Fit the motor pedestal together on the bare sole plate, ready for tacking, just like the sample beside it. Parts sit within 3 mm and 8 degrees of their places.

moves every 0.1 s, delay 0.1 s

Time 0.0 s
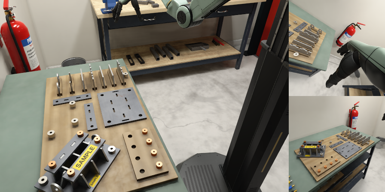C537 R483604567500600500400500494115t519487648i527625649m505626650r484626645e556581508

hold
B500500503
B500500512
B500500525
R499500498 B500500536
B500500545
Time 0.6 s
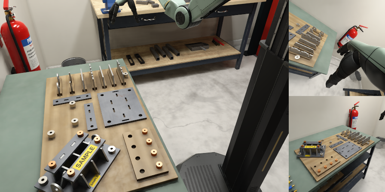C537 R477604560500600500401500488115t519487648i527625649m505626650r484626645e554581506

B500500552
R499499499 B500500557
B500500558
B500500558
B500500554
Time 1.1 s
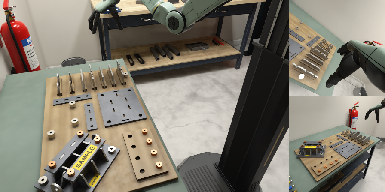C537 R456604528500600500405500468115t519487648i527625649m505626650r484626645e543581492

B500500548
R501500501 B501500540
B501500530
B500500518
B501500507
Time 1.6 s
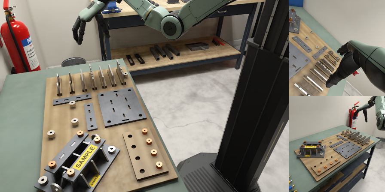C537 R446604503500600500411500454115t519487648i527625649m505626650r484626645e536581479

R501500502 B510500506
B523500511
R497501498 B535500517
B539501520
B534501519
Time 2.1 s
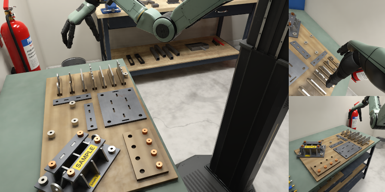C537 R433604490499600500414499450115t519487648i527625649m505626650r484626645e527581471

B523500511
hold
hold
hold
hold
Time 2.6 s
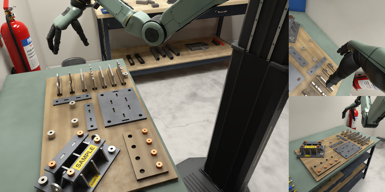C537 R426604481500600500415500447115t519487648i527625649m505626650r484626645e517580463

hold
hold
hold
hold
hold
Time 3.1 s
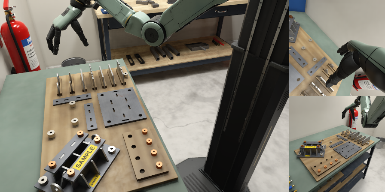C537 R425604480500600500415500447115t519487648i527625649m505626650r484626645e517581463

hold
hold
Ri501500500r500496501
Ri502500500m501500500r499473499
Ri503500500m502500500r501432476
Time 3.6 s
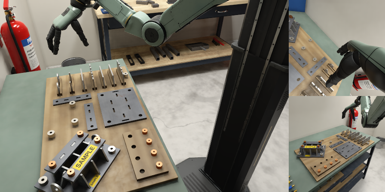C537 R425604480500600500415500447115t519487648i528625649m505626650r484623646e517581463

Rm503500500r503430446
Rr504456439
Rr502488459
hold
Rr500500495
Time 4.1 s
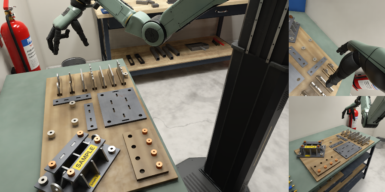C537 R425604480500600500415500447115t519487647i530625649m508626650r487548582e517581463

R501500500500501500500t500502501i500495501m500498500
R502501501500503500500t500506501i500492501m500494500
R505501503500506500500t500509501i500489500m500491500
R510502507500510500500t500511501i500490500m500489500
R515502510500514500500t500509501i500490500m500489500
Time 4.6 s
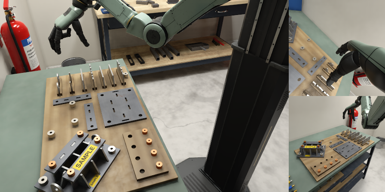C537 R427604481500600500412500453104t519493648i530614650m508618650r487548580e519582462

R518502511500517500500t500506500i500490500m500489500
R518503511500518500500t500504499i500489500m500489500
R518504512500518500500t500502498i500489500m500489500
R519504513500518500500t500506499i500489500m500489500
R518504512500517500500t500508500i500489500m500489500
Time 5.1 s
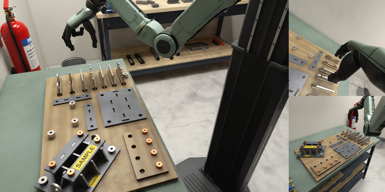C537 R437606488499600500401499485077t520503649i530598650m508601650r487548580e529591459

R518505512501517500500t500510500i500489500m500489500
R518505512501518499500t500511500i500495500m500490500
R518506512500518499500t500511500i500496500m500495500
R518506512500518500500t500511500m500497500
R518507512501518500500t500501500
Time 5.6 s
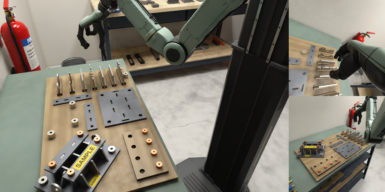C537 R446608494499600500401499516050t520517649i530586650m508587650r487548580e538597455

R518507511501517500500t500507499i500495499m500494499r500500499
R518508511500517499500t500501500i501500500m500499500r500501500
R518508512500518499500t500505500
R517509512501518500500t500506500i500499500m500499500r500500499
R517511511501518500500t500502500i500502500m500502500r500499500
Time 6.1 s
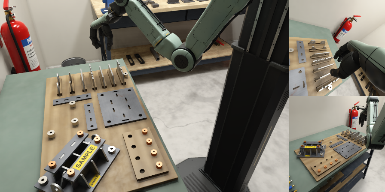C537 R457613501499600500415499552040t520525649i531584650m508584650r487549580e546602451

R517511511500518499500t500501500i500501500m500501500
R517512511500517499500r500500501
R517513511501517500500
R517515510501518500500
R516517510501518500500
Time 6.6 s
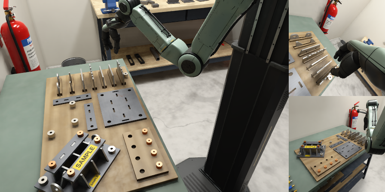C537 R467620508499600501438499578039t520527649i531585650m508585650r487548580e552605447

R515519510501518499500
R514521510500518499500
R514524509500518499500
R513528508501518500500
R512533507501517500500
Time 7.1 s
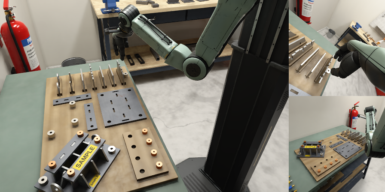C537 R475632513500600501469499595039t520527649i531585650m508585650r487548580e556607443

R510537506501516500500
R506537504501513500500
R503533502500508499500
R501524500
R500513500
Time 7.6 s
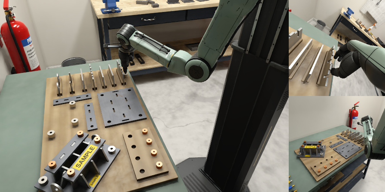C537 R479650516500600501492499600039t520527649i531585650m508585650r487548580e558608442

R500505500
hold
hold
R500504500t500501500i500499500
R501509500t500504500i500496500m500496500
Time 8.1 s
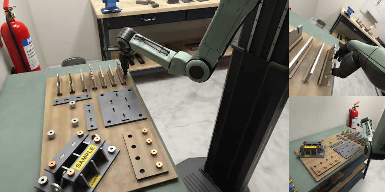C537 R479654516500600501492499600039t520527649i531585650m508585650r487548580e559608441

R501511500t500508500i500492500m500493500
R501510500500501501500t500510500i500495500m500490500
R501508500t500504500i500495500m500495500
R500506500t500503500i500496500m500496500
Rt500503499i499497499m500499499
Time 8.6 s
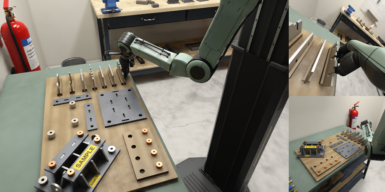C537 R479659516500600501493499600022t520536649i531578650m508576650r487548580e560608441

R500501499t501511497i499495498m500495498r500500497
Rt501512496i499495498r500500496
Ri499494499m500495499
Rr500500496
R500497500t500509498m500495498
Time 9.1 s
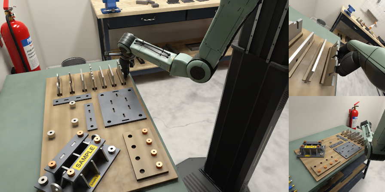C537 R479660516500600501493499600019t520538648i531577650m508575650r487548576e560608441

R500494500r500500497
R499488500r500501497
R500481500t500509498m500496499r500501497
R500470500t500508498i500496499m500497499r500501497
R500463499t500509498i500495499r500501497
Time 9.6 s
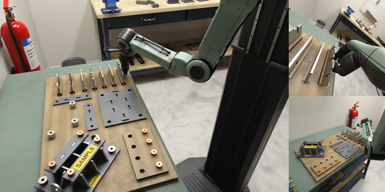C537 R479653516500600501493499600019t520537648i530576650m508575649r487549571e559608441

R501465493i499495498m499496498
R503471485t501511497i499493498m499494498r500501498
R506478471
R508485458t501510498i499494499m500495499r500501499
R510496452
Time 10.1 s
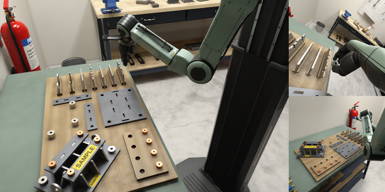C537 R481636506499600502493498600018t520538648i531575650m508574649r487551568e559608439

R510507452t500509498i499495499m500496499
R509521458t500508498m500497499
R507531465t500506499i499496499m500498499
R504535477t500504499i500497499r500500501
R502532487i500498499m500498499r500499502
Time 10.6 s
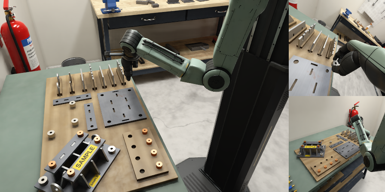C537 R485646483500600502493498600019t519537649i531575650m508574650r487551567e571611430

R502524494t500503499m500499499r500499504
R501514498r500499504
R500506500t501504499
Rt501507498i499497499m500498499
Rt501508498i499496499m500497499r500500498
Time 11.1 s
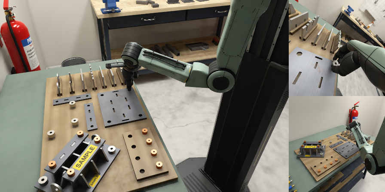C537 R486655481500600501493499600020t519536649i531576650m508575649r487550572e575611429

Rt501508498r500501497
Rt501509498i499495499m500496499
Rr500501498
R500501500r500501498
Rt500508498
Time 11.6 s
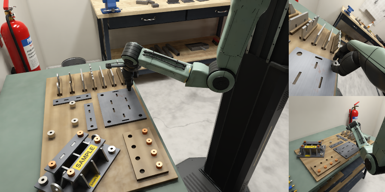C537 R486655481500600501493499600019t520538648i531576650m508574650r487551569e575611429

R501502501
R501503501t500506499m500497499
R500504500i499496499
R500504500
R500504500t501506498m500498499r500499501
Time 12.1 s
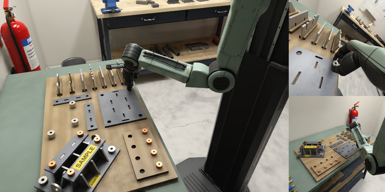C537 R486657481500600501493499600019t519537649i531575650m508574650r487552567e575611429

R500504500t501505498i500497499r500499502
R500504500t500504499m500499500
Rt500505499r500499502
Rt501508498i499496499m500497499r500500501
Rt501509498r500500499
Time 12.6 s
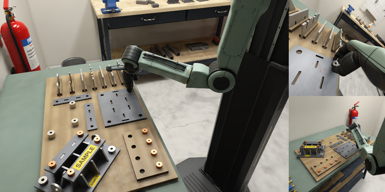C537 R486659481500600501493499600019t519536649i531575650m508574650r487550570e575611429

Rr500501498
Rt501506499i499497499
Rt500502500i500499500m500499500r500500501
Rt500499500i501500500m500501500
Ri500501500
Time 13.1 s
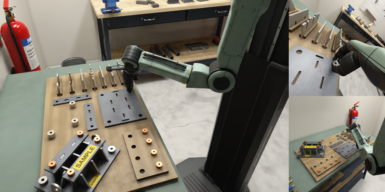C537 R486659481500600501493499600020t519536649i531576650m508574650r487551569e575611429

Rt500499500i500501500m500501500
Rt500499500i500502500m500501500
Rt500497500i500503500m500504500
R500499499t500493500i500506500m500508500r500499503
Rt500491500i500509500m500510500r500498506
R500500500t500492500i500508500m500509500r500499506
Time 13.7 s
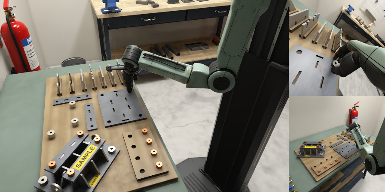C537 R486658481500600501493499600028t519532649i531580650m508579650r487551570e575611429

Rr500499506
hold
Rr500499503
R500497500
R499491500
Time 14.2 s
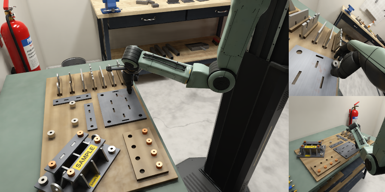C537 R486658481500600501493499600045t519524649i531588650m508588650r487548579e575611429

R494484497500499500500
R485479493500498500500
R474482488500497500500
R463491483500496500500
R457497481500496499500
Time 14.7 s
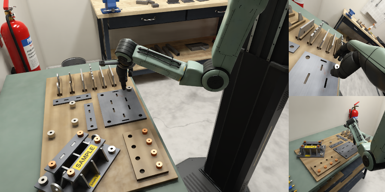C537 R479650478499600502490498599045t519524649i531588650m508588650r487548579e569611430

R455499480500496500500
R455499479500495500500
R455499479500495500500
R455499479499496501500
R454500479499496501500
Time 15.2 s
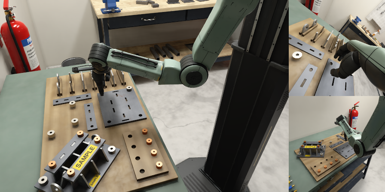C537 R452650466501600502481498598045t519524649i531588650m508588650r487548579e549606430

R454501479500495501500
R455502479500495501500
R460504482500496501500
R466507485500496501500
R476509489
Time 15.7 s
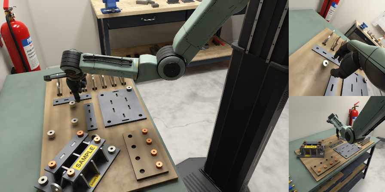C537 R429651456500600502474498596045t519524649i531588650m508588650r487548579e527596427

R488509494499498501500
R496507498
R500503500500500501500
hold
hold
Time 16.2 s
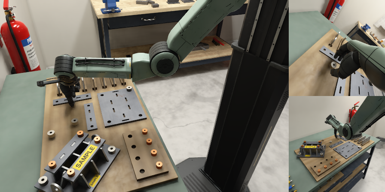C537 R422655453500600502471498596045t519524649i531588650m508588650r487548579e521592426

hold
R500504500t500504500i500496500m500496500
R500507500t500508500i500492500m500493500
R500508501t500511500i500489500m500490500
R501509501t500510500i500494500m500490500
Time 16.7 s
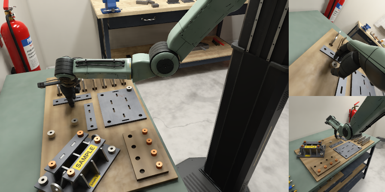C537 R422657453499600502471498596034t519530649i531582650m508583650r487548579e521592426

R500507500t500504500i500494500m500495500
R500505500t500503500m500496500
Rt501503499i499496499m500499499
Rt501508497i499496498m500496498r500500497
Rm500497498r500500496
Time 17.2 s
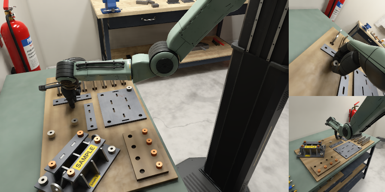C537 R422660453499600502471498596020t519536649i531575650m508576650r487548579e521591426

Rt500508498i499495499m500496499
Rt500510498i499494499m500495499r500500496
Rt501512497i499493498m500494498
Rr500500497
R500498500t501510497i499494498m500495498r500501497
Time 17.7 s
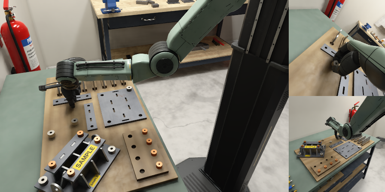C537 R422660453499600502471498596018t519537648i531574650m508575649r487548573e521592426

R500495500t501509498i499495499m500496499r500501497
R502491501r500501497
R507488503r500501497
R516489509t501508498i499495499r500501498
R525491516i499496499m500496498r500502499
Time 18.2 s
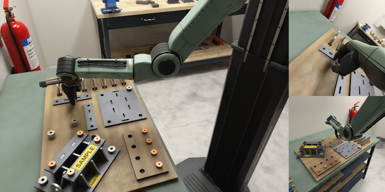C537 R424655454499600502471498596018t519537648i531575650m508575650r487550569e523593426

R533494521t500507498m500497498r500502499
R538496523t500506499m500497499
R539499523m500498499
R537501522i500497499
R530503519
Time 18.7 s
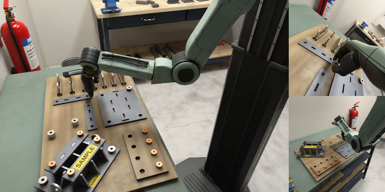C537 R444653466499600501471498596019t519537649i530575650m508575650r487552567e541603430

R523503514t500505498r500499501
R514504509
R507505504r500499502
R503504501t501507498m500497499
Rt501510498i499495499m500496499r499500500
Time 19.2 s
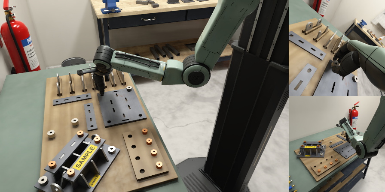C537 R453655471499600502471498596019t519537648i531575650m508575649r487551569e551607431

Rt501511497m500495498r500501499
Ri499494498
Rt501509498
R500501500i499495498r500500499
R500502500501500500500m500496499
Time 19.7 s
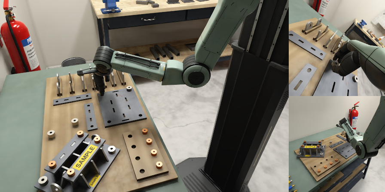C537 R453655471499600502471498596018t519537648i531574650m508575649r487552568e552607431

R500503500i499496499
R500504500t501509498
R500504500
R500504500t501508498
R500504500t501507499
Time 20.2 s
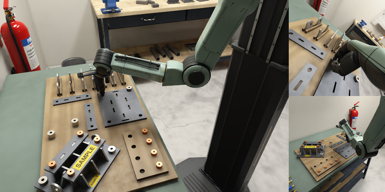C537 R453657471499600503471497596018t519537648i531575650m508575650r486552567e552607431

R500504500
hold
Rt501506498i500497499m500497499
Rt501505498m500498499r500500501
Rt500504499i500498500r500499502
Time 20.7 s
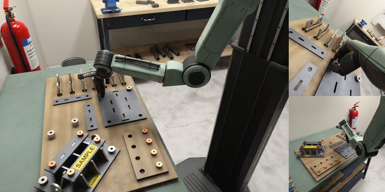C537 R453659471499600503471497596019t519537649i531574650m508575650r486552567e552607431

Rt500503500i500499500m500499500
Rt500501500r500500499
Rt501500500i500500499m500501500
Rt500499500i500501500
hold
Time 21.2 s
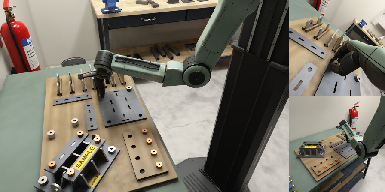C537 R453659471499600503471497596021t519536649i531575650m508575650r486551568e552607431

Rt500499500i500502500m500501500
Rt500497500i500503500m500503500
Rt500494500i500507500m500508500r500499503
Rt500491500i499509500m500510500r500498507
Rt500492500i499509500m500509500r500497508
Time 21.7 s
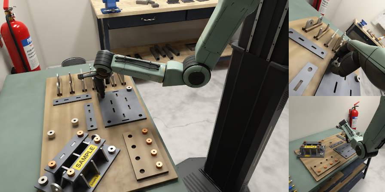C537 R453659471499600503471497596031t519531649i531581650m508582650r486551569e552607431

Rr500498508
Rm500502500
Rr500500503
R500496500r500500502
R500491500
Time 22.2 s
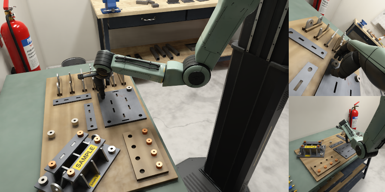C537 R453659471499600503471497596045t519525649i531588650m508588650r487548579e552607431

R499487497
R497484492500499500500
R492485482500497500500
R487489470500495500500
R483493461500494499500
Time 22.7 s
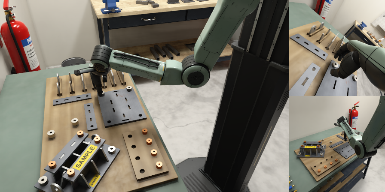C537 R450651465499600503468497595045t519524649i531588650m508588650r487548580e550607430

R482496457499493499500
R481498456499493500500
R481500456499493500500
R481501456499493500500
R482503457499493500500
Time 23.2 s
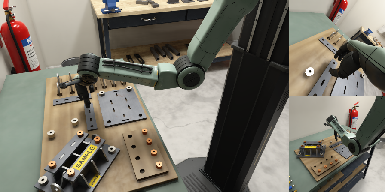C537 R440650441499600502456498590045t519524649i531588650m508588650r487548580e543604424

R483505460499494500500
R486507467499495500500
R491508478499496500500
R495509489
R498507496
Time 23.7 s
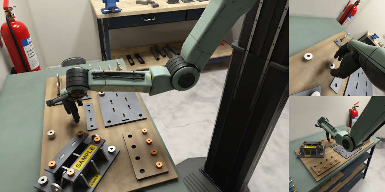C537 R432653424500600502448498585045t519524649i531588650m508588650r487548580e536600418

hold
hold
R501500500
hold
R500502500t500505500i500496500m500496500
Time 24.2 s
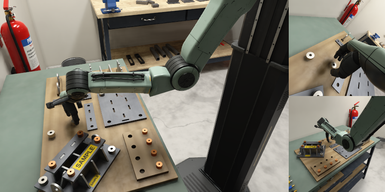C537 R432655423500600501448499585045t519524649i531588650m508588650r487548580e536600417

R500505500t500508500i500493500m500493500
R500508501t500511500i500490500m500490500
R501509501t500505500m500489500
R501508500t500505500i500494500m500495500
R500506500t500500499i500499500m500499500
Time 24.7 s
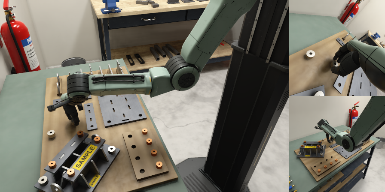C537 R432658423500600501448499585024t519534649i531578650m508577650r487548580e536600417

R500503500500499501500t501507498i500496499m500498499r500501499
Rt501512497i499494498m500495498r500500496
Rt501516496i499492498m499493497
Rt501515496i499492498m499493497r500500496
Ri499491498r500500497
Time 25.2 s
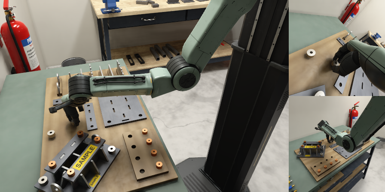C537 R432660423499600501447498585018t519538648i531576650m508575649r487548576e537601418

Ri499492498r500500497
R500500500t502513497m500494498r500501497
R500499500t502511497i499493498m500495498r500501497
R500495500r500501497
R503491500500499500500t502510497i499494498r500501497
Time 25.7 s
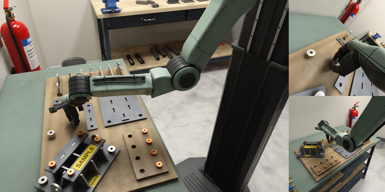C537 R432659423499600501447498585018t519538648i531575650m508575649r487549571e537601418

R509487500500498500500t502509498m500496499
R521487500500495500500t502508498i499495498r500501498
R536489501500492500500m500497499r500502498
R547494502500491500500
R552498503500490500500
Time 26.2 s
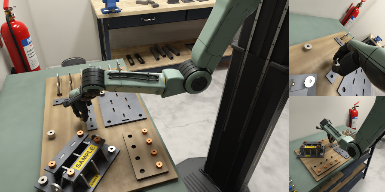C537 R444653424498600501439498579019t519537648i531575650m508575649r486551567e548605420

R549501502500490499500t501509498
R542502502500491499500
R530504501500494499500
R517506500500497499500
R507506500500498499500
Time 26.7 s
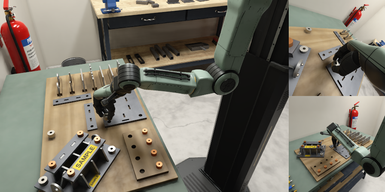C537 R467654424498600501428498569019t519537648i531575649m508575649r486552567e574611426

hold
hold
hold
R501499500
R501500500
hold
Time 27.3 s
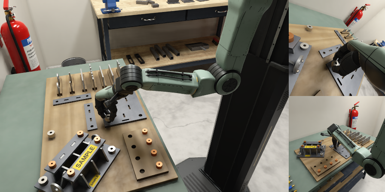C537 R468655424499600501427499568019t519537648i531575649m508575649r486552567e576611426

R501501500501500501500
R501502500
R501503500
R500503500
R500504500
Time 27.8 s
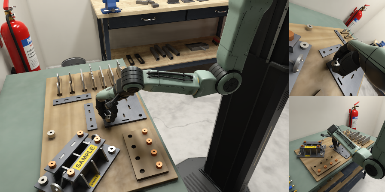C537 R468656425498600502427497568019t519537648i531575649m508575649r486552567e577611426

R500504500
R500504500
R500504500
R500503500
hold
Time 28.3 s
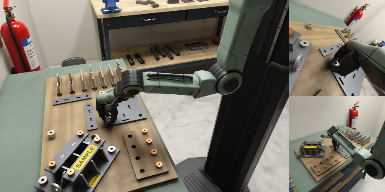C537 R468658425498600502427497568019t519537648i531575649m508575649r486552567e577611426

hold
Rt502507498i499496499m500498499
Rt501502500i500499500m500499500
Rt500499500i500501500m500501500
R500499500
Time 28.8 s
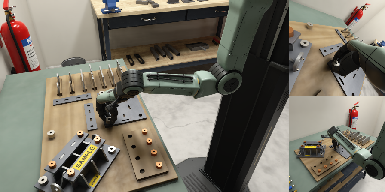C537 R468659425498600502427497568020t519537649i531576650m508575650r486552567e577611426

Rt500499500i500501500m500501500
Rt500499500i500501500m500501500
Rt500497500i500503500m500503500
Rt500493500i500507500m500507500r500498504
Rt500490500i500510500m500510500r500497507
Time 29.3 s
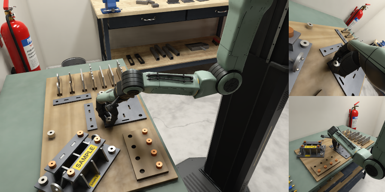C537 R468658425498600502427497568026t519534649i531579650m508578650r486552567e577611426

Rm500509500r500497508
Rt501495500r500499507
Ri499501500r500500505
R501496500r500500504
R500490500t500499500
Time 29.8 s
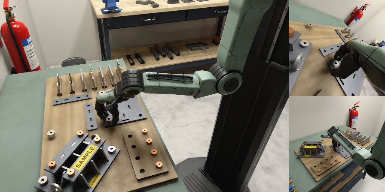C537 R468658425498600502427497568044t520525649i531588650m508588650r487549577e577611426

R496488498500499500500
R489488496500497500500
R477492493500493500500
R465496489500490500500
R457498485500488500500
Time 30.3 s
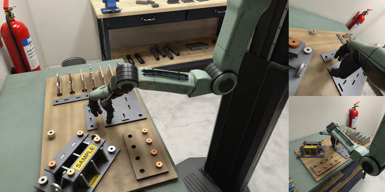C537 R461653422498600502422497562045t520524649i530588650m508588650r487549579e572611425

R453499484500487500500
R451499484499487500500
R451499484499487500500
R452499484500487501500
R452500484500487501500
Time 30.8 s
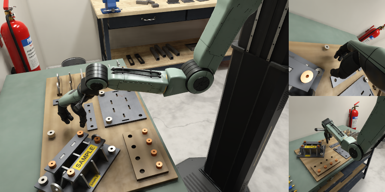C537 R434653413499600501409499541045t520524649i530588650m508588650r487549579e550606421

R456501485499488501500
R463501488499490501500
R475503492499493501500
R486505495500496501500
R495504497
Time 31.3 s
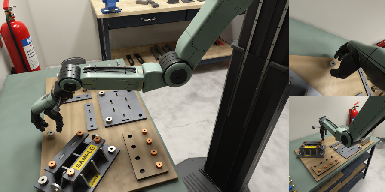C537 R414654407499600501403499524045t520524649i530588650m508588650r487549579e531597419

R499502499
R500500500499500501500
hold
R500500500
R500503500t500504500i500497500m500497500
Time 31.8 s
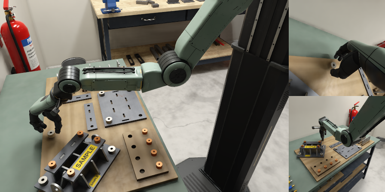C537 R413655406498600500403498523045t520524649i530588650m508588650r487549579e530597418

R500506500t500507500i500493500m500493500
R500508500t500510500i500490500m500490500
R500509500t500511500i500489500m501489500
R500508500t500504499i500499499m500499499
R501506500t501513497i499494499m500494498r500500497
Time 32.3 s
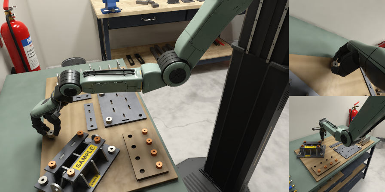C537 R413659406498600500403498523023t520535649i530576650m508577650r487549579e529597418

R500503500t500498500i500498500m500498500r500500501
R500501500t500504499i500497500m500497500r500500499
Rt501514496i499494498m500494498r500500498
Rt502524492i499491497m499491496
Rt502520493r500500496
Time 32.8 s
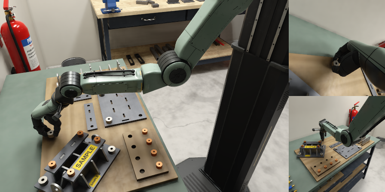C537 R413660406498600500403498523019t520537648i530575649m508576649r487549578e529597418

Rt502519494i499490497m500490497r500500497
Rt502517495m500491497r500500497
R500498500r500501497
R500495500t502516495i498491498r500501497
R503490500500499501500t502515496i498492498m500492497r500501497
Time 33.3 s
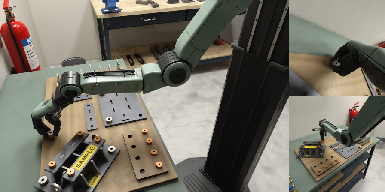C537 R414659406498600500403498523017t520539648i531575649m508575649r487549572e530597418

R507485502500498500500t502514496i499493498m500493497r500501497
R518484506500495500500t501513497r500501497
R530485511500491500500t501512497i499494498m500494498r500501498
R541489514500489499500t501511497m500495498r500501498
R546492515500488499500t501511497i499495498
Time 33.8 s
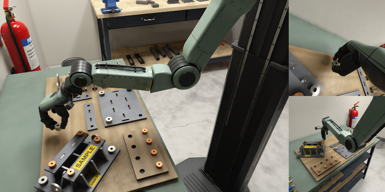C537 R424651410497600500401497513018t520538648i531575650m508575649r486551568e538602421

R549496517500488500500t501510497
R550498517500487500500m500496498
R550500517500487499500i499495499
R550501517500487498500
R550501517500487498500t501512496m500494498
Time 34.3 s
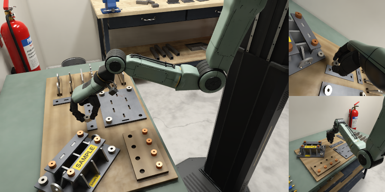C537 R451649419497600500401497489019t520538648i531575649m508576649r486551567e564610427

R550501517500487499500i499494498
R550501516500487499500t501512497i499493498m500493498
R550501516500487499500t501513497i499492498
R550502517500488499500
R550503517500488498500
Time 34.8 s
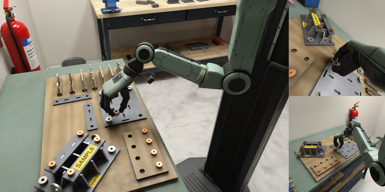C537 R476650427497600500406497467018t520538648i531575650m508575649r486551567e587611426

R546506515500488498500t502512496i499494498
R539509513500489499500t502510497i499495498m499494498
R528510509500492499500t501509497m499495498
R515510505t501509498i499495499
R506509503t501510497
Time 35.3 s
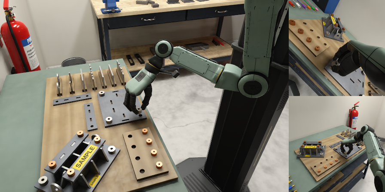C537 R500653434497600499415497448018t520538648i531575649m508575649r486551567e601609419

R502504501500499499500t501512497m500495498
hold
hold
R500500500t501509497
R500501500
R499502501t501508498m500496498
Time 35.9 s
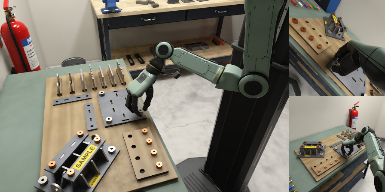C537 R501655435498600499415498447018t520538648i531575650m508575649r486551567e601609418

R499502501t501509498
R500502500t501511497i499494498m500495498
R500503500
R501504500
R500505500
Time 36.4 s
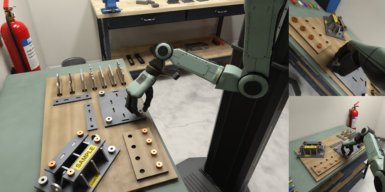C537 R500656435498600499415498447018t520538648i531575650m508575649r486551567e601609418

R500505500
R500504500
hold
Rt501512497i499494498
hold
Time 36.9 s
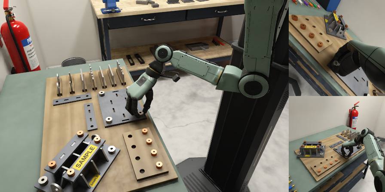C537 R500659435498600499415498447018t520538648i531575650m508575649r486551567e601609418

hold
Rt500506498i499497499m500497499
R500499500t500499500i500500501m500499500
Ri500501500m500501500
hold
Rt500499500i500501500m500501500
Ri500501500m500501500
R500500500t500495500i500505500m500505500r500500501
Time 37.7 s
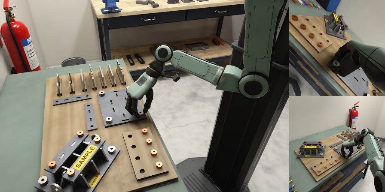C537 R500658435498600499415498447022t520535648i531577650m508577649r486551567e601609418

Rt500491500i500509500m500509500r500498506
Ri500509500m500509500r500497508
Rr500497508
Rr500499506
R500497500r500500505
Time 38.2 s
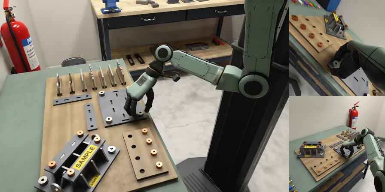C537 R500658435498600499415498447040t520527648i531586650m508586649r487548575e601609418

R499491500
R494484500500502500500
R485478500500503500500t500499500
R474479500500504499500
R463488500500505499500
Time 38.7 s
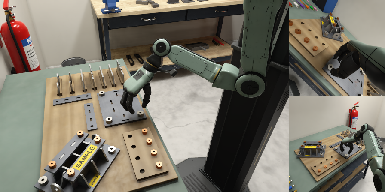C537 R497652435498600499414498449042t520526648i531587650m508587649r487548580e599610420

R455495501500506500500
R451499501500506500500
R450500500500506500500
R451501500501507500500
R451504500501507501500
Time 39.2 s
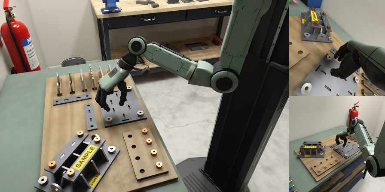C537 R470649435500600499408500460042t520526648i531587650m508587649r487548580e578611429

R451507500500506501500
R457510501500506501500
R465514501500505501500
R477515501500503501500
R490513500500502501500
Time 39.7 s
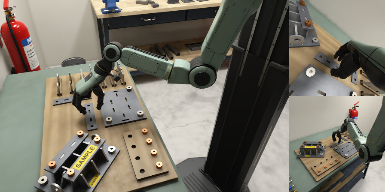C537 R448653435501600500405501470042t520525648i531587650m508587649r487548580e558609432

R498509500
hold
hold
hold
R500503500
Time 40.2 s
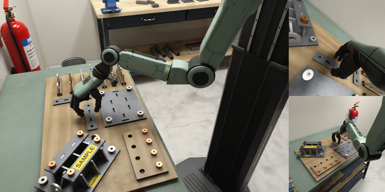C537 R445657436500600500404500471042t520525648i531587650m508587649r487548580e557608433

R500506500
R501508500
R501508500
R500506500
R500504500
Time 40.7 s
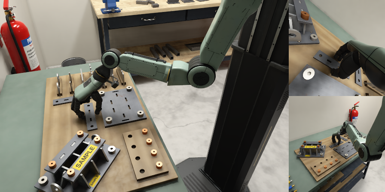C537 R445661436500600500404500471042t520525648i531587650m508587649r487548580e557608432

R499502500
hold
R495499499
R491499497
R488500496501500500500
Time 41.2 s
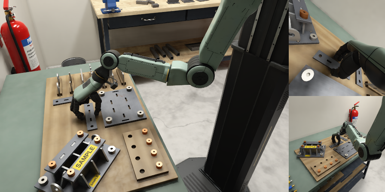C537 R444661435500600500404500471044t520524648i531587650m508587649r487548580e556608433

R487500496t500502500
R487500496t500504500
R488500496
R491500497t500505500
R495501499t500505500
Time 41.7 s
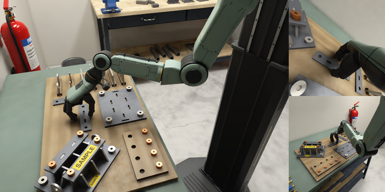C537 R437661433501600500404501471044t519523649i531587650m508587649r487548580e550606433

R497500500
Rt500505500
hold
hold
hold
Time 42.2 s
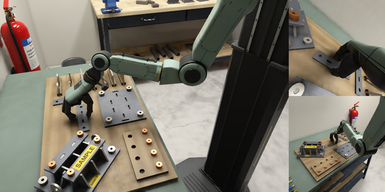C537 R436661433500600500404500471042t519526649i531587650m508587649r487548580e549606433

R500496500500502500500
R499492502500505500500
R496491506500509500500t500501499
R495492510500514500500t500498500
R494493512500517500500t500497500
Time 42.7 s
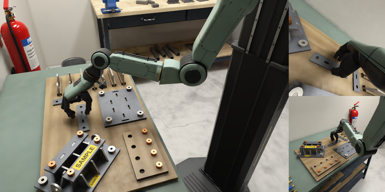C537 R435658435500600500402500482039t520529649i531587650m508587649r487548580e549606433

R493495513500518500500
R492496513501518500500
R492497513501518500500
R493497513500518501500
R493498513500518501500
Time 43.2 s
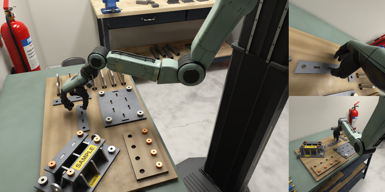C537 R431656442500600500401500517042t519526649i531587650m508587649r487548580e547605432

R493499513501518500500
R492499513501518500500
R492499513501518500500
R493500513501518500500
R493499513500518500500
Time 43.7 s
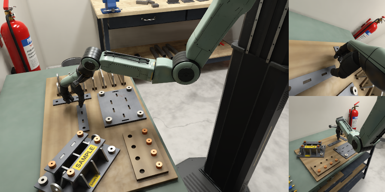C537 R428655449500600500412500547042t519526649i531587650m508587649r487548580e542603431

R493500514500518500500
R492500514501518500500
R492500513501518500500
R492500513501518500500
R492500513500518500500
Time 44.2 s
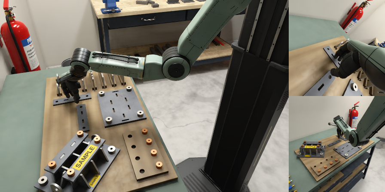C537 R423655457500600500434500575042t519526649i531587650m508587649r487548580e533599431

R493501513500518500500
R493501513501517499500
R494501510501514499500
R495501508500511500500
R497503505500508500500
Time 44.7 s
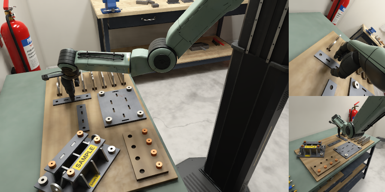C537 R419656464500600500464500593042t519526649i531587650m508587649r487548580e520591432

R499504503500505500500
hold
hold
hold
R500504500
R500507500
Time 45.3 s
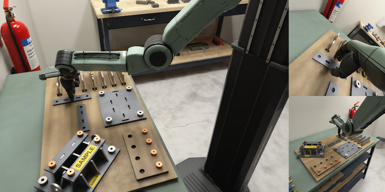C537 R418657466500600500470500595042t519526649i531587650m508587649r487548580e517588432

R500508500
R500508500501500500500
R500506500
R500504500
Rm501500501
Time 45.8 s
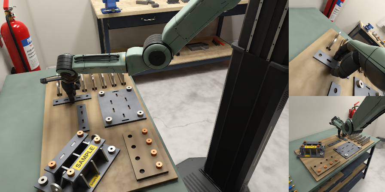C537 R419661466500600501470499595042t519526649i531587650m508587649r487548580e516587432

R500502499
R501502496
R502502492
R503502490
R503501489
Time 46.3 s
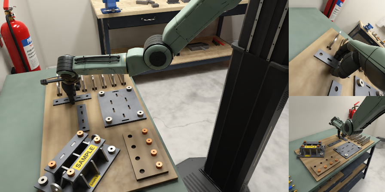C537 R419661464500600501470499595043t519526649i531587650m509588650r487548580e517588431

R503501491
R502500494m500499499
R501500497m500498499
hold
Ri500498500m499498500
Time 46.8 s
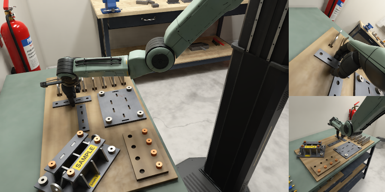C537 R420662461500600501470499595043t519526649i531587650m509587650r487548580e518589430

hold
R500499500
R500494500500499500500i499499500m500499499
R501488501500497500500
R505479505501493500500
R510474509501489500500i500501500m500501501
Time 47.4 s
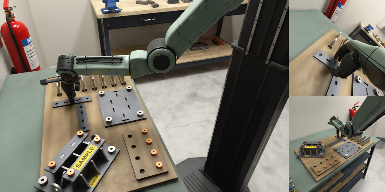C537 R420658461500600501466499594041t519526649i530586650m508585649r487548580e519590430

R513473513500486500500
R516476517500484500500
R518481520500483500500
R520485521500483500500
R520487521500483500500
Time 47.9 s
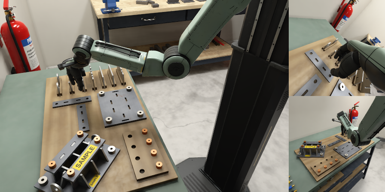C537 R428645468499600501443498582042t519526649i530587650m508587650r487548580e534599434

R520489522500483500500
R520492522500483500500
R520494522500483500500
R521496521500483500500
R521498522500483500500
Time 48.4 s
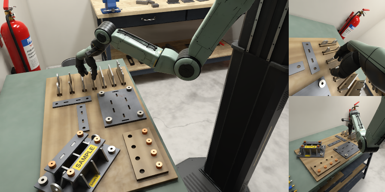C537 R440640482499600502417498556042t519526649i530587650m508587650r487548580e546604439

R521499522500483500500
R521499522500483500500
R521500522499483500500
R520500522499483500500
R520500522500483500500
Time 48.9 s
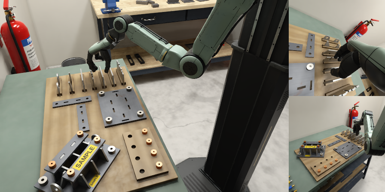C537 R452639494498600501403498526042t519526649i530587650m508587650r487548580e553606445

R521500522500483500500
R521501522500483499500
R521500522500483499500
R520500522500483500500
R520501521500484500500
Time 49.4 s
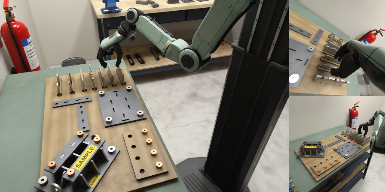C537 R464639506497600500400497492042t519526649i530587650m508587650r487548580e554604454

R517502518499486500500
R514503515499488499500
R510503511500492499500
R506505506500496500500
R502504502500498500500
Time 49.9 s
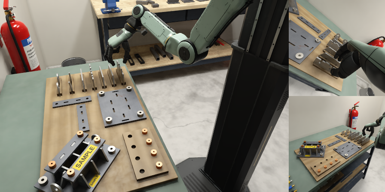C537 R472641514497600499405497470042t519526649i530587650m508587650r487548580e554601463

hold
hold
hold
R500505500t500503500i501497500m500496500
R500510500t500505500i501495500m500494500
R500514499t500505500i500495500
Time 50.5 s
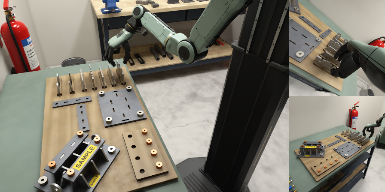C537 R472642515497600499405497469042t519526649i530587650m508586650r487548580e553601463

R500514500t500505500i500495500m500494500
R500513500t500504500i500495500m500494500
R500512500t500504500i500495500m500494500
R500509499t500504500i500494500m500494500
R500506500t500504500i500494500m500494500
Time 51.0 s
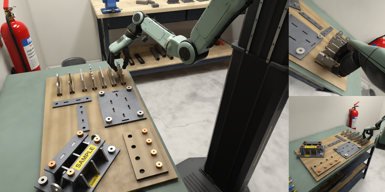C537 R472650514497600499405497469024t520534649i531578650m508576650r487548580e554601462

Rt500504500i500494500m500494500
Rt500505500i500494500m500494500
Rt500505500i500494500m500494500
Rt500505500i500494500m500494500
Rt500505500i500494500m500495500
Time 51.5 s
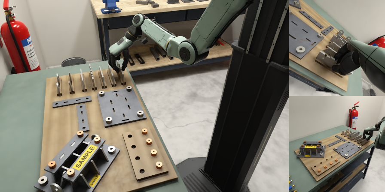C537 R472651515497600499405497469009t520540649i531569650m508567650r487548580e554601462

Rt500501500m500498499
R500500499500500499500t501510497i499495498m500494497r500500499
Rt502521492i497491496m499490494r500500496
Rt503529488i497488494m499487492
Rr500500496
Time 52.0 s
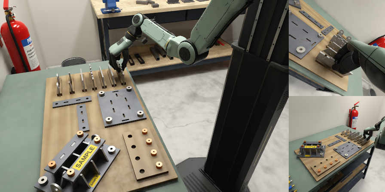C537 R472652514498600499405498469001t520544649i531564650m508563650r487548578e554601462

Rt503528488i497487494m498485492r500500497
Rt503527489r500500497
Rr500501497
hold
R500499501r500501497
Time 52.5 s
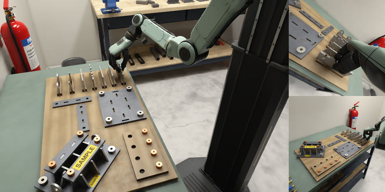C537 R472652514498600499405498469000t519545648i530564650m505563650r487549573e554601462

hold
Rr500501497
R500498501
hold
Rr500501499
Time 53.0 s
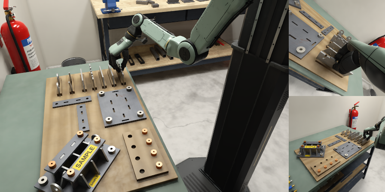C537 R472652514498600499405498469000t519545648i530564650m505563650r486550569e554601462

hold
hold
Ri497486494r500497501
hold
hold
Rr500497502
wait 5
R501496500
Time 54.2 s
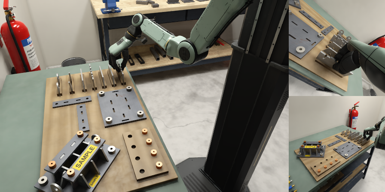C537 R472652515498600499405498469000t519545648i530564650m505563650r487546570e554601463

R500492500
R500485500
R501479499
R502479493
R504484484
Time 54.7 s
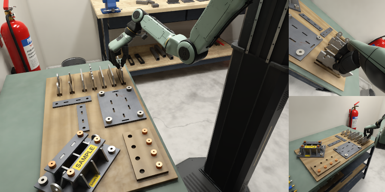C537 R472646515498600499405498469000t519545648i530564650m505562650r487546570e554601463

R507490470
R510495458
R512498451
R512499448
R512499447
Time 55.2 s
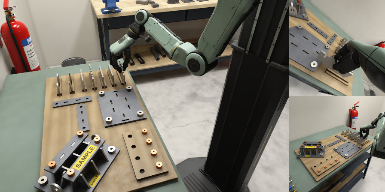C537 R476641497498600500405498469000t519545648i530564650m505562650r487546571e561607450

R512499448
R511501448
R511502449
R511505455
R509507464
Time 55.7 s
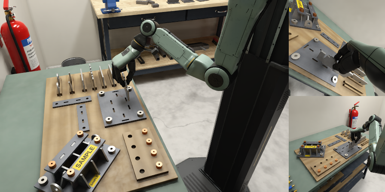C537 R482642465498600500405498469000t519545648i530564650m505562650r487546571e576611432

R505509478
R502508490
R501505497
hold
hold
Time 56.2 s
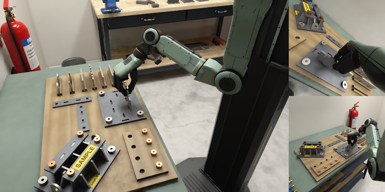C537 R485647456498600499405498469000t519545648i530564650m505562650r487546571e584612426

hold
hold
hold
R500499499
hold
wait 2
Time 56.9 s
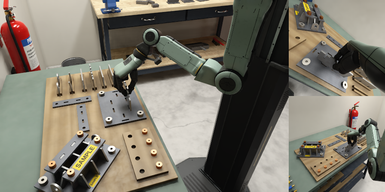C537 R484647456498600499405498469000t519545648i530564650m505562650r487546571e584612426

R500499499500498500500
R500499499499496500500
R500500499498495501500
R500501500499496500500
R500502500
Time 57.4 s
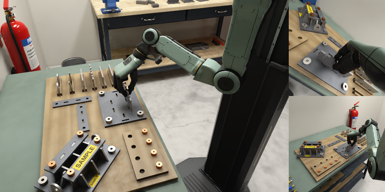C537 R484648455497600497407496464000t519545648i530564650m505562650r487546571e583612427

R500503500
R500504499
R501504499
R501504500
R500503500
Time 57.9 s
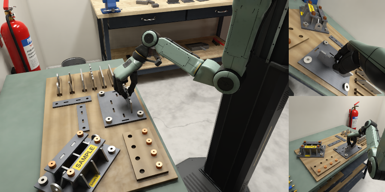C537 R484650455498600497407497463000t519545648i530564650m505562650r487546571e582612427

R500501500
hold
hold
R500500500t503521492i498489495m501489494
R500499500t501507498i499496499m500496498
Rt500499500i500501500m500501500
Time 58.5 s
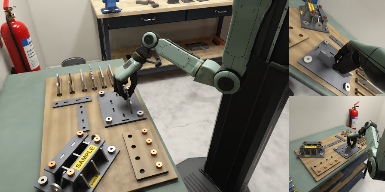C537 R484651455498600497407497463000t519545648i530564650m504562650r487546571e583612427

hold
Ri500501500m500501500
Rt500500499i500501500m500501500
Rt500498500i500503500m500503500
Rt500494500i500508500m500509500r500501503
Rt500490500i501511500m502512500r500501505
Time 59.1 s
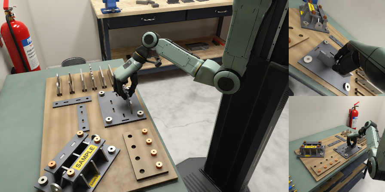C537 R484651455498600497407497463005t519541648i530567650m504565650r487546571e583612427

Rt500490500i501512500m502513500r500501506
Rt500494500m503509500r500501506
Rt501498500r500501504
Ri500501500
R500495500m501500500r500501501
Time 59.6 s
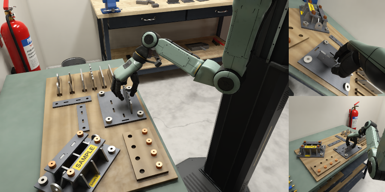C537 R484651455498600497407497463030t519531648i531581650m507580650r487547578e583612427

R500488500
R499478500
R498471502
R492473508
R484479516500501500500
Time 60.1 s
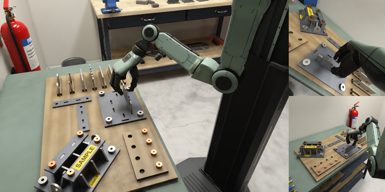C537 R484642456498600498407497463031t520531648i531581650m508581650r486548579e580612428

R475488525
R469496531500501500500
R466500534
R465500534501502500500
R466499534
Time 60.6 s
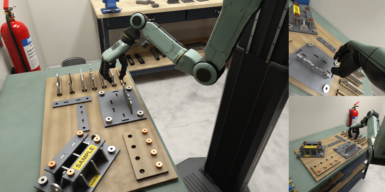C537 R470636470498600497407497464031t520531648i531581650m508580650r486548579e564609440

R466499534
R466500534501502501500
R465500534
R466502534501502501500
R467504533
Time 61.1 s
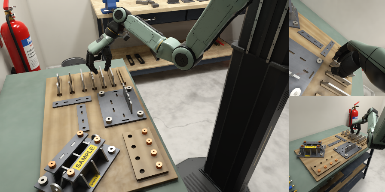C537 R450636489498600498406498467031t520531648i531581650m508580650r486548579e545601455

R471506529502502501500
R477508523
R487509514
R494508506
R498506501
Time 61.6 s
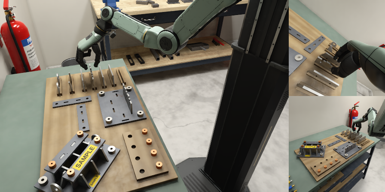C537 R436640503498600499405498469031t520531648i531581650m508580650r486548579e533590466

hold
hold
hold
R500505500i500499500m500499500
R500510500t500504500i500495500m500495500
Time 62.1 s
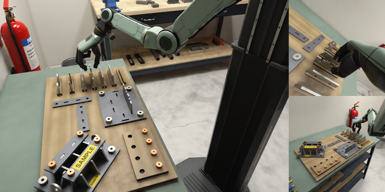C537 R436641504497600500405497469031t520531648i531581650m508580650r486548579e533590466

R500513500
R500514500i500495500m500495500
R501514500t500503500i500495500m500495500
R501512499t500503500i500495500m500495500
R500509500i500495500m500495500
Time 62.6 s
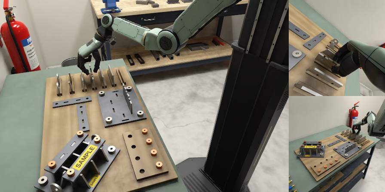C537 R436648504497600500405497469020t520535648i531574650m508574650r486548579e533591466

R500506500t499503500i500494500m500495500
Rt499503500i500494500m500495500
Rt500504501i500494500m500495500
Rt500504501i500494500m500495500
Rt500505500m500496500
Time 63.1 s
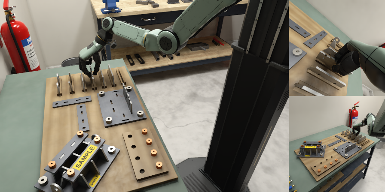C537 R436651504497600500405497469007t519540649i531566650m508566650r486548579e533591465

Rt500507499i500498499
Rt501508498i499495498m500497498
Rt502518494i498490496m499492495r500501497
Rt503527489i496485494m499487493r500500496
Rt503529487i496484493m498486492
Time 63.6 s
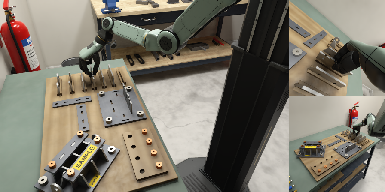C537 R436652504497600500405497469000t520544649i532563650m508563650r486549578e533591465

Rt503529488i495483493m498486493r500500497
Rr500498496
Rr500497497
Ri496484493r500497497
hold
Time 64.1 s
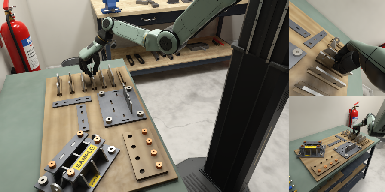C537 R436652503497600499405497469000t519544649i530562650m507562650r487546572e533591465

hold
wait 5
R500497500
R500493500
R500486500
R502480498
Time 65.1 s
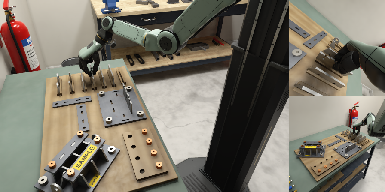C537 R436651503497600500405497469000t519544649i530562650m507562650r487545571e533591465

R505471493
R509467486
R515474476
R520484466
R524492459
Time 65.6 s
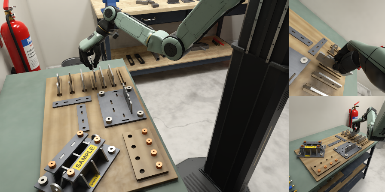C537 R441637496497600500405497470000t519544649i530562650m507562650r487545571e537595461

R526497457
R527500456
R527500456
R526502456
R526504457
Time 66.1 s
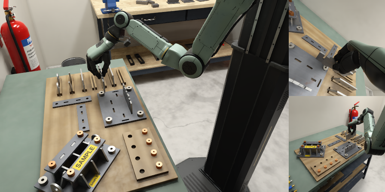C537 R455636472497600500405497470000t519544649i530562650m507562650r487545571e553606445

R526508458
R523511462
R518515471
R512518481
R505516491
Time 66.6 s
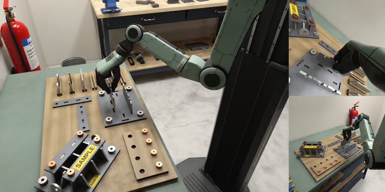C537 R467642452497600500405497469000t519544649i530562650m507562650r487545571e570611433

R501511498
R500505500
hold
hold
R501498500
hold
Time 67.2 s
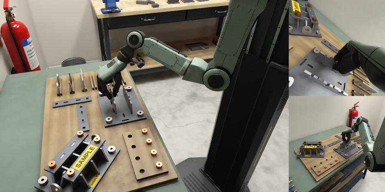C537 R468647450497600500405497469000t519544649i530562650m507562650r487545571e573611431

hold
R500499500499500500500
hold
R499500500499500500500
R499500499
R500502499
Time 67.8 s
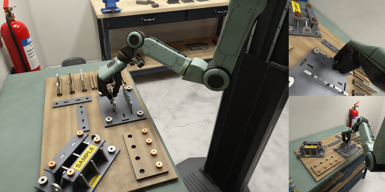C537 R468647450497600498405497469000t519544649i530562650m507562650r487545571e573611432

R500503500
R500504500
R500503500
R501503500
R501503500
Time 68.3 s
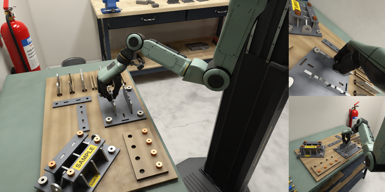C537 R467650450497600498405497469000t519544649i530562650m507562650r487545571e573611431

R501502500
hold
hold
R500499500t503522492i497488495m499490495
Rt501508498i499496499m500496499
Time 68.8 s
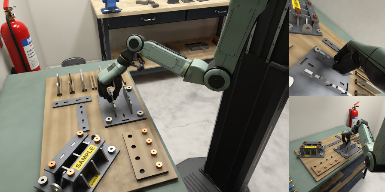C537 R468651450497600498405497469000t519544649i530562650m507562650r487545571e574611431

Rt500499500i500501500m501500500
Rm501501500
hold
Rt500500499i500501499m499501499
Rt500498499i500503499m499503499
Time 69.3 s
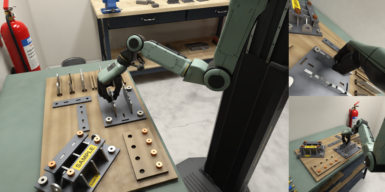C537 R467651450497600498405497469004t519541649i530564651m508564650r487545571e573611431

Rt500494499i500509499m500509499r500501503
Rt501491500i500513500m501512500r500502505
Rt501490500i500513500m501512500r500501505
Rt501493501m501509501r500502505
Rt500497500i501504500r500501504
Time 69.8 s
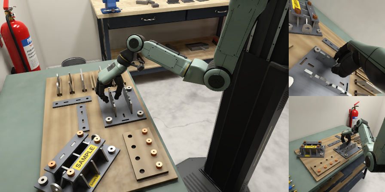C537 R468651450497600498405497469027t519532648i530578650m508578649r487547576e573611431

Rt500501500m500502500
R500495500t500502500r500501501
R500488500
R500481501
R500475503
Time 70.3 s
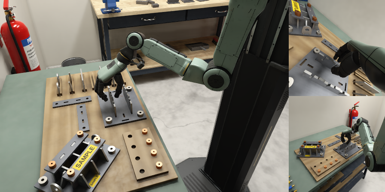C537 R468647450497600498405497470030t519531649i531581650m508581650r487548579e573611431

R498478514
R496485527
R495492539
R493495547500500500500
R493497550
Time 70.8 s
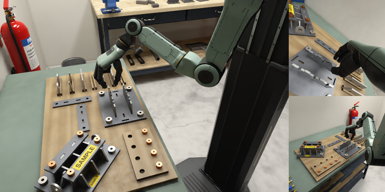C537 R466639461497600498405496469030t519532649i531581650m508581650r487549579e566610436

R494498550
R494499549
R494501549
R493503549501500501500
R493506549
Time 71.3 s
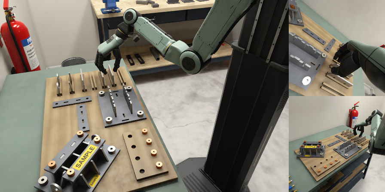C537 R463638489497600497405496469030t519532649i531581650m508581650r487549579e555605451

R495509543
R496511533
R497512520
R499511509
R500507502
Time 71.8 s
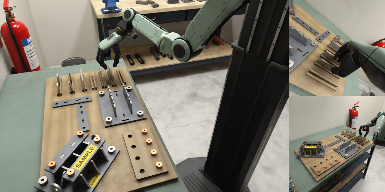C537 R460644511496600498405496469030t519532649i531581650m508581650r487549579e548599464

hold
hold
hold
R500505500t500503500i500498500m500498500
R500510500t500505500i500496500m500495500
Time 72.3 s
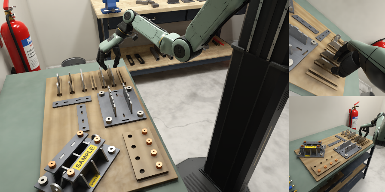C537 R460646511496600498405496469030t519532649i531581650m508581650r487549579e548599464

R500512499
R500512499t500504500i500496500m500495500
R500510500t500504500i500496500m500495500
R500507500t500504500i500496500m500495500
Rt500504500i500496500m500495500
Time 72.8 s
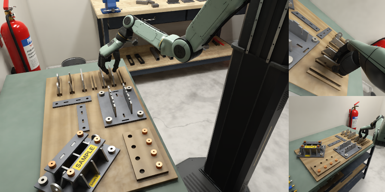C537 R460652511496600498405496469016t520538649i531575650m508573650r487549579e548599463

Rt500504500i500496500m500495500
Rt500504500i500496500m500495500
Rt500504500i500495500m500495500
Rt500504500i500495500m500495500
Rt500499500i500495500m500499500
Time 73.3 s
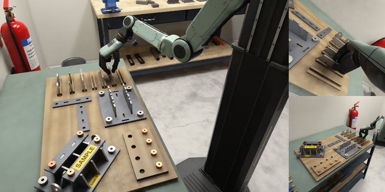C537 R460652511496600498405496469005t520543649i531568650m508566650r487549579e548599463

Rt500499500i500495500
Rt500507498i499498499m500497498
Rt501520494i498494497m499491496r500500498
Rt503529489i497490495m499487494r500500496
R500500500t503530488i497487495m499486493
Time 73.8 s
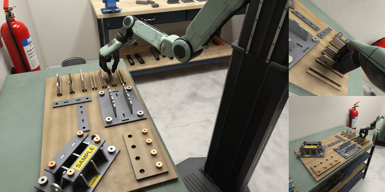C537 R460652511496600498405496469001t520545649i531565650m508565650r486549578e548599463

Rr500500497
Ri497487494m498485492r500497496
hold
Rr500497497
Rt504528488
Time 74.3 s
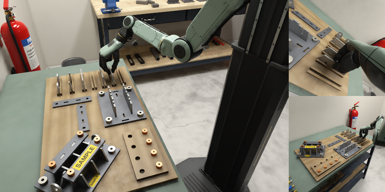C537 R460652511496600498405496469000t519546649i530565649m505565650r487546572e548599463

Ri498487495
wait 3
R500500500501500500500
hold
R500500500500500500500
hold
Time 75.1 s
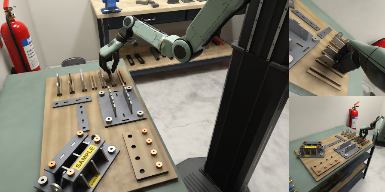C537 R460652511496600499405496469000t519546648i530565650m505565650r487545571e548599463

hold
R500497500
R500493500
R500486500
R501479499500501500500
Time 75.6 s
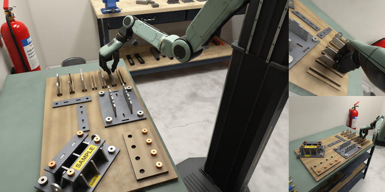C537 R460651511496600499405496469000t519546648i530565650m505565650r487545571e548599463

R502469495500506500500
R503462490500511500500
R504462484500514500500
R506468479500516500500
R507477475500517500500
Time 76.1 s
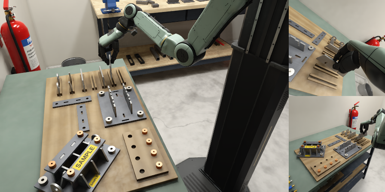C537 R461637508496600500402496481000t519546649i530565650m505564650r487545571e551602458

R508484473500517500500
R508491472500517500500
R508496471500517500500
R509498471500517500500
R509499471500517499500
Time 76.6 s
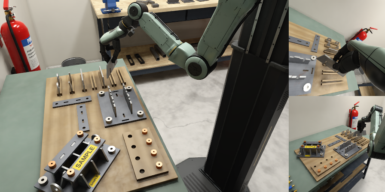C537 R465627492495600501402495517000t519546649i530565650m505564650r487545571e560608444

R509499471500517499500
R508499471500517500500
R508499471499517500500
R509499471499517500500
R509499471500517500500
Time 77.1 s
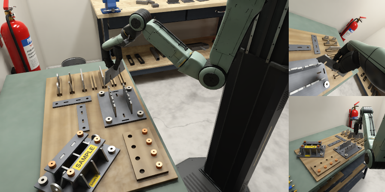C537 R470627476496600502413496549000t519546649i530565650m505564650r487545571e570611433

R508499470500517500500
R508499470500518500500
R508500471499517499500
R509501471499517499500
R509501471500517499500
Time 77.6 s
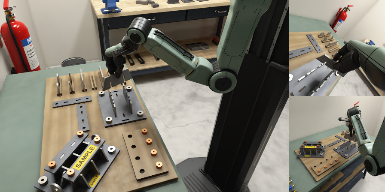C537 R474627461497600504432495573000t519546649i530565650m505564650r487545571e575611428

R508502471500517499500
R508504472499517500500
R507506475499515499500
R505506480499512499500
R503507488499507499500
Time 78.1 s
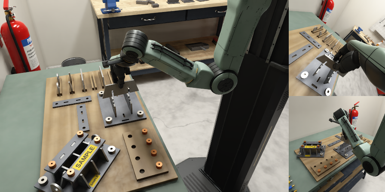C537 R479629444497600505462494592000t519546649i530565650m505564650r487545571e573611426

R502508494499503499500
R501505498499502499500
hold
hold
hold
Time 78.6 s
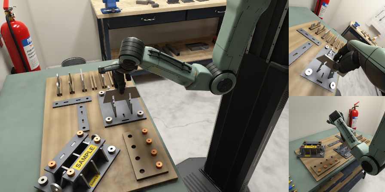C537 R480633440498600504470496595000t519546649i530565650m505564650r487545571e572611425

R500499500500498500500
R500500500501497501500
R500502500
R500502499500498501500
R500503499
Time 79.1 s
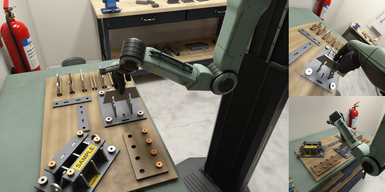C537 R480633440498600505467495594000t519546649i530565650m505564650r487545571e573611426

R500504500
R500504500
R501504500
R501503500
R500503500
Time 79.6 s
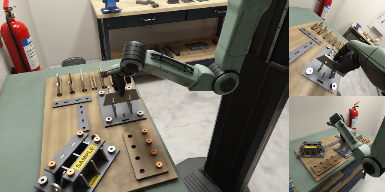C537 R480636440497600505466495594000t519546649i530565650m505564650r487545571e575611426

R500504500
R500504500
R500504500
R501504500
R501504500
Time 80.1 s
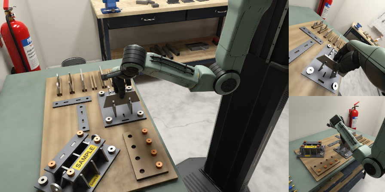C537 R480639440497600505466495594000t519546649i530565650m505564650r487545571e576611426

R500504500
R500503500
R500503500
R500504500
R500504500
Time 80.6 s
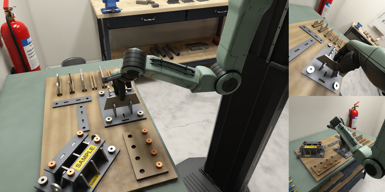C537 R480642440497600505466495594000t519546649i530565650m505564650r487545571e577611426

R501504500
R501503500
R500503500
R500504500
R500504500
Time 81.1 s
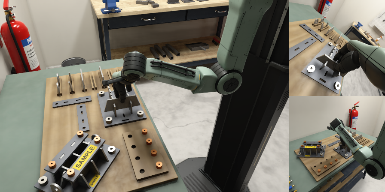C537 R480644440497600505466495594000t519546649i530565650m505564650r487545571e578611427

R500504500
R500504500
R501504500
R501503500
R500503499
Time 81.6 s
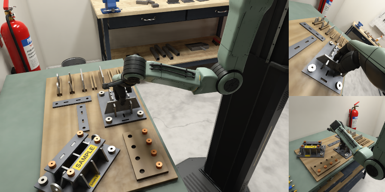C537 R480647440497600505466495594000t519546649i530565650m505564650r487545571e578611427

R500504500
R500504500
hold
hold
hold
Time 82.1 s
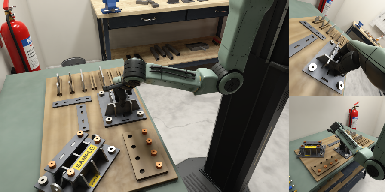C537 R480650440497600505466495594000t519546649i530565650m505564650r487545571e579611427

R500499500t502515495i499493497m501493496
Rt501500500i500499500m500499500
Rt500499500i500501500m500501500
hold
Rt500500499i500501500m500501500
Ri500501500m500501500
Rt500496500i500505500m499505500
Rt500492500i500508500m501509500r500501504
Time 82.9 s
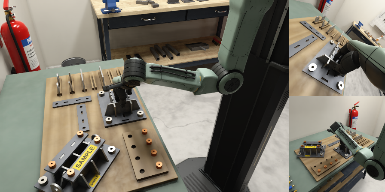C537 R480649440497600505466495594005t519543648i530568650m505566650r487545571e579611427

Rt500489500i500511500m502512500r500502505
Ri500509500m503510500r500502505
Rr500502505
hold
R500499500m501501500
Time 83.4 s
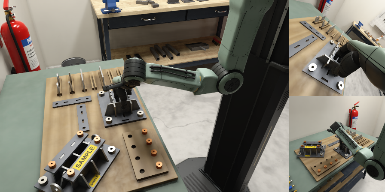C537 R480649440497600505466495594029t519532648i530580650m507580650r487547577e579611427

R500494500
R500488500
R498480503500496500500i501500500
R496473508500492500500
R493477516500488500500
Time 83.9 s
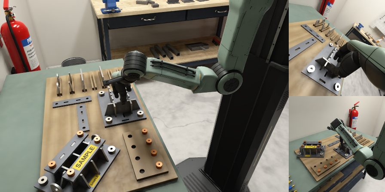C537 R480644441497600505463495593030t519531648i530580650m508581650r487548579e578611427

R490484522500484500500
R488492526500483500500
R487498527500483500500
R487500527500483500500
R487500527501483501500
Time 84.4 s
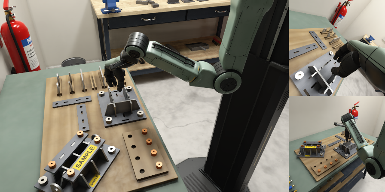C537 R473636454497600503435496576030t519531648i531580650m508581650r487548579e578611428

R487500528501483501500
R487500528500483501500
R487500528500483500500
R487500527501483500500
R486500527500483501500
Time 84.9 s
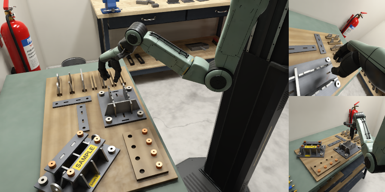C537 R466636470496600502414496551030t519531648i531580650m508581650r487548579e573611430

R487500527500483501500
R487500528500483500500
R487500528500483500500
R487501527500483501500
R487502527501483500500
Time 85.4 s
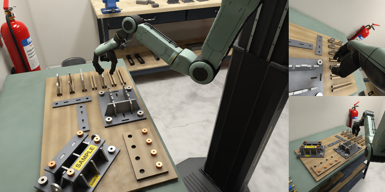C537 R459637485496600500402496519030t519531648i531580650m508581650r487548579e562609439

R487503527501483500500
R487504527500483500500
R488505527500484500500
R488507526500484500500
R489509523500485501500
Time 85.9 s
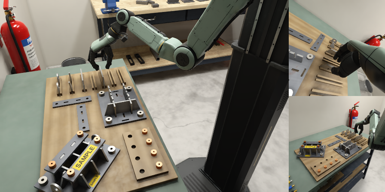C537 R451639500496600499401496486030t519531648i531580650m508581650r487548579e549602454

R491510519500488501500
R495511512501492500500
R498510505501496500500
R499506501
R500502499
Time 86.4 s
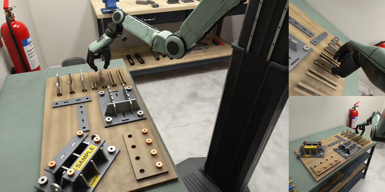C537 R448645507496600499405496469030t519531648i531580650m508581650r487548579e541595465

R500500499500500500500
hold
R500500500i500498500m500498500
R501504500t501504500i500495500m500495500
R501508499i500494500m500495500
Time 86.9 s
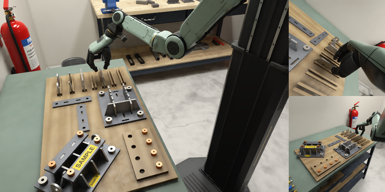C537 R448645507496600499405496469029t519531648i531579650m508580650r487548579e541595465

R500511499t500504500i500494500m500494500
R499513500t500503501i500494500m500494500
R500511500500499500500t500503501i500494500m500494500
R500507500t500504500i500494500m500494500
R500503500t500506500i499494500m500494500
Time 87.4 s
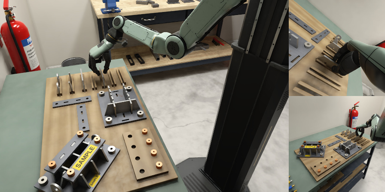C537 R448652507496600499405496468014t520537649i531570650m508570650r487548579e541595465

Rt500507500i499494500m500494500
Rt500506500i500494500m500494500
Ri500498499
Rt501510496i499494497m499496497
Rt502521492i497490496m499492495r500501497
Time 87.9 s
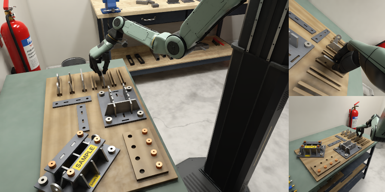C537 R448652507496600499405496468003t519542650i531564651m508564651r487548579e541595465

Rt504531487i496485494m499487492r500500496
Rt503529488
Rt503529488i497485493r500500497
Rm497487493r500500497
Rr500500497
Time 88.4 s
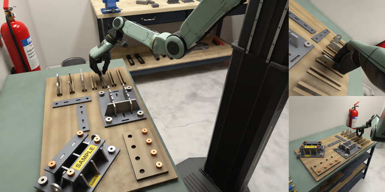C537 R448652507496600499405496469000t520544649i531563650m510563650r487548574e541595465

Ri496485494r500501497
Rr500497498
hold
Rt504529488
hold
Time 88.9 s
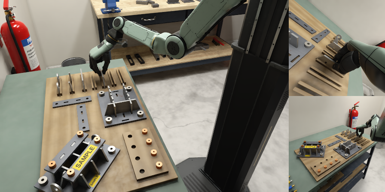C537 R448652507496600499405496469000t519544648i530564650m508563650r487545571e541595465

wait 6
R500497500
R500493500
R500486500
R501479499500502500500
R503469496500506500500
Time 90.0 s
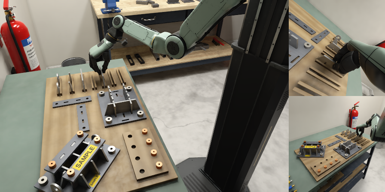C537 R448650507496600499405496468000t519544648i530564650m508563650r487545571e541595465

R504464492500511500500
R506466488500515500500
R509471484500517500500
R510477482500517500500
R510483480500517499500
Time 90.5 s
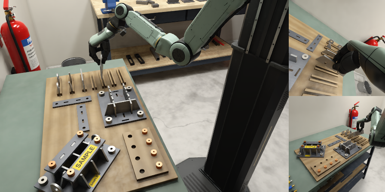C537 R451632502496600500401496491000t519544648i530563650m508563650r487545571e546600457

R511489479500517499500
R511493478500517500500
R511496477500517500500
R512498477500517500500
R512499478500518500500
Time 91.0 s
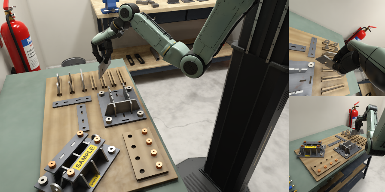C537 R456627492496600501402496521000t519544648i530563650m508563650r487545571e555607445

R512499478500518499500
R512499478500517499500
R512499478500517500500
R512500477500517500500
R512499477500517499500
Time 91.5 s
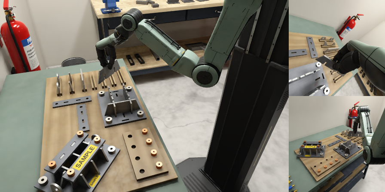C537 R463627479496600502415496553000t519544648i530563650m508563650r487545571e564610435

R511499478500517499500
R511500478500517500500
R511501478500517500500
R512502478499517499500
R512503478499517499500
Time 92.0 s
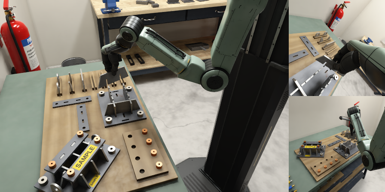C537 R469627467497600504438495578000t519544648i530563650m508563650r487545571e569611430

R511504478500516499500
R510505481500514499500
R508506485500512499500
R505507491499508499500
R502507496499504499500
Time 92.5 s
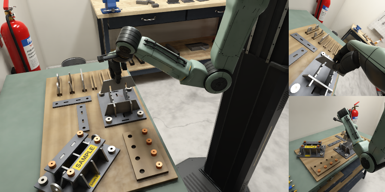C537 R476630455498600505466495594000t519544648i530563650m508563650r487545571e569611427

hold
R500500499
hold
hold
hold
R500501500500500501500
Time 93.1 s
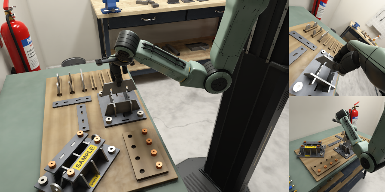C537 R476632453499600504470496595000t519544648i530563650m508563650r487545571e569611427

R500503500500501502500
R501504500
R500503500
R500503500
R500504500
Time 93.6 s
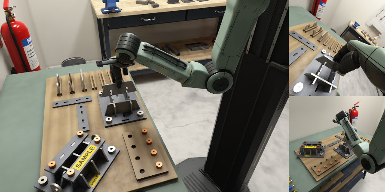C537 R476634453497600504471495596000t519544648i530563650m508563650r487545571e570611427

R500504500
R500504500
R501504500
R501504500
R500503500
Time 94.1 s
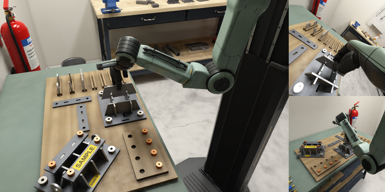C537 R476637454497600504471495596000t519544648i530563650m508563650r487545571e572611427

R500503500
R500504500
R501504500
R501504500
R500504500
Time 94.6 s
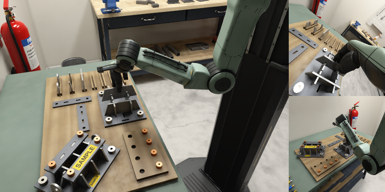C537 R476640454497600504471495595000t519544648i530563650m508563650r487545571e573611427

R500504500
R500503500
R500503500
R500504500
R501504500
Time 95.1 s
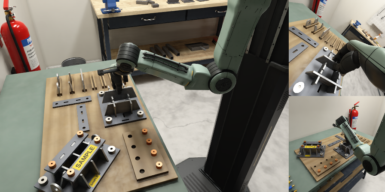C537 R476643454497600504471495596000t519544648i530563650m508563650r487545571e573611427

R501503500
R500504499
R500504499
R500504500
R500504500
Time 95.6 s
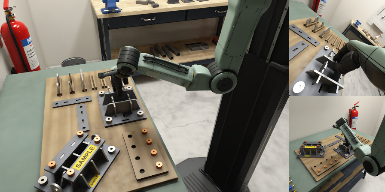C537 R476646454497600504471495596000t519545648i530564650m508563650r487545571e574611427

R501503500
R501503500
R500504500
R500504500
hold
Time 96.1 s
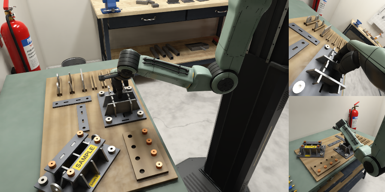C537 R476649454497600504471495595000t519544648i530563650m508563650r487545571e575611427

hold
hold
R500499500t502515495i498492497m499493497
Rt501500500i500499500m500499500
R500498500t500499500i500501500m500501500
hold
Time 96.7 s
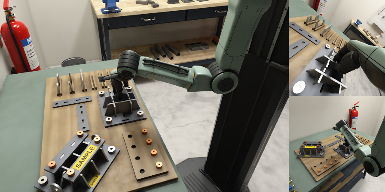C537 R476649454497600504471495596003t519543649i530564651m508564650r487545571e575611427

Rt500500499i500501499m500501499
Ri500501500
Rt500496500i500506500m500505500
Rt500492500i500510500m500510500r500501504
Rt500490500i500513500m500512500r500501505
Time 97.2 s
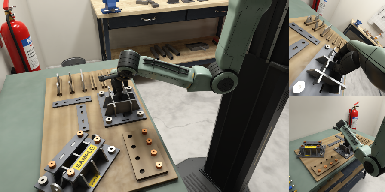C537 R476649454497600504471495596009t519540648i530568650m508568650r487545571e575611427

Rt500491500i500511500m500511500r500501505
Rt500496500i500506500r500502505
hold
R500499500t500501500
R500493500r500501501
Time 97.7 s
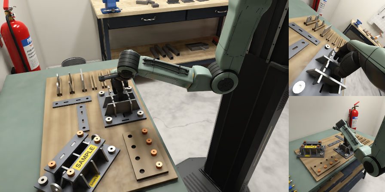C537 R476649454497600504471495596031t519531648i530581650m508581650r487548579e575611427

R500485500500499500500
R496478503500495500500
R492474507500490500500
R487478512500486500500
R482486516500483500500
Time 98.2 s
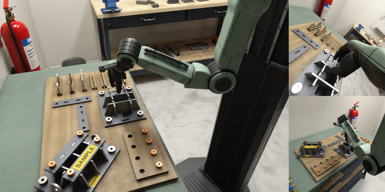C537 R474639456497600504460495592030t519531648i530581650m508581650r487549579e573611427

R480494518500483499500
R479499519500483500500
R479500519500482501500
R480500518500482501500
R479500518501483501500
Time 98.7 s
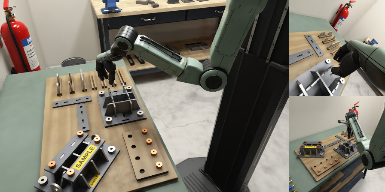C537 R463636465497600502434496575030t519531648i530581650m508581650r487549579e568611430

R479500519501483500500
R479501519500482500500
R479501519500482501500
R479500519500482501500
R479500518500482501500
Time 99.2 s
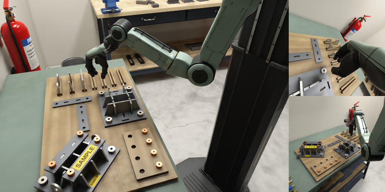C537 R450636477496600502411496545030t519532648i530581650m508581650r487549579e559609436

R479501518500483500500
R479501519500483500500
R479502519500482501500
R479503518500482501500
R479503518500483500500
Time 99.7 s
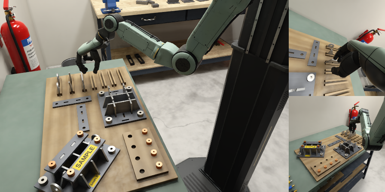C537 R439637487496600500401496512030t519532648i530581650m508581650r487549579e546603447

R479504518500483500500
R480506518500483501500
R481508518500483501500
R483510515500485500500
R486511512500488500500
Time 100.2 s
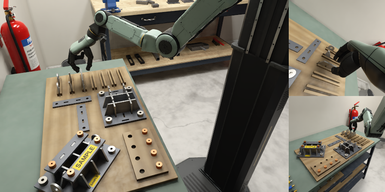C537 R427640497496600499402496479030t519532648i530581650m508581650r487549579e531592460

R492511507500492501500
R497510503500496501500
R500506500
hold
hold
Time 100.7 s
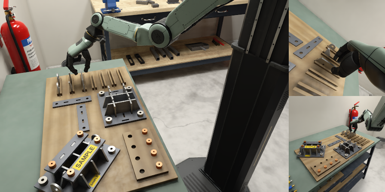C537 R424645500496600499405496468030t519532648i530581650m508581650r487549579e524584467

hold
R500505500t500501500i500497500m500498500
R500509500t500504500i500494500m500495500
R500512500t500504500
R500513500t500504500i500494500m500495500
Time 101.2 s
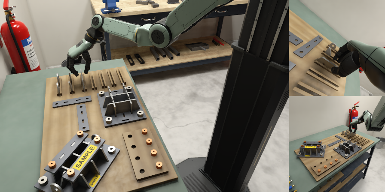C537 R424648500496600499405496469025t519534648i530577650m508578650r487549579e524584467

R500510500t500504500i500494500m500495500
R500506500i500494500m500495500
R500503500t500504500i500494500m500495500
R500501500t500504500i500494500m500495500
Rt500504500i500493499m500495500
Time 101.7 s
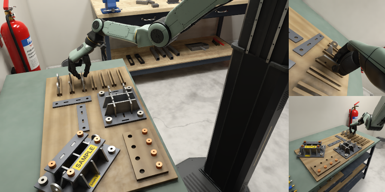C537 R424652500496600499405496469012t519539649i530569650m508571650r487549579e524584467

Rt500504500m500495500
Rt500502500i500498500m500495500
Rt500505499i500497499m500498499
Rt501515495i498491496m500495496r500500497
Rt503525490i497486494m499490494r500500496
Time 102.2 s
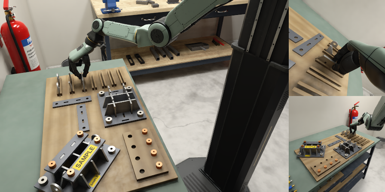C537 R424652500496600499405496469003t519542649i531564650m508564650r487549579e524584467

Rt503528489i496485494m499489494
Ri496484494r500500497
Rr500500497
Rr500500497
Ri496484493r500497497
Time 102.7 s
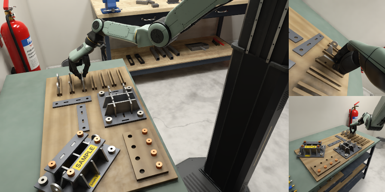C537 R424652500496600499405496469000t519544648i531563650m508563649r487549574e524584467

hold
hold
hold
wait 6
R500496500
R500492500
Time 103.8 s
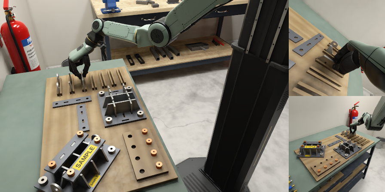C537 R424652500496600499405496469000t519544648i531563650m508563649r487546571e524584467

R500485500
R501479499500501500500
R503472498500505500500
R506469495500509500500
R511473492500513500500
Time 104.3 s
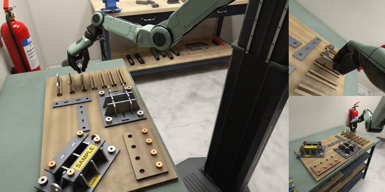C537 R425642499496600499404495474000t519544648i530563650m508564649r487546571e526586465

R516480489500516499500
R518485487500518499500
R518488487500518500500
R519491487500518500500
R520492486500517500500
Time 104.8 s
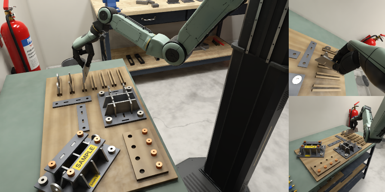C537 R433633494495600500400495503000t519544648i530563650m508564649r487546571e537597455

R520494486500517499500
R519495486500518499500
R519496486500518499500
R520498486500517499500
R520499486500517500500
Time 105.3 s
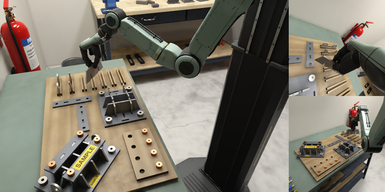C537 R445630485496600502408496540000t519544648i530563650m508564649r487546571e548605444

R520499487500518500500
R519499487500518499500
R519499486500517499500
R519500486500517499500
R520500486500518499500
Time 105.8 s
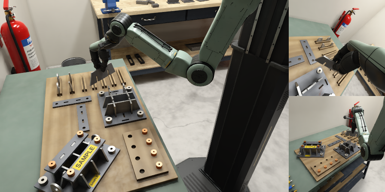C537 R456630478496600503427495568000t519544648i530563650m508564649r487546571e558608436

R520499486500518499500
R519500486500517499500
R519500487500517499500
R519501488500517499500
R516502489500515499500
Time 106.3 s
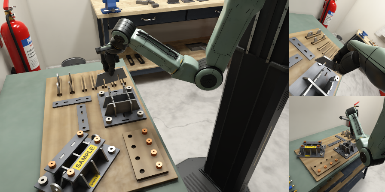C537 R467630471497600504455495589000t519544648i530563650m508564649r487546571e563610431

R512502490500511499500
R508503493500507499500
R505504497500504499500
R502503499500502499500
hold
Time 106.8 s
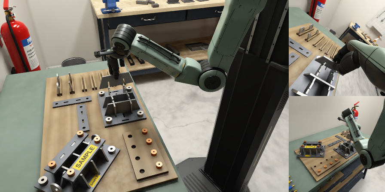C537 R472632467498600504470495595000t519544648i530563650m508564649r487546571e566610429

hold
hold
R500499500500501500500
R500499500500503500500
R500500500500504500500
R500502500499504501500
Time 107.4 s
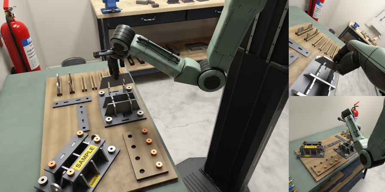C537 R472632467499600505472495596000t519544648i530563650m508564649r487546571e565610429

R500503500
R500503500500501500500
R500504500
R500504500
R501504500
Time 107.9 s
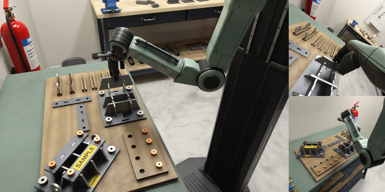C537 R472635467498600504476496597000t519544648i530563650m508564649r487546571e564610429

R501503500
R500503500
R500504500
R501504500
R501504500
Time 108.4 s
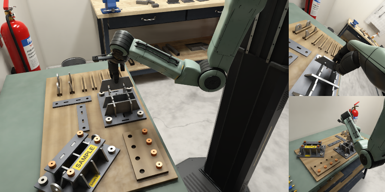C537 R472637467498600504476496597000t519544648i530563650m508564649r487546571e565610429

R500504500
R500504500
R500503500
R500504500
R501504500
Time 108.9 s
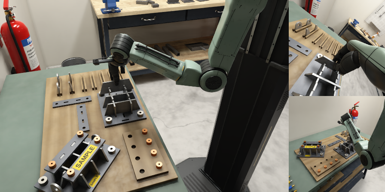C537 R472640467498600504476496597000t519544648i530563650m508564649r487546571e566610429

R501504500
R500503500
R500503500
R500504500
R500504500
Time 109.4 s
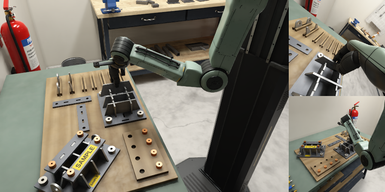C537 R472643467498600504476496597000t519544648i530563650m508564649r487546571e567610429

R500503500
R500503500
R500504500
R500504500
R500504500
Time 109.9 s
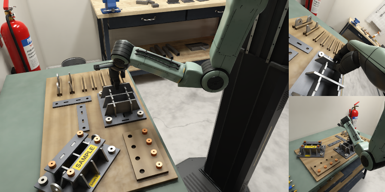C537 R472646467498600504476496597000t519544648i530563650m508564649r487546571e568611429

R501504500
R501504500
R500504500
R500503500
hold
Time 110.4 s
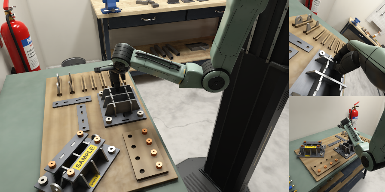C537 R472649467498600504476496597000t519544648i530563650m508564649r487546571e569611429

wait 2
Rt502514495i498492497m499495497
R500498500t500501500i500499500m500499500
Rt500499500i500501500m500501500
hold
Rt500500499i500501499m500501499
Ri500501500m500501500
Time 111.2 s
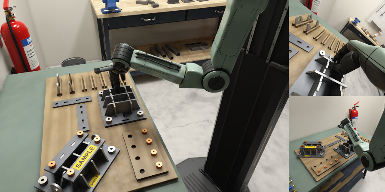C537 R472649467498600504476496597004t519541649i531564650m508565649r487546571e569611429

Rt500496500i500506500m500505500
Rt501494500i500510500m500507501r500501504
Ri500508500r500501505
R500499500t501499500r500501506
R500494500i500501500m500502500r500502505
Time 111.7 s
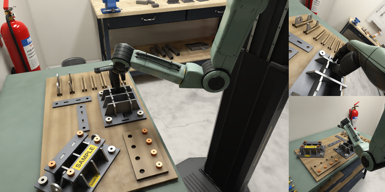C537 R472649467498600504476496597017t519536648i531573650m508572650r487546574e569611429

R500488500t500503501m500501500
R500481500t500502500
R500476500
R500479500
R500487500
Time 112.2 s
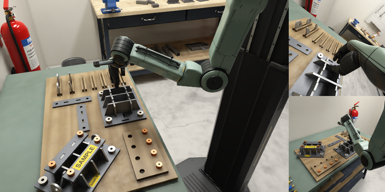C537 R472641467498600504476496597016t520539649i531574650m508574650r487548579e567610429

R500494500
hold
hold
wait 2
Rt500499501i500502501
Rt499489503i499514503m499494496
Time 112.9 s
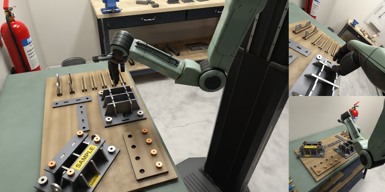C537 R472637467498600504476496597016t520539648i531574650m508574650r487548579e566610429

Rt499472503i498530503m498479474
Rt501462500i495541499m499480455
Rt501462497i492536496m500489455
Rt501473496i492522495m501499468
Rt500486497i494509497m501500484
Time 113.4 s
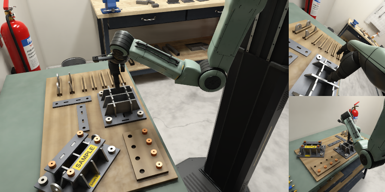C537 R472637467498600504476496597064t520501651i526616651m507552606r487548579e566610429

hold
hold
Rm500500499
R499499500500499500500t500503501i500492502
R497497501500498500500t500506501i500488501
R494497502500495501500t500509501i500486501
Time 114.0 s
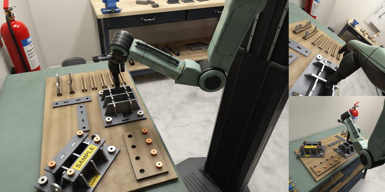C537 R472637467498600504476496597082t520487648i520625648m508552590r487548579e565610429

R489497503499492501500t500510500i500489500
R485497504499489502500t500510500i500490500
R482498505499487503500t500511500i500490500
R480499506499486503500t500511500i500489500
R479499507499485503500t500511500i500489500
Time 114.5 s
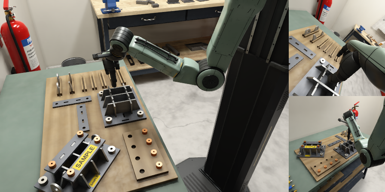C537 R465636469495600502459496591056t520503649i520603650m508552590r487548579e564610430

R480499507499485503500t500511500i500489500
R480499506498485503500t500511500i500489500
R479500506498485503500t500510500i500489500
R479500506498485503500t500510500i500494500
R480500506498485503500t500510500i500495500
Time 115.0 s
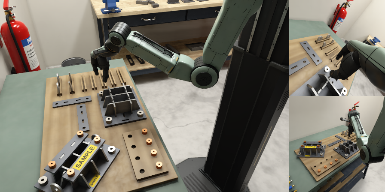C537 R453636472491600497435496576030t520520649i520586650m508552590r487548579e560609433

R479499507498485503500t500510500i500496500
R479500507497486502500t500504499i501492499m500500499
R479500506497486502500t500499500i500499500m500501500
R479500506498485502500t500501500i499500500
R479501507498485502500t500506499i500496499m500501500
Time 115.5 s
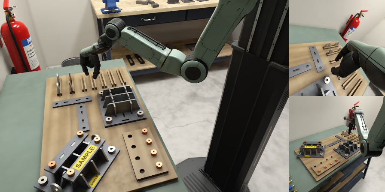C537 R442636476490599490416497555016t520530648i521578650m508552589r487548579e552606439

R479501507497485502500t501515497i502486497m500500496r500500497
R479502506497485502500t500501500i500501500m500500501r500500501
R479502506497485501500r500500501
R479503507497486501500m500500502
R479504507497486501500
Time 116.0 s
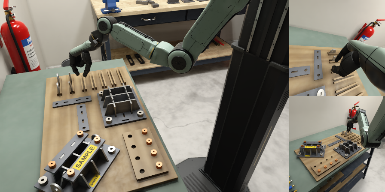C537 R430637479492598482404497528010t520535648i521577649m508553589r487548579e540600448

R479505506497485501500
R479505506497485501500
R480507506497487501500
R483508505498488501500
R486509504498490500500
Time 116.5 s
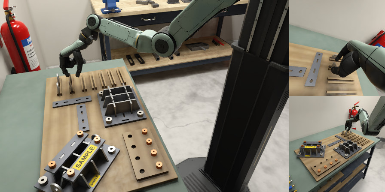C537 R418640482497597475400497500015t520533648i521579650m508553589r487548580e525588459

R490510502498492500500
R495509501
R499506500500499500500
R501503500
hold
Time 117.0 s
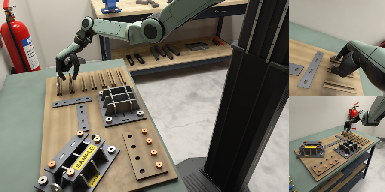C537 R414645484501596472401497488015t520533648i521579650m508553589r487548580e516578465

R500500500
hold
R500501500t500503500i500499500
R500505500t500505500i500496500
R500509500
R500511500t499504500i500496500
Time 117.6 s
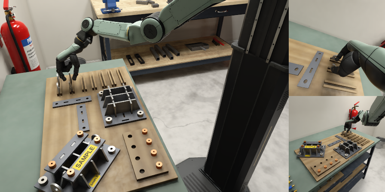C537 R414646484500596472401497488012t520535649i521578650m508553589r487548580e516578466

R499511501t500503500i501496500
R500509500t500503500i501496500
R500505500500500501500t500504500i500496500
Rt500504500i500496500
Rt500504500i500496500
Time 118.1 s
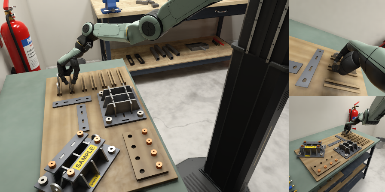C537 R414651484500596472401497488003t520540648i522572650m508553589r487548580e515576466

Rt500504500i501496500
Rt500504500i501496500
Rt500504500i501496500
Rt500501499i500498499
Rt500506498i500494498m500500498r500500498
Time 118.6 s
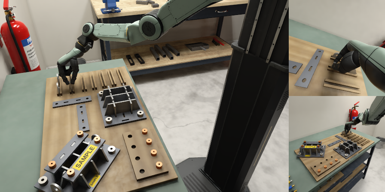C537 R414651484500596472401496488000t520545649i522567651m508553589r487548580e515576466

Rt501510496i501490496m500500496r500500496
Rt501512496i502489496
Rt501512496i502489496m500500496r500500496
Ri502489496r500499498
hold
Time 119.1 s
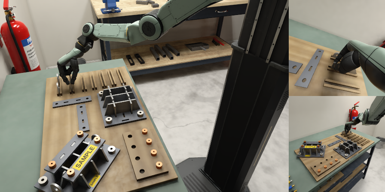C537 R414651484500596472401496488000t520546648i522566650m508553585r487548575e515576466

Rr500498499
Rr500498498
hold
Rr500499498
hold
hold
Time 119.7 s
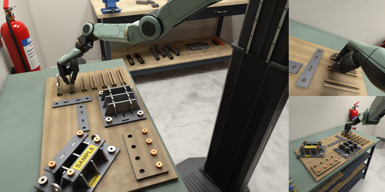C537 R414651484500596472401496488000t520546648i522566650m508553583r487546572e515576466

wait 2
R500497500
R500492500
R500486500
R501481499500501500500
R504478497500504500500
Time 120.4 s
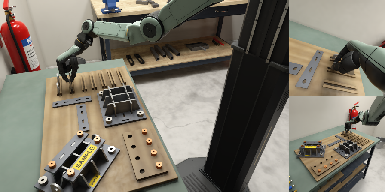C537 R413647484499596472401496488000t520546648i522566650m508553583r487545572e516577466

R507478494500506500500
R509478493500507500500
R510478492500508500500
R513480489499509499500
R517481486499510499500
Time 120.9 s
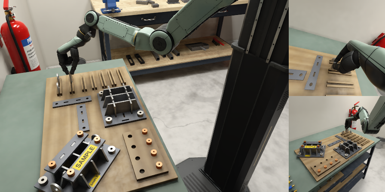C537 R418634481495596473400496502000t520546648i522566650m508553583r487545572e525588459

R519482485500512500500
R522484482500514500500
R525485479500515499500
R527486477500516499500
R530489475499517499500
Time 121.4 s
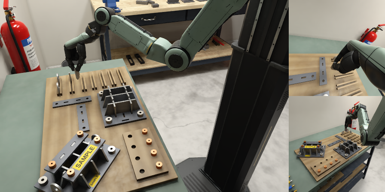C537 R430625471488596475404496528000t520546648i522566650m508553583r487545572e539600448

R531492474499517499500
R531494474500517499500
R531497474500517499500
R531499474500518499500
R531500474500518499500
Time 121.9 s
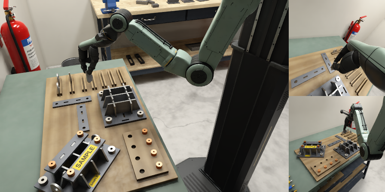C537 R447621457480596480419496559000t520546648i522566650m508553583r487545572e557608435

R531501474500517499500
R531501474500517499500
R531501474500518499500
R531502473499518499500
R530504473499517499500
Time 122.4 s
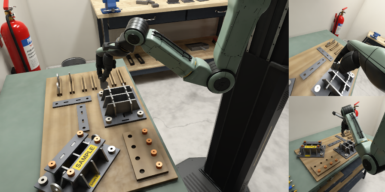C537 R464620443474596488445496583000t520546648i522566650m508553583r487545572e572611428

R529511475500517499500
R529520476500518498500
R526531478500517498500
R521540480500516499500
R515542486499513499500
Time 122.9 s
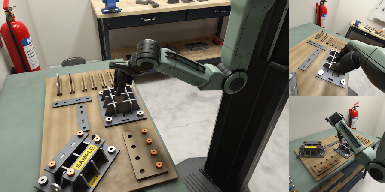C537 R480631430471596497476496597000t520546648i522566650m508553583r487545572e582612428

R508537493499508499500
R503527497499504498500
R502516499
R501508499500500500500
hold
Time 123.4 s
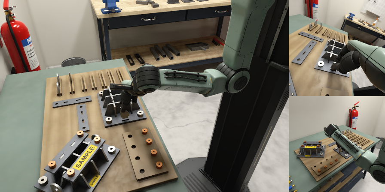C537 R483646427472596500487497599000t520546648i522566650m508553583r487545572e585611429

hold
hold
R499501500501499498500
R499503500
R500504499501499499500
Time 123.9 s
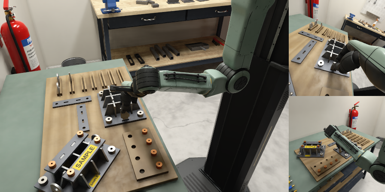C537 R483647427474596501487496599000t520546648i522566650m508553583r487545572e585611429

R501504499
R501505500
R500505500
R500505500
R500504500
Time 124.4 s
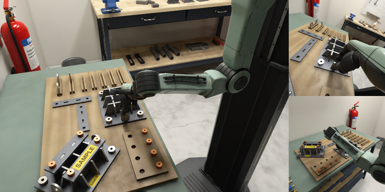C537 R483650427474597501486495599000t520546648i522566650m508553583r487545572e585611429

R500503500
hold
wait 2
R500499500t501506498i501494498
Rt501500500i500499500
Rt500499500i500501500
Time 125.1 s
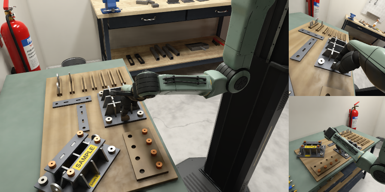C537 R483651427474597501486495599000t520546648i522566650m508553583r487545572e585611429

hold
Rt500499500i500501500
Ri500501500
Rt500498500i500502500
R500499500
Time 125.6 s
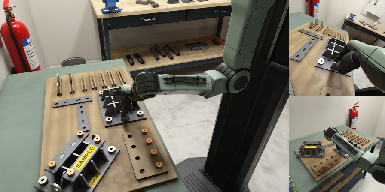C537 R483651427474597501486495599000t520544648i522568650m508553583r487545572e585611429

R500494500m500500501r500500501
R500487502500499500500t500499500i499502500m500500503r500501505
R499477508500496500500t500499500
R499470516500493500500t500499500i499502500m500500503r500502505
R498469527500489500500t500499500m500500503r500502504
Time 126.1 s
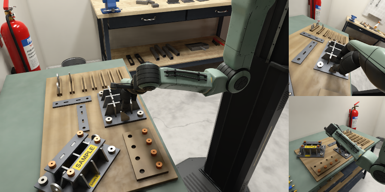C537 R483643429474597500481495598001t519542648i521571650m508553586r487546576e585611429

R497473536500487500500
R497483539501487500500m500500502
R497491538501488501500
R496496536501489501500
R497499535501489501500
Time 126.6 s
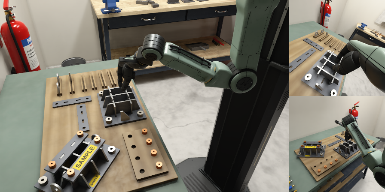C537 R481632449475597493458496591002t519541648i521572650m508553589r487548579e592611428

R497501535501489501500
R497501535501490501500
R496502533501490500500
R497504525500492500500
R499504515500496501500
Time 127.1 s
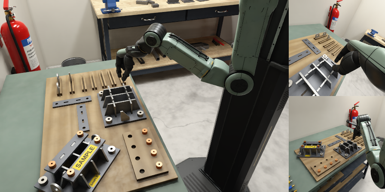C537 R480633467477597489440495580002t519541648i521572650m508553589r487548579e590611425

R499502507501498501500
R500501502
hold
R500500500500501500500
hold
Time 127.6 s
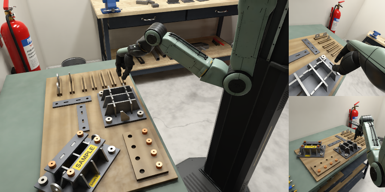C537 R480634470477597488438495578002t519541648i521572650m508553589r487548579e589611424

hold
B500500502
B500500508
B500500515
B500500522
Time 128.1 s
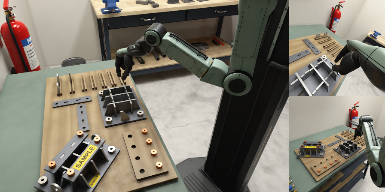C537 R479634468477597488437495578002t519541648i521572650m508553589r487548579e589611424

B500500528
R500500499 B500500534
B500500540
B500500546
B500500551
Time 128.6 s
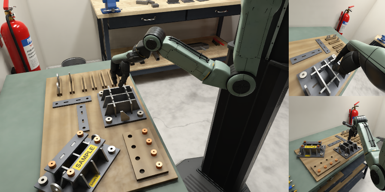C537 R476634454478597485429495570002t519541648i521572650m508553589r487548579e591611423

B501500554
B501500558
R500500499 B500500562
B500500564
B500500565
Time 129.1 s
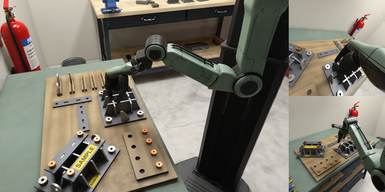C537 R476634424483597481414495551002t519541648i521572650m508553589r487548579e594611422

B500500566
B501500566
B501500566
B500500565
B500500563
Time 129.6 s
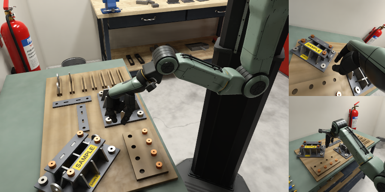C537 R484634393488597477404495527002t519541648i521572650m508553589r487548579e599611421

B501500561
B501500557
B500500553
B500500549
B500500544
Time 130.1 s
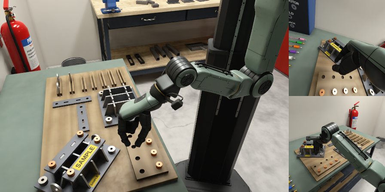C537 R497634369494597475400495505002t519541648i521572650m508553589r487548579e603611422

B500500538
B500500532
R499500500 B501500526
B501500520
B500500513
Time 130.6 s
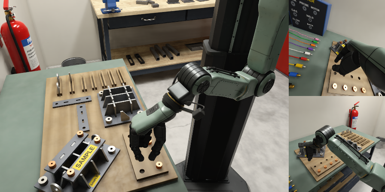C537 R506634356497597474400495492002t519541648i521572650m508553589r487548579e605611423

R500500501 B500500506
B496500501
B488500500
B478500499
B468500498
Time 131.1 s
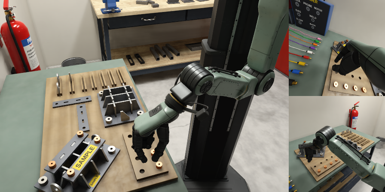C537 R508634357497597474401495490002t519541648i521572650m508553589r487548579e605611425

B459500497
B452500497
B447500498
B444500498
B443500499
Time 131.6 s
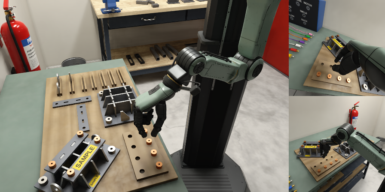C537 R508634384497597474401495490002t519541648i521572650m508553589r487548579e605611449

B444500499
B447500500
B452500500
B460500500
B468500500
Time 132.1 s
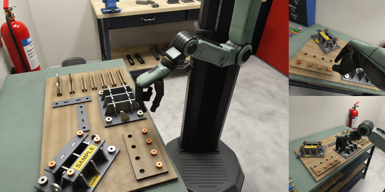C537 R508634413497596474401495490002t519541648i521572650m508553589r487548579e606611479

B478500500
B488500500
B497500499
B500500494
B501500486
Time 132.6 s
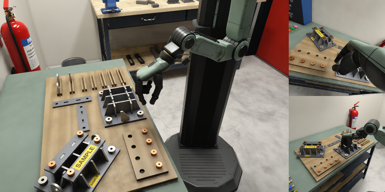C537 R508634422497596474401495491002t519541648i521572650m508553589r487548579e606611489

B501500476
R499499502 B500500468
B500500460
B500500453
B500500448
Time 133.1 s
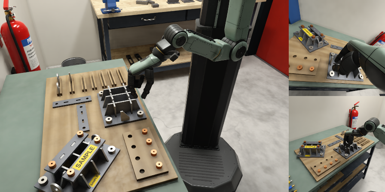C537 R500634432494597475400495501002t519541648i521572650m508553589r487548579e604611488

B500500443
R500500501 B500500439
B500500437
R500500501 B500500436
B500500436
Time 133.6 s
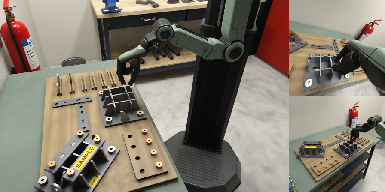C537 R485634459488597477404495526002t519541648i521572650m508553589r487548579e600611488

R500500500 B499500437
B499500439
B500500443
B500500448
B500500453
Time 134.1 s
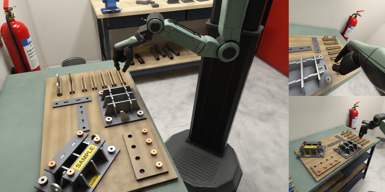C537 R478634485484597480411495546002t519541648i521572650m508553589r487548579e596611488

R500500499 B500500459
B500500467
B500500475
B500500483
R500500498 B500500491
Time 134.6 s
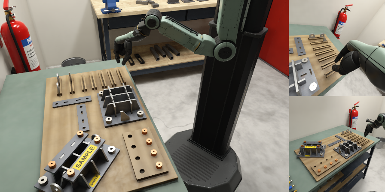C537 R476634503481597482420495559002t519541648i521572650m508553589r487548579e594611489

hold
hold
R499500500t500499500i500501500
R493500500500498500500t500495500i499504500
R485500500500495499500t500492500i499508500
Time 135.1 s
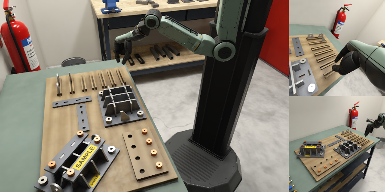C537 R475634504481597483420495560003t519540648i521572650m508553589r487548579e594611489

R471500500501491499500
R459501501502487499500
R451501501502485499500
R447501500502483499500
R446501500502483499500
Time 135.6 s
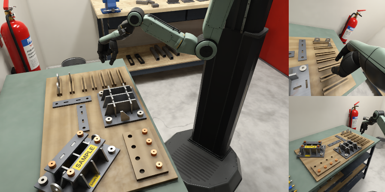C537 R455635504487597482408496540014t519533648i520579650m508553589r487548579e575611492

R447502501502484499500
R448503501502484500500
R450504501502484501500
R454505500502485501500
R458507500502487501500
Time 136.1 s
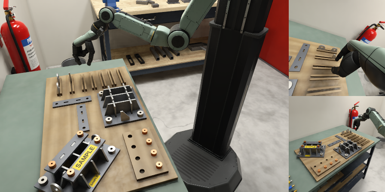C537 R429636505495598482401497512014t519533648i520580650m508553589r487548579e544602499

R462509500502488501500
R467511500502489501500
R473513500502491501500
R484514500501494501500
R494511499
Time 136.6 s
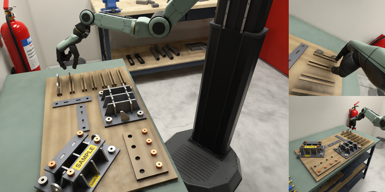C537 R408643505499599485401498487014t519533648i520580650m508553589r487548579e523589503

R499506499
hold
hold
hold
R500505501500499500500t500502500i500498500
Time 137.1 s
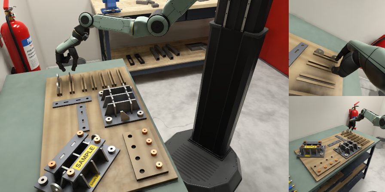C537 R407645505499599485401497487014t519533648i520580650m508553589r487548579e521587504

R500509501t500505500i500495500
R500511500
R500511500t500504500i500495500
R500509500t500503500i500495500
R499506500t500503500i501495500
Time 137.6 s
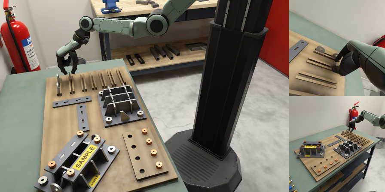C537 R407650505499599485401497486006t519538648i521574650m508553589r487548579e521587504

R500503500t500503500i501495500
Rt500504500i501495500
Rt500504500i500495500
Rt500504500i500495500
Rt500504500i501495500
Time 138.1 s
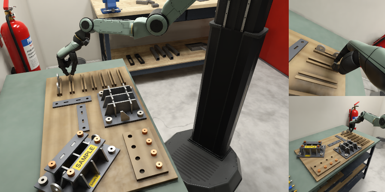C537 R407651505499599485401497486000t520543649i522567651m508553589r487548579e520587504

Rt500502500i500497499
Rt500506498i501492497m500500498r500501498
Rt501511496i502488495m500500496r500500496
Rt502514495i502491496
Rt502515495i502493496m500500496r500500497
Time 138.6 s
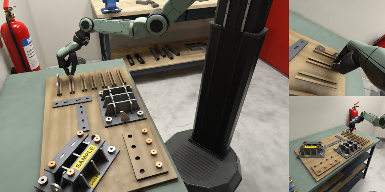C537 R407651505499599485401497486000t519542649i523561650m508553587r487549577e521587504

Rt501514495i501493496m500500496r500500497
Rt501514496m500500496r500500497
Rt501511496i501489495r500498499
Rt502510497r500498499
Ri502487495r500498499
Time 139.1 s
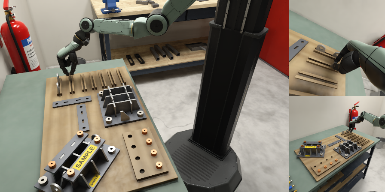C537 R407652505499599485401497486000t519546648i522565650m508553582r487548573e521587504

hold
Rr500499498
hold
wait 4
R500497500
R500494500
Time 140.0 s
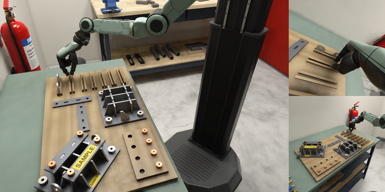C537 R407652505499599485401497486000t519546648i522565650m508553581r487545571e521587504

R500488500
R501482500
R506472497
R513466494
R522469488
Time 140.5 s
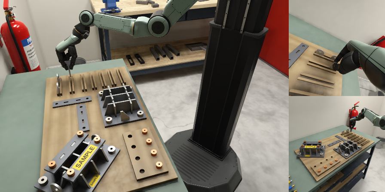C537 R409641504498599485401496486000t519546648i522565650m508553581r487545571e522588504

R531477483
R538488479
R543496477
R545500476500500499500
R545501476
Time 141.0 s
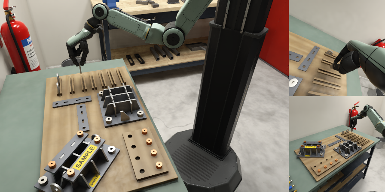C537 R428632494498599486401496486000t519545648i522565650m508553581r487545571e538599498

R545501476
R545501476
R546501476
R545501477
R543503477500500499500
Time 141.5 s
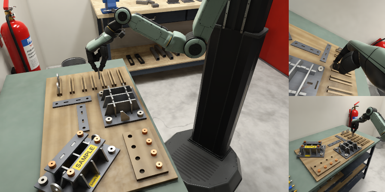C537 R453632481498599486401496486000t519545648i522565650m508553581r487545571e561609492

R541505478
R533512483499500499500
R522520489
R511519494
R504514498
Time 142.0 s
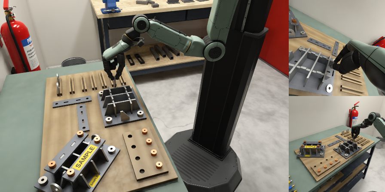C537 R471638471498599486401496487000t519545648i522565650m508553581r487545571e581611490

R501508499
hold
hold
hold
R500504499
R500510499501500499500
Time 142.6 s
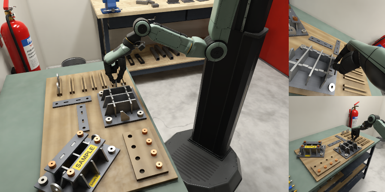C537 R471641471498599486401496487000t519545648i522565650m508553581r487545571e584611490

R500512498501500498500
R500511498
R500509499
R500507500
R500505500
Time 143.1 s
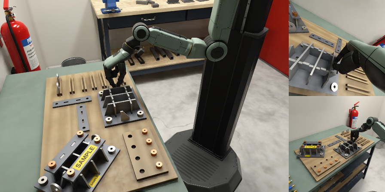C537 R471647470500599486401498487000t519545648i522565650m508553581r487545571e584612490

R500505500
R500505500
R500505500
R500505500
R501504500
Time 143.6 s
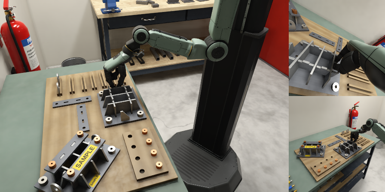C537 R471650470500599486401498487000t519546648i522565650m508553581r487545571e585612490

R501502500
hold
R500500500
hold
Rt502507498i502490497
Rt500503499i500497499
Rt500499500i500501500
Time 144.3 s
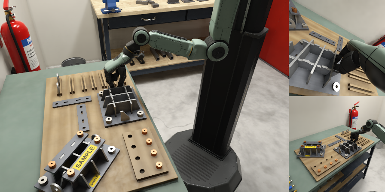C537 R471651470500599486401498487000t519545648i522565650m508553581r487545571e585612490

hold
Rt500499500
Rt500498500i500500499
Rt500497500i500502499
Rt500496500
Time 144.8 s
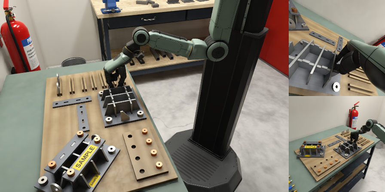C537 R471651470500599486401498487000t519544648i522567650m508553581r487545571e585612490

hold
Ri499503501
R500496500t500495501
R500490500i499504501
R500483499500499500500
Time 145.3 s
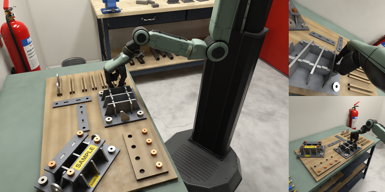C537 R471651470500599486401499487000t519542647i522568650m508553581r487545571e585612490

R500476498501496500500t500501500i500502500m500500503r500501504
R501478493502492501500
R503486487502487500500t500502500r500501505
R504493484502484500500m500500503r500502505
R504495483502482501500t500500501
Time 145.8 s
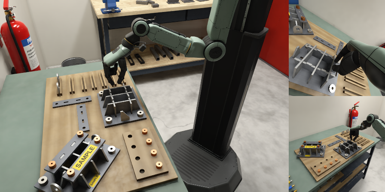C537 R472641468500599489403498478002t519541648i522571650m508553584r487546574e581611490

R504496482503482501500m500500503r500501503
R504497482503482501500m500500503
R505498482502482502500
R505498482501482502500m500500502
R505499482502482502500
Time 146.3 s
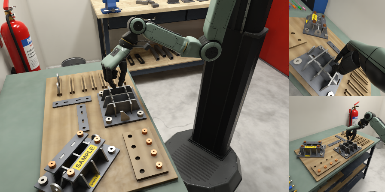C537 R474639457501600495418498443002t519541649i522572650m508553589r487548579e577611489

R505499482502482502500
R505499482501482502500
R505500482501482502500
R505501482501482502500
R505500482501482502500
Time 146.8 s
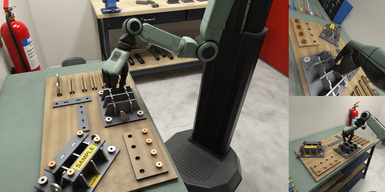C537 R477638447497600499443497418002t519541649i522572650m508553589r487548579e572611488

R505501482501482503500
R505502483500482503500
R505502483500483502500
R505502483500483503500
R506504483500482503500
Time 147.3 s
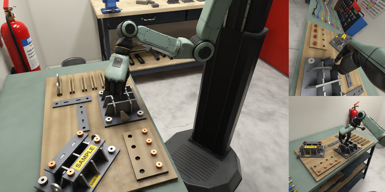C537 R480639437492600499475497403002t519541649i522572650m508553589r487548579e567610486

R505505483500482503500
R504506484500483502500
R504507487499486502500
R503507491499490502500
R502508495500493501500
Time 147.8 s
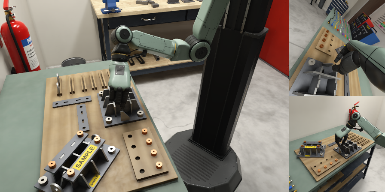C537 R482642428487599496507497400002t519541649i522572650m508553589r487548579e562608483

R501506498
hold
R500501500
hold
hold
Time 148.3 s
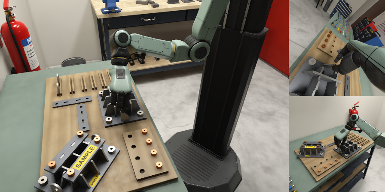C537 R482645427486599495514497401002t519541649i522572650m508553589r487548579e561608483

R500504500
R499509500500501500500
R499512500
R500511500500501500500
R500508500
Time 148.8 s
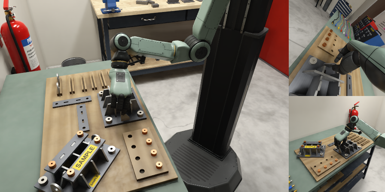C537 R482649427487599495513497401002t519541649i522571650m508553589r487548579e562608483

R500505500
hold
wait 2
R500500500t500504500i500498501
R500501500t500506500i500497501
Rt500506500i500495500
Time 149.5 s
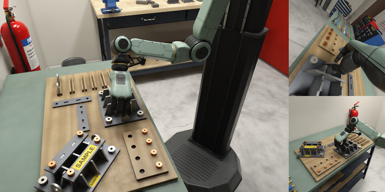C537 R482651427487599495512497401001t519542649i521571650m508553589r487548579e562609483

Rt500506500i501493500
Rt501501499
Rt501506498i501493498m500500499
Rt502511496i502489495m500499496r500500497
Rt501515495i502488495r500500496
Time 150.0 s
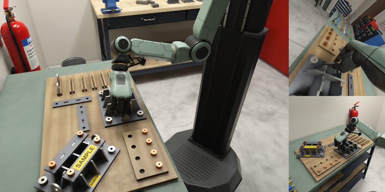C537 R482651427487599495512497401000t519545649i522566651m508553589r487548579e562609483

Ri502488495m500500496
Ri502486495m500500496r500500496
Rm500500496
Rr500498498
Rr500498499
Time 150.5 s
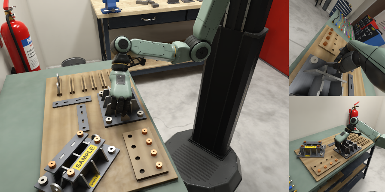C537 R482651427487599495512497401000t519547648i522567651m508552583r487548573e562609483

Rr500498499
Rr500499498
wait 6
R500497500
R500494500
R500493500500502500500
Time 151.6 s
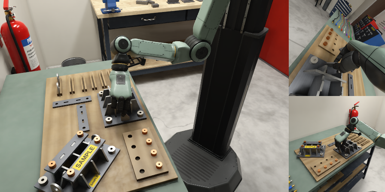C537 R482651427487599495512497401000t519547648i522567651m508552582r487545571e562609483

R500493500500505500500
R501493501500509500500
R501494502500513500500
R500495502500516500500
R500496502500517500500
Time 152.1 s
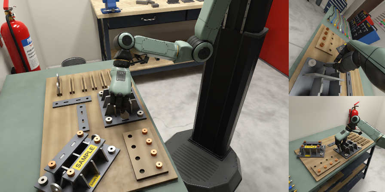C537 R482647427486599497501497400000t519547648i522567651m508552582r487545571e566609484

R500497503500518500500
R500498503500518501500
R501498503500517501500
R501498503500517500500
R500498504500517500500
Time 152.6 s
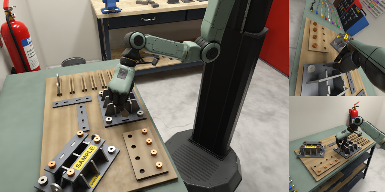C537 R482646429486599501468497405000t519547648i522567651m508552582r487545571e574611486

R499498503500517501500
R500500503500517501500
R500500503500517500500
R500499504500517500500
R500499503500518501500
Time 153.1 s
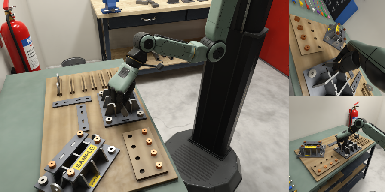C537 R482645431487599506438497421000t519547648i522567651m508552582r487545571e581611487

R500500503500518501500
R500500503501517500500
R500500504501517500500
R500500504500517500500
R500501504500517500500
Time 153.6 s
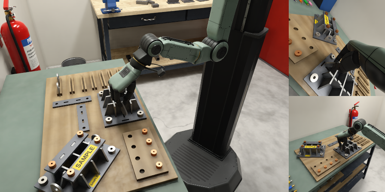C537 R482645433490599510415497447000t519547648i522567651m508552582r487545571e583611488

R500501503500517500500
R500501502501516500500
R500501502501513500500
R499501502500509500500
R499501502500507500500
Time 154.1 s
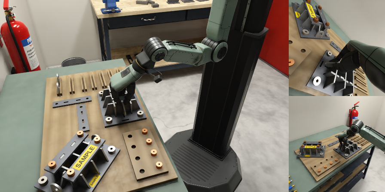C537 R482646435494599513402497478000t519547648i522567651m508552582r487545571e582611487

R500502501500505500500
R500503500
R500502500501501500500
hold
hold
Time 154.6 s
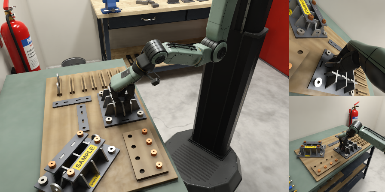C537 R482647436495599513401497486000t519547648i522567651m508552582r487545571e581611486

R501500501500500501500
hold
R501501502500499501500
R500501502
R500501501500500501500
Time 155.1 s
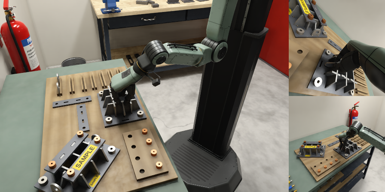C537 R482647436493599514401495486000t519547648i522567651m508552582r487545571e582611487

R500502501
R500503501
R500504500
R501505500
R501505500
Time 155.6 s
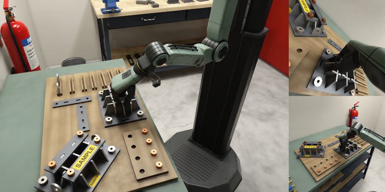C537 R482649437493599514401494486000t519547648i522567651m508552582r487545571e583611488

R500505500
R500505500
hold
hold
hold
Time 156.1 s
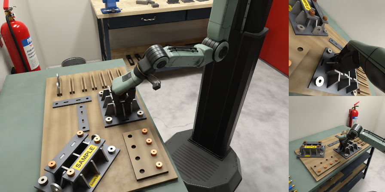C537 R482651437492599514401494486000t519547648i522567651m508552582r487545571e583611488

Rt500506498i501493498
Rt499500500i500499500
Rt500499500i500501500
hold
Rt500499500i500501500
hold
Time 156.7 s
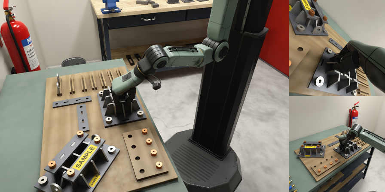C537 R482651437493599514401494486000t519546649i522569651m508552582r487545571e583611488

Rt500495500i499504499
Rt500494500i499504499
Rt501494500
Rt501493500
R501500500
R501495500t500492501i499504501
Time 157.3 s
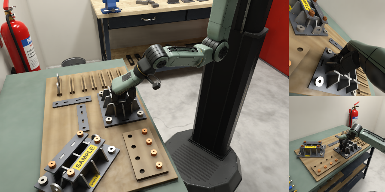C537 R482651437493599514401495486000t519545647i521570650m508552582r487545571e583611488

R501488500
R499478501t500494502
R496472502t500498501i500499500m500500501r500500501
R485476507499500500500t500503500m500500502r500501502
R473485513m500500503r500501505
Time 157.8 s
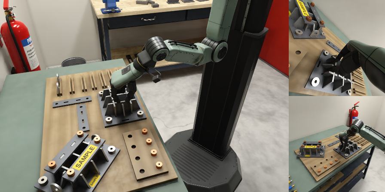C537 R482642437492599514401494486007t520536649i521574650m508552582r487545571e582611487

R464494519498500499500i500499500r500501505
R458498522m500500503r500502505
R456500524498500500500m500500503r500502504
R455500524498500501500
R455499524498500501500m500500503
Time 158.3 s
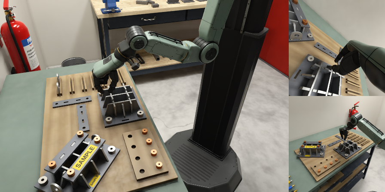C537 R462638448494599510401495486003t520540648i521572650m508552586r487548578e569610483

R456499523498500500500r500500501
R455500523498500500500m500501502
R455500524498500501500
R455499524498500501500
R456500523498500501500
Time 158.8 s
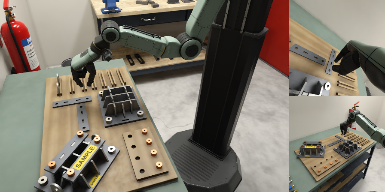C537 R439638459495600506401496486003t520540648i521572650m508552589r487548580e550605483

R456500523497501501500
R456502523
R456504523498500501500
R458507522498500501500
R464510519498500501500
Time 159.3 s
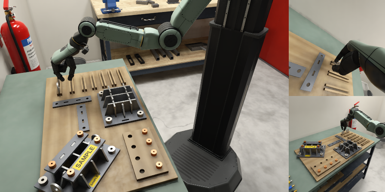C537 R412639474495600502401496486003t520540648i521572650m508553589r487548580e529594487

R472512514
R484512508499500501500
R494510502
R499506500
hold
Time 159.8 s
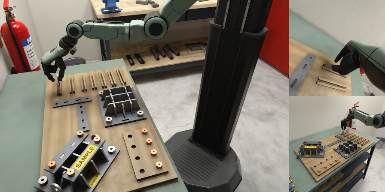C537 R399645481496600499401496486003t520540648i521572650m508553589r487548580e517585490

hold
R500504499
R500509499500501500500
R500510499
R499510499
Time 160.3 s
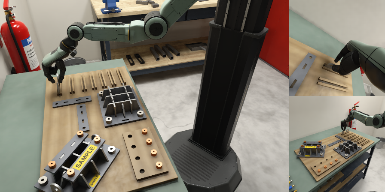C537 R399648481495600499401495487003t520540648i521572650m508553589r487548580e517585490

R499507500
R500504500
R501502500
hold
hold
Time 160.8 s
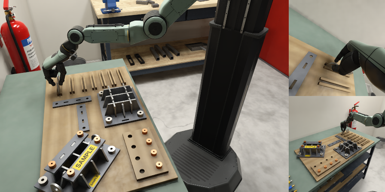C537 R399651481495600499401495487003t520540648i521572650m508553589r487548580e516584490

R500500500
Ri500497500
Rt500504500i501494500
R500501500i501494500
Ri501494500
Rt500504500i501495499
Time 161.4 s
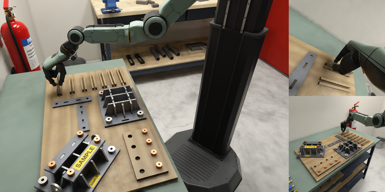C537 R399651481495600499401495487000t520543648i522567651m508553589r487548580e516584490

Rt500501500i500496499
Rt501506498i501493497m500500498r500500498
Rt501511496i502489496m500499496r500500496
Rt501512495i502488495
Rt501512496i502488496m500500496r500500496
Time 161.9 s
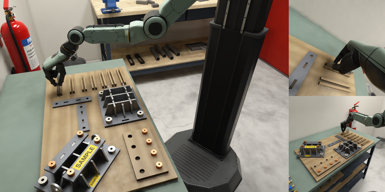C537 R399652481495600499401495487000t520544648i522564650m508552588r487548578e516584490

Rm500500496r500500497
Rm500500496r500500497
Rm500500496r500501497
Rr500498499
Rr500498499
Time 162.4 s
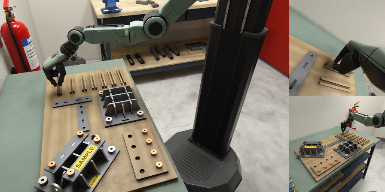C537 R399652481495600499401495487000t519545648i522564650m508552581r487548573e516584490

Rr500498499
Rr500498499
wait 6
R500497500
R500494500
R501488500
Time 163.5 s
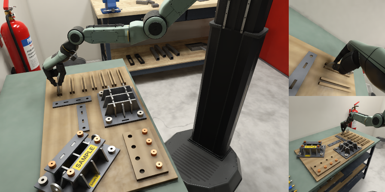C537 R399651481495600499401495487000t519545648i522564650m508552580r487545571e516584490

R501481499500499500500
R503470498500496500500
R507461496500493500500
R514457492500489500500
R521459487500486499500
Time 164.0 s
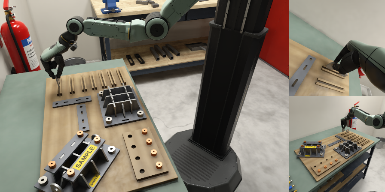C537 R400640480494600499402494483000t519545648i522564650m508552580r487545571e518586490

R528466483500484499500
R532475480500482499500
R535486478499482499500
R536494478499482499500
R537499477500482498500
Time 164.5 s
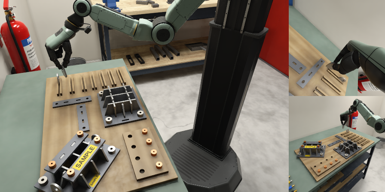C537 R416621470494600498412493453000t519545648i522564650m508552580r487545571e526592490

R537500477500482498500
R537501477499482499500
R537501477499482499500
R537500477500482499500
R537500477500481499500
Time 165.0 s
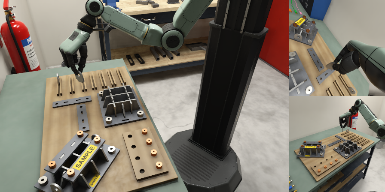C537 R434621459495600496430494428000t519545648i522564650m508552580r487545571e535598488

R537500477499482498500
R537500477499482498500
R537501477500482499500
R537501477500482499500
R537501477500482499500
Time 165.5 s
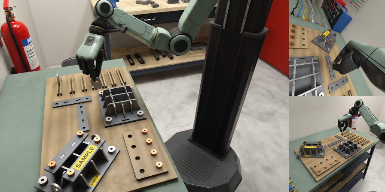C537 R455621446497600495459494409000t519545648i522564650m508552580r487545571e543602485

R537503477500482499500
R536512477499482498500
R534522479499482498500
R529533482500483499500
R523539485500485499500
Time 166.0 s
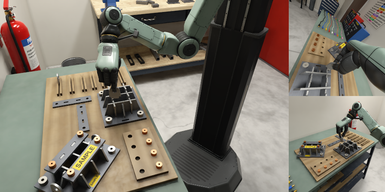C537 R477626432499600495495495400000t519545648i522564650m508552580r487545571e550605482

R515538490499489499500
R508533495499493500500
R504524499
R502515500500499500500
R500506500
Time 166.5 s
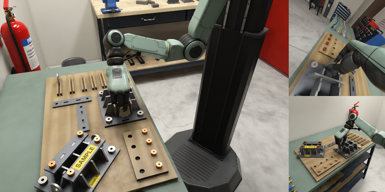C537 R484644427501600495513495401000t519545648i522564650m508552580r487545571e556607482

R500501500
hold
hold
R500500500501501499500
hold
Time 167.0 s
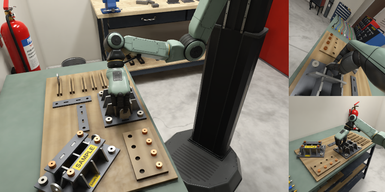C537 R484647427501600495514495401000t519545648i522564650m508552580r487545571e556607482

R500501499501501499500
R500502499501501499500
R500503500
R500504500
R500505500
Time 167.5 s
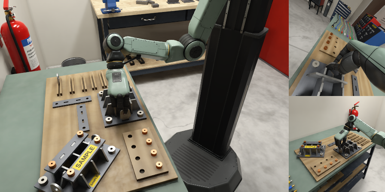C537 R484648427502600496512496401000t519545648i522564650m508552580r487545571e556607481

R500505500
R500506500
R500507500
hold
hold
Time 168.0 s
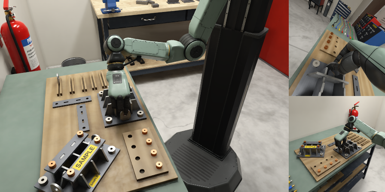C537 R484650427502600496512496401000t519545648i522564650m508552580r487545571e556607481

hold
R500501500
R500497500500500500500
R500496500499499501500
R500496500
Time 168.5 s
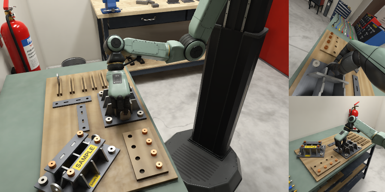C537 R484650427502600496512496401000t519545648i522564650m508552580r487545571e556607482

R501496500499499501500
R501497500499499501500
hold
hold
R500500501497500500500
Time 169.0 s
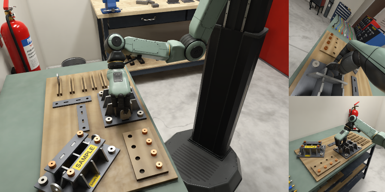C537 R485648427501600495514495401000t519545648i522564650m508552580r487545571e557607482

R500499502495499500500
R501500502495499500500
R501500502496500500500
R500502501498500500500
R500505500
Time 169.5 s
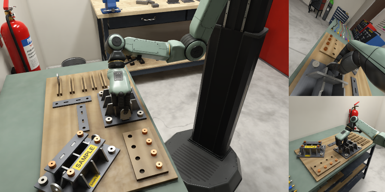C537 R485648427501599488515488402000t519545648i522564650m508552580r487545571e558607483

R500506500
R500505500
R500504500
R501504500
R501503500
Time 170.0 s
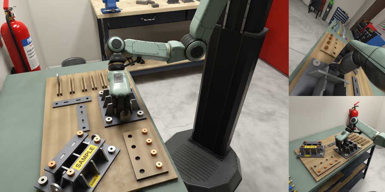C537 R485651427501599487515487402000t519545648i522564650m508552580r487545571e558607483

R500501500
hold
hold
hold
hold
R501501500
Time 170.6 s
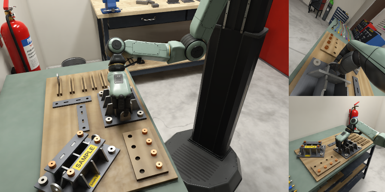C537 R485652427500599487515487402000t519545648i522564650m508552580r487545571e558607483

hold
hold
Rt501508498i501491497
Rt500503499i500497499
Rt500499500i500501500
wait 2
Rt501499500i500501500
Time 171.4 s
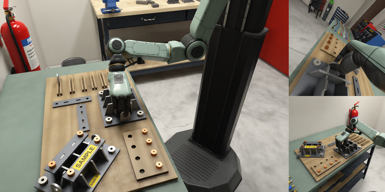C537 R485652427501599487515487402000t518543648i522566651m508552580r487545571e558607483

Rt501497500i500503500
Rt501495500i500505500
Rt500496500m500500501
Rt500498500i499504499m500499504r500501504
R500497500i499503500m500498505r500502505
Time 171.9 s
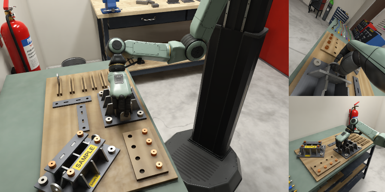C537 R485652427501599487515487402003t519539648i522570651m508552580r487545571e558607483

R500491500500501500500t500501501i499502500m500498504r500503507
R497483502500503501500m500500503
R491473508500507501500t501501501m500500503r500501503
R484469514500511502500
R475476521501515503500m500501502
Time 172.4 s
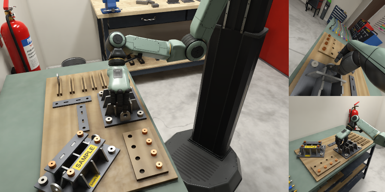C537 R483644429499599487509487401003t519539649i521573650m508551586r487548579e558608484

R468486526501517503500
R464494528501517503500m499501501
R463499529502518503500m499501502
R463500529502518504500
R464500529502518504500m500501501
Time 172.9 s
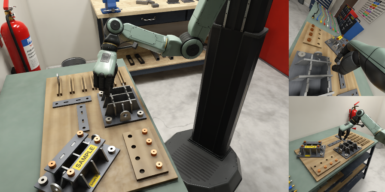C537 R465637443490599491478489403004t520540649i521573650m508552589r487548579e555607487

R464500529503518504500
R463500529503518504500
R463500528503518503500
R463500528503518503500
R463500529503518503500
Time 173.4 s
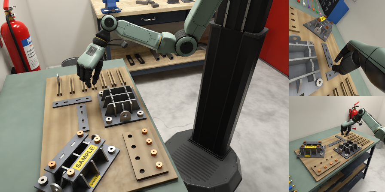C537 R445637460483599500447491416004t520540649i521573650m508552590r487548579e549605489

R463501529504518503500
R462500528504518503500
R463500528504518503500
R463500528504518503500
R462500528504517502500
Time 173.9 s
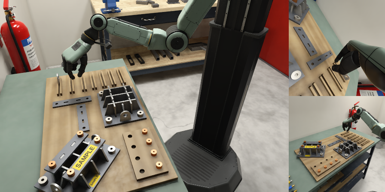C537 R424637477482598511422493438004t520540649i521573650m508552590r487548579e539600491

R462501528504517502500
R462503528505518502500
R463506527505518502500
R465509525504517501500
R470512521504514501500
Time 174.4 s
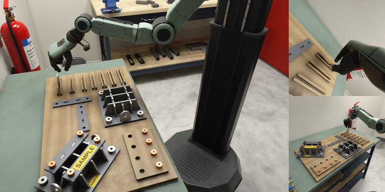C537 R403639494486596524405495468004t520540649i521573650m508552590r487548579e524590492

R477513516503511501500
R487513508502506501500
R495510502502502501500
R500506499501501501500
hold
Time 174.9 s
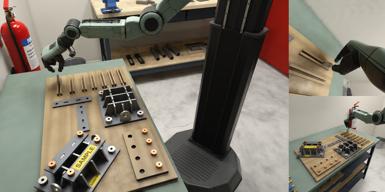C537 R393646502491595530401496484004t520540649i521573650m508552590r487548579e512580492

hold
hold
hold
R500504500
R500509500
R500510500
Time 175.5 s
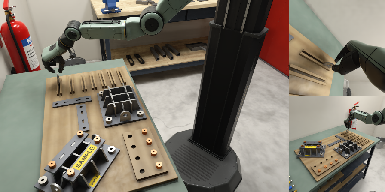C537 R393647502491595530401495485004t520540649i521573650m508552590r487548579e513581492

R500510500
R500507499
R500504499
R500502500
hold
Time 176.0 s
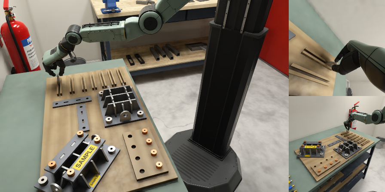C537 R393651502491595530401495485004t520540649i521573650m508552590r487548579e511579492

hold
hold
Rt500505500i501496500
R500501500t500506500i501495500
Rt500506500i501494500
Rt500506500i501494500
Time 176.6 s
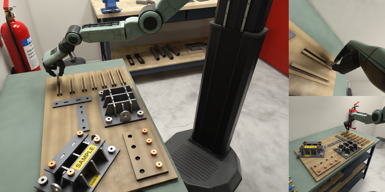C537 R393652502491595530401495485000t520543649i522570650m508552590r487548579e511579492

Ri501494500
Rt500505498i500495498m500500499
R501501500t501510496i501491496m500500496r500501497
Rt501514494i502488494r500500496
Rm500500496
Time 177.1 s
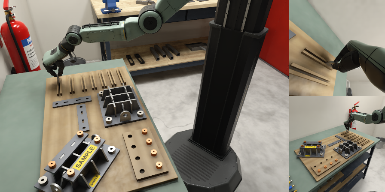C537 R393652502491595530401495485000t519546649i522567650m508553588r487548579e511579492

Ri502487496m500500496r500500497
Ri502487496m500500496r500500497
Rm500500496r500500497
R500499499m500500496r500501497
R500498499t502513496r500501497
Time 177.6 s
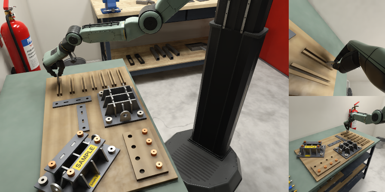C537 R393652502491595530401495485000t519547648i522567650m508553582r487548573e511579492

Rm500500497r500501497
Rm500501497r500501497
hold
hold
Rm500500499r500498500
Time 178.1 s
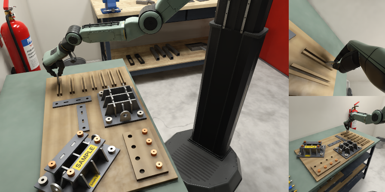C537 R393651501491595530401495485000t519547649i522567650m508554577r487550568e511579492

hold
hold
Rr500499501
hold
Rr500499501
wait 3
R500497500
R500493500
R501486500
R502482500
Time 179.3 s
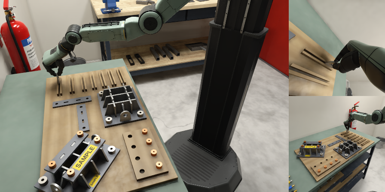C537 R392650502491595530401495485000t519547649i522567650m508554576r487547569e512580492

R506482498500496500500
R513485496500491500500
R522491494500487500500
R528496493500484500500
R531499492500483499500
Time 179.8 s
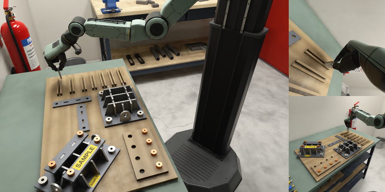C537 R397642500487595529403494476000t519547648i522567650m508554576r487547569e520587493

R531499492500482499500
R531500492499482500500
R531501492499482499500
R531501493500482499500
R531501492500482499500
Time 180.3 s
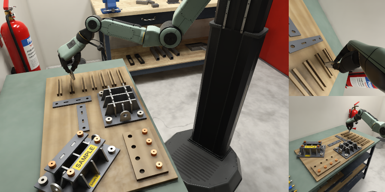C537 R413641495478595523417494445000t519547648i522567650m508554576r487547569e535598495

R531501492499482499500
R531500492499482499500
R531500493500483499500
R531501493500483499500
R530501492499482499500
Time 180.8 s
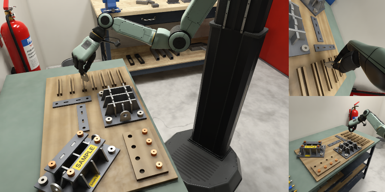C537 R432641490471595514443495418000t519547648i522567650m508554576r487547569e546603496

R530501492499482498500
R531501492500482498500
R530501492500482499500
R530501493500482499500
R531502493500482499500
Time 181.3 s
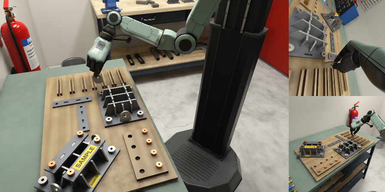C537 R447641485468595505471495404000t519547648i522567650m508554576r487547569e553606497

R530503493500482499500
R529505492500483498500
R525506493500485499500
R520508495499487499500
R514509497499491498500
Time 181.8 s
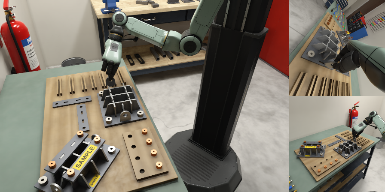C537 R465643480468595494507496400000t519547648i522567650m508554576r487547569e558608496

R507509498500496499500
R502505499
R500501500500499499500
hold
R500500500
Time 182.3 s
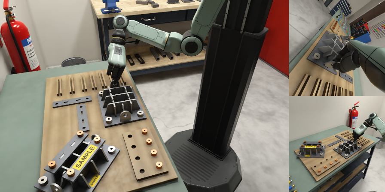C537 R469647479470595490516495401000t519547648i522567650m508554576r487547569e559608496

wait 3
R500500500
hold
R500500500
hold
hold
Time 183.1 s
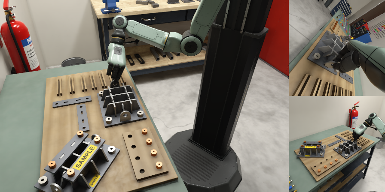C537 R469647479470595490516495401000t519547648i522567650m508554576r487547569e559608496

R500500500499500500500
R500501501497499499500
R499502502497498499500
R499502502
R500503500499500500500
R501504500
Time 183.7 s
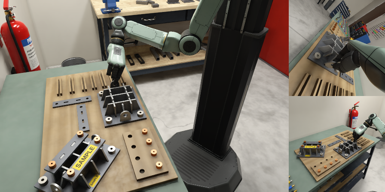C537 R469648480472595486517491402000t519547648i522567650m508554576r487547569e557607497

R501505500
R500505500
R500505500
R500507500
hold
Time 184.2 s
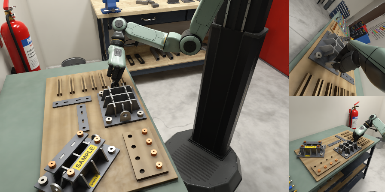C537 R469650480471595486517491402000t519547648i522567650m508554576r487547569e558607497

hold
hold
R500501500
R500497500
R500496499501500500500
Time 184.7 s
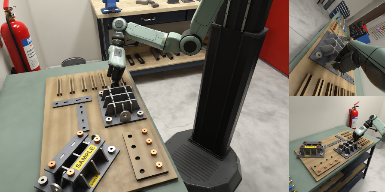C537 R469650480471595486517491402000t519547648i522567650m508554576r487547569e558607497

R500495498502501501500
R501496498503502501500
R501497498503501501500
hold
hold
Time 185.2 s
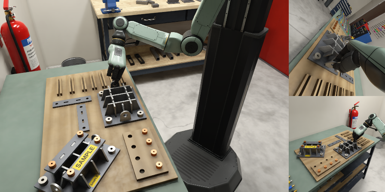C537 R469648479470595490516495401000t519547648i522567650m508554576r487547569e559608496

hold
R500500501497499500500
R500500502495498500500
R500500503495498499500
R500501503496498499500
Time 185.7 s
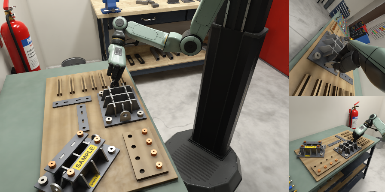C537 R469648479470594485518490402000t519547648i522567650m508554576r487547569e559608496

R500503501
R500505500
R500505500
R500504500
R500505500
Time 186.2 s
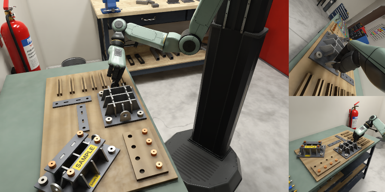C537 R469650480471594482519488403000t519547648i522567650m508554576r487547569e557607497

R501505500
hold
R500500500
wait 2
R500500500t501506498i501493498
Rt499500500i500499500
Rt500499500i500501500
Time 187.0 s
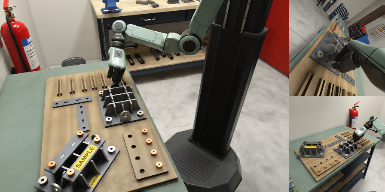C537 R469652480471594482519488403000t519547649i522567651m508554576r487547569e558607497

hold
Rt501499500i500501500
hold
Rt500495500i499505500m500500501r500500501
Rt500494500i499505499m500500502r500500505
Rt500495500i499504499m500499508r500500506
Ri500501500m500499506r500501507
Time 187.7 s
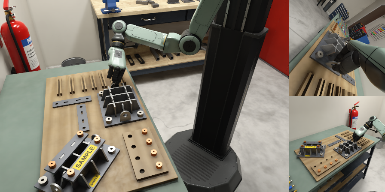C537 R469652480471594482519488403003t519541649i521573650m508554578r487547572e558607497

R500494500m500497506r500501505
R500487500i500499500m500498505r500501504
R500478500
R500471500m500500503
R500474500m500501502
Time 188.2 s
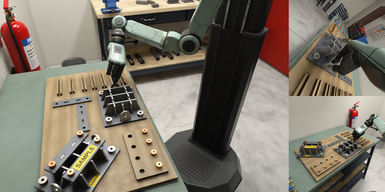C537 R469644480471594482519488403003t519539649i521573650m508550587r487548579e557607497

R500482500
R500491500m500501501
Rm500501501
Rm500501501
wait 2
Rt500497501i499506501
Rt500483503i498521503
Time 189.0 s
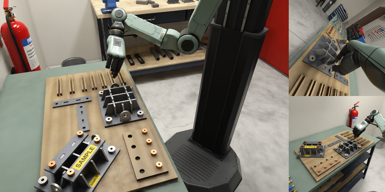C537 R469638480471594482519488403004t519539649i521573650m508552589r487548579e556607498

Rt500467503i498535502
Rt501455498i499543497
Rt501464495i500532495
hold
Rt500491498
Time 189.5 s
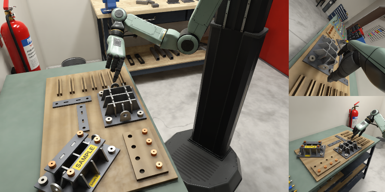C537 R469638480471594482519488403071t520496650i519619650m508552590r487548579e556607498

hold
hold
hold
hold
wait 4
R499499498500502500500t500502501i500493502
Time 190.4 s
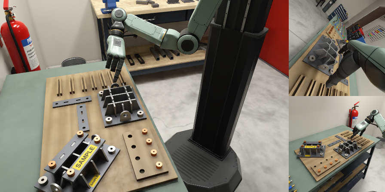C537 R469638480471594482519488403083t520487647i519625648m508552590r487548579e556607498

R497498494500505499500t500505502i500489502
R494497489501509498500t500508501i500487501
R490497485501512498500t500510501i500489500
R488497482501515497500t500510500i500490500
R488498480501516496500t500511500i500490498
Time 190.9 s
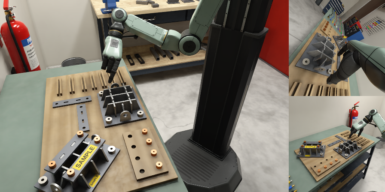C537 R466637476472595487506488401067t520495649i519610650m508552590r487548579e557607496

R487499480501516497500t500511500i500489492
R487499480501517497500t500509499i501490486
R487499480500517497500t500510493i502491483
R487500480500517497500t501511486i501497492
R487500480500517497500t502511482i501498494
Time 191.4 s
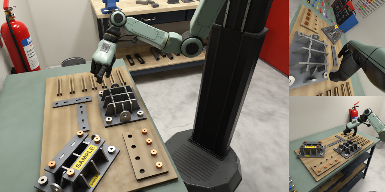C537 R458636464478597498470491405039t520514645i521591633m508552590r487548579e557607492

R487499480499517497500t501508494i501497497
R487499480499517497500t499505504i502492496m500500497r500501497
R486500480499517497500t499499500i500500499m499500500r500501500
R486500481499517497500t500500496i500500501m500500501
R486501481499517497500t501498492i499504501r500500502
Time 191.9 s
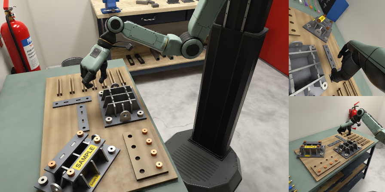C537 R452636454485599503443493418026t521524637i523586629m508552588r487549578e555607487

R487502481498516498500t501499496
R487502481498516498500t501500497
R487503481498517497500t500500498
R487504481498517498500
R487505481497517498500
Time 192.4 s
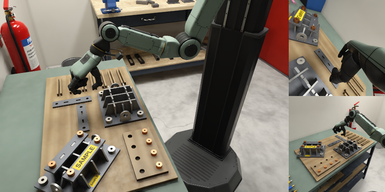C537 R444638442493600503417496444029t522523629i522590630m508552590r487549580e551605482

R487506482497516498500
R490508485498514498500
R492508488498512499500
R495508492499508500500
R497506496499504500500
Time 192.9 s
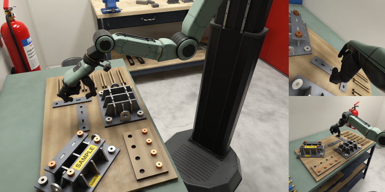C537 R438642434498600500405498468030t522523628i522590630m508552590r487549580e546603476

R499504498
hold
hold
hold
R500504500e501505500
R500512500e500513500
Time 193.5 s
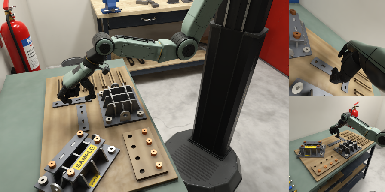C537 R438643433498600499405498470030t522523628i522590630m508552590r487549580e546602475

R500520500e501519500
R500525500e501521500
R500525500e501521500
R501522500e501521500
R501520500e501521500
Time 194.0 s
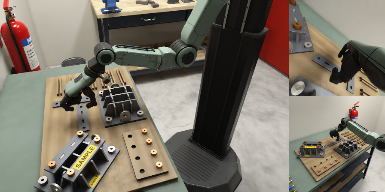C537 R438655433498600499405498470030t522523628i522590630m508552590r487549580e546612476

R500518500e500520500
R500513500e499519499
hold
hold
hold
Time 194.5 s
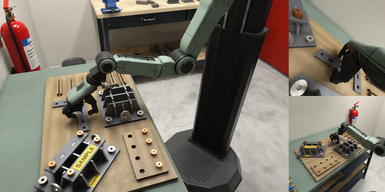C537 R438663433498600499405498470030t522523628i522590630m508552590r487549580e546622476

hold
hold
R499504500
R499507501500501500500
R499508501
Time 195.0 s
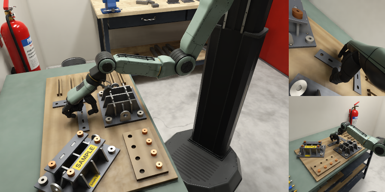C537 R438663433498600499405498470030t522523628i522590630m508552590r487549580e546621476

R500509500
R500507500
R500505500
hold
hold
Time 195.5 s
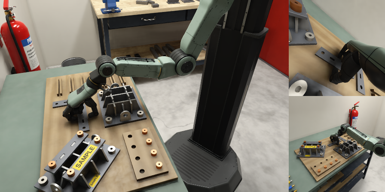C537 R437667433498600499404498471029t522523628i522590630m508552590r487549580e546622476

Rt500502500i500499500
R500502500t501505501i501495501
hold
Rt500505500
Ri500495500
Rt500499500i500495500
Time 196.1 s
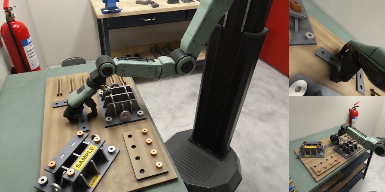C537 R437667433498600499404497471023t522527629i523585630m508552590r487549580e546622476

Rt500498500i500495500
Rt500502499i500498499m500500499
Rt501510498i501492497m500500497r500500497
Rt501516495i502487494m500499496r500500496
R501502500t502516495i503485494m500500496
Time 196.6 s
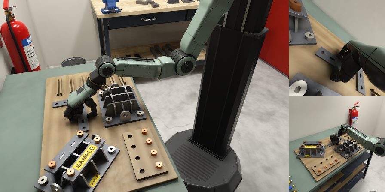C537 R437667433498600499404498471020t522528628i523582630m508552588r487549578e546622476

Rt502517495i503484494m500500496r500500497
Rm500500497r500497496
hold
Rr500497497
hold
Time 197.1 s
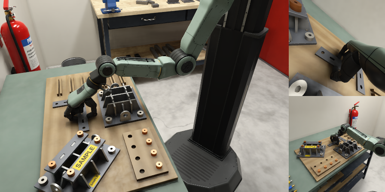C537 R437667433498600499404498471019t522529629i523583630m508552583r487546572e546622476

hold
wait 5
R500499500
R500494500
R500486500
R501476501
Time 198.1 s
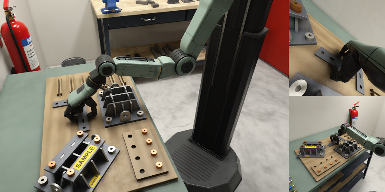C537 R437666433498600500404498471019t523529629i523582631m508552583r487545571e546622476

R507465504
R514457508500501500500
R524459514
R533467520
R541481524
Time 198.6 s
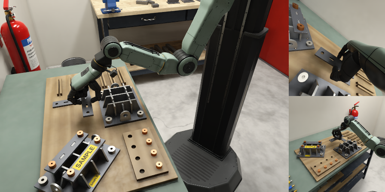C537 R444648437497600499404497472019t523529630i523582631m508552583r487545571e549623477

R544493525
R540500523
R532502519
R521504512
R511505506
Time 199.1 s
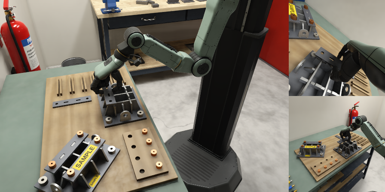C537 R466644450497600499404497472019t523529630i523582631m508552583r487545571e567629484

R504504503
hold
hold
R501498500
hold
R500499500500500499500
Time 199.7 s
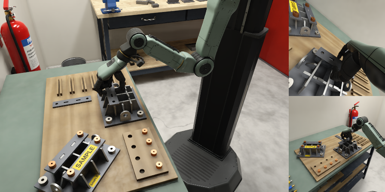C537 R468646451498600499404498472019t523529630i523582631m508552583r487545571e570629485

R500500500499500498500
R500499500499500498500
R500499500499500498500
R500501500
R500503501
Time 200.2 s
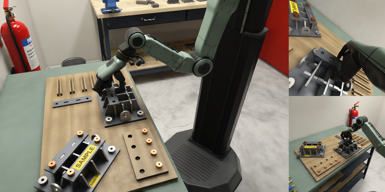C537 R468646451501600498404500472019t523529630i523582631m508552583r487545571e568629485

R500503501
R500503500
R501503500
R501504500
hold
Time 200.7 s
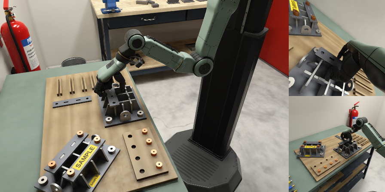C537 R468649451501600498404501472019t523529630i523582631m508552583r487545571e569629485

R500499500
hold
hold
R500500500t500509497i501492497
Rt500500501i500499500
Rt500499500i500501500
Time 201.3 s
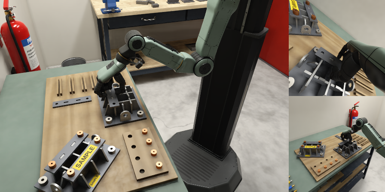C537 R468649451501600498404500472019t523529630i523582631m508552583r487545571e569629485

Rt500499500
Rt500499499i500501499
Rt500498500i500501500
Rt500494501i499505500
Rt499493501i499507500m500500503r500501504
Rt499497499i499505500m500500505r500501505
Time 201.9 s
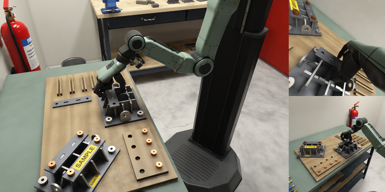C537 R468649451501600498404500472024t523525630i523585631m508552583r487545571e569629485

Rm500500505r500502507
R500497500500501500500m500501503r500502505
R499492500500503500500t500501499m500501502
R494488501500507500500
R488488502500512501500
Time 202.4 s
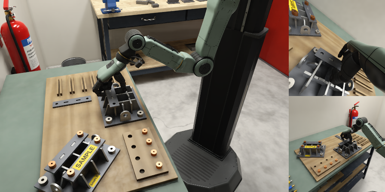C537 R468648451501600498404501474030t522522629i522590631m508552589r487548579e569629485

R483491503501516501500
R480495504501517500500
R479498504500518500500
R478500504501518500500
R479500504501518501500
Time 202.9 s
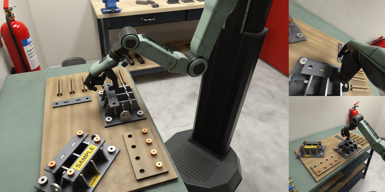C537 R458644453500600498400500503030t522522628i522590631m508553589r487548579e560627481

R479499504501518501500
R479499504501518501500
R479500504501518501500
R479501504501519500500
R478500505500519500500
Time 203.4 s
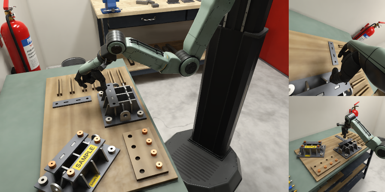C537 R446644455499600499408499538030t522522628i522590631m508553589r487548579e549623476

R478501505501518501500
R479503504501518501500
R480505504501518500500
R480507504501518500500
R479509504501518501500
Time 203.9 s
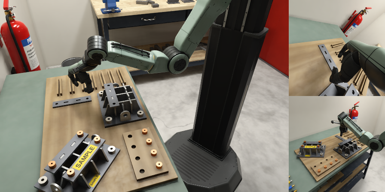C537 R434645458499600500427499569030t522522628i522590631m508553589r487548579e536615470

R480510504501518501500
R482513503500517500500
R483515503500516500500
R485517503501515500500
R488519502501514500500
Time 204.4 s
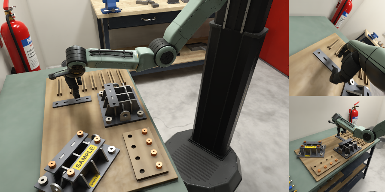C537 R423652460500600501455499589030t522522628i522590631m508553589r487548579e521604465

R491520502500512501500
R495518501500507501500
R499513500500503500500
R500506500
hold
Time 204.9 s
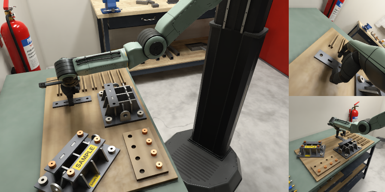C537 R419662461500600502472498596030t522522628i522590631m508553589r487548579e512593462

hold
R501504500
R501507500500501500500
R500508499
R500507499
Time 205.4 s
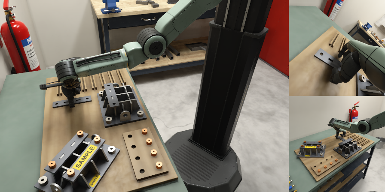C537 R419664461500600502473498596030t522522628i522590631m508553589r487548579e511592462

R500506500
R500505500
hold
hold
R500502500t500502500i500498500
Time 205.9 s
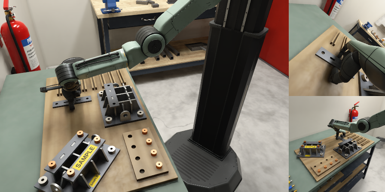C537 R419667461500600502473498596030t522522628i522590630m508553589r487548579e510591461

Rt500505500i500495500
hold
Rt501504500i501495500
Rt501504500i501495500
hold
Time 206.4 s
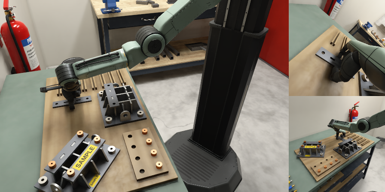C537 R419667461500600502473498596022t522528628i523584630m508553589r487548579e510591461

Rt500498500i500500501
Rt500504499i500495498m500500498r500501499
Rt501511497i502489496m500500496r500500497
Rt502516495i503485494r500500496
Rm500500496
Rt501516495i502483494m500500496r500500497
Rr500498496
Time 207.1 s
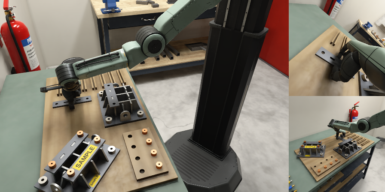C537 R419667461500600502473498596020t523529628i524583630m508553584r487548575e510591461

Rr500497496
R501502500
hold
hold
R501502500500500500500
hold
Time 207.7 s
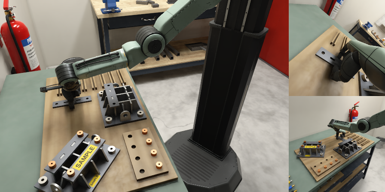C537 R419667461500600502473498596020t522529629i523583630m508553582r487545571e510591461

hold
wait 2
R500499500
R500494500
R500487500500499500500
R501480500500497501500
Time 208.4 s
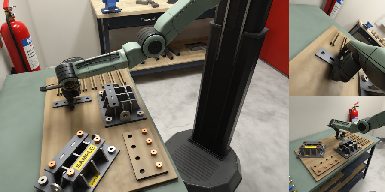C537 R419666461500600502472498596019t522529630i523582631m508553582r487545571e511592461

R504475500500495501500
R507472499500492500500
R509472499500490500500
R513475499500488500500
R516478499500487499500
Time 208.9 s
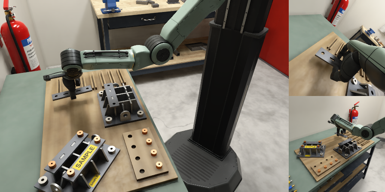C537 R422652461498600501459498591019t522529630i523582631m508553582r487545571e519601464

R520480499500485499500
R523483498500483500500
R526489498500483500500
R526493498500483500500
R526496497500483500500
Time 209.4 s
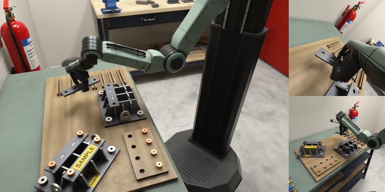C537 R435644460498600501433498574019t522529630i523582631m508553582r487545571e533614469

R527498497500483500500
R527499498500483499500
R527499499500483499500
R527499498500483500500
R527499498500483500500
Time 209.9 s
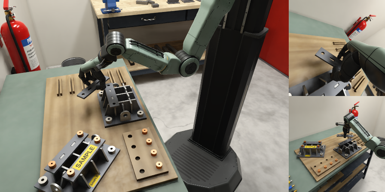C537 R450643458498600501412498547019t522529630i523582631m508553582r487545571e550623475

R527499498500483499500
R526499498500483499500
R526499498500483500500
R527499498500483500500
R527499498500483499500
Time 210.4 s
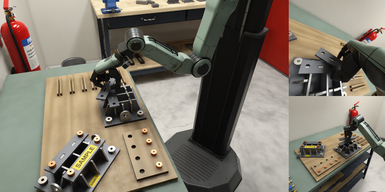C537 R463643457498600501402498519019t522529630i523582631m508553582r487545571e566628482

R527500499499483499500
R527500498499484500500
R526500498500484500500
R523501499500485499500
R519501499500488499500
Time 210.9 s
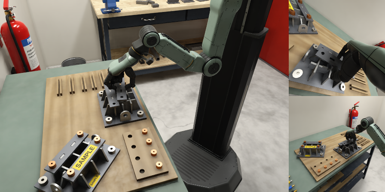C537 R478643456497600500401497486019t522529630i523582631m508553582r487545571e580630488

R513502499500492499500
R508504499500495499500
R503503500
R501501500
R501499500499500500500
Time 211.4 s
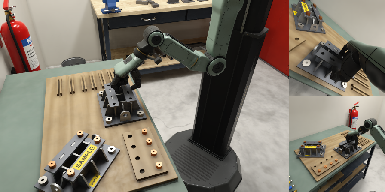C537 R485645455498600500404498472019t522529630i523582631m508553582r487545571e585631490

hold
R500499500
hold
R500499500500500499500
R500499500499500498500
R500499500499500497500
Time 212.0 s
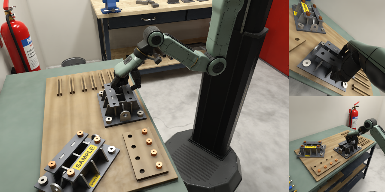C537 R485646455498600499404498472019t522529630i523582631m508553582r487545571e585631490

hold
R500500500500500499500
R500502500500500499500
R500503500
R500503500
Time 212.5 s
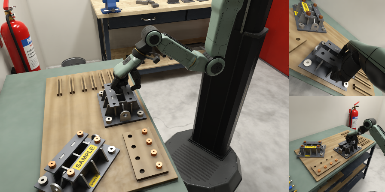C537 R485647455502600498404502472019t522529630i523582631m508553582r487545571e584631489

R500503501
R500504500
hold
hold
R501499500
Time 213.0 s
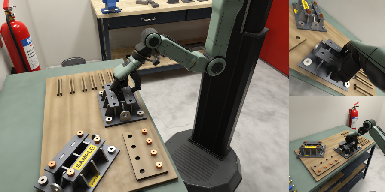C537 R485649455502600498404502472019t522529630i523582631m508553582r487545571e585631489

hold
R500500500t501515494i503485494
Rt500507498i501493498
Rt500499500i500500501
Ri500501500
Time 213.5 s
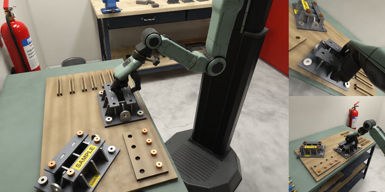C537 R485649455502600498404502472019t522529630i523582631m508553582r487545571e585631490

Rt500499500
Rt500499500i500501499
Rt500497500i499502500
Rt500493500i499507499m500500501r500500501
Ri499509499m500500504r500501505
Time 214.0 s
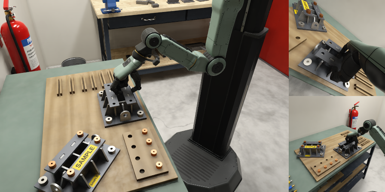C537 R485649455502600498404502472022t522527630i523584631m508553582r487545571e585631490

Rt500497499i499508499m500500506
Rt500501499i500503500m500500505r500502505
R500496500i500500501m500500503r500502504
R500491500i500499501m500500502
R500484500i500498500r500501502
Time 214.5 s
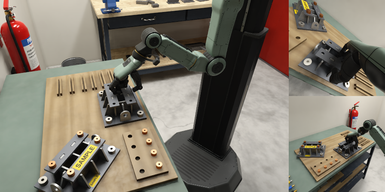C537 R485649455502600498404502472031t522522629i522592630m508553588r487547577e585631489

R500477500
R500477500
R500484500
R500492499
hold
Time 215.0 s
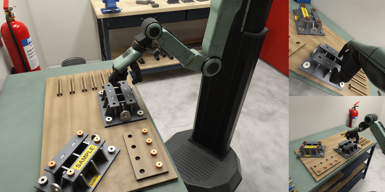C537 R485638455502600498404501472030t522523629i522590630m508553589r487548579e579630488

R500499500
hold
hold
Rt500499502i500501503m500500502
Rt500494511i501509513m499502516
Rt501482518i502523519m498515540
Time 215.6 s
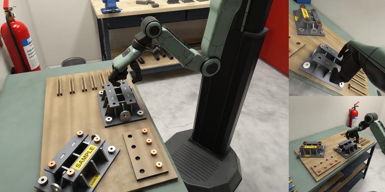C537 R485637455502600498404502472031t522522630i522591632m508552591r487548579e578630488

Rt501471516i506530514m499551554
Rt498472508i506520506m501562541
Rt498483501i507507501m502553519
Rt497494499i504503499m502529502
Rt499497499m501513500
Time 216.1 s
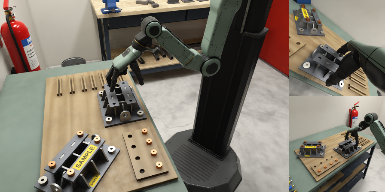C537 R485637455502600498404502472112t521489648i529622650m508617650r487548579e578630488

hold
hold
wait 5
R500500498t499507501i501502499m500499500
R502500496t499510501i501499499m500495500
R504501492t500512501i500496499m500492500
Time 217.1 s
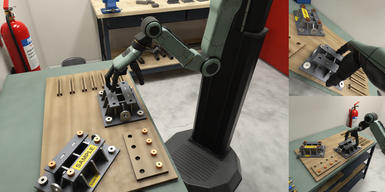C537 R485637454502600498404502472112t520491648i530618651m508625650r487548579e578630488

R505501489t500511500i500495498m500490500
R506501485500500501500t500511500m500489500
R508501481t500511500i500495499m500489500
R510502478t500511500i500493500m500489500
R511503475500500501500t500511500i500490500m500489500
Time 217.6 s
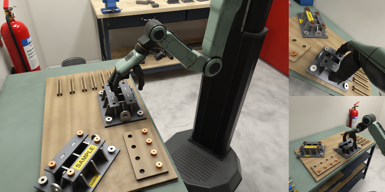C537 R489638446501600498404501472082t520509648i530610650m508609650r487548579e580630487

R511503474t500511500i500489500m500489500
R511503475t500510500i500489500m500489500
R511503475500499501500t500509500i500489500m500489500
R511504475t500507500i500489500m500489500
R511505475500500501500t500501500i500495500m500495500
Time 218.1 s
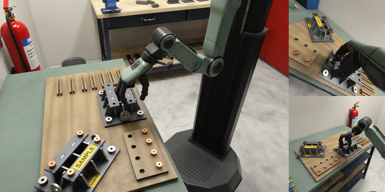C537 R495640432499600499404499471049t519524649i530593650m508591650r487548579e581630487

R511505475t500501500i500495500m500496500
R511505475i500499500m500499500
R511506475499500501500t500508499i500495500m500495499r500500498
R510508476t500501500i500498500m500499500r500500501
R510509477t500503500i500497500m500498500r500500501
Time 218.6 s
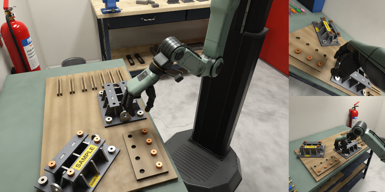C537 R500643419498600499404498472040t520527648i530587650m508586650r487548579e581630485

R509510479500499501500t500498501i501500500m500501501
R507512483m500501500
R505513489i500501500
R503513493t500499500
R502512497
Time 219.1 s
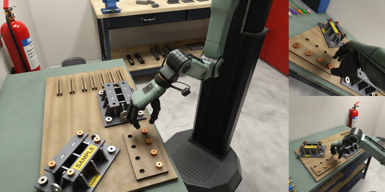C537 R504650409497600499404497471039t519527649i531585650m508585650r487548580e581630484

R500511500
R500507500
R500504500
R500502500
hold
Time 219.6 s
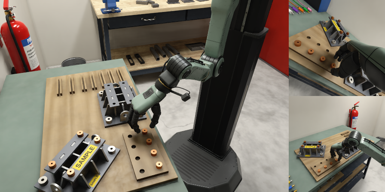C537 R505654408497600499404497471039t519527649i531585650m508585650r487548580e582630485

hold
R500503500t500503500i500498500m500499500
R500507500t500506500i500495500m500495500
R501509500t500509500i500492500m500492500
R501508500t500511500i500490500m500489500
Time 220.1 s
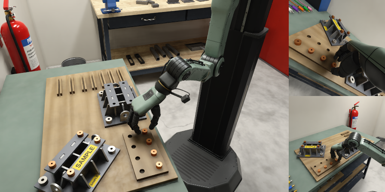C537 R505656408497600499404497471032t519531649i531582650m508582650r487548580e583630486

R500506500t500505500i500495500m500494500
R500505500t500504500i500495500m500495500
Rt500502499i500498500m500499500
Rt501510497i499495498m500496498r500500498
Rt502517494i499492497m499492496r500500496
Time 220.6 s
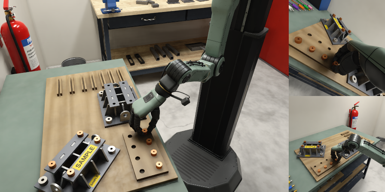C537 R505658408497600499404497471016t520539649i531573650m508574650r487548580e583630486

Rt502517494
Rt501516495i499493498m499492497r500500496
R499500500t501516495i499492498m500492497r500500497
Rt501516495r500500497
R500497500r500501497
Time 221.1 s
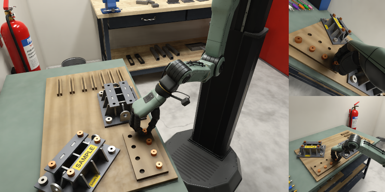C537 R505659408497600499404497471011t520542648i531571649m508572649r487548574e583631487

R500494500t501515495i498494498m500493497r500501497
R500488500t501513496m500494498r500501497
R499482503t501512496i499495498r500501497
R496475510i499495498
R493469519t500511497r500501498
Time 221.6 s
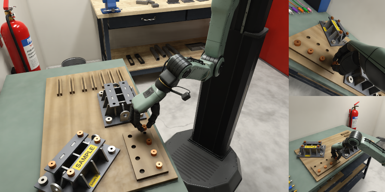C537 R505652409497600499404496471011t520542648i531572649m508573649r487550569e583630485

R489469529r500502499
R486473537t500510497
R484480542m500494498
R482486545
R481492546
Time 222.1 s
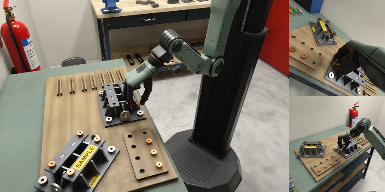C537 R497638428497600498404497471012t519541648i530571649m508573650r487552568e582630486

R482496546
R482498546
R482500547t501510497i499496499m499495497
R482501547
R482501545
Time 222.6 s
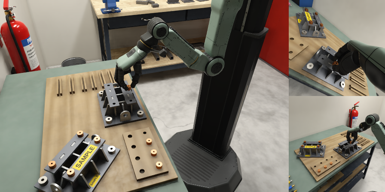C537 R487636455497600498404497471012t519541648i530572649m508573649r487552568e583631489

R484502539
R487503532t501511497i499495498m500494498
R492504520t501512497i499494498
R496505510
hold
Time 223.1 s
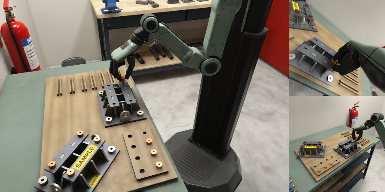C537 R481637471497600498404497471012t519542648i530571649m508573649r487552568e580630489

hold
R500500500t501510497i499495499
Rt501509497
Rt500508497m500495498
R501500500i499496498
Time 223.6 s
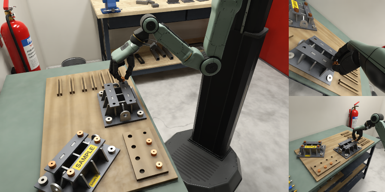C537 R480638472497600499404497471012t519541648i530571650m508573649r487552568e581630490

R501500499500500501500t500508498
R501501499t501509498
R501502500t501511497i500495499m500494498
R500503501t501512496
R500504500
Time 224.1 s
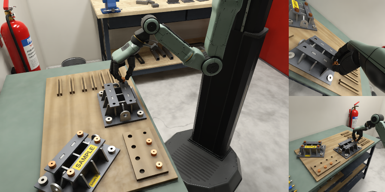C537 R481639472496600499404496471012t519541648i531571649m508573649r487552568e582631490

R500505500t501510497
R500505500
R500504500t501508498i499496499m500494498
R500504500
Rm500495498
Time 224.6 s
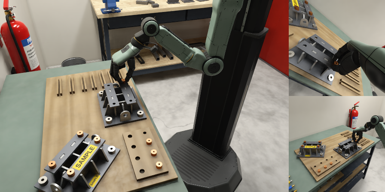C537 R481641472496600499404496471012t519541648i531571650m508573649r487552568e583631490

Rt501508498i499497499
Rm500496498
Rt501507498
Rt501505499i499498499m500497499
Rt500502500i500499500m500499500
Rt500499500i501500500m500501500
Ri500501500
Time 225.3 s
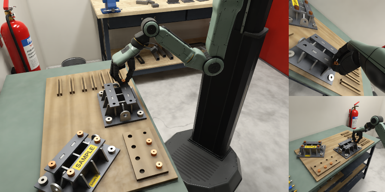C537 R481642472496600499404496471013t519540649i531571650m508573650r487552568e584631490

Rm500501500
Rt500499500i499502500m500501500
Rt500497500i500503500m500503500
Rt500492500i500508500m500508500r500499503
Rt500490500i500511500m500510500r500499506
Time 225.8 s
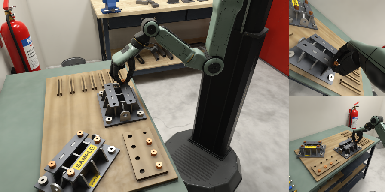C537 R481642472496600499404496471019t519537649i531575650m508576650r487552568e584631490

Rt501491500r500499506
Rr500499506
Rr500498505
R500496500t500499500r500498505
R501490499
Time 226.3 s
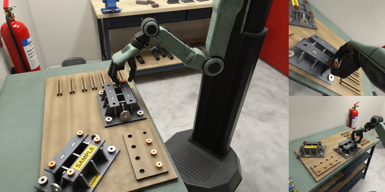C537 R481642472496600499404496471039t520527648i531585650m508585650r487549577e584631490

R503484493
R506480482
R510482470
R515490460
R517497454
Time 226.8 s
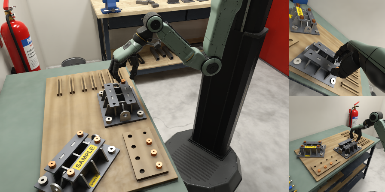C537 R483634465496600499404495471039t520527649i531585650m508585650r487548579e580630489

R518500452
R518500452
R518500452
R517501451499500499500
R518503450
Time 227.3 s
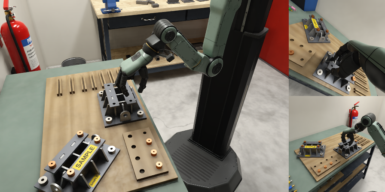C537 R494633435496600500404496471039t520527649i531585650m508585650r487548579e580630487

R519505450
R518510451
R517515452
R517520454
R516526459
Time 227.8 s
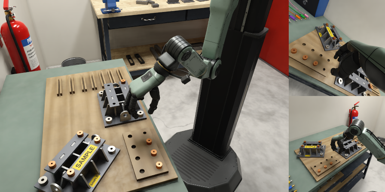C537 R503637410496600500404496472039t520527649i531585650m508585650r487548579e577630479

R512530469
R507530481
R503523491
R501515498
R500507501
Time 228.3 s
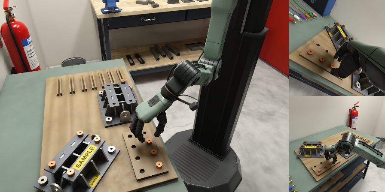C537 R509653395496600499404496471039t520527649i531585650m508585650r487548579e578629477

hold
hold
hold
R500501500
R500504500t500504500i500497500m500496500
R500507500t500507500i500493500m500493500
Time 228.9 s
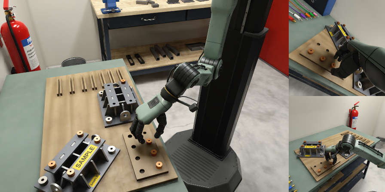C537 R509654395496600499404496471039t520527649i531585650m508585650r487548579e579630478

R500508500t500510500i500490500m500490500
R500508500t500511500i500489500m500490500
R500507500t500505499i500498499m500497499r500500499
R500505501t500498500i500499500m500499500r500500501
Rt500497500i500498500m500498500
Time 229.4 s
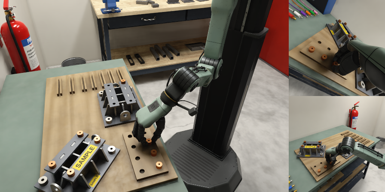C537 R509658395497600499404496471017t520538648i531574649m508574649r487548579e579630479

Rt500507498i500496499m500496499r500500499
Rt501518495i499492498m500492497r500500496
Rt503527491i498489496m499489495
Rt503522492r500500496
Rt502520493i498489496r500500497
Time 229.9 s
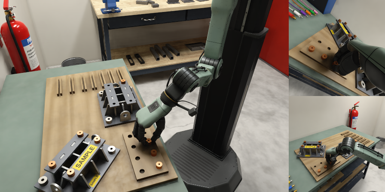C537 R509659395497600499404496471011t520542647i531572649m508571649r487548576e580630479

Rt502517494i498490496m500491496r500500497
R499497500t501515495i498491497m500492497r500500497
R500493500t501514496i499492498m500493497r500501497
R500487501t501514496i499493498r500501497
R499481503t501513496m500494497r500501497
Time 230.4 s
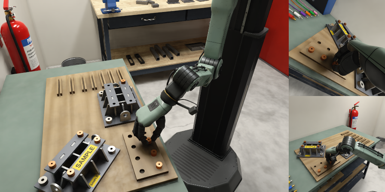C537 R509657395496600499404496471011t520541648i530571649m508571649r487549572e579630479

R496471509t501512497i499494498r500501497
R493464518t501511497m500495498
R488466528t501510497i499495498r499502499
R484472537r499502499
R481481543t501509497m500496498
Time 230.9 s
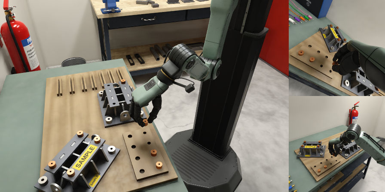C537 R505640405496600498404496471012t520541648i531571649m508571649r486551568e577630478

R479490546
R480497547t501510497
R481500546
R483502541501500500500t501512496m500494498
R486503533t501513496i499494498
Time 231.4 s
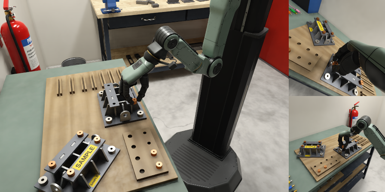C537 R495636428497600498404496471012t520540648i531571649m508571649r486552567e580630485

R491504521
R495505510
R498504504
hold
hold
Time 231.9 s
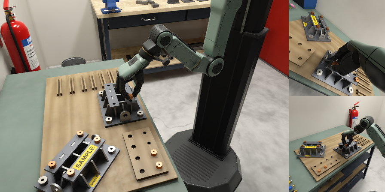C537 R490638439497600499404497471012t520541648i531571649m508572649r486552567e582630487

hold
R500500500t501511497
hold
R501501500
R501502500500500501500
R500503500
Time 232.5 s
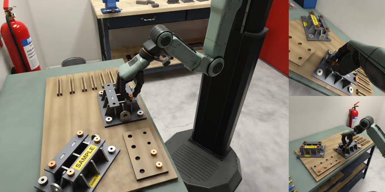C537 R491639439497600499404497471012t520541648i531571649m508571649r486552567e582631488

R500504500
R500505500
R500505500
R500504501
R500504501
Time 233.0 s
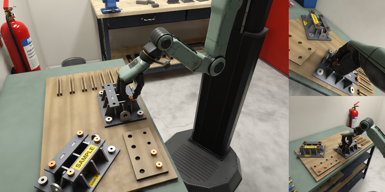C537 R491641439496600499404496471012t520541648i531571649m508571649r486552567e584631489

hold
hold
R500500500
hold
Rt501508498i499496499m500496498
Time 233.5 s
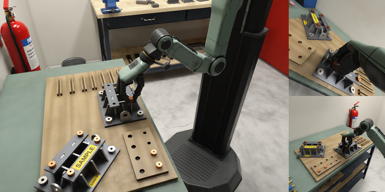C537 R491642439496600499404496471012t520541648i531571649m508571649r486552567e584631489

Rt500503500i500499500m500499500
R500499500t500499500i500501500m500501500
hold
Ri500501500m500501500
Rt500499500i500501500m500501500
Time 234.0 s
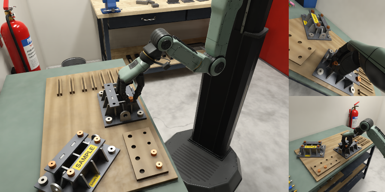C537 R491642439496600499404496471015t520539648i531573649m508573649r486552567e584631489

Rt500497500i500503500m500503500
Rt500492500i500508500m500509500r500498503
Rt500490500i500511500m500511500r501497507
Rr501497508
Rt500495500r501498508
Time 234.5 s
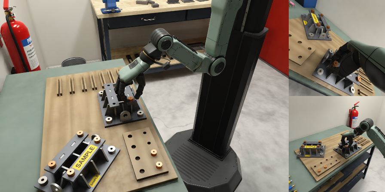C537 R491642439496600499404496471033t520530648i531582649m508583650r486550572e584631489

hold
R500497500r500500504
R500491500
R501488497
R504488490
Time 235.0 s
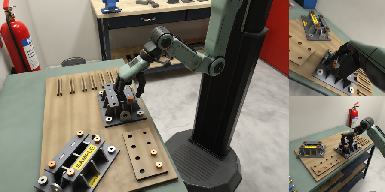C537 R491639439496600499404496471039t519527648i531585649m508585650r487548580e583631488

R508491479
R513494467
R516497458
R518500454
R518500453
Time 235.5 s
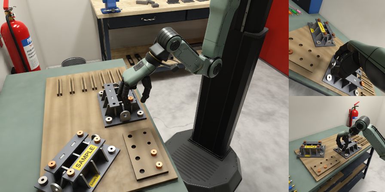C537 R497636423496600499404496471039t519527648i531585649m508585650r487549580e579630484

R518501453
R519504454
R519508454
R517513455
R516520458499500499500
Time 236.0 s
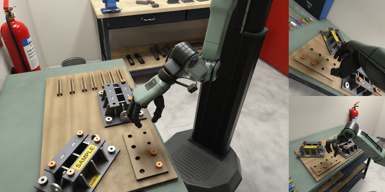C537 R506638399496600500404496471039t520527648i531585649m508585650r487549580e575629473

R514525466
R510528476
R505525486
R502519495
R500511500
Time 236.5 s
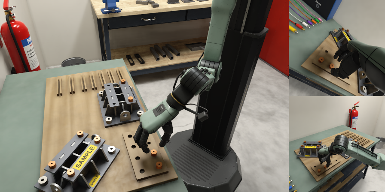C537 R513652382496600500404496471039t520527648i531585649m508585650r487549580e576628467

R500504501
hold
hold
R500504500t500501500m500499500
R500507500t500504500i499497500m500496500
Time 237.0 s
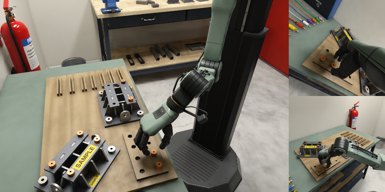C537 R513654382496600499404496471039t520527648i531585649m508585650r487549580e576628469

R500508500t500507500i499493500m500492500
R500508500t500510500i500490500m500490500
R500507501t500510500i500490500m500490500
R500505501i500496500m500495500
R500503500500499500500t500502500i500496500m500497500
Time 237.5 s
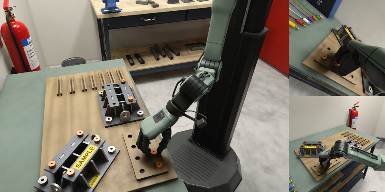C537 R513658382497600499404496471016t520538648i531574650m508573650r487549580e577628470

Rt500501499i500499500
Rt501510497i499495499m499494498r500500497
Rt502518494i498492497m499491496r500500496
Rm499491496
Ri499492497m500491496r500500497
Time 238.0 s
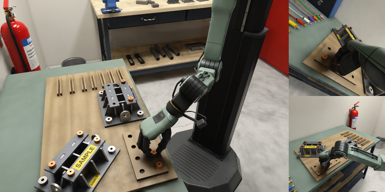C537 R513659382497600499405497470012t520541648i531572649m508571649r487549577e577628470

Rm500492497r500500497
R500497500t501515496r500500497
R500494500r500500497
R500489500t500514496i498493498m500493497r500501497
R498483502t500513496m500494497r500501497
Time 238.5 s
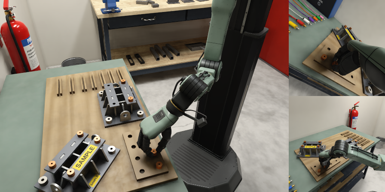C537 R513657382497600499405497470011t520541648i531572649m508570649r487549572e577628470

R494475507t500511497i499494499m500494498r500501497
R489469514t500510497m499495498
R483469522t500509497i499495498r499501498
R477472529t500508497i499496498m500496498r499502499
R474478534t500507498
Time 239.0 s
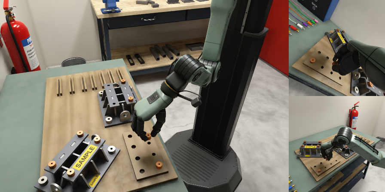C537 R508644388497600499405496470012t520541648i531572650m508571650r487550568e574628469

R472485537r500501499
R471491538t500510497i499495499m500495498
R471496538t500512497
R471499538i499494499m499494498
R471500538t500511497
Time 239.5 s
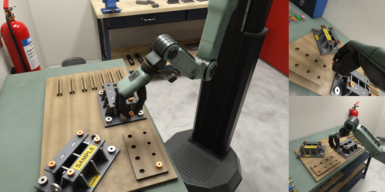C537 R491636411497600499405497470012t520541648i531572650m508571650r486552567e571628474

R471500538
R471500537t500508498i499495498m500495498
R475501532t500507498i499496498m500496498
R480503526t499506498
R488504516i500497499m500497498
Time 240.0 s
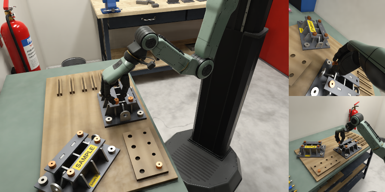C537 R476637431497600499405497470012t520540648i531572649m508570650r486552567e568628479

R495505508m500497499
R498504503t500509497
Rt501510497i499496499m500495498
Rt501509498
Ri499495499m500494498
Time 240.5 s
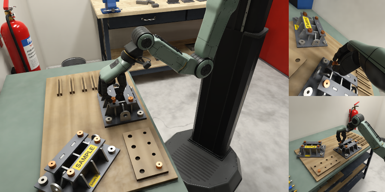C537 R473638434497600499405496470012t519541648i531572650m508571650r486552567e567628481

Rm500494498
R501500500
R501500500500500501500t500508498m500495498
R501501500t500507498i499497498m500496498
R501502501t500506499i499497499m500497499
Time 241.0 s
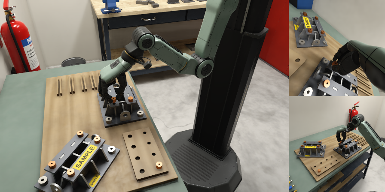C537 R474638434496600499405496470012t519540648i531571650m508570650r486552567e568629481

R501504501t500505499i499498499
R500504500t500506498r500500501
R500504500t500505498
R500504500
R500505500t500506498
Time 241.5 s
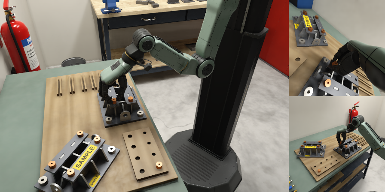C537 R474640434496600499405496470013t519540648i531572649m508571650r486552568e569629481

R501505500t500508498i499496499m500496498
Rt501510498i499495499m500495498
hold
Rm500495498
Rt500508498r500500499
Rt500505499i500497499m500497499
Rt500502500i500499500m500499500r501500500
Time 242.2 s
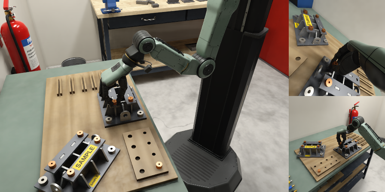C537 R474642434496600499405496470012t519540648i530572650m508571650r486552568e570629482

Rt500500499i500501500m500501500r500500501
Rt500500499
Rt500499500i500501500m500501500
Rt500499500i500501500m500501500
Rt500497500i500503500m500503500
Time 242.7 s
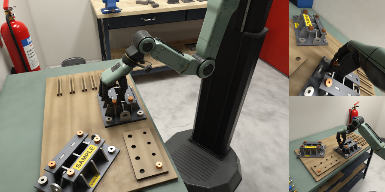C537 R474642434496600499405496470015t519538648i531573650m508572650r486552568e570629482

Rt500494500i499508499m500509499r500499503
Rt500491500i500509500m500513499r500499506
Rt500491500i500509500r500499506
Rm500505500r500499506
R500499500r500498505
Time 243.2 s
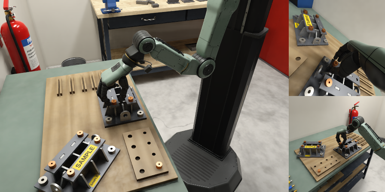C537 R474642434496600499405496470035t519530648i531583650m508585649r486551573e570629482

R500498500r500498504
R500493499r500499503
R501487497
R507481489
R514480480
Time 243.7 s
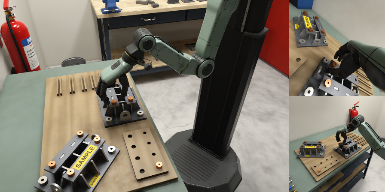C537 R474639434495600499405495470040t519527648i531585650m508586649r486549579e569629481

R521486469
R526495460
R528499457500500499500
R529500457
R529501456
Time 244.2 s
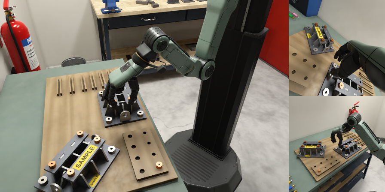C537 R486633416496600499404496471040t519527648i531585650m508586649r486549580e568628474

R529501456
R529502457
R528505457
R528510457
R527515459
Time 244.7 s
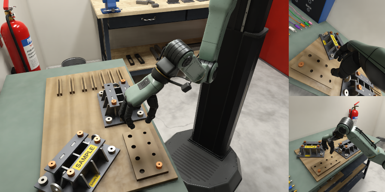C537 R500634394496600499404496471040t519527648i531585650m508586649r486549580e570626465

R526521461
R524526465
R518529474499500499500
R511529483
R505523492
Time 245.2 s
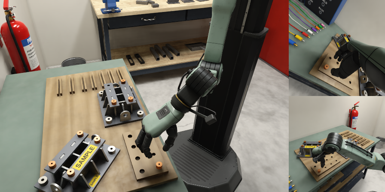C537 R515646371496600500404497471040t519527648i531585650m508586649r486549580e573625458

R501515498
R500507500
hold
hold
hold
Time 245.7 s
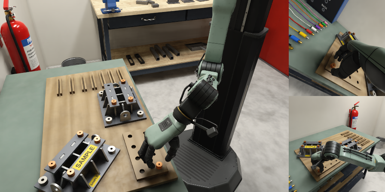C537 R517654369497600499404497471040t519527648i531585650m508586649r486549580e574625459

hold
hold
R499500501
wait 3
R500503500t501503500i500497500m500497500
R500506500t501506500i500493500m500494500
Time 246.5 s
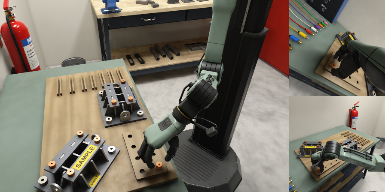C537 R516654369497600499404497471040t519527648i531585650m508586649r486549580e574625459

R500508500t500509500i500490500m500491500
R500509500t500510500i500489500m500490500
R500507500t500509500i500495500m500496500
R500505500t500502500i500496500m500496500
Rt500498500i500499500m499500500
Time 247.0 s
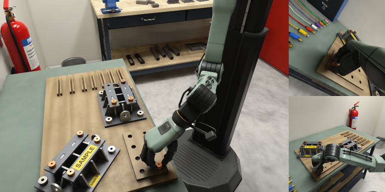C537 R517658369497600499404497471017t519538649i531573650m508575650r486549580e575626460

Rt501504498i499496499m500497499r500500499
Rt501514496i499492497m500493497r500500496
Rt502518495i499490497m500491497
Rt501510497i499494498m500496498r500500496
Rt501511497i499494498m499495498r500500497
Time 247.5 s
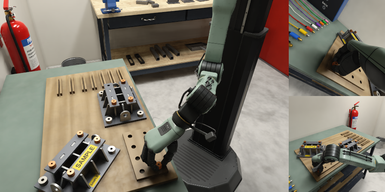C537 R517659369497600499404497471012t520540648i531570649m508571649r486549576e575626460

R500500500r500500497
Rm500496499r500501497
Rt501510497r500501497
R500496500i499495499r500501497
R499492500r500501497
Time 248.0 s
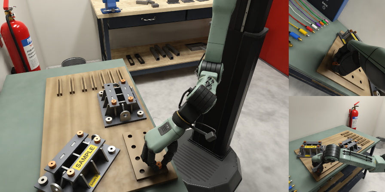C537 R517658369497600499404497471012t519540648i531570649m508571649r486550571e575626460

R499487502t501509498r500501497
R497481505t501508498i499495498m500496498r500501498
R492474515t501507498r500501499
R486471526i499496498m500497498r500501499
R481474536m500497499
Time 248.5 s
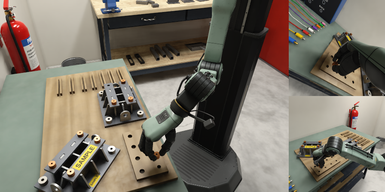C537 R514648374497600499404496471012t519539648i531570649m508571649r486551568e574625460

R477479542t502510498i499496499
R476483544t502513496i498494498m499495498
R476487544t502514496i498493498m499494498
R475490545i498491497m499493497
R475493546t502512497m500493498
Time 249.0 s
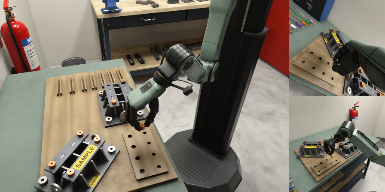C537 R501638397497600498404497471011t520541648i530571650m508571649r486552567e572628469

R475495546i499492498m500494498
R475497546
R475499546t501511497i499494498m500496498
R475500546t501510497
R475499546t501508498i499495499m500497499
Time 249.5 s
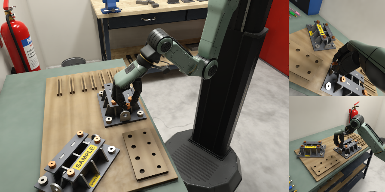C537 R487636423497600498404497471012t520540648i531570650m508571649r486552567e572629479

R475499546t501507498
R475500546i499495499m500497499
R475501546t500506498i499496498
R475500546t500505498m500498499
R475500545t500505499i499497499
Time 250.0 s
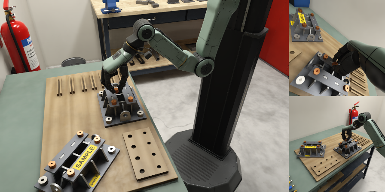C537 R473636449497600498404497471012t520539648i531570650m508571649r486552567e570629484

R478501540t501507499r500500501
R483503533t501510497i499495498m500496498
R489504521t501510497
R494505511t501508498
Ri499495499r500500499
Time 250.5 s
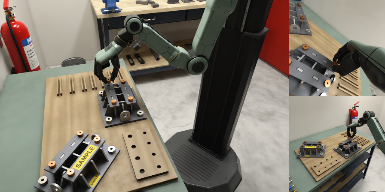C537 R464637467497600498404497471012t519540648i531570650m508571649r486552568e564628488

Rt501506498i499497499m500498499
R500500500t501506498
hold
Ri500496499
R500501500t501508498m500497499
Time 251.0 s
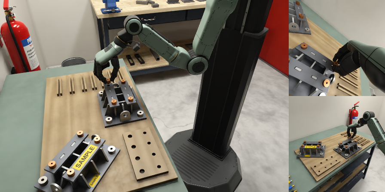C537 R463638468497600499404497471013t520539648i530571650m508571649r486552567e565628488

R500502499500500501500i499495499m500496499
R500504499
R500504500
R500504500t501507498
R500504500i499496499m500497499
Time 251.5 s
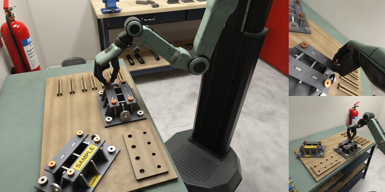C537 R463640468496600499404496471012t520539648i530570650m508571649r486552567e566629488

R500505500t501506499
R500504500
R500502500
Rt500505499i500497499m500498499
Rr500500501
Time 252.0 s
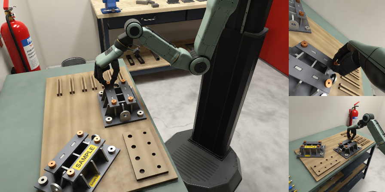C537 R463642468496600499404496471013t520539648i530570650m508571649r486552567e567629488

Rt500504499i500498499m500499499r500499502
Rt500503499
Rt500501500i500499500m500499500r500500499
R500499500t500499500i499500500m500500501
Ri500501500m500501500
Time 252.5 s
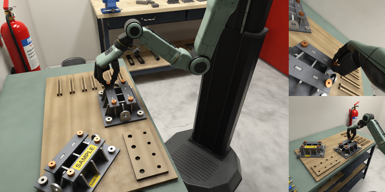C537 R463642468496600499404496471014t519538649i531570650m508571649r486551568e567629488

Rt500499500i500501500
Ri500502500m500502500
Rt500497500i500504500m500504500
Rt500494500i500508500m500507500r500499504
Rt500491500i500511500m500510500r500497507
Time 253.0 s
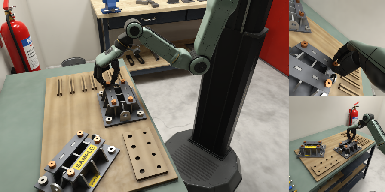C537 R463641468496600499404496471020t519535649i531574650m508575650r486551567e567629488

Rt500489500i500512500m500511500r500498509
Rt500489500i500512500m500511500r500499507
Rt500493500m500508500r500500505
Rt500497500i500504500
Rr500500502
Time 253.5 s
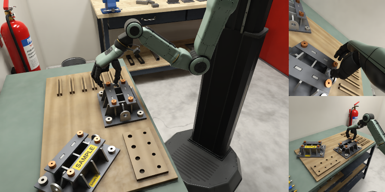C537 R463641468496600499404496471050t519521649i531590650m508590650r486549578e567629488

R500496500
R500490500
R501480500
R502468501
R505460502
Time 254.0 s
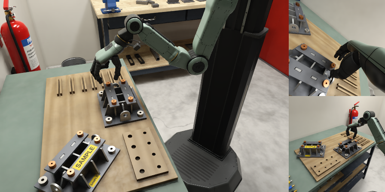C537 R464635468496600499404496471051t519521649i531591650m508591650r486549579e565628488

R510457503
R515462504
R519472505
R523485506
R526495508
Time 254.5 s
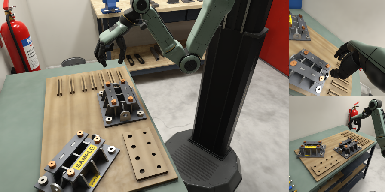C537 R471616470495600499404495471051t519521649i531591650m508591650r486549579e556626488

R523502507
R515504504
R507504502
R502502500
hold
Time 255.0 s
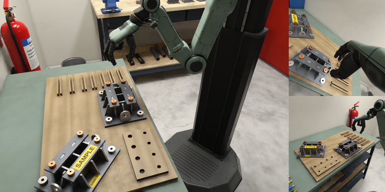C537 R480616472495600499404495471051t519521649i531591650m508591650r486549579e563628489

hold
hold
hold
hold
hold
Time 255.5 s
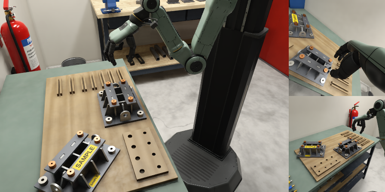C537 R480616472496600499404496471051t519521649i531591650m508591650r486549579e563628489

hold
hold
hold
hold
hold
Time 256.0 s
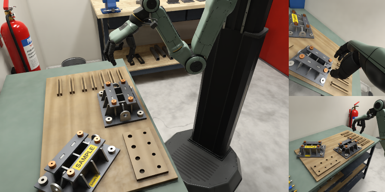C537 R480616472496600499404496471051t519521649i531591650m508591650r486549579e563628489

done
